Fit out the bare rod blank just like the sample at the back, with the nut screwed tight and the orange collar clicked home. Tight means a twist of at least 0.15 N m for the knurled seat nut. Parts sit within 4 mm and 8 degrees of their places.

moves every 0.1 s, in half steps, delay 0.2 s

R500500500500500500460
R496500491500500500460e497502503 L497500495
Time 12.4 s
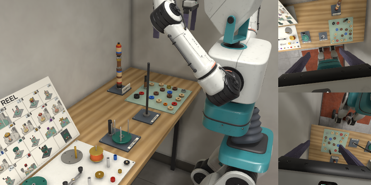C527 R574605630500600500453500412128e647550618 L530584551500600500547500588128e524552484

R491500478500500500460e494506510 L492500483e497496480
R480500451500500500460e485508514 L481500465e495490460
R468500425500500500460e473500508 L469500446e490490441
R459500407500500500467e460494503 L460500429e491490426
R455500398e450494504 L456500420e487498421
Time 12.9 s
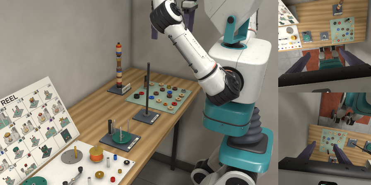C527 R571605623500600500453500412068e646551619 L527584546500600500547500588128e523551480

R455500400e442498506 L453498417e485506421
R459500405e437500505 L453498417e494504421
R467500422e444504505 L456500420e497506429
R477500446e458506506 L460500427e498510439
R487500472e477506506 L468500444e501508454
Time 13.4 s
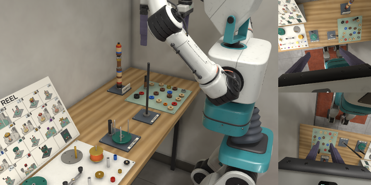C527 R559605595500600501453501412045e629549620 L514584522500600501547499588128e520551454

R496500491 L481500463e505502470
R500500498 L491500480e505500485
hold
hold
hold
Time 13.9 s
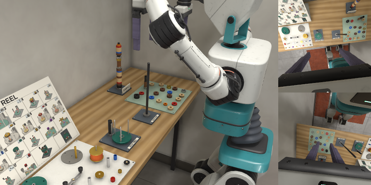C527 R558605591500600500453500412045e625550620 L509584512500600500547500588128e521552447

hold
B500500497
B498500490
B497500481
B495500471
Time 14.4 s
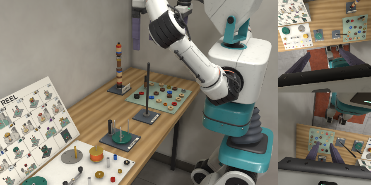C527 R558605591500600500452500412045e626550620 L509584513500600500548500588128e521552447

R502500501 L500500502 B494500462
B492500454
B491501446
B490501439
B489501433
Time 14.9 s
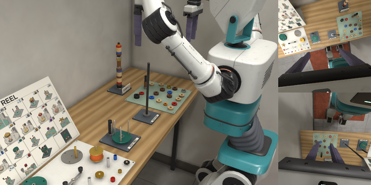C527 R575605597500600500439500421045e647550615 L514584528500600500561500579128e515552461

L500500502 B488500428
R502500501 B487501424
B487501421
B487501420
B487501420
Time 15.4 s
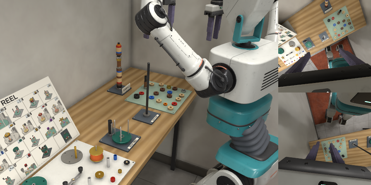C527 R603605600500600500421500438045e674550602 L526584548500600500579500562128e512552480

B487501420
B487501422
B487501425
B488501429
B489501435
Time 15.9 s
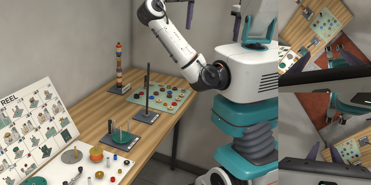C527 R639605594500600500406500467045e709550569 L550584569500600500594500533128e515552513

R498500500 B491500441
B492500448
B493500456
B494500465
L498500499 B495500474
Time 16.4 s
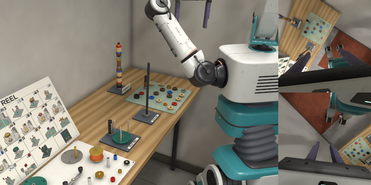C527 R660605584500600500401500486045e722550549 L567584578500600500599500514128e521552528

R498500500 B497500483
L498500499 B498500493
L498500500 B492500499
R498500500 B478500500
B463500500
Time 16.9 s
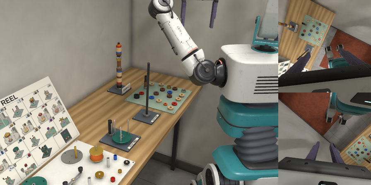C527 R666605579500600500400500493045e727550537 L573585579500600500600500507128e524552534

B451500500
B446500499
B449500499
B458500499
B472500500
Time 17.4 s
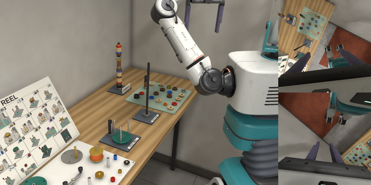C527 R668604554500600500400500493045e728550512 L575584554500600500600500506128e526552509

hold
B500500505
B502500513
B501500523
L499498494 B500500533
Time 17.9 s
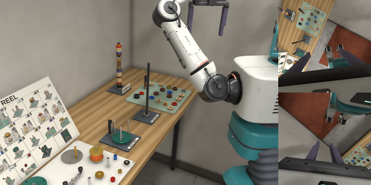C527 R667605548500600500400500492045e728550507 L574585547500600500600500508128e526552500

R498500500 B499500542
L498500500 B499500550
B500500557
B500500564
R498500500 B500500569
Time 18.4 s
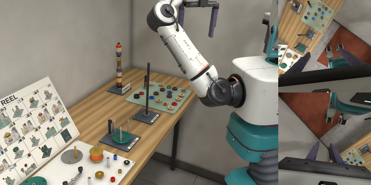C527 R653605552500600500403500478045e721550519 L561584537500600500597500522128e521552487

B500500573
B500500577
B500500580
L500500498 B500500581
B500500580
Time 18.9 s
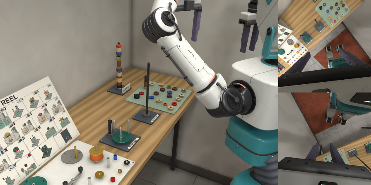C527 R623605556500600500414500449045e696550545 L540584514500600500586500551128e517552451

B500500579
L500500500 B500500577
B500500573
B500500568
B500500562
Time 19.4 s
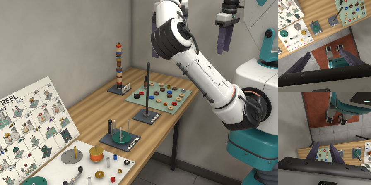C527 R594605550500600500432500426045e667550562 L527584485500600500568500574128e523552419

B500500555
L500500502 B500500548
B500500540
R502500501 B500500531
B500500521
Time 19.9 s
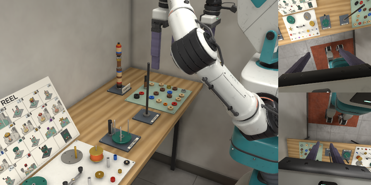C527 R576605541500600500449500414045e645550567 L524584465500600500552500586128e533552399

L500500502 B500500512
hold
L500500502
hold
hold
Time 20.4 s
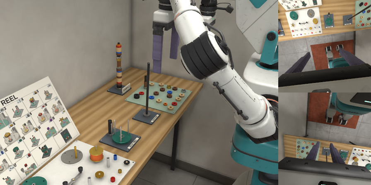C527 R573605539500600500452500412045e641550568 L523584461500600500548500588128e535552395

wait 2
R497500503500502502500
R494500508501504506500
R489500515500508510500
R483498523501512514500e521502503
R478496528502514518500e527500500
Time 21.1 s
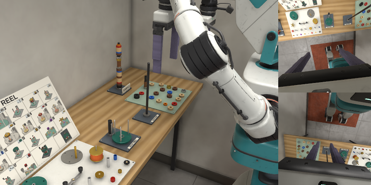C527 R571605541496600501449498414045e643551569 L523584461500600500548500588128e535552395

R473494535501516522500e532504503
R469492542500518527500e536508506
R465490550501520531500e541510507
R464484556502522534500e547512507
R463478560501524537500e551516508
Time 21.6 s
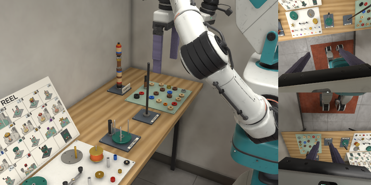C527 R564603551474597504438487423045e652552570 L523584461500600500548500588128e535552395

R462474567500524541500e554522510
R463468568499522546500e558528509
R465462570497522548500e560532510
R467456568496520550500e558538511
R470450563494516553500e556544511
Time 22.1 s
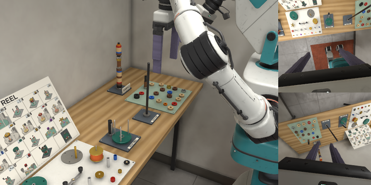C527 R554596567444582510433462436045e663557572 L523584461500600500548500588128e535552395

R473446558493514555500e555552514
R476440547491510558500e551558515
R480436529492502560500e545564516
R484432512490496560500e537568516
R488430493488490561500e529572518
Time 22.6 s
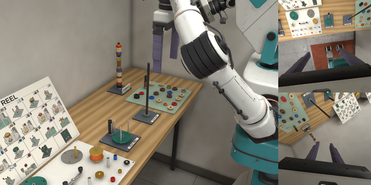C527 R547582582412545514454428448045e677570576 L523584461500600500548500588128e535552395

R493426471488484562500e519578520
R500422447488476562500e505576521
R511418425494468563500e497574523
R528414409505462565500e487574522
R544414399522464565500e477570524
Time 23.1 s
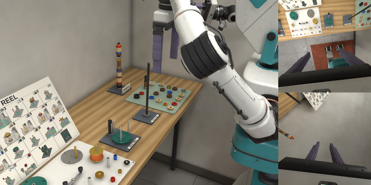C527 R545562575401490497510411455045e684589581 L523584461500600500548500588128e535552395

R554422399544474565500
R555442411565488565500e469542518
R550464426578506561500e471528515
R542484443587520562500e478514509 Le500500498
R532500451591526561500e482508510
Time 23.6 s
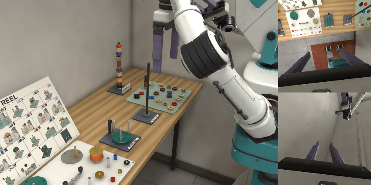C527 R559542548428445457566465433045e677607587 L523584461500600500548500588128e535552395

R523514451593528560500e481502509 Le500500500
R517530449590526557500e481502509
R515542443589520555500e479498507 Le500502500
R512556438588512551500e475494508 Le500502500
R510568438585506546500e473490508 Le500504500
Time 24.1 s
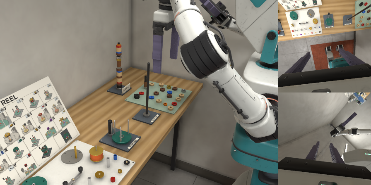C527 R566547534443458429540561432045e671608589 L523584461500600500548500588128e535552395

R505578445582502540500e473488507
R502584456580498534500e473482507 Le500500500
R495590472579496530500e475480506
R491590488576496527500e474476504
R486588503575498523500e478474503
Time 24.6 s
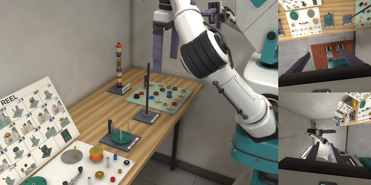C527 R567566521451497413510599491045e665605591 L523584461500600500548500588128e535552395

R484584518573498522500e480470501
R481578533570498518500e484470500
R480568546569498514500e485468499
R482558556564500511500e487468497
R484548561560502508500e491470496
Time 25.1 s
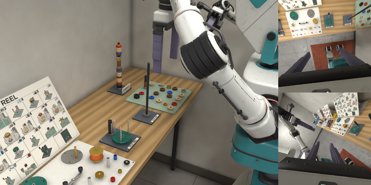C527 R563588525449544426488582556045e660598591 L523584461500600500548500588128e535552395

R485538567557502507500e491472496
R488528569553502506500e495472495
R492520568548504503500e497474495
R495512565544504502500e497476495
R496506561539504501500e497478495
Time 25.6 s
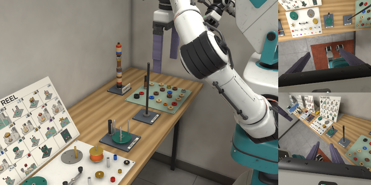C527 R559599545444573461484537592045e658589590 L523584461500600500548500588128e535552395

R498502554535504500500e499480494
R501498547529504499500e499482494
R500496541524504498500e499486496
R500496535518504500500e499488496
R502496524515504501500
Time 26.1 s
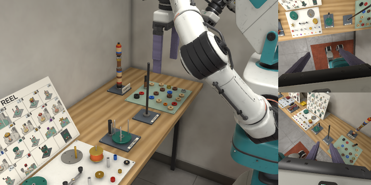C527 R558600559443581487487507599045e657584589 L523584461500600500548500588128e535552395

R502498516508502500500
hold
hold
hold
hold
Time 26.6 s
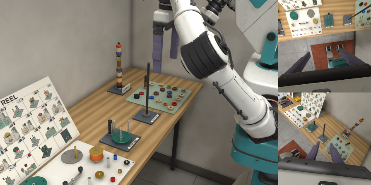C527 R558599563443582493489500599045e657583589 L523584461500600500548500588128e535552395

R498512507502502501500
R492528518500504502500
R484552535499506504500
R478572546499510506500
R476586553502510508500
R474590556501510506500
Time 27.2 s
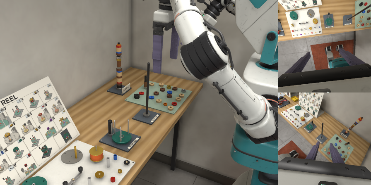C527 R556608568441581496493500600045e660589590 L523584461500600500548500588128e535552395

R473590558499510506500
R473592558499510506500
R473592558501510506500e513522501
R473590558502510508500e506516501
R473590558502512510500
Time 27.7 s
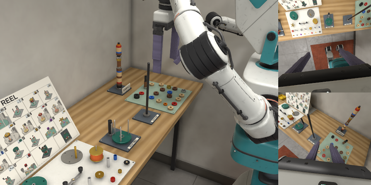C527 R548633583437577501502500600045e664598591 L523584461500600500548500588128e535552395

R473590560500514510500
R475586557500512508500
R475580551502510508500
R480558538501508506500
R488536526501506504500
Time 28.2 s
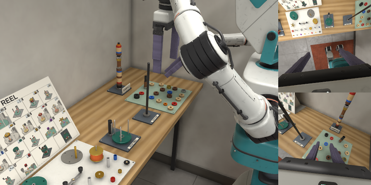C527 R541657598432573509512500599045e662603592 L523584461500600500548500588128e535552395

R495516514
hold
hold
R488504501
R472510503
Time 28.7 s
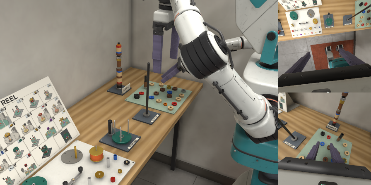C527 R539664603430571511515500599045e660604592 L523584461500600500548500588128e535552395

R448520504e444492507
R427530503e421490506
R415536504
R409540505
R406540504
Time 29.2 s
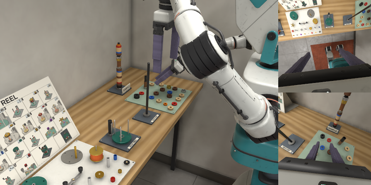C527 R526669604430571511515500599045e643603593 L523584461500600500548500588128e535552395

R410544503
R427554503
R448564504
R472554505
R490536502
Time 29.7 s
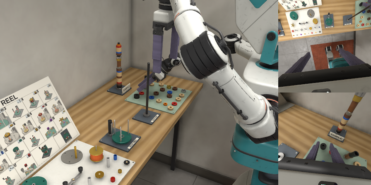C527 R505680604431571511515500599045e623608590 L523584461500600500548500588128e535552395

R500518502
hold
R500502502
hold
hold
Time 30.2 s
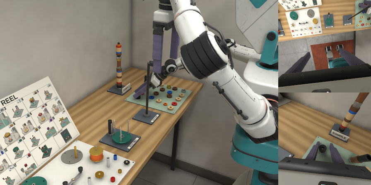C527 R501689605430571511515500599045e618613588 L523584461500600500548500588128e535552395

R502488500e502486501
R503478497
R506474492
R510480489498500500500
R507486494
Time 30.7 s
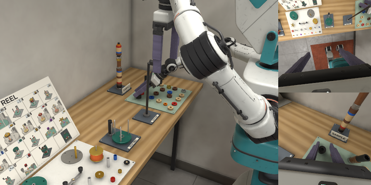C527 R502686604430571511516499599045e619610589 L523584461500600500548500588128e535552395

hold
hold
hold
R505498488
R513498476
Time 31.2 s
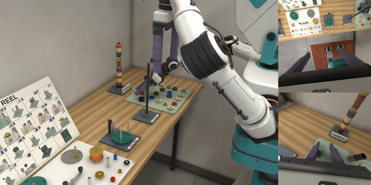C527 R503684603430571511516500599045e620609589 L523584461500600500548500588128e535552395

R521508468
R524520463
R516528473
R506528490
R500518498
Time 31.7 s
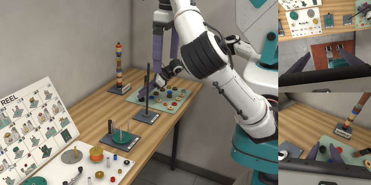C527 R508686596430571511516500599045e624609590 L523584461500600500548500588128e535552395

hold
R500500498
hold
hold
R502504500
R504508499
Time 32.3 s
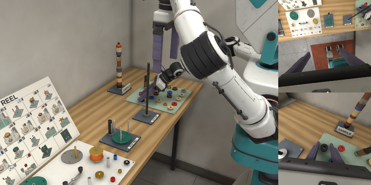C527 R508689595430571511516500599045e623611590 L523584461500600500548500588128e535552395

R504512499
R502512500
R500512500
R500516500
R500502500
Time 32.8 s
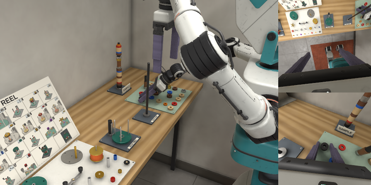C527 R508691595430570511516500599045e624612590 L524584461500600500548500588128e535552395

hold
hold
hold
hold
hold
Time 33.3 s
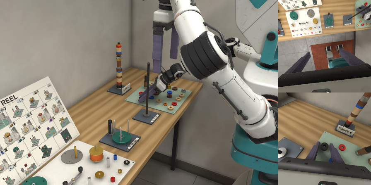C527 R508691595430570511516500599045e624612590 L523584461500600500548500588128e535552395

R500500500
R500500500500500500478
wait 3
R500500500
hold
hold
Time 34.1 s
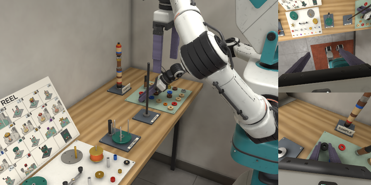C527 R508691595430570511516500599031e624612590 L523584461500600500548500588128e535552395

hold
R503484495
R504466489
R508438482
R512416474
R513400468e524454505
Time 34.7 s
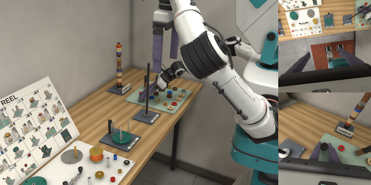C527 R509683593430570511516500599031e627609591 L523584461500600500548500588128e535552395

R514396466e523452503
R516396463e523456501
R515396461e518456498
R516396457
R520398454
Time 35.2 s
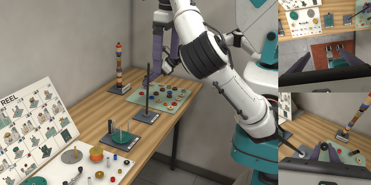C527 R513655584430570511516500599031e634597592 L523584461500600500548500588128e535552395

R521402452
R520404448
R521406443
R524410439e501454487
R529424431
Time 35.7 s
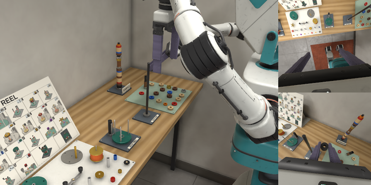C527 R519629570430570511516500599031e636588590 L523584461500600500548500588128e535552395

R528440429
R523466443
R515486461
R508498482
R502500493
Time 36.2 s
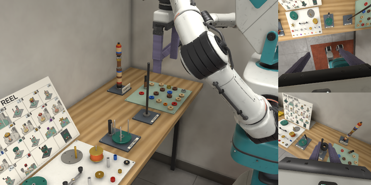C527 R526615554430570511516500599031e636579587 L523584461500600500548500588128e535552395

hold
hold
R486502501
R472502505
R456502504
R448500504
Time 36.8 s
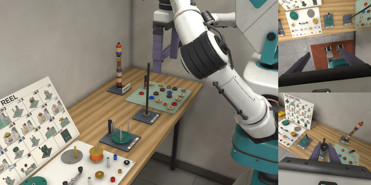C527 R525615554430571511516500599031e633579587 L524584461500600500548500588128e535552395

R454500505e466490488
R468502504
R484504502
R496508501
R500512502
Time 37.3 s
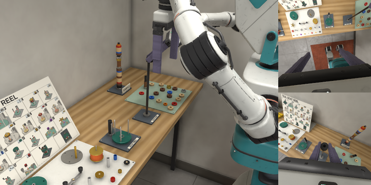C527 R514616555430571511516500599031e626577584 L523584461500600500548500588128e535552395

R500520502
R500534500
R500554500500500498500
R498586500
R500594500
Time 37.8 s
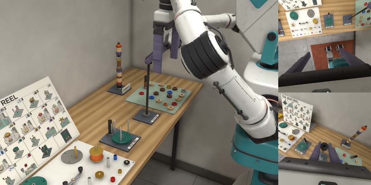C527 R514619555429570511516500599031e626579585 L524584461500600500548500588128e535552395

R500602500e492536510
R500602500e492536508
R500600500e489540507
R500606502e485546506
R500604500e482548504
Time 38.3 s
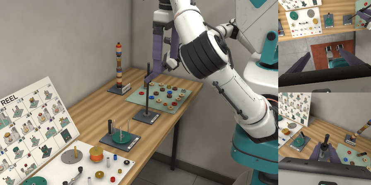C527 R513646555429570511516500599032e623591588 L523584461500600500548500588128e535552395

R500604502e480550501
R502604501e481552498
R502600501e485554499
R502588501e485546497
R502568500
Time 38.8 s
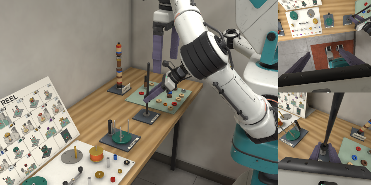C527 R513674555430570511516500599032e619605589 L523584461500600500548500588128e535552395

R502542500
R502520501500500500515
R502506501500500498511
hold
R500500500
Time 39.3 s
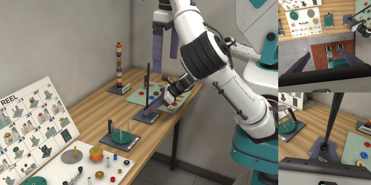C527 R513687555430570511515500599032e617611588 L523584461500600500548500588128e535552395

hold
hold
hold
hold
R508490498
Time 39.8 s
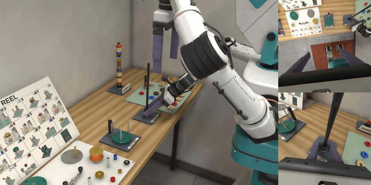C527 R514687555430571511516500599042e617611588 L523584461500600500548500588128e535552395

R520480499
R538466514
R547458532e562468518 Le500500498
R541468560e570472516
R527488586e567480513
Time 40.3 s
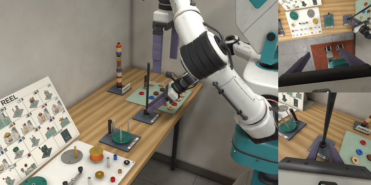C527 R520682557430570511516500599042e622609590 L523584461500600500548500588128e535552395

R517502599
R516506601
R516510601
R514510602e525488500
R514510603e523494501
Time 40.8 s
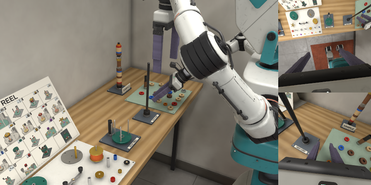C527 R526680581430571511515500599042e639604593 L523584461500600500548500588128e535552395

R514508602e516502500
R515510595e513514501
R510508586e506516501
R509508562
R505504538
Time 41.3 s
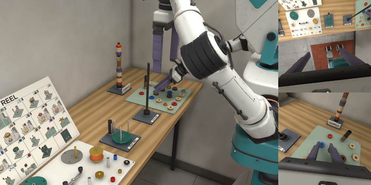C527 R530683610430571511516500599042e645605593 L523584461500600500548500588128e535552395

R504502518
R501500506
hold
hold
R500512498
R498524499
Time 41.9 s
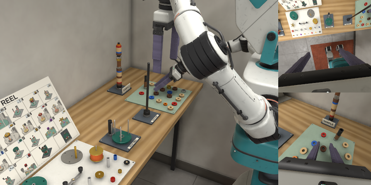C527 R531683615430571511516500599042e645606593 L523584461500600500548500588128e535552395

R498530499
R500530498
R502522500
R500512502
hold
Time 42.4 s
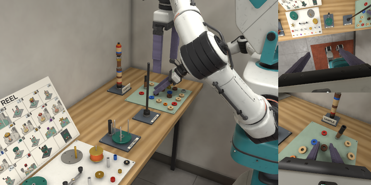C527 R530690614430571511516500599042e643608593 L523584461500600500548500588128e535552395

hold
hold
R500500498500500500479
hold
R500500500
hold
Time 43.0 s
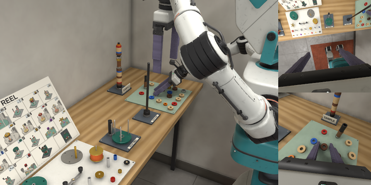C527 R530691615430571511516500599042e643608593 L523584461500600500548500588128e535552395

hold
hold
hold
hold
R500486498
R500466492
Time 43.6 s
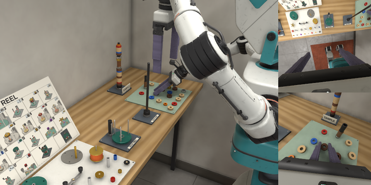C527 R530691615430571511516500599029e643608593 L523584461500600500548500588128e535552395

R496440474
R492422459
R491412447
R491410438e512466497
R489410435
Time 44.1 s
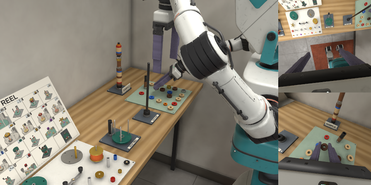C527 R529676608430570511516500599029e646604593 L523584461500600500548500588128e535552395

R488412433
R488412433
R488410433
R488410433e484460494
R488412433
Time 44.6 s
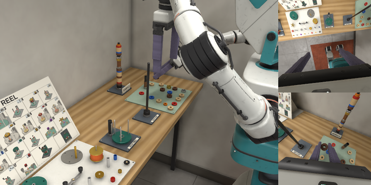C527 R527652590430570511516500599029e648596592 L523584461500600500548500588128e535552396

R489412435
R488412433
R486414431
R481418430e460446479
R469434429e448444473
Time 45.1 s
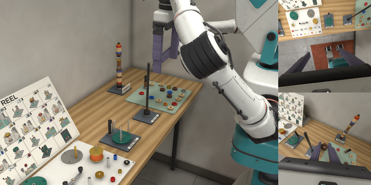C527 R524627572430571511516500599029e643586590 L523584461500600500548500588128e535552395

R459452432
R459478450
R468498471
R483504488
hold
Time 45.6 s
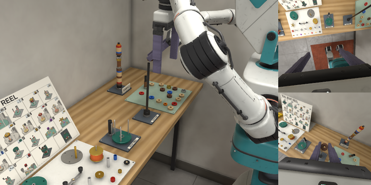C527 R514615555430571511516500599029e627573583 L523584461500600500548500588128e535552395

hold
R500502500
hold
R500506500
R500512500
R500516502
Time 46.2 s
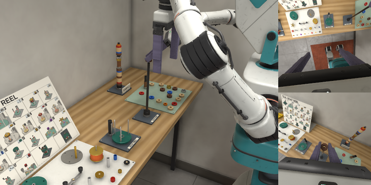C527 R513615555430571511516500599029e627573583 L523584461500600500548500588128e535552395

R500520502
R500532500
R500548500
R500570500e496520507
R500584500e494524508
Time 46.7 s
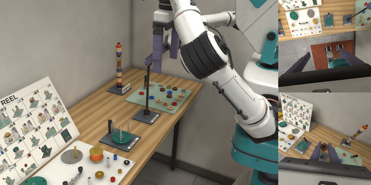C527 R514622555430571511516500599029e626577584 L523584461500600500548500588128e535552395

R500592500e490530509
R500592500
R500592500
R500592500
R500592500
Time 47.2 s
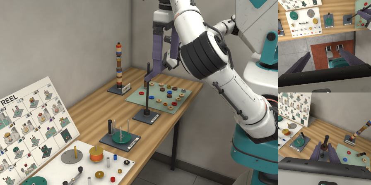C527 R514645555430571511516500599029e623585587 L523584461500600500548500588128e535552395

R500592500e482542504
R500592500
R502590500
R502580500
R500564500e487532499
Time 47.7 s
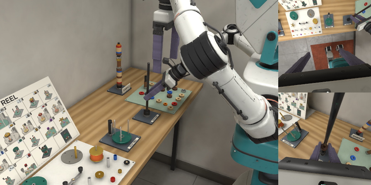C527 R513668555430571511516500599029e619595588 L523584461500600500548500588128e535552395

R500540500e491518498
R502520500500500498515e496510499
R500506502500500498513
hold
R500500500
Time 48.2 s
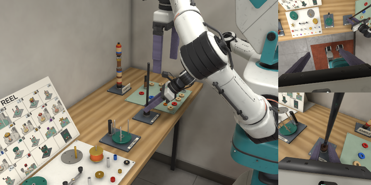C527 R514683555430571511515500599029e616604588 L523584461500600500548500588128e535552395

hold
hold
hold
hold
R514496499
R533492500
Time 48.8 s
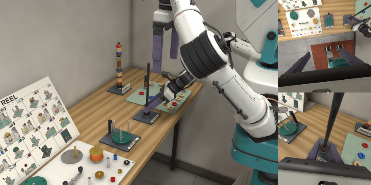C527 R514683555430571511515500599042e616604588 L523584461500600500548500588128e535552395

R558488511
R578488527
R587494545
R585502562
R577508574
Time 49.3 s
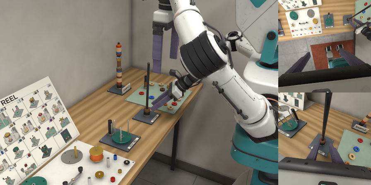C527 R528680559430571511515500599042e635604593 L523584461500600500548500588128e535552395

R572512579e618518496
R568512578e608520487
R562510571
R546506553
R529506534
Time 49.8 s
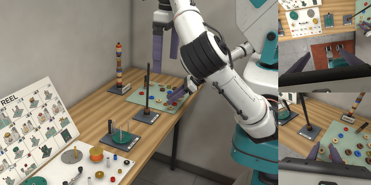C527 R546682577430571511515500599042e660607592 L523584461500600500548500588128e535552395

R512504518
hold
R500500500
hold
hold
R500510498
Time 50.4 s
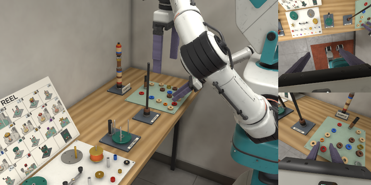C527 R553683585430571511515500599042e669608590 L523584461500600500548500588128e535552395

R500522498
R502530500
R502532500
R500522500
R500510500
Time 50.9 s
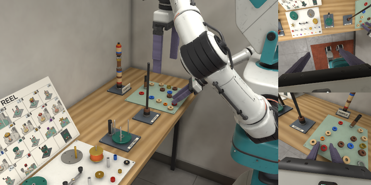C527 R554688585430571511515500599042e668609590 L523584461500600500548500588128e535552395

R500504500
hold
hold
R500500500500500500479
hold
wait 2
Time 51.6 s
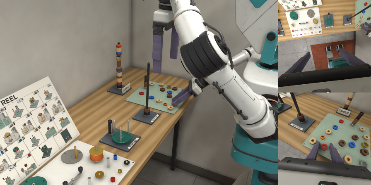C527 R553691585430571511515500599042e667610590 L523584461500600500548500588128e535552395

hold
hold
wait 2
R497486497
R492470494
R483446488
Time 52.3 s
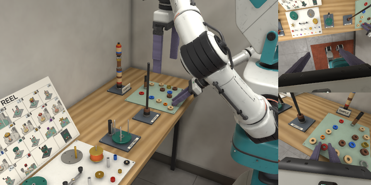C527 R553690585430571511515500599030e667609590 L523584461500600500548500588128e535552395

R475426483
R472410478
R470404478
R470404476
R467404475
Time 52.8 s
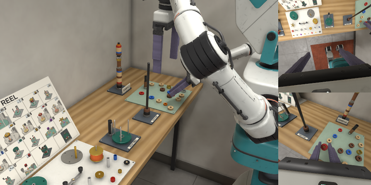C527 R548672581430571511515500599030e666607591 L523584461500600500548500588128e535552395

R465404473
R462406472
R460408470e451456503
R458408469
R455408468
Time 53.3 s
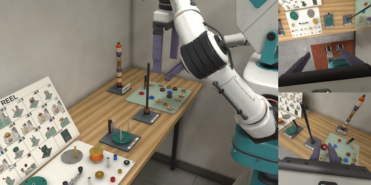C527 R537643573431571511515500599030e655597592 L523584461500600500548500588128e535552395

R453412466500500502500
R450416465
R448422461e434446481
R440440457
R438460455
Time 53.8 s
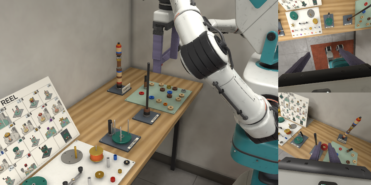C527 R525620563430571511515500599030e638584589 L523584461500600500548500588128e535552395

R452484464
R470500476
R485502489
hold
hold
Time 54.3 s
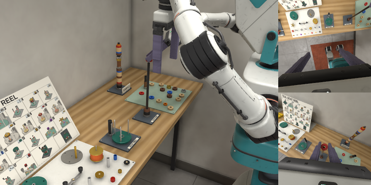C527 R514615555430571511515500599030e625579585 L523584461500600500548500588128e535552395

hold
R502506500
R502512500
R500518500
R500522500
R500534500
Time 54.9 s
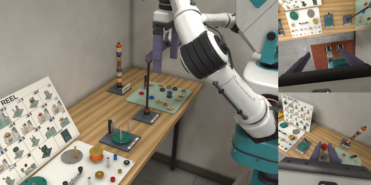C527 R514616555430570511515500599030e625580585 L523584461500600500548500588128e535552395

R500548500
R500574500e499522506
R500598500
R500608500
R500608502
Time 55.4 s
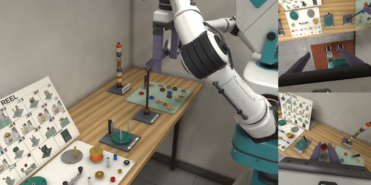C527 R514628555430571511516500599030e625583587 L523584461500600500548500588128e535552395

R502608500e489542507
R500608500
R500608500
R500604500
R502588500e487544499
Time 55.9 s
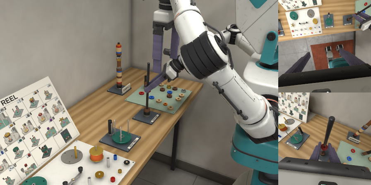C527 R514661555430571511515500599029e621599589 L523584461500600500548500588128e535552395

R502566500e489532498
R500540500e493522496
R500520500500500500515
R500508500500500498513
R500500500
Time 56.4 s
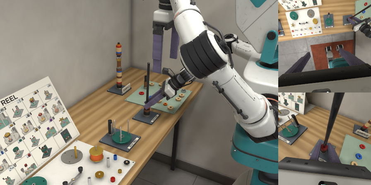C527 R514679555430570511515500599029e619608589 L523585461500600500548500588128e535552395

hold
hold
hold
hold
hold
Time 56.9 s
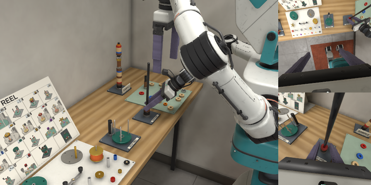C527 R514679555430571511515500599042e619607589 L523584461500600500548500588128e535552395

R514498499
R531498501
R555502514
R574506527
R584510542e597498520
R586512551e606498512
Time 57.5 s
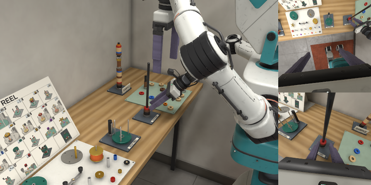C527 R525680558430571511516500599042e630608592 L523584461500600500548500588128e535552395

R581514555e606500505
R570514553
R551510539
R530506524
R515504511
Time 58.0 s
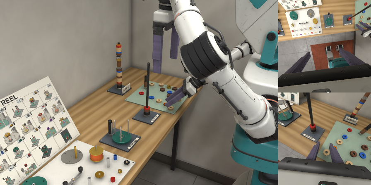C527 R545683571430571511515500599042e656608593 L523584461500600500548500588128e535552395

R505502505
hold
hold
R500512500
R500524500
R500530498
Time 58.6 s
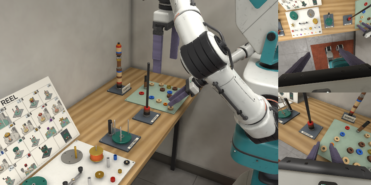C527 R547683572430571511515500599042e658609592 L523584461500600500548500588128e535552395

R500530498
R500522500
R500512502
hold
hold
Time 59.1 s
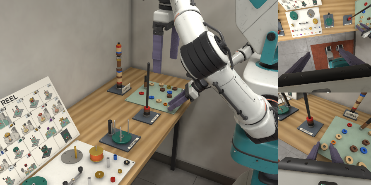C527 R546690572430571511515500599042e656611593 L523584461500600500548500588128e535552395

R500500500500500500479
hold
hold
hold
hold
hold
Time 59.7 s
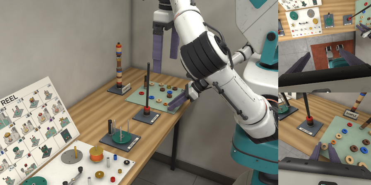C527 R547691573430571511515500599029e656611593 L523584461500600500548500588128e535552395

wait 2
R497484497
R495464495
R490434494e504474501
R484410494e504466499 Le500498498
R481396490e502462500
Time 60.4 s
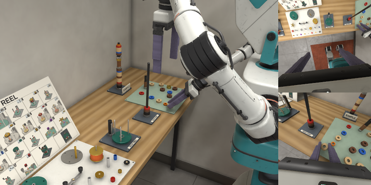C527 R545683572430571511515500599030e657609592 L523584461500600500548500588128e535552395

R481392490
R479390491
R479390489
R477390489
R474390486e472452496
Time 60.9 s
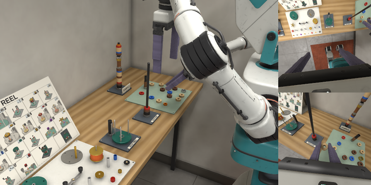C527 R541656569430571511515500599030e656601592 L523584461500600500548500588128e535552395

R469392483
R460396481
R451402475
R442410471
R430434463e425448477
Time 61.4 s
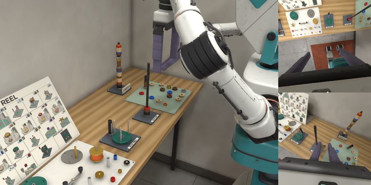C527 R531625564431571511515500599030e644586590 L523584461500600500548500588128e535552395

R425458460e421454472
R439484467
R460500479
R482504492
hold
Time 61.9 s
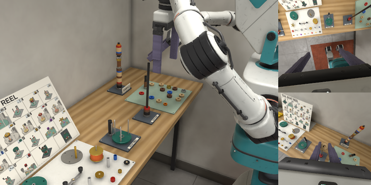C527 R515615555431571511516500599030e628577585 L523584461500600500548500588128e535552395

R500502500
hold
hold
R500504500
R500510500
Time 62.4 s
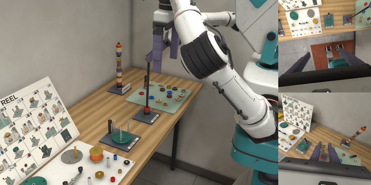C527 R514615555430571511515500599030e626577584 L523584461500600500548500588128e535552395

R500516502
R500522502
R500534500
R500550498
R500574500
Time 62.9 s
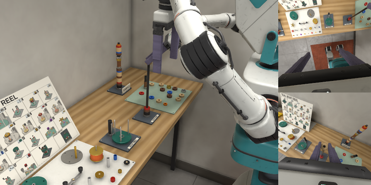C527 R514620555430571511515500599030e625579585 L523584461500600500548500588128e535552395

R500592500e496532511
R500602500e494536510
R500604500e490540509
R500604500500500500490e488546509
R502602500e487548507
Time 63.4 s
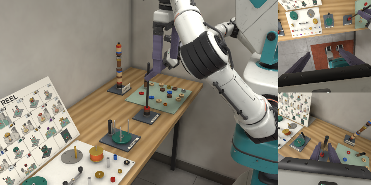C527 R514645555430571511516500599029e623588588 L523584461500600500548500588128e535552395

R502604500e487550505
R500600500e484548502
R500586500e486546501
R500566500e490540500
R500540500e494522499
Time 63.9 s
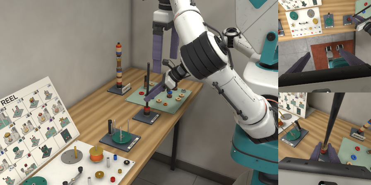C527 R514672555431571511516500599029e619601589 L523584461500600500548500588128e535552395

R500520500500500500514
R500506500500500500513
hold
hold
hold
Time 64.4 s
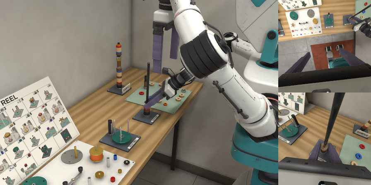C527 R514678555430571511516500599043e618605588 L523584461500600500548500588128e535552395

hold
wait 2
R514494499
R529490499
R550486511
R564486528
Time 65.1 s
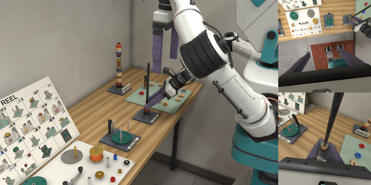C527 R517677555430571511515500599042e621604589 L523584461500600500548500588128e535552395

R555496559
R535510586e572496509
R522522600e565496507
R517526599e552502504
R518528594e539504501
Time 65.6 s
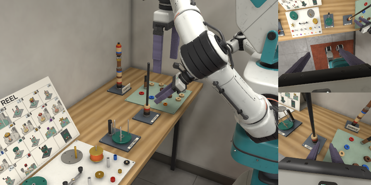C527 R528677569430571511516500599042e637604593 L523585461500600500548500588128e535552395

R518528584e527500500
R513520563
R507510537
R504506518
hold
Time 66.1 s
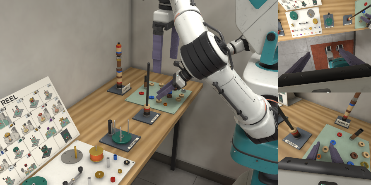C527 R532683591430571511515500599042e647604593 L523584461500600500548500588128e535552396

hold
hold
R500510498
R500522498
R500530500
R500530500
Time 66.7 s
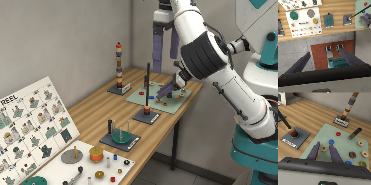C527 R533685592430571511516500599042e647605593 L523584461500600500548500588128e535552396

R500522500
R500512500
hold
hold
R500500500500500500479
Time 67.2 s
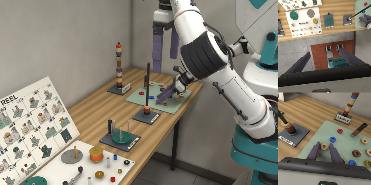C527 R533691592430571511516500599042e646608593 L523584461500600500548500588128e535552396

hold
hold
hold
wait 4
R497486497
R497470495
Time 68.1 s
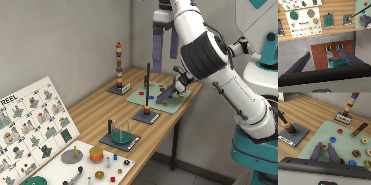C527 R533691592430571511516500599030e646608593 L523584461500600500548500588128e535552396

R495444489e506470499
R492422485
R490408482
R489402480
R489398480e507464496
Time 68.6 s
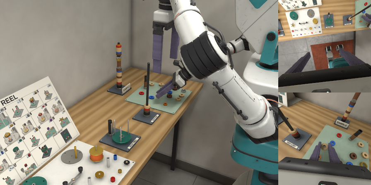C527 R531677589430571511516500599030e648601593 L523584461500600500548500588128e535552396

R489398480e503460495
R489398478e499462494
R489400478e494464493
R485402473e488464493
R482402467e481458490
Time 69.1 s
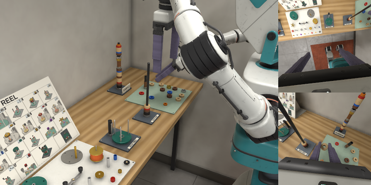C527 R528649583430571511516500599030e648591592 L523584461500600500548500588128e535552395

R479406462
R475410455
R470420443
R466430436
R462452429e448452473
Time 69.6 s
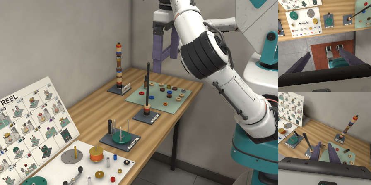C527 R523623573430571511516500599030e640579588 L523584461500600500548500588128e535552395

R462474429e446460472
R471492445e460476479
R481504465e474490488
R492504483e489496496
hold
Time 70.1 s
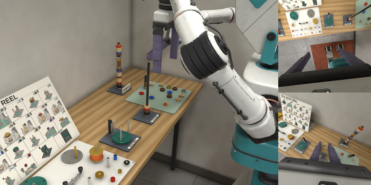C527 R514615556431571512516499599030e628571582 L523585461500600500548500588128e535552396

hold
hold
R500506500
R500512502
R500516502
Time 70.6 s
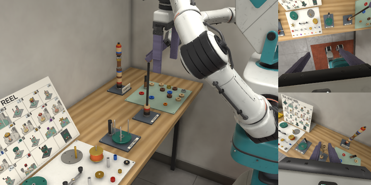C527 R514615555430571511516500599030e627571582 L523584461500600500548500588128e535552395

R500522500
R500534500
R500548500
R500570500
R500588500e492528510
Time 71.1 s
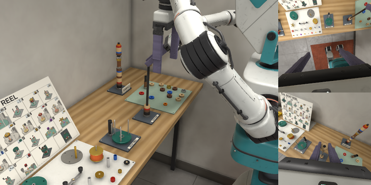C527 R514623555430571511516500599030e627574583 L523584461500600500548500588128e535552395

R500596500e488532509
R500596500e486536511
R500596500e482540510
R500596500e480544509
R500596500e481546509
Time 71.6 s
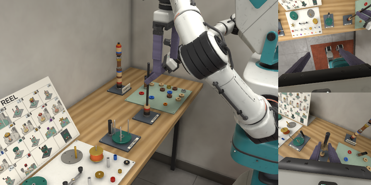C527 R514649555430571511516500599030e623583586 L523584461500600500548500588128e535552395

R500592500e481550507
R500582500e485544506
R500564500
R500540500
R502520500500500500514
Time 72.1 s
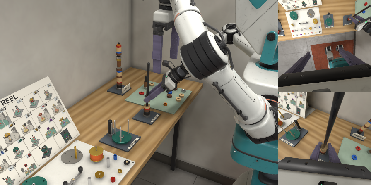C527 R514672555430571511516500599030e618595587 L523584461500600500548500588128e535552396

R500506500500500500512
hold
hold
hold
hold
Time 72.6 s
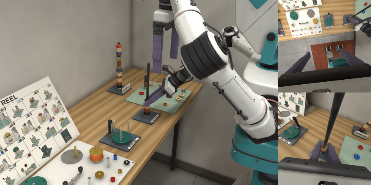C527 R514674555430571511516500599042e617597587 L523584461500600500548500588128e535552396

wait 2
R512496499
R529492499
R551486508500496500500
R565488523500492500500
R556500552498484500500
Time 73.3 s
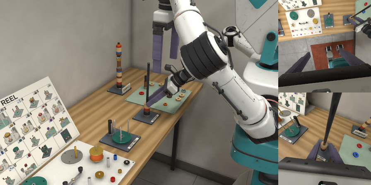C527 R518673555430571511515500599042e620597588 L523584461500600500548500588128e535552396

R539516577500478498500e599520518
R533522587500476500500e589528510
R536522584500476500500e575520503
R537518576500478500500
R530514565500480500500
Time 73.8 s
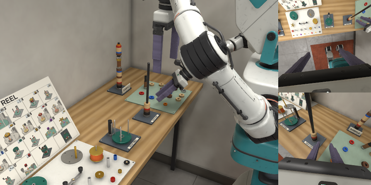C527 R532676574430571497496500600042e648601593 L523584461500600500548500588128e535552395

R531514560502480500500e539522499
R536516563502480500500e539540499
R543520570500478500500
R541518570500476500500
R539516569500478500500
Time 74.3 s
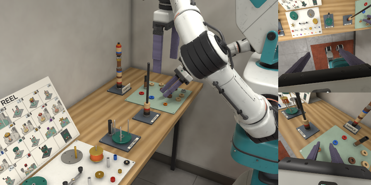C527 R542681593432571484478500597042e658607592 L523584461500600500548500588128e535552395

R534512556500482502500
R521508536500488502500
R510504518502494500500
hold
hold
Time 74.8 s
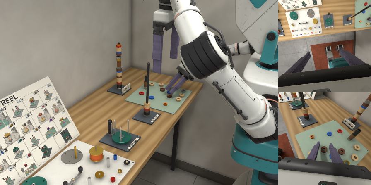C527 R549683606434571474464500593042e658611592 L523584461500600500548500588128e535552395

R500502500500500500500
hold
hold
R500510500
R501522498
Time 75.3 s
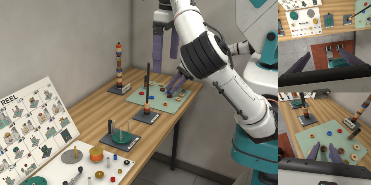C527 R549683606434571474464500593042e658611592 L523584461500600500548500588128e535552395

R501530498
R500530500
R500522502
R500512500
hold
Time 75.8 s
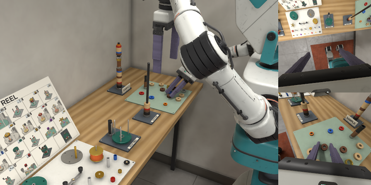C527 R549690606434571474464500593042e656613592 L523584461500600500548500588128e535552395

hold
R500500500500500500479
hold
hold
hold
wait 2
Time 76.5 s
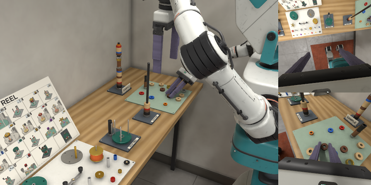C527 R549691605434571474464500593030e656613592 L523584461500600500548500588128e535552395

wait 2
R496488493
R490472482
R478450468
R469430456
R465416447
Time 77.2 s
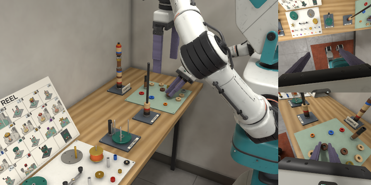C527 R547685602434571475464500593029e657611592 L523584461500600500548500588128e535552395

R464410445e496468501 Le500500500
R462410445500504500500
R463410447500512500500
R464408451498518500500
R464406453498520500500
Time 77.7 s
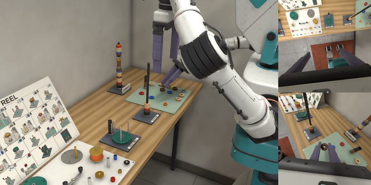C527 R538663589434571477466499594029e657605593 L523584461500600500548500588128e535552395

R464406453498522500500
R466408453500522500500e472452496
R466406453500522500500
R464406453498524500500
R464410451498524500500
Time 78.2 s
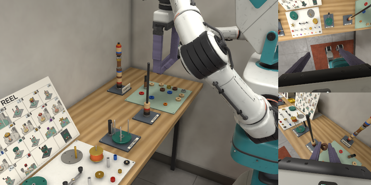C527 R529638576430571490485499599029e651595592 L523584461500600500548500588128e535552395

R463416447500526500500
R457432440500526500500e431430469
R454452437500524500500e428434464
R463478449500516500500e444456470
R476498467500510502500
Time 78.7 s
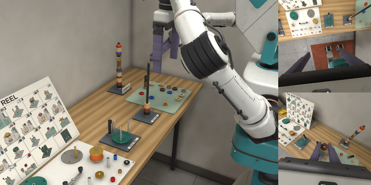C527 R517615559430571508511500599029e632575585 L523584461500600500548500588128e535552396

R490506486
hold
R500500500
hold
hold
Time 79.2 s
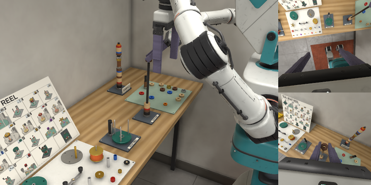C527 R514615555430570511515500599029e627572582 L523584461500600500548500588128e535552395

R500506500
R500510500
R500516500
R500522500
R500534500
R502552500
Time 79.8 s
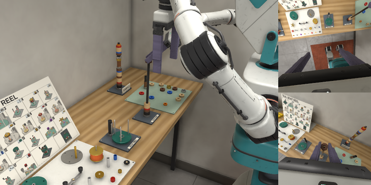C527 R514618555430570511515500599029e627573583 L523584461500600500548500588128e535552395

R500570500498500499500
R500580500e492524508
R500588500
R500590500
R500590500
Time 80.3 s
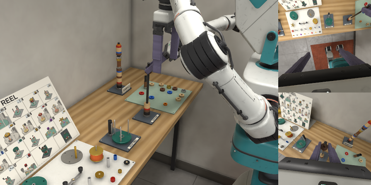C527 R514632555430571511515500599029e626578585 L523584461500600500548500588128e535552395

R500590500e483536506
R500588500
R500586500
R500576500
R500562500e486530501
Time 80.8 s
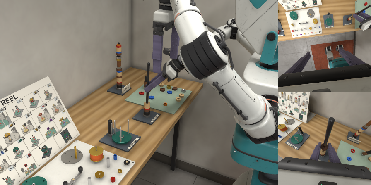C527 R514659555430571511515500599029e621591587 L523584461500600500548500588128e535552395

R500540500
R500520500500500500514
R502508500500500500513
hold
R500500500
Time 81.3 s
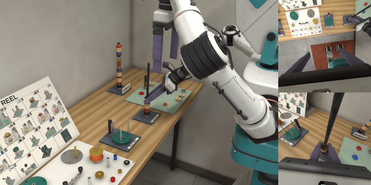C527 R514671555430571511515500599029e618596588 L523584461500600500548500588128e535552395

hold
hold
hold
hold
R512496497
R526492498
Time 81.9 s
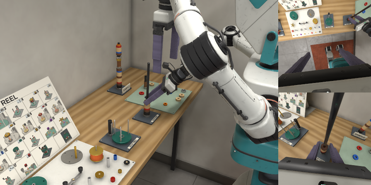C527 R514671555430571511515500599042e618596588 L523584461500600500548500588128e535552395

R549490509
R569494521
R577504537500496500500e593506521
R576514552500492500500e611518517
R569520564500490500500e615530509
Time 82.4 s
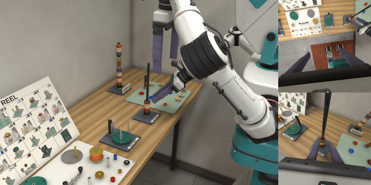C527 R526669557430571510515500599042e629597591 L523584461500600500548500588128e535552395

R564526569500490498500e613536502
R561528574500492498500e601530492
R561528574500492500500e591528484
R559528574500490500500e582524480
R559528574500490500500
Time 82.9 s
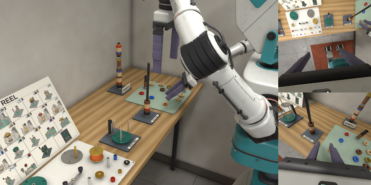C527 R546676578429571504506500600042e663605591 L523584461500600500548500588128e535552395

R556526569502492500500
R549522560502494500500
R535516543500494500500
R521510528
R511506514501498498500
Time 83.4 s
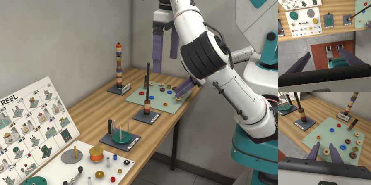C527 R559682595429570499499501600042e677609587 L523584461500600500548500588128e535552395

hold
hold
hold
R500512498
R500524498
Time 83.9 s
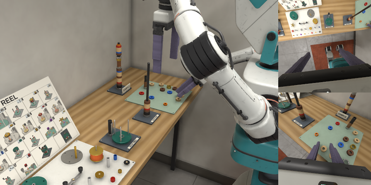C527 R561683597429571499498500600042e678609586 L523584461500600500548500588128e535552395

R500530500
R500528500
R500522500
R500512500
hold
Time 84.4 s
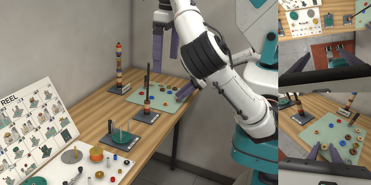C527 R561690596429571499498500600042e675609587 L523584461500600500548500588128e535552395

hold
R500500500500500500479
hold
hold
hold
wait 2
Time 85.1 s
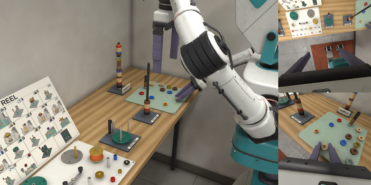C527 R561690596429571499498500600030e675609588 L523584461500600500548500588128e535552395

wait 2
R495488495
R485474487
R471450474
R458428463
R453416458
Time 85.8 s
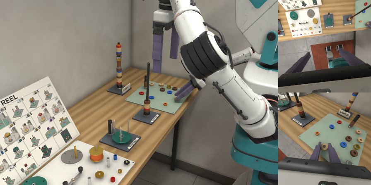C527 R558687594430571499498500600030e675609588 L523584461500600500548500588128e535552395

R452412454
R454410453498502500500
R454408455500504500500
R456408455500504500500
R456408455500506500500
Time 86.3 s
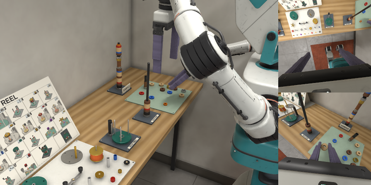C527 R545661581430571500500500600030e666604590 L523584461500600500548500588128e535552395

R458408454500508500500
R458408454500508502500e443452503
R458408454500506502500
R459408456500506500500
R456410455500508500500
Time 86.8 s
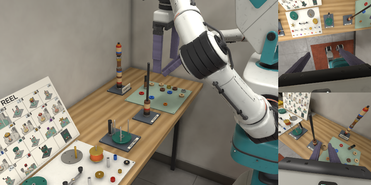C527 R535638570429571504506500600030e655596592 L523584461500600500548500588128e535552395

R452414454500508500500
R442430454500508500500e424440475
R433450459500508502500
R444478472500506502500
R461498485
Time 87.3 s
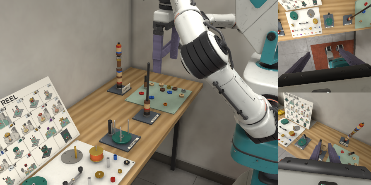C527 R521616558430571509513500599030e635581588 L523584461500600500548500588128e535552395

R480506494
hold
hold
hold
R500504502
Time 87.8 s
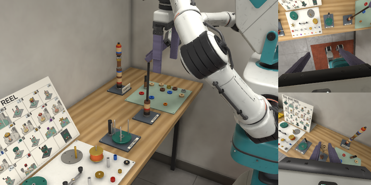C527 R514615555430571511515500599030e626577584 L523584461500600500548500588128e535552395

R500510502
R500516500
R500520500
R500532500
R500550500
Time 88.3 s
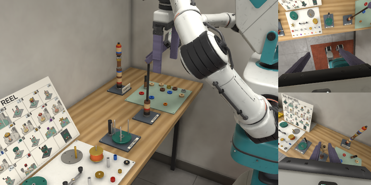C527 R514618555430571511515500599030e626578585 L523584461500600500548500588128e535552395

R500576500e496524507
R500598500e496530509
R500608500
R500610500
R500608500
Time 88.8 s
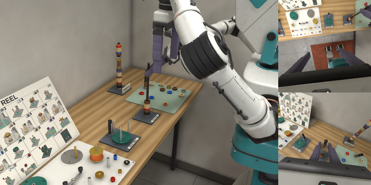C527 R514637555430571511515500599030e625584587 L523584461500600500548500588128e535552395

R500604500e482548504
R500588500e486538503
R500568500e487528499
R502542500e491518498
R500518500500502500514e496514501
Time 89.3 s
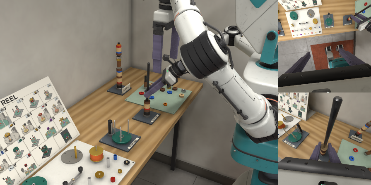C527 R514665555430571511515500599030e621598589 L523584461500600500548500588128e535552395

R500504500500502498512e498502500
hold
hold
R500500500
hold
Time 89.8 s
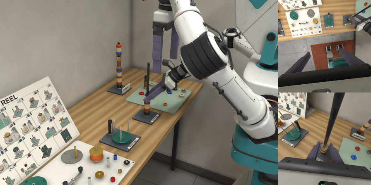C527 R514668555430571511516500599042e620599588 L523584461500600500548500588128e535552396

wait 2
R512496497
R528492497
R552490510
R572494524
R578504541
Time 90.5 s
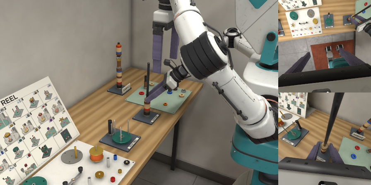C527 R518667555430571511516500599042e626599590 L523584461500600500548500588128e535552396

R576514558e606510514
R568522570e604510506
R563524575
R561528576500500500500
R560530578
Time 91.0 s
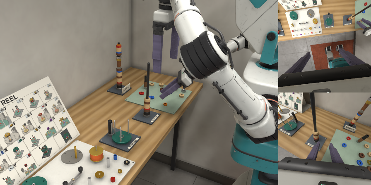C527 R536669567430571511516500599042e647601593 L523584461500600500548500588128e535552395

R560530578
R560528578
R560528578
R558528579
R555526573
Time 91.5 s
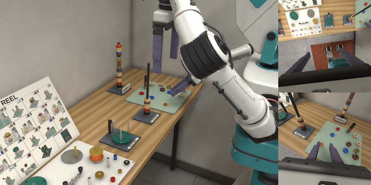C527 R552676588430571511516500599042e671607589 L523584461500600500548500588128e535552395

R549522566
R536516549
R523510529
R511504514
hold
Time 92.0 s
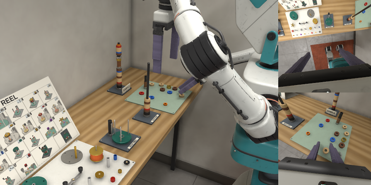C527 R566683606430571511516500599042e682610584 L523584461500600500548500588128e535552395

hold
hold
R498512500
R500524500
R500532500
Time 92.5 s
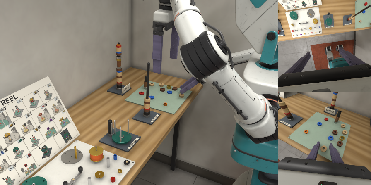C527 R567684608430571511516500599042e683610584 L523584461500600500548500588128e535552395

R500530500
R500520500
R500510500
R500504500
hold
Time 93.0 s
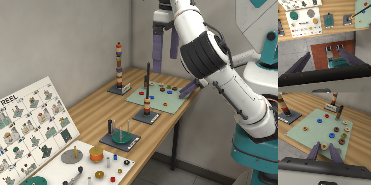C527 R567690608430571511516500599042e680610585 L523584461500600500548500588128e535552395

hold
R500500500500500500479
hold
hold
hold
hold
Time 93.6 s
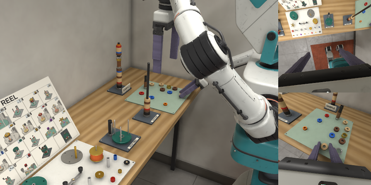C527 R567691608430571511516500599029e680610585 L523584461500600500548500588128e535552395

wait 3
R492488494
R484476485
R473456472
R460438460
R452426454
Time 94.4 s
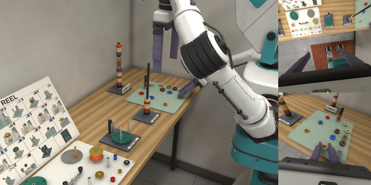C527 R564685605430571511516500599029e680609585 L523584461500600500548500588128e535552395

R449420450
R449420449
R449418450
R451418450
R452418452e450470514
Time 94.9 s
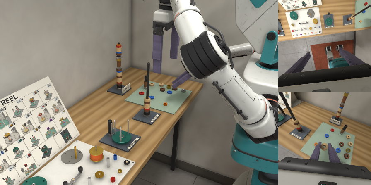C527 R551664592430571511516500599029e672607589 L523584461500600500548500588128e535552395

R452416454e446462513
R452416452e441458510
R452418452
R452416454
R452414454
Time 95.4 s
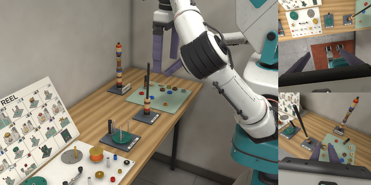C527 R538641578430571511516500599029e657597592 L523584461500600500548500588128e535552395

R452416452
R449420450e433446487
R446426447e432446481
R443444444e428450476
R443464442
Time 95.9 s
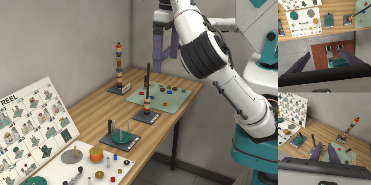C527 R524619565430571511516500599029e638583589 L523584461500600500548500588128e535552395

R454484455
R471500472
R487504489
R495502497
hold
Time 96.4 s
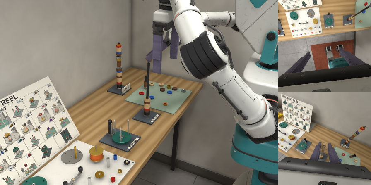C527 R514615555430571511516500599029e626577584 L523584461500600500548500588128e535552395

hold
R502506500
R502512500
R500516500
R500522500
R500534500
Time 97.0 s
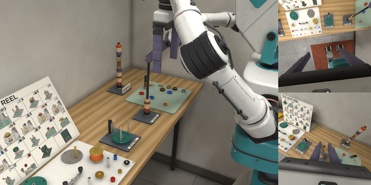C527 R514617555430571511516500599029e626578585 L523584461500600500548500588128e535552395

R500548500
R500570500e500522508
R500590500e496530509
R500598500e492538510
R500600500e492540510
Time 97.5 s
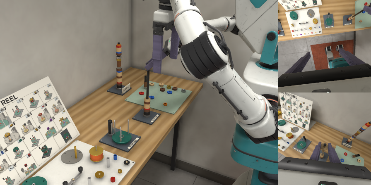C527 R514628555430571511516500599029e625582586 L523584461500600500548500588128e535552395

R500600500e490542509
R502598500e489542507
R502584500
R500564500
R500540500
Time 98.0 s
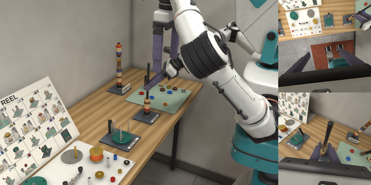C527 R514657555430571511516500599029e622595589 L523584461500600500548500588128e535552395

R500520500500500500514
R500506500500500500513
hold
hold
hold
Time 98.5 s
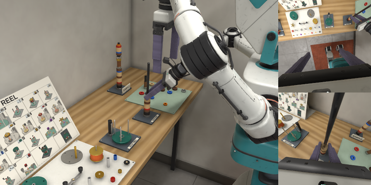C527 R514665555430571511516500599029e621598589 L523584461500600500548500588128e535552395

hold
hold
hold
R514496499
R531492499
R552494512
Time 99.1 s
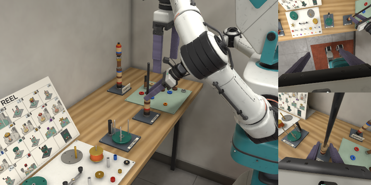C527 R515665555430571511516500599042e622598589 L523584461500600500548500588128e535552395

R565500532
R552520562e577508514
R524536585e560512508
R504546596e540514505
R497546599
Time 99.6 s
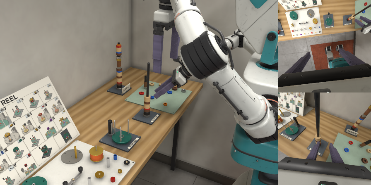C527 R527667567430570511516500599042e639600593 L524584461500600500548500588128e535552395

R493542600
R488542597
R487540593
R487534585e481496498
R491526564e481496498
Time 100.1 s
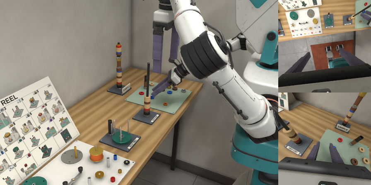C527 R525678591430571511515500599042e642603593 L523584461500600500548500588128e535552395

R491514541e487504499
R496506519e498510500
Re498506500
hold
hold
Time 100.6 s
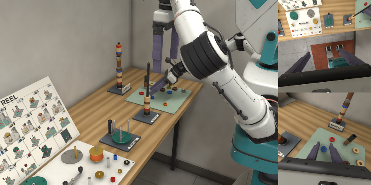C527 R523683603430571511515500599042e638604593 L523584461500600500548500588128e535552396

R500512498
R501524498
R502530500
R500530500
R500522500
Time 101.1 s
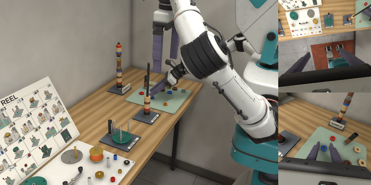C527 R523687603430571511516500599042e637606593 L523584461500600500548500588128e535552395

R500512500
hold
hold
hold
R500500500500500500479
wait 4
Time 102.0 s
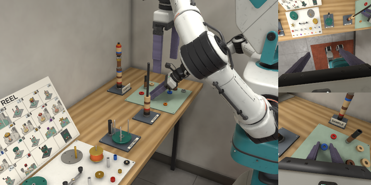C527 R523691603430571511516500599042e636607593 L523584461500600500548500588128e535552395

hold
hold
hold
R499486496
R498466492
R497440486
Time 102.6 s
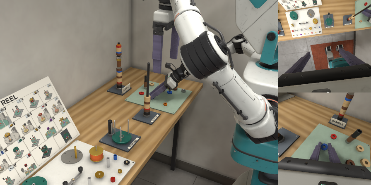C527 R523690603430571511516500599029e637607593 L523584461500600500548500588128e535552395

R497418480e518462500
R496402474
R493396473
R493396473
R493396473
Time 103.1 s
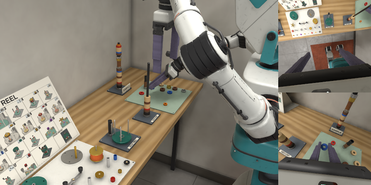C527 R522667597430570511516500599029e641599593 L523584461500600500548500588128e535552395

R495396470e502460493
R495396468
R491398463
R490402457
R487408447
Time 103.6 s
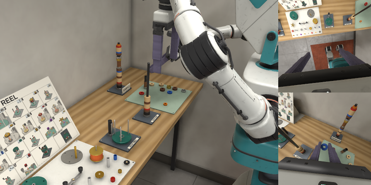C527 R521641590430571511516500599029e643591592 L523584461500600500548500588128e535552395

R487414437e475454483
R484426426e471450480
R482440416e464454478
R480462408e459460477
R483482410e459466477
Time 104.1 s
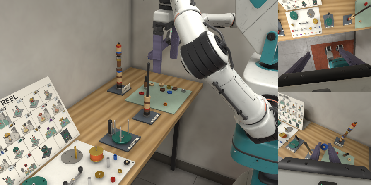C527 R517618573430571511516500599029e637580588 L523584461500600500548500588128e535552396

R488496431e469476481
R492502459
R495502481
hold
hold
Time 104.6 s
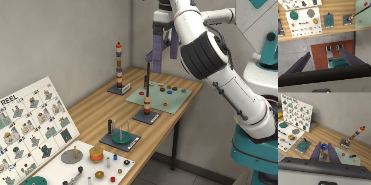C527 R514615555430571511516500599029e628572582 L523584461500600500548500588128e535552396

hold
R500506502
R500512502
R500518500
R500522500
R500532500
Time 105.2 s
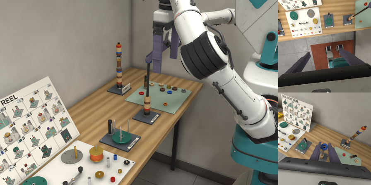C527 R514617555430571511515500599029e628572582 L523584461500600500548500588128e535552396

R500548500
R500566500
R500582500e492526510
R500590500e488528509
R500590500e486532510
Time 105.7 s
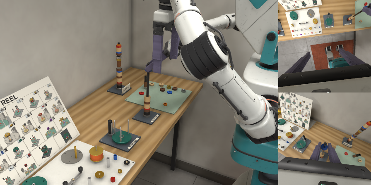C527 R514632555430571511516500599029e626577585 L523584461500600500548500588128e535552396

R500590500e484538510
R500588500e483540508
R500578500e485534506
R502564500
R502542500
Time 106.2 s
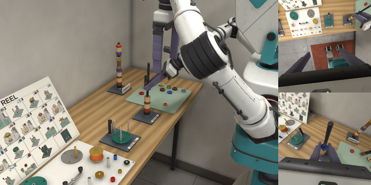C527 R514654555430571511516500599029e622585586 L523584461500600500548500588128e535552395

R500520500500500500515
R500506500500500500513
hold
hold
hold
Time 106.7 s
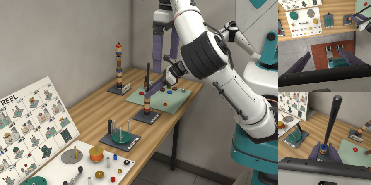C527 R514662555430570511515500599044e620591587 L523584461500600500548500588128e535552395

hold
hold
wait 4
R514496499
R529492501
R550494519
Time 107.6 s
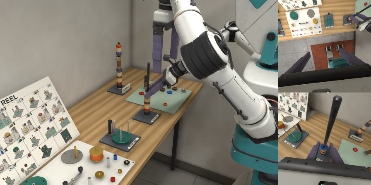C527 R514662555430570511515500599042e620590587 L523584461500600500548500588128e535552395

R564500542e581504520
R558514570
R544524588
R531532597e570536510
R524536599500500498500e555532505
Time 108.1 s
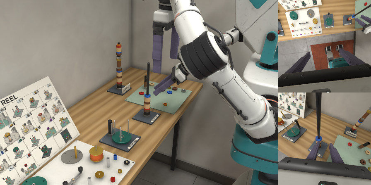C527 R528662566430570511515500599042e641594592 L524584461500600500548500588128e535552395

R520536600e548530503
R520536600e539528501
R522534602e529520499
R522532600e520512499
R522534600e510514500
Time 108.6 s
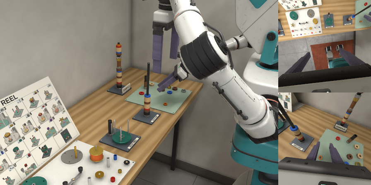C527 R534672593430571510515501599042e653602593 L523584461500600500548500588128e535552395

R520534600e506522501
R519532596e498522500
R518530586
R513520565
R510514541
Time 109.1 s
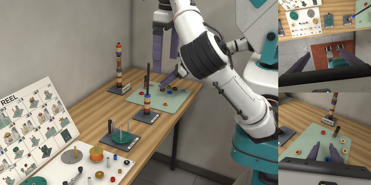C527 R539681620430571510515501599042e654607593 L523584461500600500548500588128e535552395

R504506518
hold
R500500500
hold
R500502500
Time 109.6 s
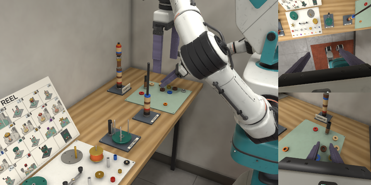C527 R541683627430571511515500599042e653608593 L523584461500600500548500588128e535552395

R498512499
R498522499
R500530498
R500530500
R502522500
R500510500
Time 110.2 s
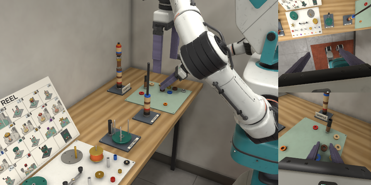C527 R541688627430571511515500599042e652610593 L523584461500600500548500588128e535552395

hold
hold
R500500500500500500479
hold
hold
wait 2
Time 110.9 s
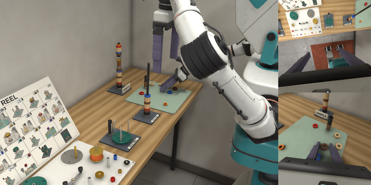C527 R541691627430571511515500599042e651611593 L523584461500600500548500588128e535552395

hold
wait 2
R497488495500500500490
R494472485
R489446470
R484424459
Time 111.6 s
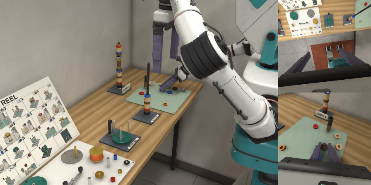C527 R540688626430571511515500599029e651610593 L523584461500600500548500588128e535552395

R483412453
R482408449e512468497
R479406447e505464497
R478408443
R477412440
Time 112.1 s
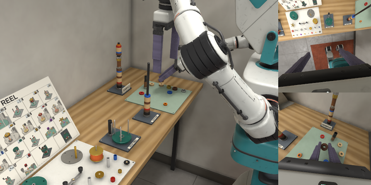C527 R536664613430571511516500599029e655601592 L523584461500600500548500588128e535552395

R474414436
R474418432
R473420428
R472422425
R470426425e463456492
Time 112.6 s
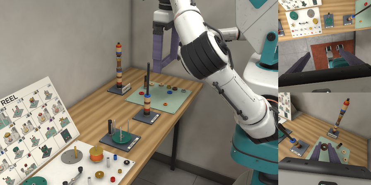C527 R529641595430571511516500599029e651593592 L523584461500600500548500588128e535552396

R470428425e460450489
R471428423
R470432419
R468438417
R465454416
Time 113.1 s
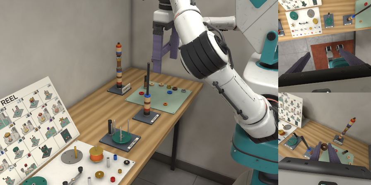C527 R522623576430571511516500599029e642583589 L523584461500600500548500588128e535552395

R468472417e448458471
R476490436
R484502461
R491504481
R499502494
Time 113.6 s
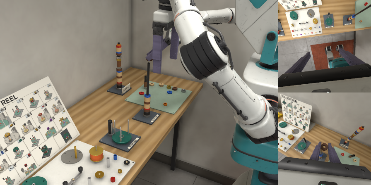C527 R514615555430571511516500599029e628572582 L523584461500600500548500588128e535552395

hold
hold
R499506502
R499512502
R500516500
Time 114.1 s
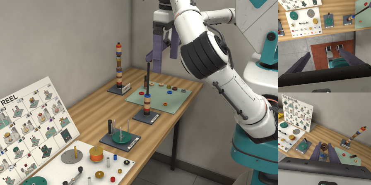C527 R514615555430571511515500599029e627572582 L523584461500600500548500588128e535552395

R500520500
R500532500
R500548500
R500566500e496518507
R500576500e494522508
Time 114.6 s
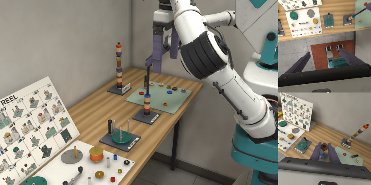C527 R514623555430571511515500599029e627575584 L523584461500600500548500588128e535552395

R500582500e490528511
R500584500e488532511
R500584500e486534510
R500582500e485536508
R500574500e485534506
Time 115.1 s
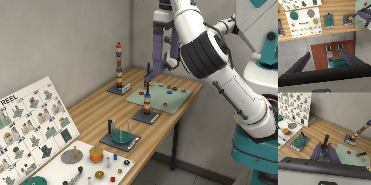C527 R514645555430571511515500599029e624582586 L523584461500600500548500588128e535552395

R500562500e487532505
R502540500e493520504
R500520500500500500515
R500506500500500500513
hold
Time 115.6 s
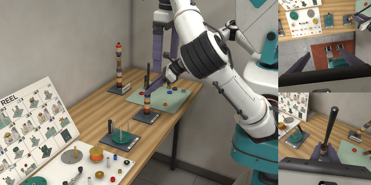C527 R514659555430571511515500599029e621589587 L523584461500600500548500588128e535552395

hold
hold
hold
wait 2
R512496499
R529492499
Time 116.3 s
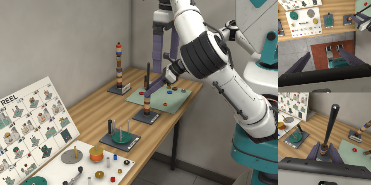C527 R514660555430571511515500599042e621589587 L523584461500600500548500588128e535552395

R549482509
R563476524500500500495
R552484555e582502515
R533496585e577506511
R515512599e562514508
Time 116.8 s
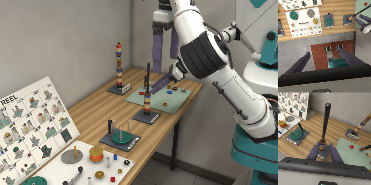C527 R525655558430571511515500599042e636589591 L523584461500600500548500588128e535552395

R507526599
R503534598e530534507
R502538596
R502542594
R500542593
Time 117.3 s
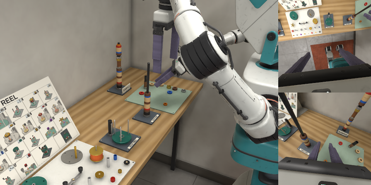C527 R528661585430571510515500599037e647596593 L523584461500600500548500588128e535552395

R500544595
R500544595
R500544595
R500542593
R501540588
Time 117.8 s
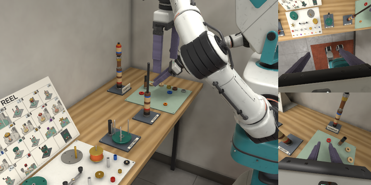C527 R528673610430571510515501599037e645601593 L523584461500600500548500588128e535552395

R500536578
R501526557
R501516537
R500506516
R499502506
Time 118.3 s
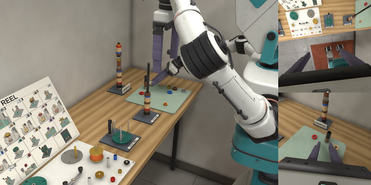C527 R528682630430571510515501599037e639610593 L523584461500600500548500588128e535552395

hold
R500500500
R498500499
R484506502
R468512505
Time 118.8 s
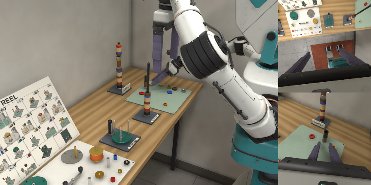C527 R528683632430571511515500599037e639610593 L523584461500600500548500588128e535552395

R454518507
R448518508
R460512505
R477504506
R490502502
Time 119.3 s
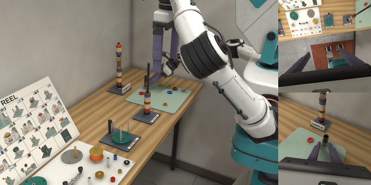C527 R518686633430571510515500599037e626615590 L523584461500600500548500588128e535552395

hold
hold
R500498502500500500477
hold
R500500500
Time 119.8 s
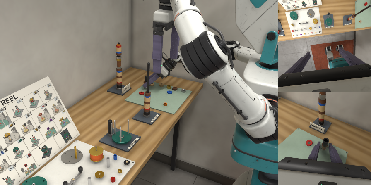C527 R516687633430571511515500599037e625616590 L523584461500600500548500588128e535552395

hold
hold
hold
hold
hold
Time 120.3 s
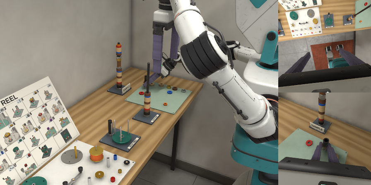C527 R516687633430571511515500599023e625616590 L523584461500600500548500588128e535552395

R500492500
R500484500
R500472500
R500466500
R500464498
R500464492500500500500
R500450473e520456506 Le500500502
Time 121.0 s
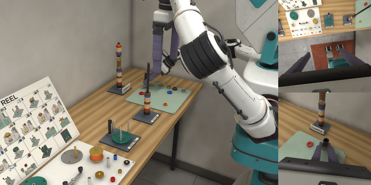C527 R516680634430571511515500599023e626612591 L523584461500600500548500588128e535552395

R500434455
R498424439
R497424429
R498426424
R498428422
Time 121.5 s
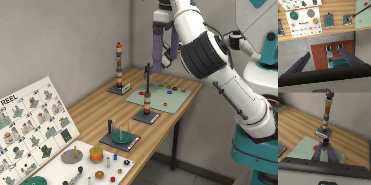C527 R516664623430571511516500599023e633598592 L523584461500600500548500588128e535552395

R498428422
R496428423
R496426423
R498426422e503454487
R498428422
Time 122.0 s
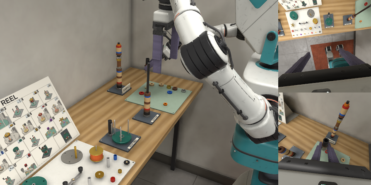C527 R515644602430571511516500599023e637586590 L523584461500600500548500588128e535552395

R496428423
R496428423
R498428422
R497432418
R496438415e483452471
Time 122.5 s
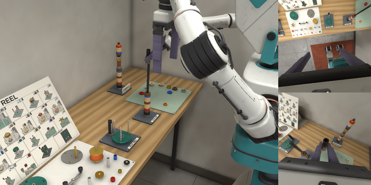C527 R515626583430571511516500599023e636577586 L523584461500600500548500588128e535552395

R496450415
R497466418
R497484437
R498496459
R500502482
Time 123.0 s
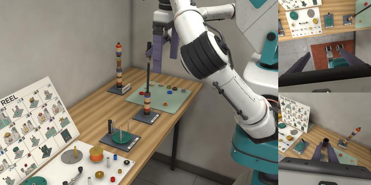C527 R514611558430571511516500599023e630564578 L523584461500600500548500588128e535552395

hold
hold
hold
R498506500
R498512500
R500516500
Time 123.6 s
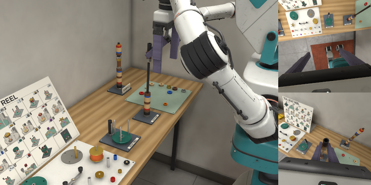C527 R514611555430571511515500599023e630564578 L523584461500600500548500588128e535552395

R500520500
R500532500
R500550500e495508505
R500576500e491514506
R500600500e482526510
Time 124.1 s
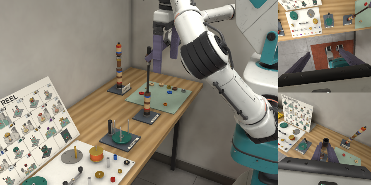C527 R514616555430571511515500599023e629565579 L523584461500600500548500588128e535552395

R500612500e477536514
R500608500e474550521
R500590500e479558524
R500568500
R500540500
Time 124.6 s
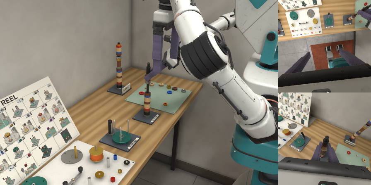C527 R513642555430571511515500599023e624573582 L523584461500600500548500588128e535552395

R500518500500500500519
R500506500
hold
hold
hold
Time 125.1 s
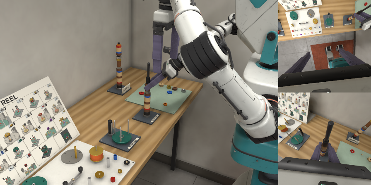C527 R513653555430571511515500599042e621580584 L523584461500600500548500588128e535552395

hold
R514498499
R532498496
R559500496
R579504502
R587510520
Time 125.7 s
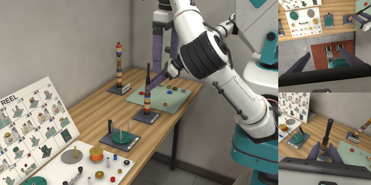C527 R518652554430571511515500599042e627581586 L523584461500600500548500588128e535552395

R584520544e607560528
R566530569e608574522
R546536588
R529536596
R521538596
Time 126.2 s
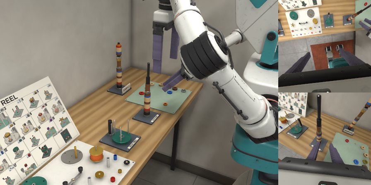C527 R537656563430570511515500599042e649593592 L524584461500600500548500588128e535552395

R519536598
R519536598
R517536599e524524496
R517536597e516524498
R517538599e508514498
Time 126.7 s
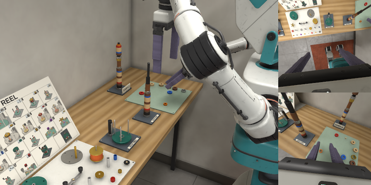C527 R544667592430571510515501599042e665603591 L523584461500600500548500588128e535552395

R517536599e498504500
R517534599
R517534597
R516534591
R516532583
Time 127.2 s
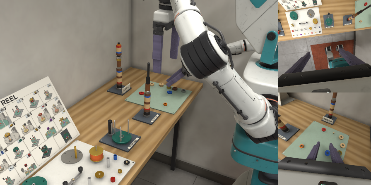C527 R549677619430571510515501599042e663606591 L523584461500600500548500588128e535552395

R511522561
R507514539
R502506518
R501502506
hold
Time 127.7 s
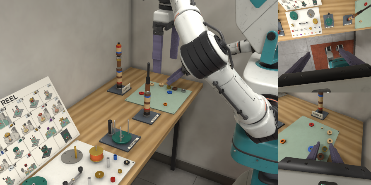C527 R552683636430571510515500599042e659608592 L523584461500600500548500588128e535552395

hold
R500512500
R502524500
R500530500
R500530500
R500520498
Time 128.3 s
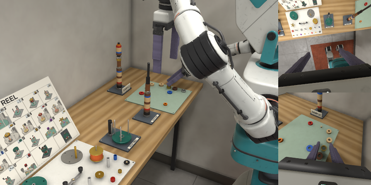C527 R552686636430571511515500599042e658609592 L523584461500600500548500588128e535552395

R500510500
hold
hold
hold
R500500500500500500476
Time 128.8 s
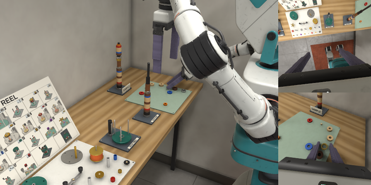C527 R552691636430571511515500599042e657611592 L523584461500600500548500588128e535552395

hold
hold
hold
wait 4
R496490491
R491478480
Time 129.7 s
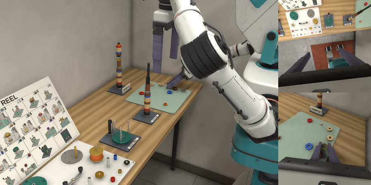C527 R552691636430571511515500599027e657611592 L523584461500600500548500588128e535552395

R482460461
R472444445
R468432436
R467428432
R467428430
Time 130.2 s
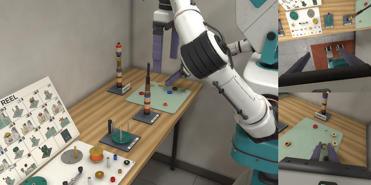C527 R546678624430571511515500599027e660605592 L523584461500600500548500588128e535552395

R467426432
R467424432
R468422434
R468422436
R468422436
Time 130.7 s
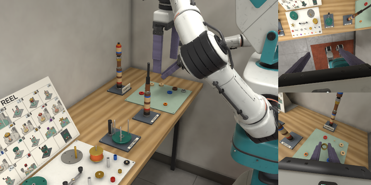C527 R538658606430571511516500599027e659600592 L523584461500600500548500588128e535552395

R470422433e471464499
R470422435e470458497
R469420438
R468422436
R468424434
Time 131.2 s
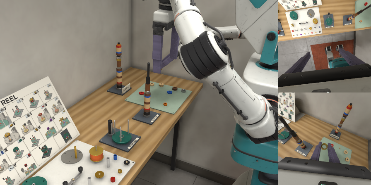C527 R529636588430571511516500599027e651591591 L523584461500600500548500588128e535552395

R467426432
R464432426e450448481
R463444421e445446476
R462462419e443454475
R463478421e444464474
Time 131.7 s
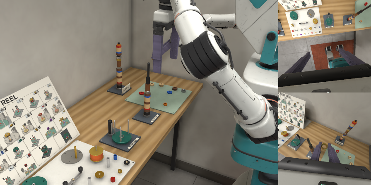C527 R520618569430571511515500599027e638577587 L523584461500600500548500588128e535552395

R469492440
R481500463
R492502483
hold
hold
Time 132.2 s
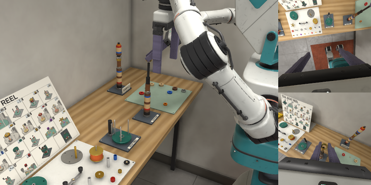C527 R514615555430571511516500599027e628572582 L523584461500600500548500588128e535552395

hold
R502522500
R502544500
R500556500
R500558500
R500558500e496516507
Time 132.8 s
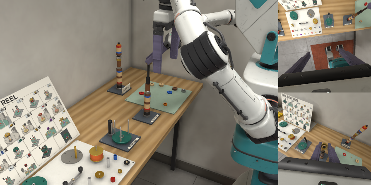C527 R514621555430571511515500599027e627575583 L523584461500600500548500588128e535552395

R500554502e495514505
R500536500
R500520500
hold
R500502500
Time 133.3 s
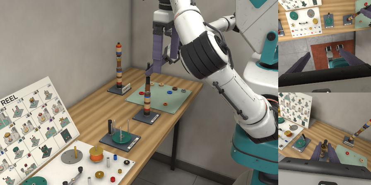C527 R514634555430571511515500599027e626578585 L523584461500600500548500588128e535552395

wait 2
R500500500
R500504500
R500508500
R500510500
R500510500
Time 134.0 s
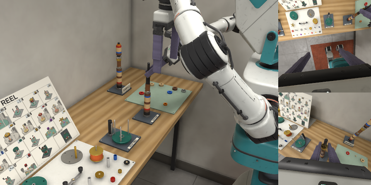C527 R514635555430571511515500599027e625579585 L523584461500600500548500588128e535552395

R500510500
R502510500
R502510500
R500510500
R500510500
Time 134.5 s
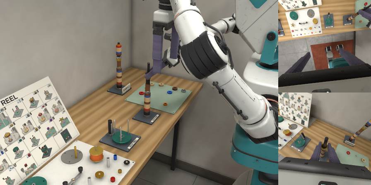C527 R514638555430571511515500599027e625580585 L523584461500600500548500588128e535552395

R500510500
R500512500
R500512500
R500510500
R500510500
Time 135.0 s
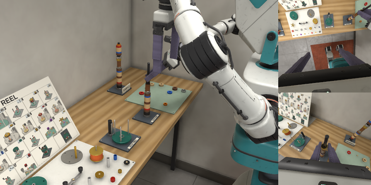C527 R514641555430571511515500599027e625581586 L523584461500600500548500588128e535552395

R500510500
R500510500
R500510500
R500508500
hold
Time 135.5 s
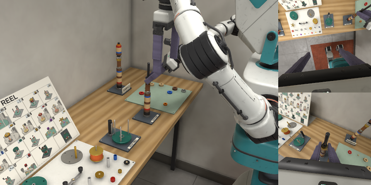C527 R514644555430571511515500599027e624583586 L523584461500600500548500588128e535552395

hold
R500502500500500500515 L498508509503502503460
R502502500 L499520521508506506460
R514502499e510492500 L497536538513510509460
R530500497e524494505 L494550553520514514500
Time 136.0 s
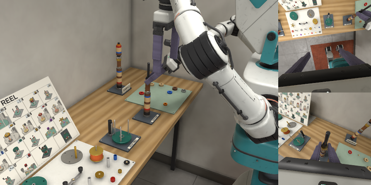C527 R514644555430571511515500599027e624583586 L523586462498600502549499587128e535553395

R557498497 L494560563525518517460
R580502499 L495562567525518519460
R592512513 L494564571525518519460
R592522532 L494564571527520518460e483526490
R580532551 L494562571527520518460
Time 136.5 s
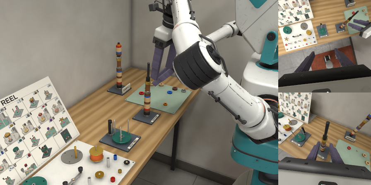C527 R528645555430570511515500599042e639586590 L522600478485597521562492578088e530559392

R568540568e605552502 L496562569525518519500
R556546579 L494562569525518519479
R546546582 L494562569527520518500
R543548584 L496562569527520518500
R541548587 L496562569527518518500
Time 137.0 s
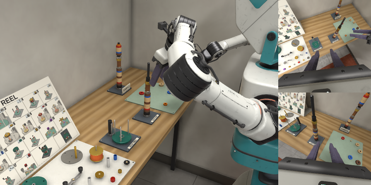C527 R546653569430570511515500599042e662597591 L520616495476587544575488565048e526565391

R541548587 L498560570525518519506e477530524
R541548587 L498560570525520519500
R541546587 L498562568527520520500
R543548584 L497562566527518520500
R543546584 L500560568525518519500
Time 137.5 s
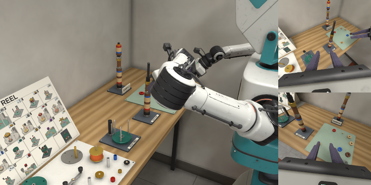C527 R558668595430571510515501599042e681610585 L520634516473567569589489545044e517577399

R543546584 L498558568525518519500
R540544581 L497556564525518519500
R536540574 L497552556525516517500
R525528554 L498538542517512512500
R516518533 L498524525510506508500
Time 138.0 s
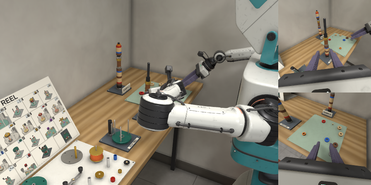C527 R569680617430571510515501599042e683611583 L520650533477545586596497527044e510603407

R508510517 L496512511505502505500
hold
L498500500502500500500
hold
hold
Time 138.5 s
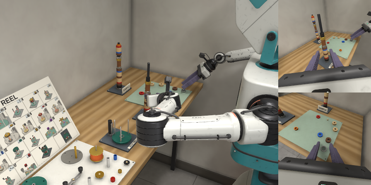C527 R573684624430571511515500599042e683611584 L520654538479538590597500523044e510611408

R500510500
R500522500
R500530498
R500530498
R500522500
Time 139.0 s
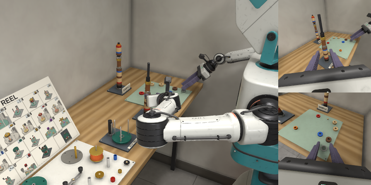C527 R572687624430571511515500599042e681610585 L520655538479537590597500523044e510611408

R500510502
R502504500
hold
R500500500500500500478
hold
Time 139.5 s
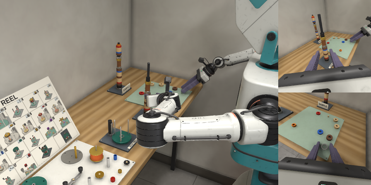C527 R572691623430571511515500599042e680610585 L520655538479537590597500523044e510611408

hold
hold
hold
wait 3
R495490495
R489474486
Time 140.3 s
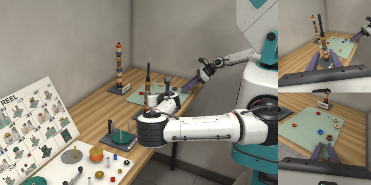C527 R572690623430571511515500599029e680610585 L520655538479537590597500523044e510611408

R479450474
R469430464
R463418457
R460414454
R460412454
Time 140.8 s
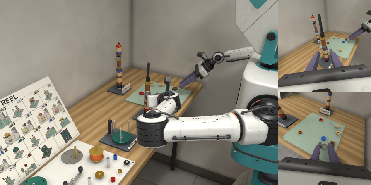C527 R566676616430571511515500599029e682610584 L520655538479537590597500523044e510611408

R458412452
R455416449
R452420446
R451426442
R449428440
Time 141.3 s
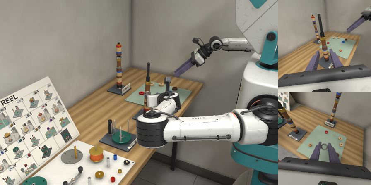C527 R554653602430571511515500599029e676606587 L520655538479537590597500523044e510611408

R446432437
R443434435
R443438433
R441438434
R441440434
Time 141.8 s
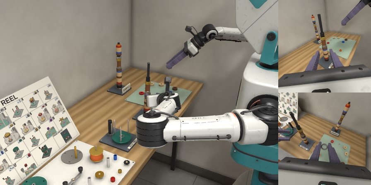C527 R540634585430571511516500599029e660597591 L520655538479537590597500523044e510611408

R443440433
R441442432
R440448430
R440460430
R443472433e428458474
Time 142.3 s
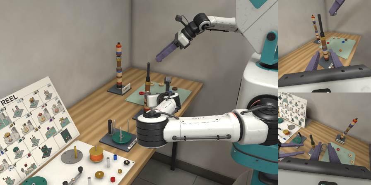C527 R524619566431571511515500599029e638584589 L520655538479537590597500523044e510611408

R455488451500500502500
R472498470
R489502486
R497500495
hold
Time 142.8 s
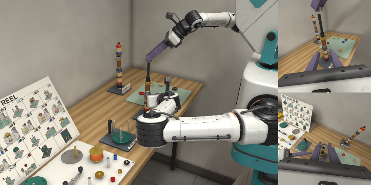C527 R514615555430571511516500599029e626578585 L520655538479537590597500523044e510611408

hold
R500522502
R500544502
R500554500
R500556500
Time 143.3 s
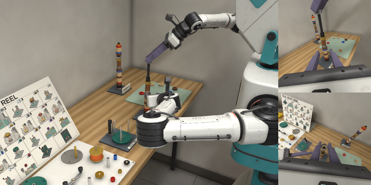C527 R514618555430571511515500599029e625579585 L520655538479537590597500523044e510611408

R500558500
R500556500
R500538500
R500518500
R500506500
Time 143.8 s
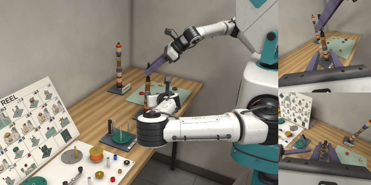C527 R514633555430570511515500599029e625585587 L520655538479537590597500523044e510611408

hold
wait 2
R500500500
R500504500e501494498
R502508500
R502508500
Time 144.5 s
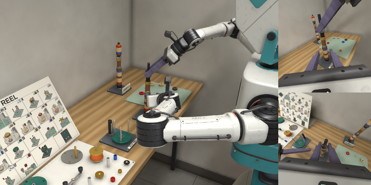C527 R514635555430570511515500599029e625586587 L520655538479537590597500523044e510611408

R500508502
R500510500
R500510500
R500510500
R500510500
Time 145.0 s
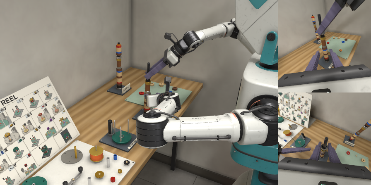C527 R514637555430570511515500599029e625587588 L520654538479537590597500523044e510611408

R500510500
R500506500
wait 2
R500506500500500498515
R500506500500500498510
hold
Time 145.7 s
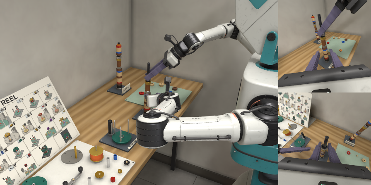C527 R514639555430570511515500599029e625588588 L520655538479537590597500523044e510611408

R500504500
hold
hold
R500500500500500492500
R500500502497500478500
R500498502495500470500
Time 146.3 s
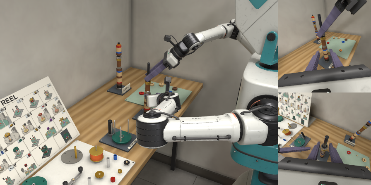C527 R514639555431571511515500599039e624587587 L520655538479537590597500523044e510611408

R502500500494500466500
R503504497496500464500
R501506498496500466500
R502504500494500466500
R504504501494500466500
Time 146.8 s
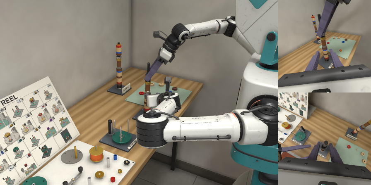C527 R514640555454589507515500599039e612582581 L520655538479537590597500523044e510611408

R504502499496500466500
R504502499496500466500
R504502499496500466500
R504502501496502466500
R504502499498476474500
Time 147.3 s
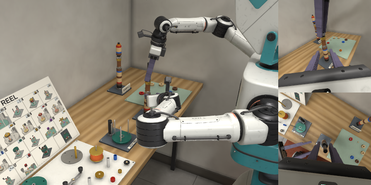C527 R515640555485599502515500599039e596582570 L520655538479537590597500523044e510611408

R502500500499432488500
R500500502501402498500
R500500502500392502500e499500502
R500500500500390500500 L496500509
R500498502500390500500 L491500525
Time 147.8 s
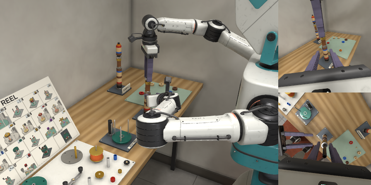C527 R516641554500600500472500596039e589584564 L520655538479537590597500523044e510611408

R500500500500392500500 L489500550
R500500500500392500500 L482500578
R500502500500390500500 L480500581
R499502502500390500500 L486500561
R500500500500390500500 L492498535500498500468
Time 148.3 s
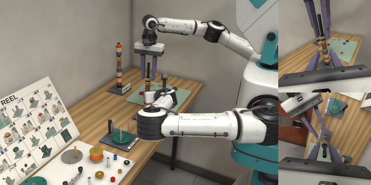C527 R516640554500600500403500526039e589585564 L517655549479537590597500523044e511611418

R500498498500390500500 L497498513
R500500500500416500500
R500500500500460500500
R500500500500490500500
hold
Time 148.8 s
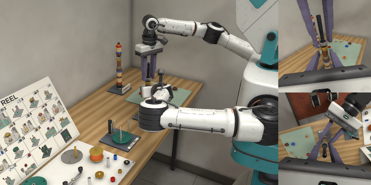C527 R516641554500600500425500433039e589587565 L515654558479537590597500523025e512611426

R500500500500500500480
hold
hold
hold
hold
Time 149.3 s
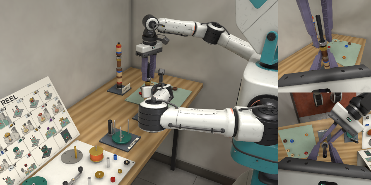C527 R516641554500600500427500432029e589587565 L515654558479537590597500523025e512611426

hold
R500500500500524500500
R500500500500564500500
R500500500500592500500e501488498
R500500500500602500500
R500500500500602500500
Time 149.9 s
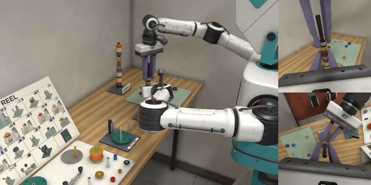C527 R516641554500600500413500450028e589587565 L515654558479537590597500523024e512611426

R500500500500602500500
R500500500500602500500
R500500500500602500500
R500500502500602498500
R500500502500602498500
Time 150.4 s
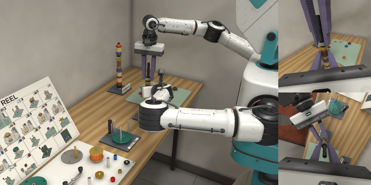C527 R516641554500600500409500542028e590585565 L515654558479537590597500523024e512611426

R500500500502602500500
R502500500502604500500
R502500500500604500500
R500500502500602500500e503486497
R500500500500602500500
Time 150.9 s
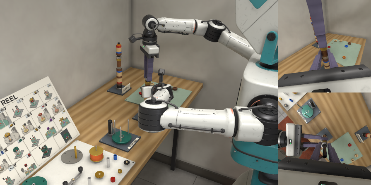C527 R516641554500600500492500600028e590583564 L515654558479537590597500523024e512611426

R500500500500602500500
R502500500500602498500
R502500500500602498500
R500500500502602500500
R500500500502602500500
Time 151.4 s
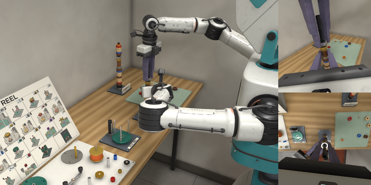C527 R516641555500600499577501563028e590581563 L515654558479537590597500523024e512611426

R500500500500580498500
R500500500500538498500
hold
hold
R502500500500500500515
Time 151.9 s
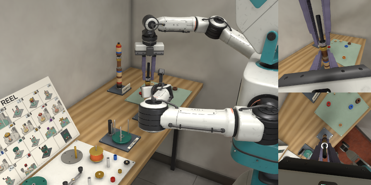C527 R516641555500600500600500504028e590580563 L515654558479537590597499523024e512611426

R502500500500500500511
hold
hold
R498500500500492500500
R498500499500454500500
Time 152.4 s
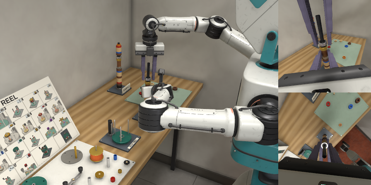C527 R516641555500600500600500504044e591579563 L515654558479537590597500523024e512611426

R500500498500412500500
R500500500500392500500
R500502502500390500500e498504500
R500502500500390500500
R498500499500388500500
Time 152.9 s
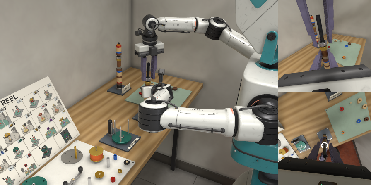C527 R516641554500600500583500555039e590581563 L515654558479537590597499523024e512611426

R498500500500388500500
R500500500500388500500
R500500500500390500500
R500500500500390500500
R500500500500388500500
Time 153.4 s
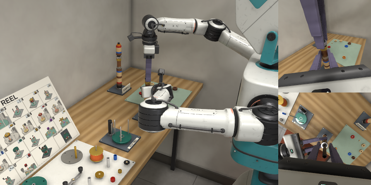C527 R516641554500600500483500599039e590583564 L515654558479537590597499523024e512611426

R500502502500388500500
R500500500500390500500
R500500500500390500500
R500500500500388500500
R500502500500388500500
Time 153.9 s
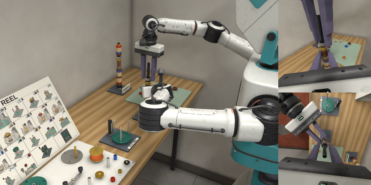C527 R516641555500600500406500535039e589586565 L515654558479537590597499523024e512611426

R498500499500388500500e500500498
R500500498500388500500
R500500500500390500500
R500502502500390500500
R500500500500388500500
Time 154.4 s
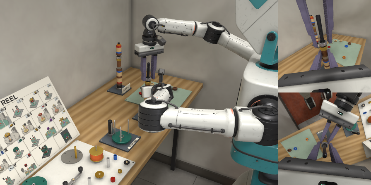C527 R516641554499600500423500436039e589587565 L515654558479537590597499523024e512611426

R498500499502396500500
R498500500502436500500
R500500500500476500500
hold
R500500500500500500479
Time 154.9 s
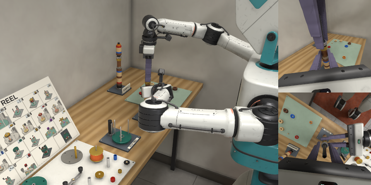C527 R516641555500600500493500400039e589588565 L515654558479537590597499523024e512611426

hold
hold
hold
hold
hold
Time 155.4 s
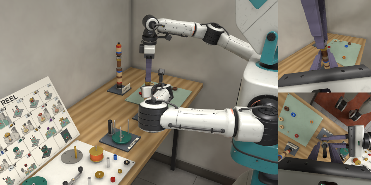C527 R516641555500600500494500400029e589588565 L515654558479537590597499523024e512611426

R500500500500508500500
R500500500500548500500
R500500500500588500500
R500500500500608500500
R500500500500612500500e500490498
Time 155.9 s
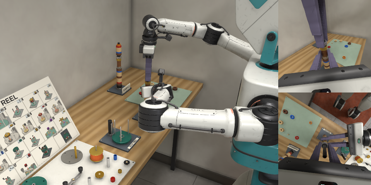C527 R516641555500600500470500405028e589588565 L515654558479537590597500523024e512611426

R500500500500612500500
R500500500500610500500
R500500500500610500500
R500500500500612500500
R500500500500612500500
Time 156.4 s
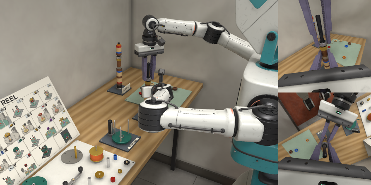C527 R516641554500600500403500478028e589586565 L515654558479537590597500523024e512611426

R500500500500612500500
R500500500500612500500e499488496
R500500500500610500500
R500500500500610500500
R500500502500612500500
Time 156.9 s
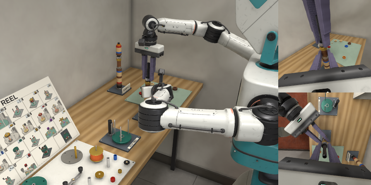C527 R516641554500600500432500574028e590584564 L515654558479537590597500523024e512611426

R500500502500612500500
R500500500500612498500
R500500500501612498500
R502500500502612500500e501482494
R502500500500612500500
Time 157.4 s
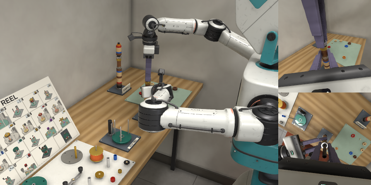C527 R516641554500600499520501598028e590583564 L515654558479537590597500523024e512611426

R500500500500610500500
R500500500500610498500
R500500500500604498500
R500500500501566498500
hold
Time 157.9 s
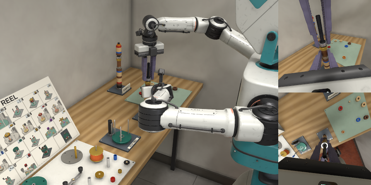C527 R516641555499600500595501532028e590580563 L515654558479537590597499523024e512611426

hold
R502500500500500500500
hold
hold
R500500500500500498515
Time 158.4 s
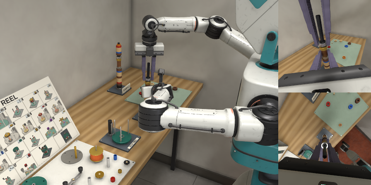C527 R516641555500600500600500504028e591579563 L515654558479537590597500523024e512611426

R500500500500500498511
hold
R500500500500500500500
hold
R500500500
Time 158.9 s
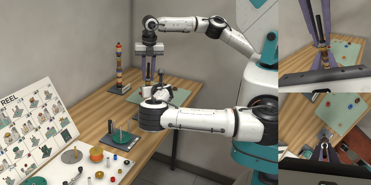C527 R516641555500600500600500504028e590579562 L515654558479537590597499523024e512611426

R500500500500492500500
R500500500500454500500
R500500500500412500500
R500500500500392500500
R500500500500388500500
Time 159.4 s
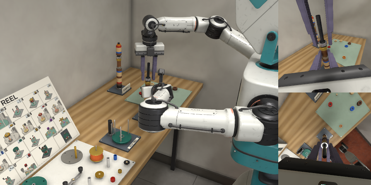C527 R516641555500600500598500518039e590580563 L515654558479537590597499523024e512611426

R500502500500388500500
R500502500500390500500
R500500500500390500500
R500500498500388500500
R498500500500388500500
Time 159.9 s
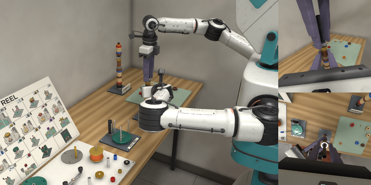C527 R516641555500600500535500594039e590583564 L515654558479537590597499523024e512611426

R498500500500390500500e498500499
R500500500500390500500
R500500500500388500500
R500502500500388500500
R500502500500388500500
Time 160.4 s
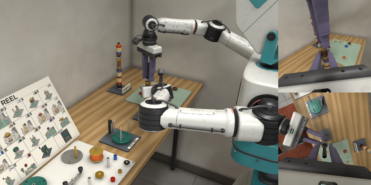C527 R516641554500600500437500577039e590584564 L515654558479537590597499523024e512611426

R500500500500388500500
R498498499500390500500
R498500500500390500500
R500502500500388500500
R500502500500388500500
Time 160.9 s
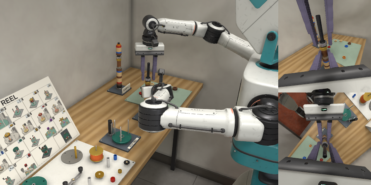C527 R516641554500600500401500484039e589586565 L515654558479537590597499523024e512611426

R500500500502388500500
R500500500502390500500
R500500498500396500500
R500500500500434500500
hold
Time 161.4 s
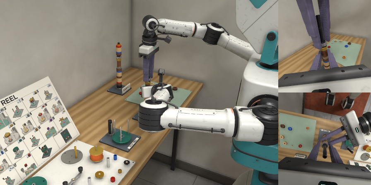C527 R516641555500600500465500406039e589588565 L515654558479537590597499523024e512611426

hold
R500500498500500500479
hold
R498500500
hold
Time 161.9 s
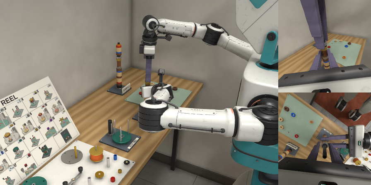C527 R516641554500600500493500400036e589589565 L515654558479537590597499523024e512611426

R498500500500508500500
R498500500500548500500e501490498
R498500500500588500500
R498500500500608500500
R500500500500612500500
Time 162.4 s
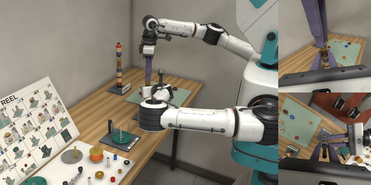C527 R516641554500600500470500405029e589587565 L515654558479537590597499523024e512611426

R500500500500612500500
R500500502500610500500
R500500502500610500500
R500500502500612498500
R500500502500612498500
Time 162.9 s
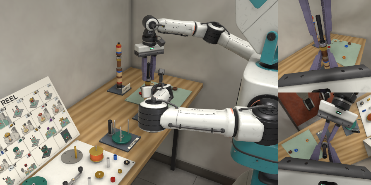C527 R516641554500600500405499468029e589587565 L515654558479537590597500523024e512611426

R500500502502612500500
R500500502502612500500e503488497
R502500501500612500500
R502500500500612500500
R502500500500612498500
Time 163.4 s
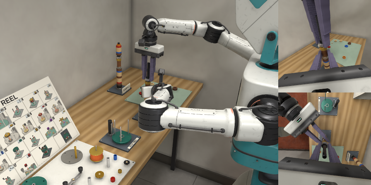C527 R516641554500600500432500573029e590584565 L515654558479537590597500523024e512611426

R502500500500610498500
R502500500500610498500
R502500500500612500500
R502500500500612500500e499486496
R502500500500612498500
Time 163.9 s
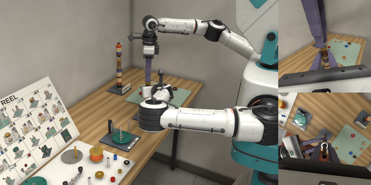C527 R516641555500600500530500596029e590583564 L515654558479537590597500523024e512611426

R502500500500612498500
R500500500500610498500
R500500500500602498500
R500500498502566500500
R501500498502524500500
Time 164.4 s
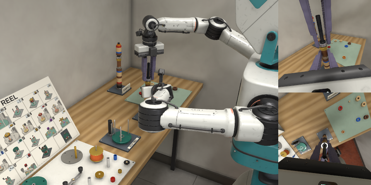C527 R516641555500600499597500523029e590580563 L515654558479537590597499523024e512611426

hold
hold
R500500500500500498515
R500500500500500498510
hold
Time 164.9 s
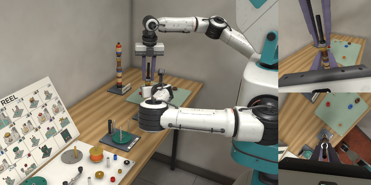C527 R516641555500600500600500503029e591580563 L515654558479537590597499523024e512611426

hold
hold
hold
hold
R500500498500500500505
hold
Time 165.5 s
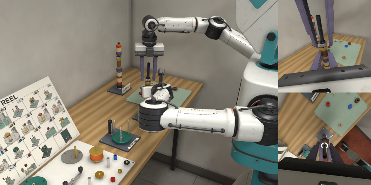C527 R516641555500600500600500503039e590580563 L515654558479537590597499523024e512611426

hold
R500500500500474500500
R500500500500430500500
R500500500498400500500
R500502500498390500500
R499502502500388500500
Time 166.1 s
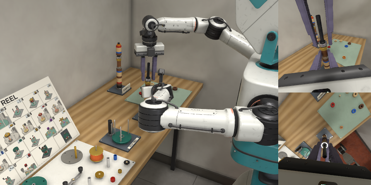C527 R516641554500600500593500537039e590581563 L515654558479537590597499523024e512611426

R498500500500388500500e500502500
R500500500500388500500
R500500500500390500500
R500502500500390500500
R498500500500388500500
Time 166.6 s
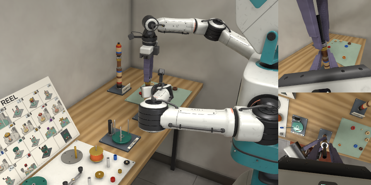C527 R516641554500600500515500599039e590583564 L515654558479537590597499523024e512611426

R500500500500388500500
R500500500500390500500
R500500500500390500500
R500500500500388500500
R500500500500388500500
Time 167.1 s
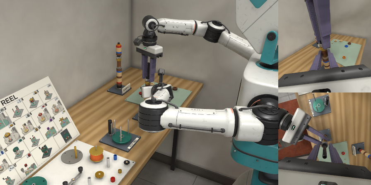C527 R516641554500600500429500570039e590585565 L515654558479537590597499523024e512611426

R500500500500388500500
R500500500500388500500
R500502498500390498500
R498502500500390498500
R498500500500388500500e500498498
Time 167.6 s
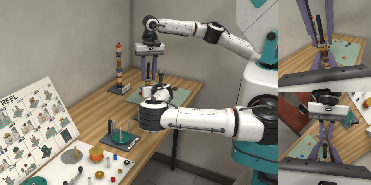C527 R516641555500600500407500463039e589587565 L515654558479537590597499523024e512611426

R500500500500388500500
R500500500500388500500
R498500499500414500500
R500500500500458500500
hold
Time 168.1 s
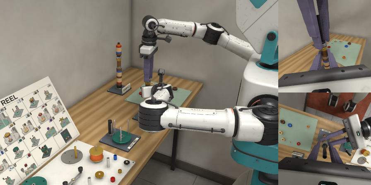C527 R516641554500600500483500401039e589588565 L515654558479537590597499523024e512611426

hold
R500500500500502500480
hold
hold
hold
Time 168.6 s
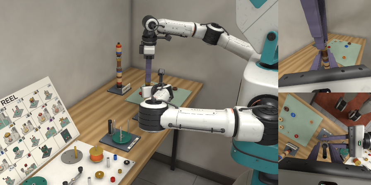C527 R516641555500600500493500400039e589588565 L515654558479537590597499523024e512611426

hold
hold
R498500500500524500500
R498500500500570500500
R498500500502600500500
R498500500502610500500
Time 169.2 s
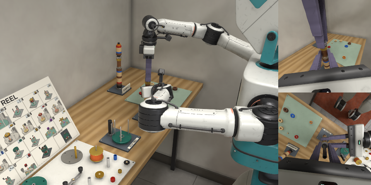C527 R516641555500600500479500402029e589588565 L515654558479537590597499523024e512611426

R500500500500612500500
R500500500500612502500
R500500502500612500500
R500500502500612500500e501488498
R500500500502610500500
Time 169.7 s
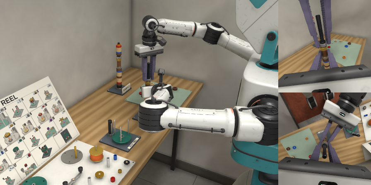C527 R516641554500600500405500468029e589587565 L515654558479537590597500523024e512611426

R500500500502610500500
R500500500500612500500
R500500502500612500500
R500500502500612500500
R502500500500612500500
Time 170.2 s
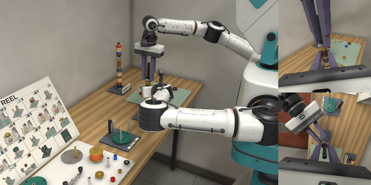C527 R516642554500600500418500558029e590585565 L515654558479537590597500523024e512611426

R502500500500612500500
R502500500500610498500
R502500500500610498500e501486494
R502500500500612500500
R502500500500612500500
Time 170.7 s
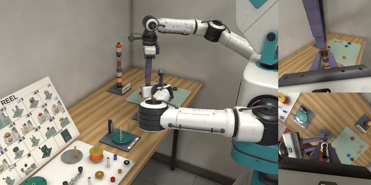C527 R516642555500600500519500598029e590583564 L515654558479537590597500523024e512611426

R502500500500610498500
R500500500500610498500
R500500500500612498500
R500500500501588498500
R502500500502542500500
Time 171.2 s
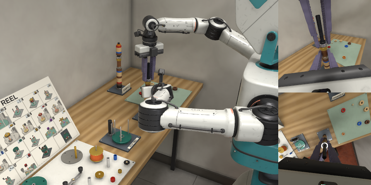C527 R516642555499600500595501532029e590581563 L515654558479537590597499523024e512611426

R502500500500510500500
hold
hold
R500500498500500498514
R500500498500500498510
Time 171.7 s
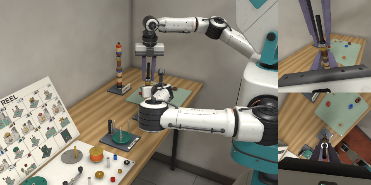C527 R516642555499600500600501504029e591580563 L515654558479537590597500523024e512611426

hold
hold
R500500500
hold
R500500500500474500500
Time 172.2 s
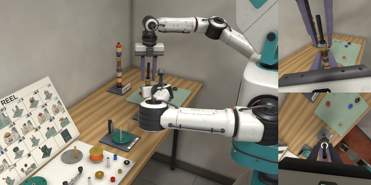C527 R516642554500600500600500504039e590580563 L515654558479537590597499523024e512611426

R500500500500430500500
R500500500500400500500
R500502500500390500500
R498500500500388500500
R498500500500390500500
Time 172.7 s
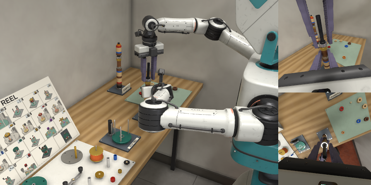C527 R516642554500600500577500564039e590582564 L515654558479537590597499523024e512611426

R500500500500390500500e500502502
R500500500500388500500
R500500500500388500500
R500502500500388500500
R500500500498390500500
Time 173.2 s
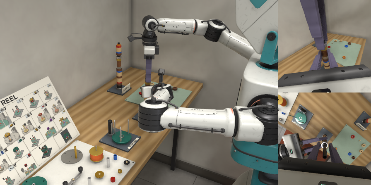C527 R516642554500600500483500599039e590584564 L515654558479537590597499523024e512611426

R500500500500390500500
R498500500500388500500
R498500500500388500500
R500500500500388500500
R500502500500388500500
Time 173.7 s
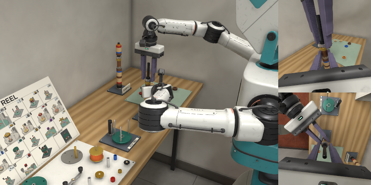C527 R516642555500600500406500535039e589586565 L515654558479537590597499523024e512611426

R500502500500390500500
R500500500500390500500
R500500500500388500500e498498499
R500500500500388500500
R498500499502390500500
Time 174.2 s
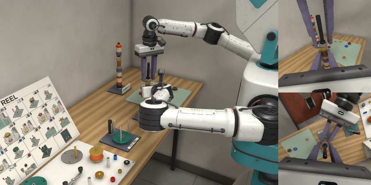C527 R516642555500600500423499436039e589587565 L515654558479537590597499523024e512611426

R500500500502390500500
R500500500500414500500
R500500500500458500500
hold
hold
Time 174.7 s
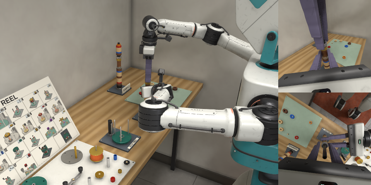C527 R516642555500600500491500400039e589588566 L515654558479537590597499523024e512611426

R500500500500500500480
hold
hold
hold
hold
hold
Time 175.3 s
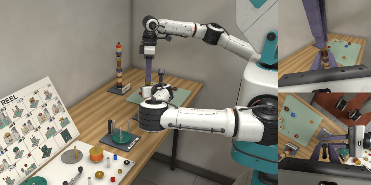C527 R516642554500600500493500400029e589588566 L515654558479537590597499523024e512611426

R498502500500526500500
R498502500500570500500
R500500500500600500500
R500500500500610500500
R500500500500610500500
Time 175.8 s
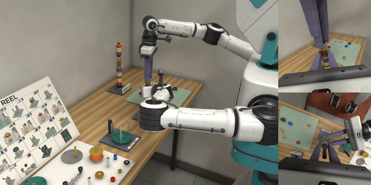C527 R516642554500600500451500413029e589588565 L515654558479537590597499523024e512611426

R500500500500610500500
R500500500500612500500e501488498
R500500502500612500500
R500500502500612500500
R500500502500612498500
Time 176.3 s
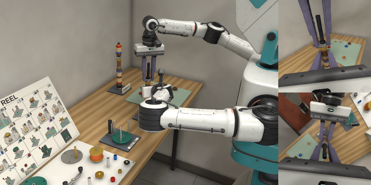C527 R516642554500600500400500499029e590586565 L515654558479537590597500523024e512611426

R500500500500612498500
R500500500502612500500
R502500500502610500500
R502500500500610500500
R500500502500612500500
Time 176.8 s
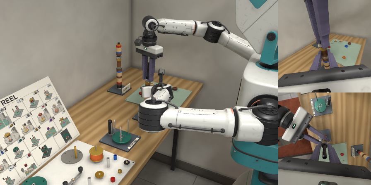C527 R516642554500600500449500586029e590585564 L515654558479537590597500523024e512611426

R500500500500612500500e501488496
R500500500500612500500
R502500500500612500500
R502500500500610500500
R500498500500610498500
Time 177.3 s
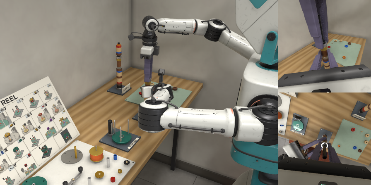C527 R516642554499600500549500587029e590583564 L515654558479537590597500523024e512611426

R500498500500612498500
R500498500500612500500
R500498500502586500500
R500498500500542500500
hold
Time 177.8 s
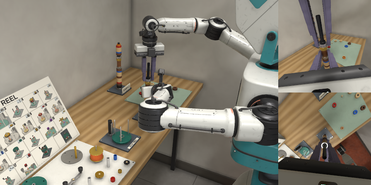C527 R516642555499600500599501514029e590581564 L515654558479537590597499523024e512611426

hold
hold
hold
R500500500500500500515
R500500500500500500510
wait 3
R500500500
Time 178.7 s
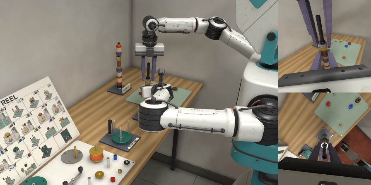C527 R516642555499600500600501504044e591581563 L515654558479537590597500523024e512611426

hold
hold
R500500500500476498500e499496494
R500500500500434500500
R498500499500404500500
R500502500500394500500
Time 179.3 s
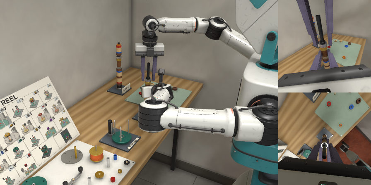C527 R516642555500600500598500517039e590580563 L515654558479537590597499523024e512611426

R500502500500392500500
R500500500500392500500
R498500500500392500500
R498500500500392500500
R500500500500394502500
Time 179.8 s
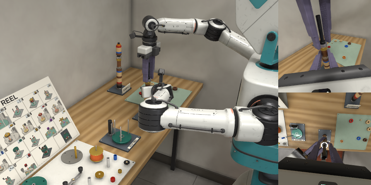C527 R516642555500600500539500592039e590583564 L515654558479537590597499523024e512611426

R500500500500394500500
R500500500500392500500
R500502498500392500500
R500500500500392500500
R500500500500392500500e496500499
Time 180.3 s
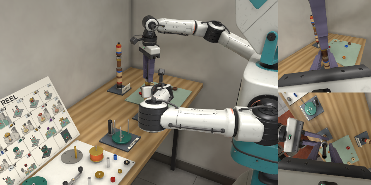C527 R516642555500600500451500587039e590585565 L515654558479537590597499523024e512611426

R498500499500394500500
R500500498500394500500
R500500500500392500500
R500500502500392500500
R500500500500392500500
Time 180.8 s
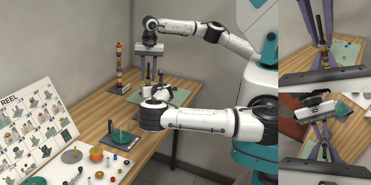C527 R516642554500600500400500495039e589587565 L515654558479537590597499523024e512611426

R500502500500394500500
R498500500500394500500
R498500500502392500500
R500500498502416500500
R500502498500460500500
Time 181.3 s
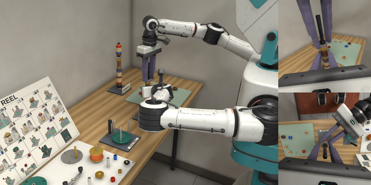C527 R516642555500600500451499413039e589588565 L515654558479537590597499523024e512611426

hold
hold
R500500500500500500480
hold
hold
hold
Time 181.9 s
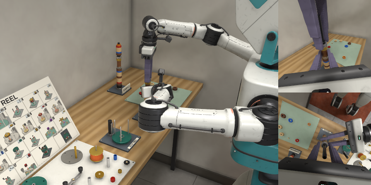C527 R516642554500600500477500403039e589589566 L515654558479537590597499523024e512611426

hold
hold
R500500500500524500500
R500500500500568500500
R500500500500598498500e501488496
R500500500500606498500
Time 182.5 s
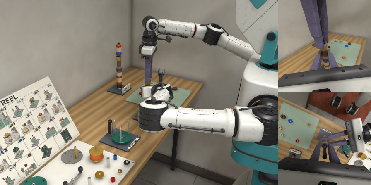C527 R516642554500600500471500404029e589589566 L515654558479537590597499523024e512611426

R500500500502606500500
R500500500502608500500
R500498500500608500500
R500498500500608500500
R500498500500606500500
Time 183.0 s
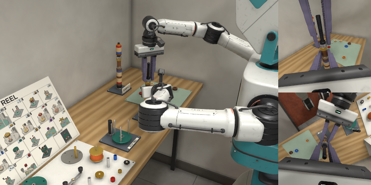C527 R516642554500600500402500480028e589586565 L515654558479537590597499523024e512611426

R500498500500606500500
R500500500500608500500
R500498500500608500500
R500498500500608500500
R500498500500608500500e503488497
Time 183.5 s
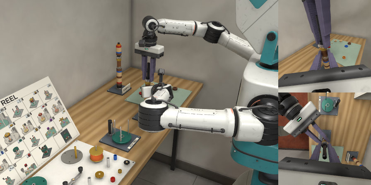C527 R516642554500600500431500572028e589585565 L515654558479537590597500523024e512611426

R500498500500608500500
R500498500500608500500
R500500500500608500500
R500500500500608500500
R500500500500608500500
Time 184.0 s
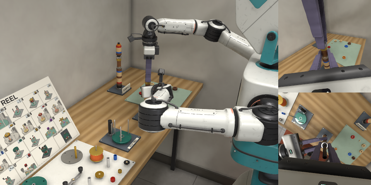C527 R516642554500600500524500597029e590583564 L515654558480537591598500522025e512611426

R500500500500608500500
R500500500500608500500e503486495
R500498500500608500500
R500498500500584500500
R500500500500542500500
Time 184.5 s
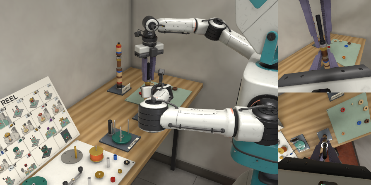C527 R516642554500600500595500532028e590580563 L515654558480537591598500522026e512611426

R500500500500512498500
hold
hold
R500500500500500500500
hold
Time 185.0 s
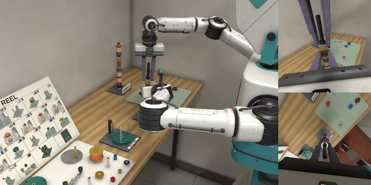C527 R516642554500600500600500504028e590580563 L515654558479537590597499523025e512611426

hold
L500500500500500500500
hold
hold
hold
R500500500500500500514 L500500500500500500519
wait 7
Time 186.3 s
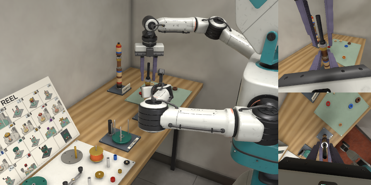C527 R516642554500600500600500504042e590580563 L515654558479537590597500523044e512611426

R501498506 L501500496
R501498520 L502500483
R505500540500498500500 L506500464
R515508564502496501500 L514500437
R522514577505490505500 L519500417
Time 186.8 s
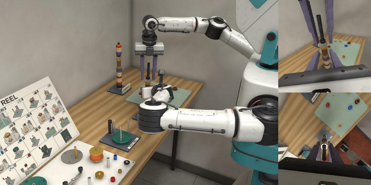C527 R516642559500600500600500504042e591581564 L516654553479537590597500523044e511611422

R525520568511480510500 L522500410e497504418
R527524559515470513500 L520500419e501500428
R530528559518468514500 L515502441e504500448
R535532560516468515500 L508502465498500500500
R537536559515466513500
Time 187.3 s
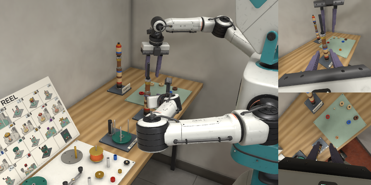C527 R523647577490599510597508525042e605581577 L521654533479537590597500523044e511612403

R539540559515466513500 L501502498500500500500
R539538559516468515500
R540538556516468515500
R540538556515468513500
R540538556515468513500
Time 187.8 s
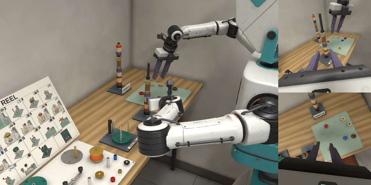C527 R534658593472594518582514555042e627587589 L521655531479537590597500523044e511612401

R540538556515468513500
R540538556516468515500
R538536557516468515500
R540536556516468515500
R540536554516466515500
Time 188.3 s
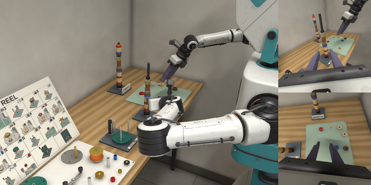C527 R543667607456587521562513577042e645596593 L521655531479537590597500523044e511612401

R540538554516466515500
R540538554515468513500
R539536552515468513500
R537534551515468513500
R533530544513472513500
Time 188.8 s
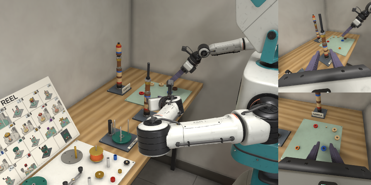C527 R555678623438577515531506595042e666605591 L521655531479537590597500523044e511612401

R524522531511480510500
R515512519507488504500
R504504509
R500500502
R500500498
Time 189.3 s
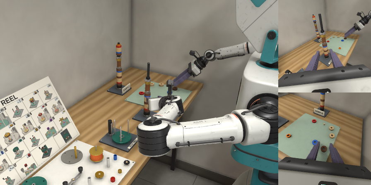C527 R561683631430571511516500599042e669608590 L521655531479538590597500523044e511612401

hold
R500504498
R498516499
R497526497
R500532498500500502500
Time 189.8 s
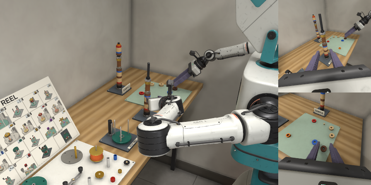C527 R560684630430571511515500599042e668608590 L521655531479537590597500523044e511612401

R500530500
R500520500
R500508500
hold
hold
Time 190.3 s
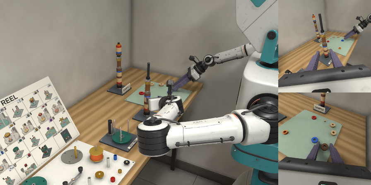C527 R560690630430570511515500599042e667610590 L521655531479538590597500523044e511612401

R500500500500500500479
hold
hold
hold
hold
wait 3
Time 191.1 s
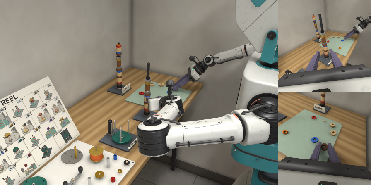C527 R560690630430570511515500599029e667610590 L521655531479538590597500523044e511612401

R497488495
R490474486
R483452471
R476432460
R470418454
R468414450
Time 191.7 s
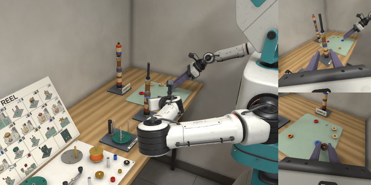C527 R557681625430570511516500599029e669607590 L521655531479537590597500523044e511612401

R468412450
R469414448
R466416444
R463420441
R460424436e471476507
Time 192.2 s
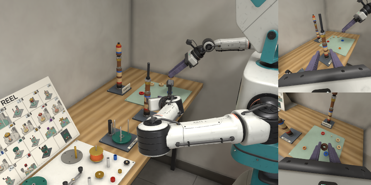C527 R548657611430570511516500599029e669605590 L521655531479537590597500523044e511612401

R458428434e459468508
R455432431
R454436429
R456438426
R456438426
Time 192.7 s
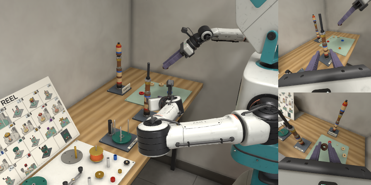C527 R538639594430571511516500599029e662599591 L521655531479537590597500523044e511612401

R453438425
R453438425
R453444425
R451448423e430448482
R451460423
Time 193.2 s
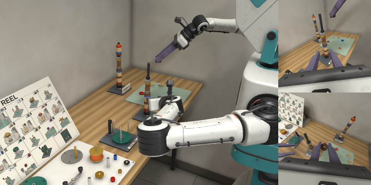C527 R526622574430571511516500599029e645588591 L521655531479538590597500523044e511612401

R454472427
R466488444
R480498466
R490502484
hold
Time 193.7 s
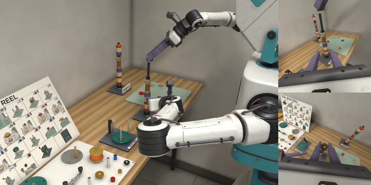C527 R515615556430571511516500599029e627578586 L521655531479538590597500523044e511612401

hold
hold
R500504500
R500510500
R500516502
R500522502
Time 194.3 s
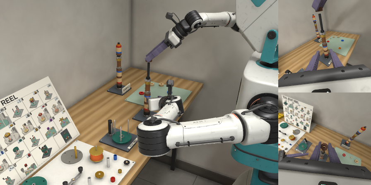C527 R514616555430570511515500599029e626578585 L521655531479537590597500523044e511612401

R500534500
R500544500e499510502
R500548500
R502546500
R500546500
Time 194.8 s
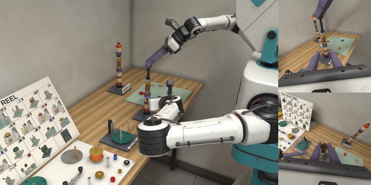C527 R514624555430570511516500599029e626581586 L521655531479538590597500523044e511612401

R500544500
R500532500
R500516500500500500515
R500506500500500498513
hold
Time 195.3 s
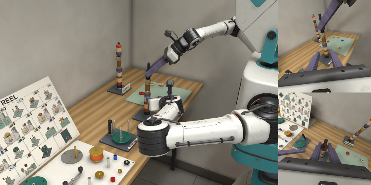C527 R514635555430570511515500599029e625585587 L521655531479538590597500523044e511612401

hold
hold
hold
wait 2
R514496499
R529494499
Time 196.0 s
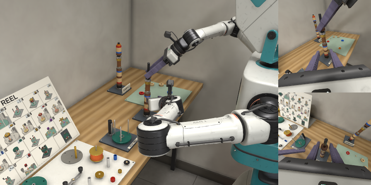C527 R514635555430571511515500599042e625585587 L521655531479538590597500523044e511612401

R552496510
R566504527e572510516
R556524554
R535546576500500500500
R526560584
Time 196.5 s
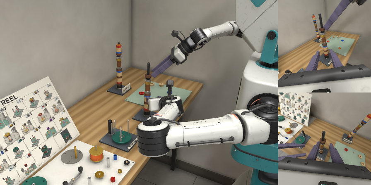C527 R524635558430571511516500599042e635586590 L521655531479537590597500523044e511612401

R528562582
R531562579
R533562578
R535564578
R535564578e542516494
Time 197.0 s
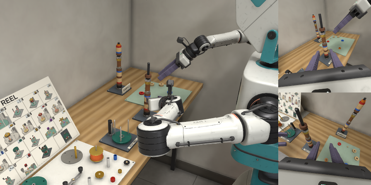C527 R533651581430571511515500599042e655599592 L521655531479538590597500523044e511612401

R537564578
R537560576
R537564576
R535564576
R534560572 L500500500
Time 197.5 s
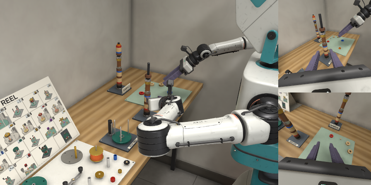C527 R543669602430571511515500599042e664604591 L521655531479537590597500523044e511612401

R532554564
R524538548
R514524532
R506510515
hold
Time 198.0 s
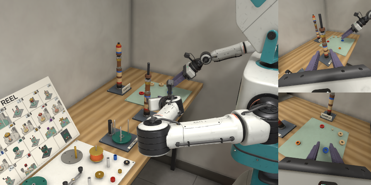C527 R551682617430571511516501599042e665607591 L521655531479538590597500523044e511612401

hold
R500500500
R500502500
R500512500
R500524498
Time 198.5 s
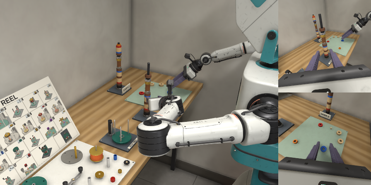C527 R551683619430571511516500599042e665607591 L521655531479537590597500523044e511612401

R500530498
R500530500
R500522500
R500512500
hold
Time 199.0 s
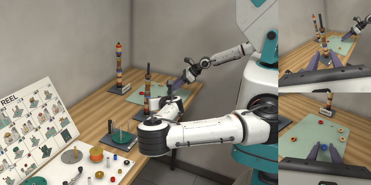C527 R551690619430571511516500599042e662608591 L521655531479538590597500523044e511612401

hold
R498498500500500500479
hold
R500500500
hold
hold
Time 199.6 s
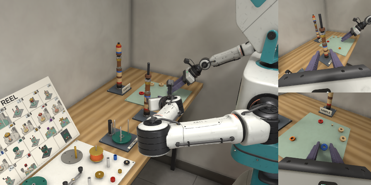C527 R551690619430571511516500599035e662609592 L521655531479538590597500523044e511612401

hold
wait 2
R496490493
R490476482
R480454466
R472438451
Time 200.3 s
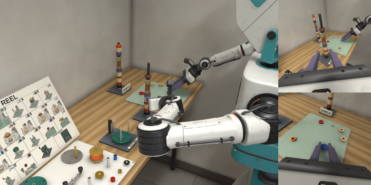C527 R550688618430571511516500599030e663608591 L521655531479538590597500523044e511612401

R466426444e496480499
R465422440e488478501
R463420439
R465420439
R465418440
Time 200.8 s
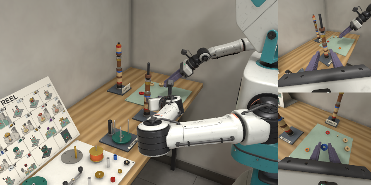C527 R543671604430571511516500599030e662604591 L521655531479538590597500523044e511612401

R466418442
R466416442
R466416442e463462501
R466416442
R466416442
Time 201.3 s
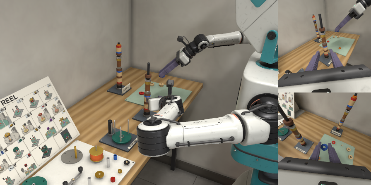C527 R532646587430571511516500599030e653596592 L521655531479537590597500523044e511612401

R466418442
R466416442
R465420440e449448483
R462426435e445444478
R459444432
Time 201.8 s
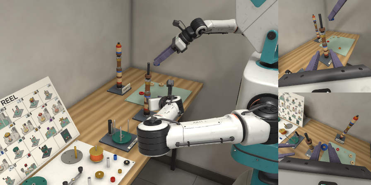C527 R523623571430571511516500599030e640584590 L521655531479538590597500523044e511612401

R459464432
R467486446
R480500466
R490504484
hold
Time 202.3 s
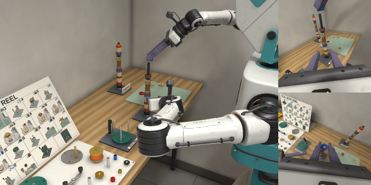C527 R514615556430571511516500599030e628575584 L521655531479537590597500523044e511612401

hold
hold
R500506500
R500510500
R500516502
R500522502
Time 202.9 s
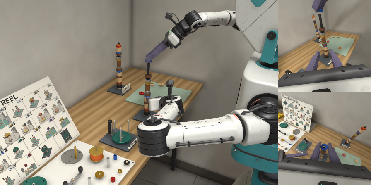C527 R514616555430571511516500599030e626575584 L521655531479537590597500523044e511612401

R500534500
R500548500
R500556500e497514505
R500556500
R500540500
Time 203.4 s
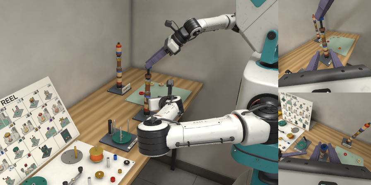C527 R514626555430571511516500599030e626579585 L521655531479538590597500523044e511612401

R502522500500500500515
R502508500500500500512
hold
hold
hold
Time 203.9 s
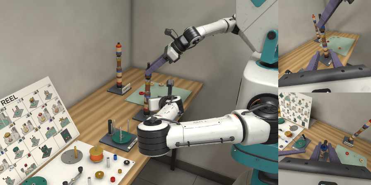C527 R514632555430571511516500599045e625581586 L521655531479537590597500523044e511612401

hold
hold
hold
R512494499
R531492499
R555500514
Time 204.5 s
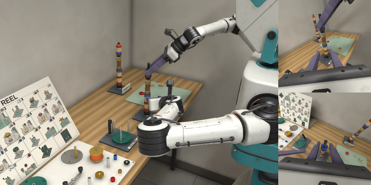C527 R514632555430571511516500599042e625581586 L521655531479538590597500523044e511612401

R568512535
R552534562e575532519
R526554582e559538515
R510562592e546540512
R504562596e535536508
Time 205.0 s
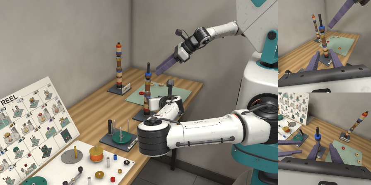C527 R527638567430570511515500599042e643588591 L521654531479537590597500523044e511612401

R502558596
R500556597
R498556597
R498556597
R498554597
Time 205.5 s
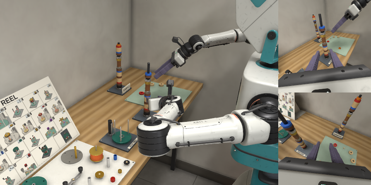C527 R528654593430571511515500599042e649597593 L521655531479538590597500523044e511612401

R496554596
R496554596e476516502
R498554597
R498554597
R498554597
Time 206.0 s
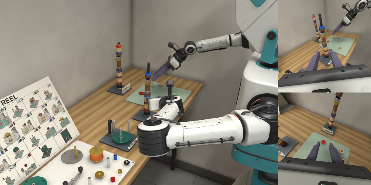C527 R527668617430571510515501599042e646601593 L521655531479538590597500523044e511612401

R498552593
R498548585
R498536562
R497522540
R498510519
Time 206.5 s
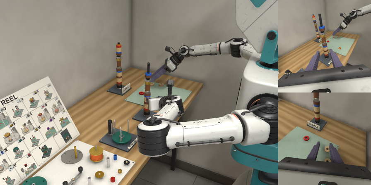C527 R526682643430571510515501599042e631615592 L521655531479538590597500523044e511612401

hold
hold
hold
R498510499
R497522497
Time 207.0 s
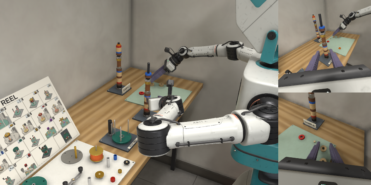C527 R526683645430571511516500599042e629617591 L521655531479537590597500523044e511612401

R497530497
R500530500
R500522502
R498512500
hold
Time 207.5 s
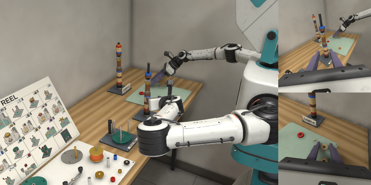C527 R526690645430571511516500599042e627620590 L521655531479538590597500523044e511612401

hold
hold
R502500501500500500479
hold
R500500500
hold
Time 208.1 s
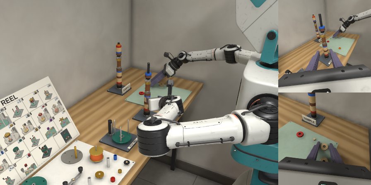C527 R526691645430571511516500599042e627621590 L521655531479538590597500523044e511612401

hold
hold
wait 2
R500488492
R498472482
R496448468
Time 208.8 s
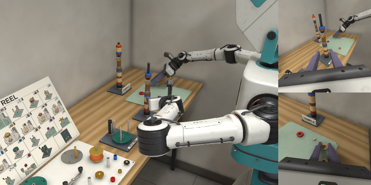C527 R526690644430571511516500599030e628620590 L521655531479538590597500523044e511612401

R493430454
R493418444
R491412438e532436507 Le500502500
R493412436
R493414436
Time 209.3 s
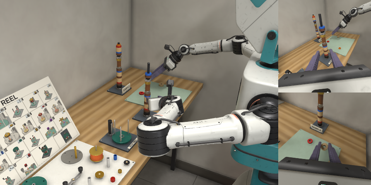C527 R524673633430570512516500599030e636609593 L521655531479537590597500523044e511612401

R491416434
R490420431
R488424425
R489426420
R489430418
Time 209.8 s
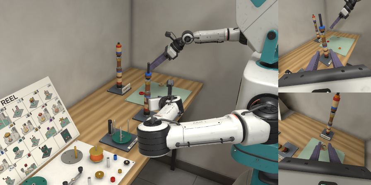C527 R522648613430571511516500599030e643594592 L521655531479537590597500523044e511612401

R488434416e492462492
R487436413e485458489
R487436413
R487436413
R487438413
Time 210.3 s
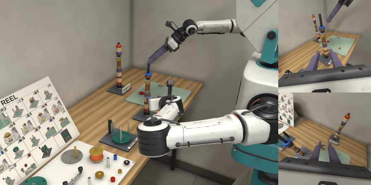C527 R519632592430571511516500599030e641586591 L521655531479537590597500523044e511612401

R487442411
R486448409e468454477
R486462409e467454475
R487478413
R490494432
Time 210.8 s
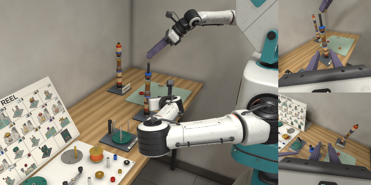C527 R515616568430571511516500599030e634575586 L521655531479537590597500523044e511612401

R494504458
R498506482
R501504494
hold
hold
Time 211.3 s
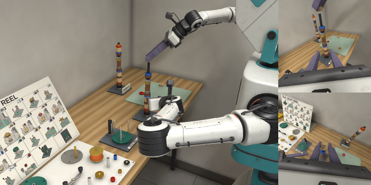C527 R514615555430571511516500599030e628570582 L521655531479538590597500523044e511612401

R499506502
R499512502
R500516500
R500520500
R500532500
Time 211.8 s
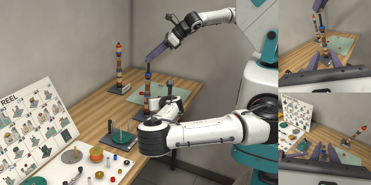C527 R514617555430571511516500599030e628571582 L521655531479538590597500523044e511612401

R500546500
R500548500
R500544500e497508503
R500530500e498502500
R500516500500500500514e498504500
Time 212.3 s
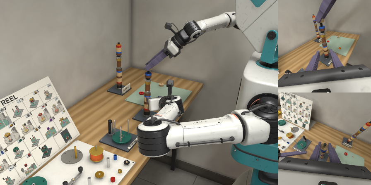C527 R514628555430571511516500599030e626574584 L521655531479538590597500523044e511612401

R500508500500500500512e499504502
hold
hold
hold
hold
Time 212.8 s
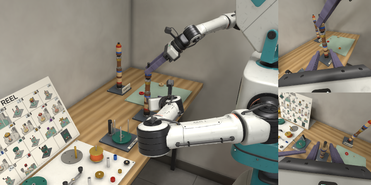C527 R514630555430570511516500599042e626575584 L521654531479538590597500523044e511612401

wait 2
R514500499
R530500497
R556502501
R574508509
R570526535
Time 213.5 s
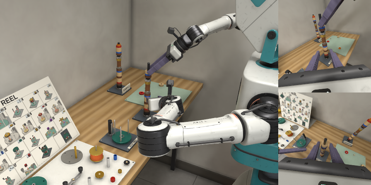C527 R518631555430570511516500599042e629575585 L521655531479537590597500523044e511612401

R551546560
R531556579e561544514
R518558586
R513552589
R511554590
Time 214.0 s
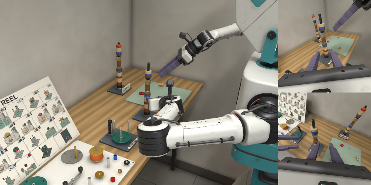C527 R532640569430570511516500599042e647585590 L521655531479538590597500523044e511612401

R511552590
R511552590
R512552592
R512552592
R512550592
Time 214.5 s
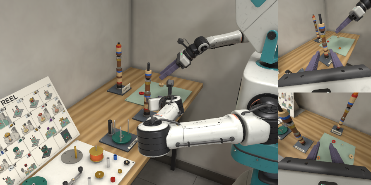C527 R535655593430571511515500599042e656595592 L521654531479538590597500523044e511612401

R510550592
R509550590
R511550590
R512550592
R511550590
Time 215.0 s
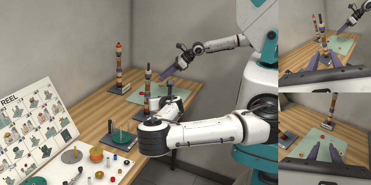C527 R538670620430571511516501599042e655601593 L521655531479538590597500523044e511612401

R510548584
R508544576
R506532558502500500500
R504520536
R502508518
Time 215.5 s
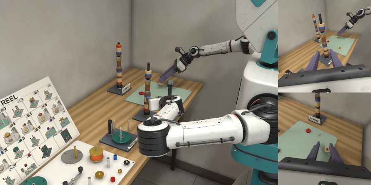C527 R541682641430571510515501599042e646610593 L521655531479538590597500523044e511612401

hold
hold
hold
R500510500
R500522498
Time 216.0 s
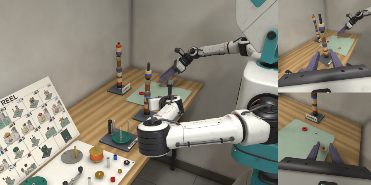C527 R541683644430571511515500599042e645611593 L521655531479537590597500523044e511612401

R498530499
R498530500
R500522500
R500512500
hold
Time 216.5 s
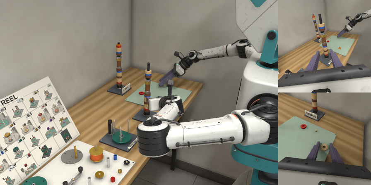C527 R541690644430571511516500599042e643614593 L521655531479538590597500523044e511612401

hold
R502500500500500500479
hold
hold
hold
hold
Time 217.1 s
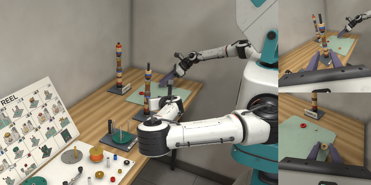C527 R541690644430571511516500599030e643615593 L521655531479537590597500523044e511612401

hold
R496488493
R494472483
R490450467
R486430452
R483416445e525444500 Le500502500
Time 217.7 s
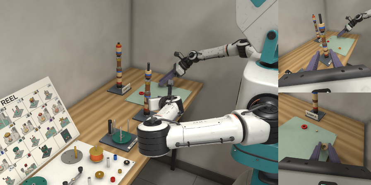C527 R540686641430571511516500599030e646611593 L521655531479538590597500523044e511612401

R482412441
R481412439
R481414439
R480414435
R477418429
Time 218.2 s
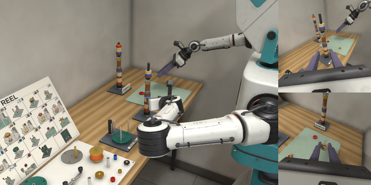C527 R536666627430570512516499599030e651600593 L521655531479537590597500523044e511613401

R476422426
R476424424
R475428422e484462494
R474432418e480458493
R474434418e475460491
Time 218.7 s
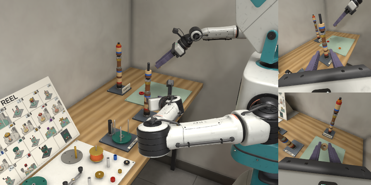C527 R529642606430571511516500599030e651590591 L521655531479537590597500523044e511613401

R474434416e471458489
R474436416e466456486
R473438414e463454482
R472446410e458452479
R471456406e453454476
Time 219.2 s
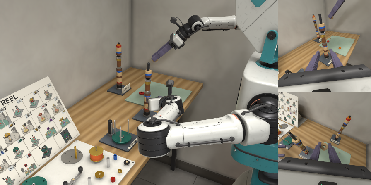C527 R522624583430571511516500599030e642578588 L521655531479537590597500523044e511613401

R469470407e450458473
R470482410e452464472
R480494433e462474478
R488502458
R493502481
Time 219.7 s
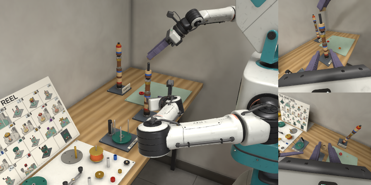C527 R515615558430571511516500599030e630567581 L521655531479538590597500523044e511612401

hold
hold
hold
R502504501
R502510501
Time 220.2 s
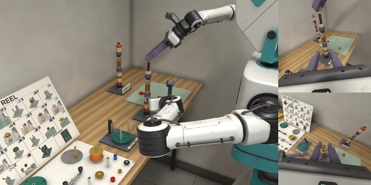C527 R514615555430571511515500599030e629566580 L521655531479538590597500523044e511612401

R500516500
R500522500
R500534500
R500542500
R500536500
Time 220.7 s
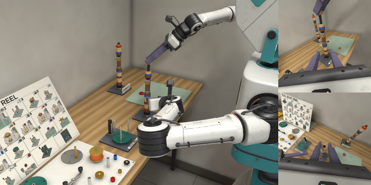C527 R514619555430571511515500599030e628567581 L521655531479538590597500523044e511612401

R500522500
R500514500
R500512500500500500514
R500506500500500500512
hold
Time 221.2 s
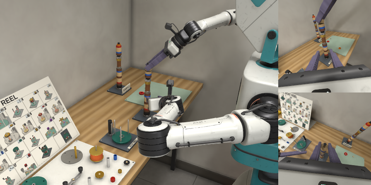C527 R514626555430571511515500599030e627570582 L521655531479538590597500523044e511612401

hold
R500500500
hold
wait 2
R516500498e514494499
R534500496
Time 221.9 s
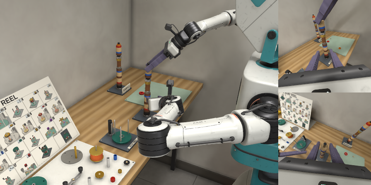C527 R514627555430571511515500599042e627570582 L521655531479538590597500523044e511612401

R560504502
R577516514
R569536539
R544554564
R515568579
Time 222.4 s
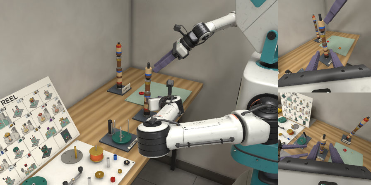C527 R528629557430570511515500599042e642576587 L521654531479537590597500523044e511612401

R493572582
R480572581
R473570578
R467570578e478538509
R463570577e471542509
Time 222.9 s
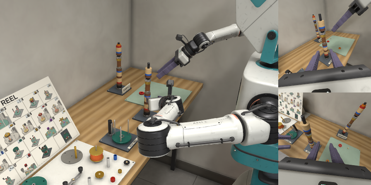C527 R528648578430571511515500599042e646588591 L521655531479538590597500523044e511612401

R463570577
R460570575
R460568575
R460568575
R461564571
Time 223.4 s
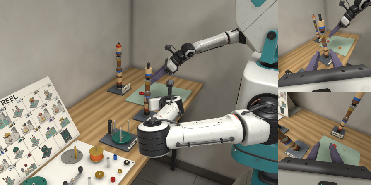C527 R518667599430571511515500599042e635597592 L521655531479538590597500523044e511612401

R464558564
R473544550
R483528531
R491510513
R495502505
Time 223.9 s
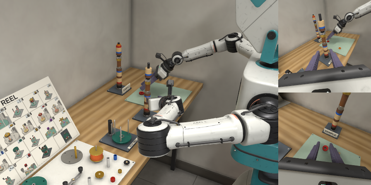C527 R510682615430571511515500599042e625608590 L521655531479538590597500523044e511612401

R498500500
hold
R500500500
R500510500
R498522499
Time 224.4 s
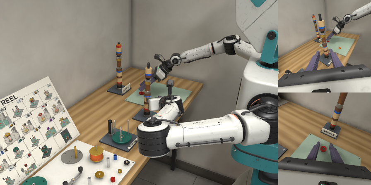C527 R509683616430571511515500599042e624608590 L521655531479538590597500523044e511612401

R498530499
R498530500
R500522500
R500510500
hold
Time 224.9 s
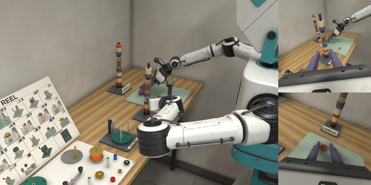C527 R509689616430571511515500599042e623612590 L521655531479538590597500523044e511612401

hold
R500500500500500500479
hold
hold
hold
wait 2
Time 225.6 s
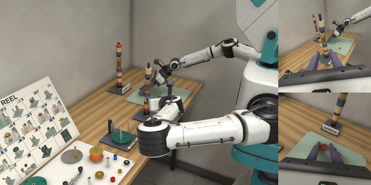C527 R509690616430571511515500599036e622612590 L521655531479538590597500523044e511612401

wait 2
R501486494
R501468485
R502440473e512448505 Le500500502
R503418462e515434505
R504404456
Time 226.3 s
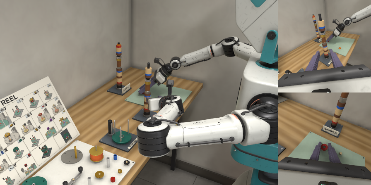C527 R509686614430571511516500599029e624606590 L521655531479537590597500523044e511612401

R505402453
R504400450
R502400448
R503400446
R503402444e514452490
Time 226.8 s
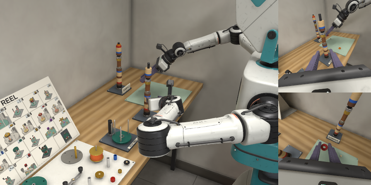C527 R510662603430570511516500599029e629593591 L521655531479537590597500523044e511612401

R505404441e507452488
R504406437e505456486
R504408437e503456485
R505410433
R505416425
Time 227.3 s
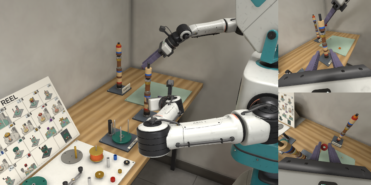C527 R511633586430570511516500599029e633579587 L521655531479537590597500523044e511612401

R505430417
R505454408
R507476408e484462475
R506494429
R503504454
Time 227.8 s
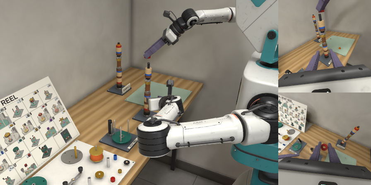C527 R513615563430571511516500599029e630568581 L521655531479537590597500523044e511612401

R501506479
hold
R500500500
hold
hold
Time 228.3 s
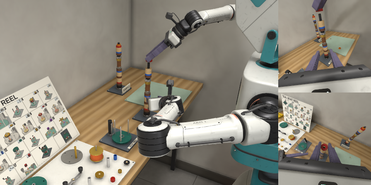C527 R514615555430571511515500599029e629566580 L521655531479538590597500523044e511612401

R498504500
R498510500
R498516500
R500520500
R500528500
R500536500
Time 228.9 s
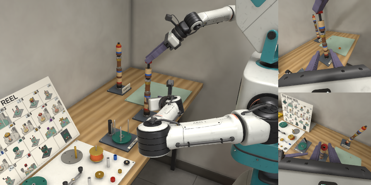C527 R514618555430570511516500599029e628567580 L521654531479537590597500523044e511612401

R500526500
R500514500500500500515
R500506500500500500513
hold
hold
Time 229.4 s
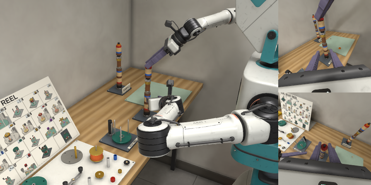C527 R514624555430571511516500599029e627569581 L521655531479538590597500523044e511612401

hold
R500500500
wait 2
R516500496
R534502496e530498505
R560514502e551508515
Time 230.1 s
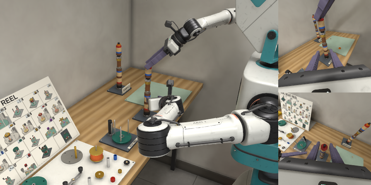C527 R515624555430571511515500599042e628569582 L521655531479538590597500523044e511612401

R576534509500500500491e568526525
R572562524e564544528
R554584536
R535594545e540574530
R524598550e533576525
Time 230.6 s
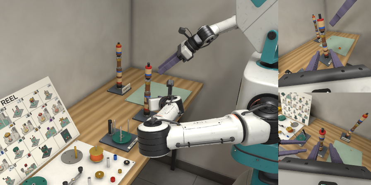C527 R530633558430570511515500599033e641574586 L521654531479537590597500523044e511613401

R518598551e527576518
R517598554e528562512
R519598553e529556508
R518598551e524556505
R518594549e515540503
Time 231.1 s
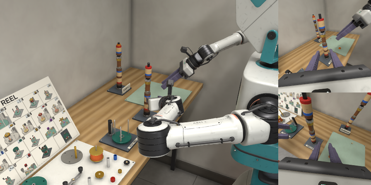C527 R537663573430571511515500599033e652596592 L521655531479538590597500523044e511612401

R517586545e511532502
R512564534e506530501
R508542523e506524501
R504518509
R502504501
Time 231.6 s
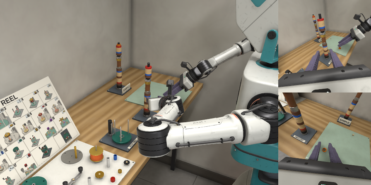C527 R541683584430571511515500599033e655606593 L521655531479538590597500523044e511613401

hold
hold
R498510499
R498522499
R500530500
R500530500
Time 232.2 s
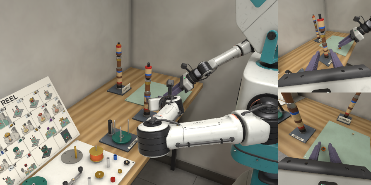C527 R541684584430571511515500599033e655606593 L521654531479537590597500523044e511612401

R500522500
R500510500
hold
hold
R500502500500500500479
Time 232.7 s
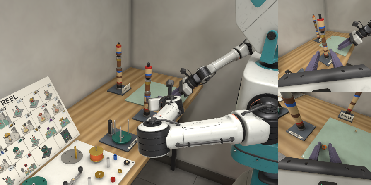C527 R541690584430571511515500599033e653609593 L521655531479538590597500523044e511612401

hold
hold
hold
hold
hold
hold
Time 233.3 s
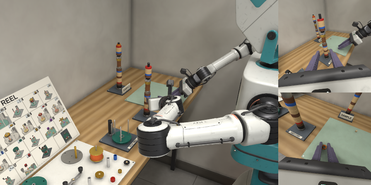C527 R541690584430571511515500599021e653609593 L521655531479538590597500523044e511612401

hold
R499484496
R495464495
R490434492
R487412487e508466498
R486396483e501460498
R486390483
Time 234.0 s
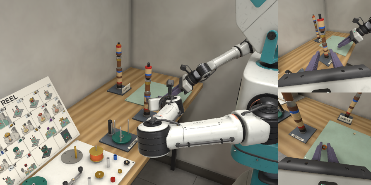C527 R539680582430570511515500599021e654604593 L521655531479538590597500523044e511612401

R484390483
R484390483
R481390480e483460496
R478390476e476456495
R473394472e466454494
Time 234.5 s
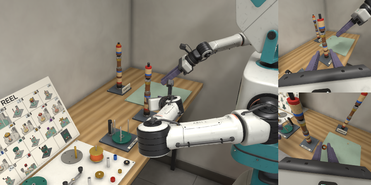C527 R536653578430571511516500599021e654597592 L521655531479537590597500523044e511612401

R465400467e456448490
R457406457
R451414448
R442434440
R440456438
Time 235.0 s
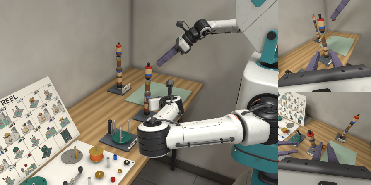C527 R526623568430571511515500599021e640581589 L521655531479538590597500523044e511612401

R451480450
R467496467e463482484
R486502485e486490491
R497500497
R500500500
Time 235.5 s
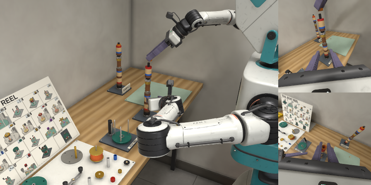C527 R514615555430571511516500599021e627574584 L521655531479538590597500523044e511612401

hold
hold
R500504500
R498510500
R498516500
R500518500
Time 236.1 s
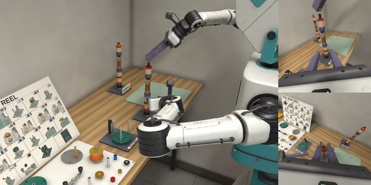C527 R514615555430571511515500599021e626574583 L521654531479537590597500523044e511612401

R500522502
R500524500
R500520500
R500512500
R500510500
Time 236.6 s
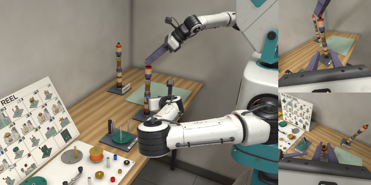C527 R513620555430571511515500599021e626576584 L521655531479538590597500523044e511612401

R500510500
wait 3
R500506500
R500504500500500498523
R500502500
hold
hold
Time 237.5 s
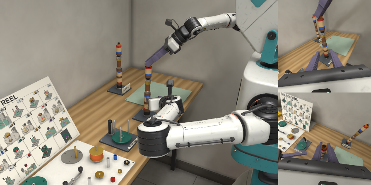C527 R514622555430570511516500599021e626576585 L521655531479537590597500523044e511613401

hold
hold
hold
R510492498
R522484497
R540470495
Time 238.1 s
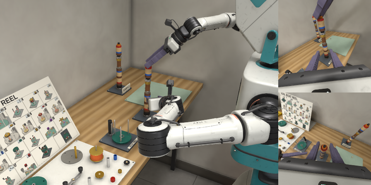C527 R514622555430571511515500599044e627576585 L521655531479538590597500523044e511612401

R554458493
R561454489e548486503
R559456490e546488501
R545468491e535492500
R530482495
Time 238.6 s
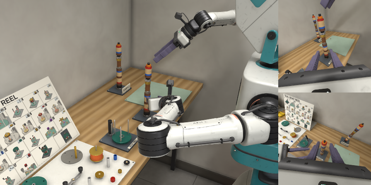C527 R525613553430570511515500599044e635574586 L521654531479537590597500523044e511612401

R512490499
R504496499
hold
hold
hold
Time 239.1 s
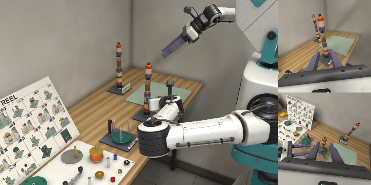C527 R532608552430571511516500599044e641573586 L521655531479538590597500523044e511612401

hold
hold
hold
hold
hold
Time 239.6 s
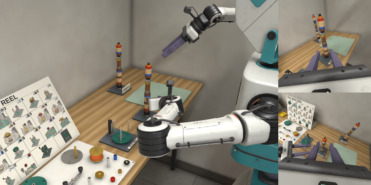C527 R532608552430571511515500599044e641573586 L521655531479538590597500523044e511612401

hold
hold
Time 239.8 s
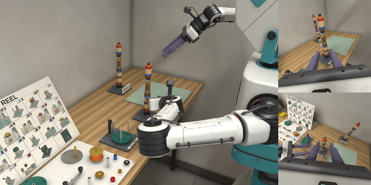C527 R532608552430571511515500599044e641573586 L521655531479538590597500523044e511612401

hold
hold
hold
hold
hold
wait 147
done
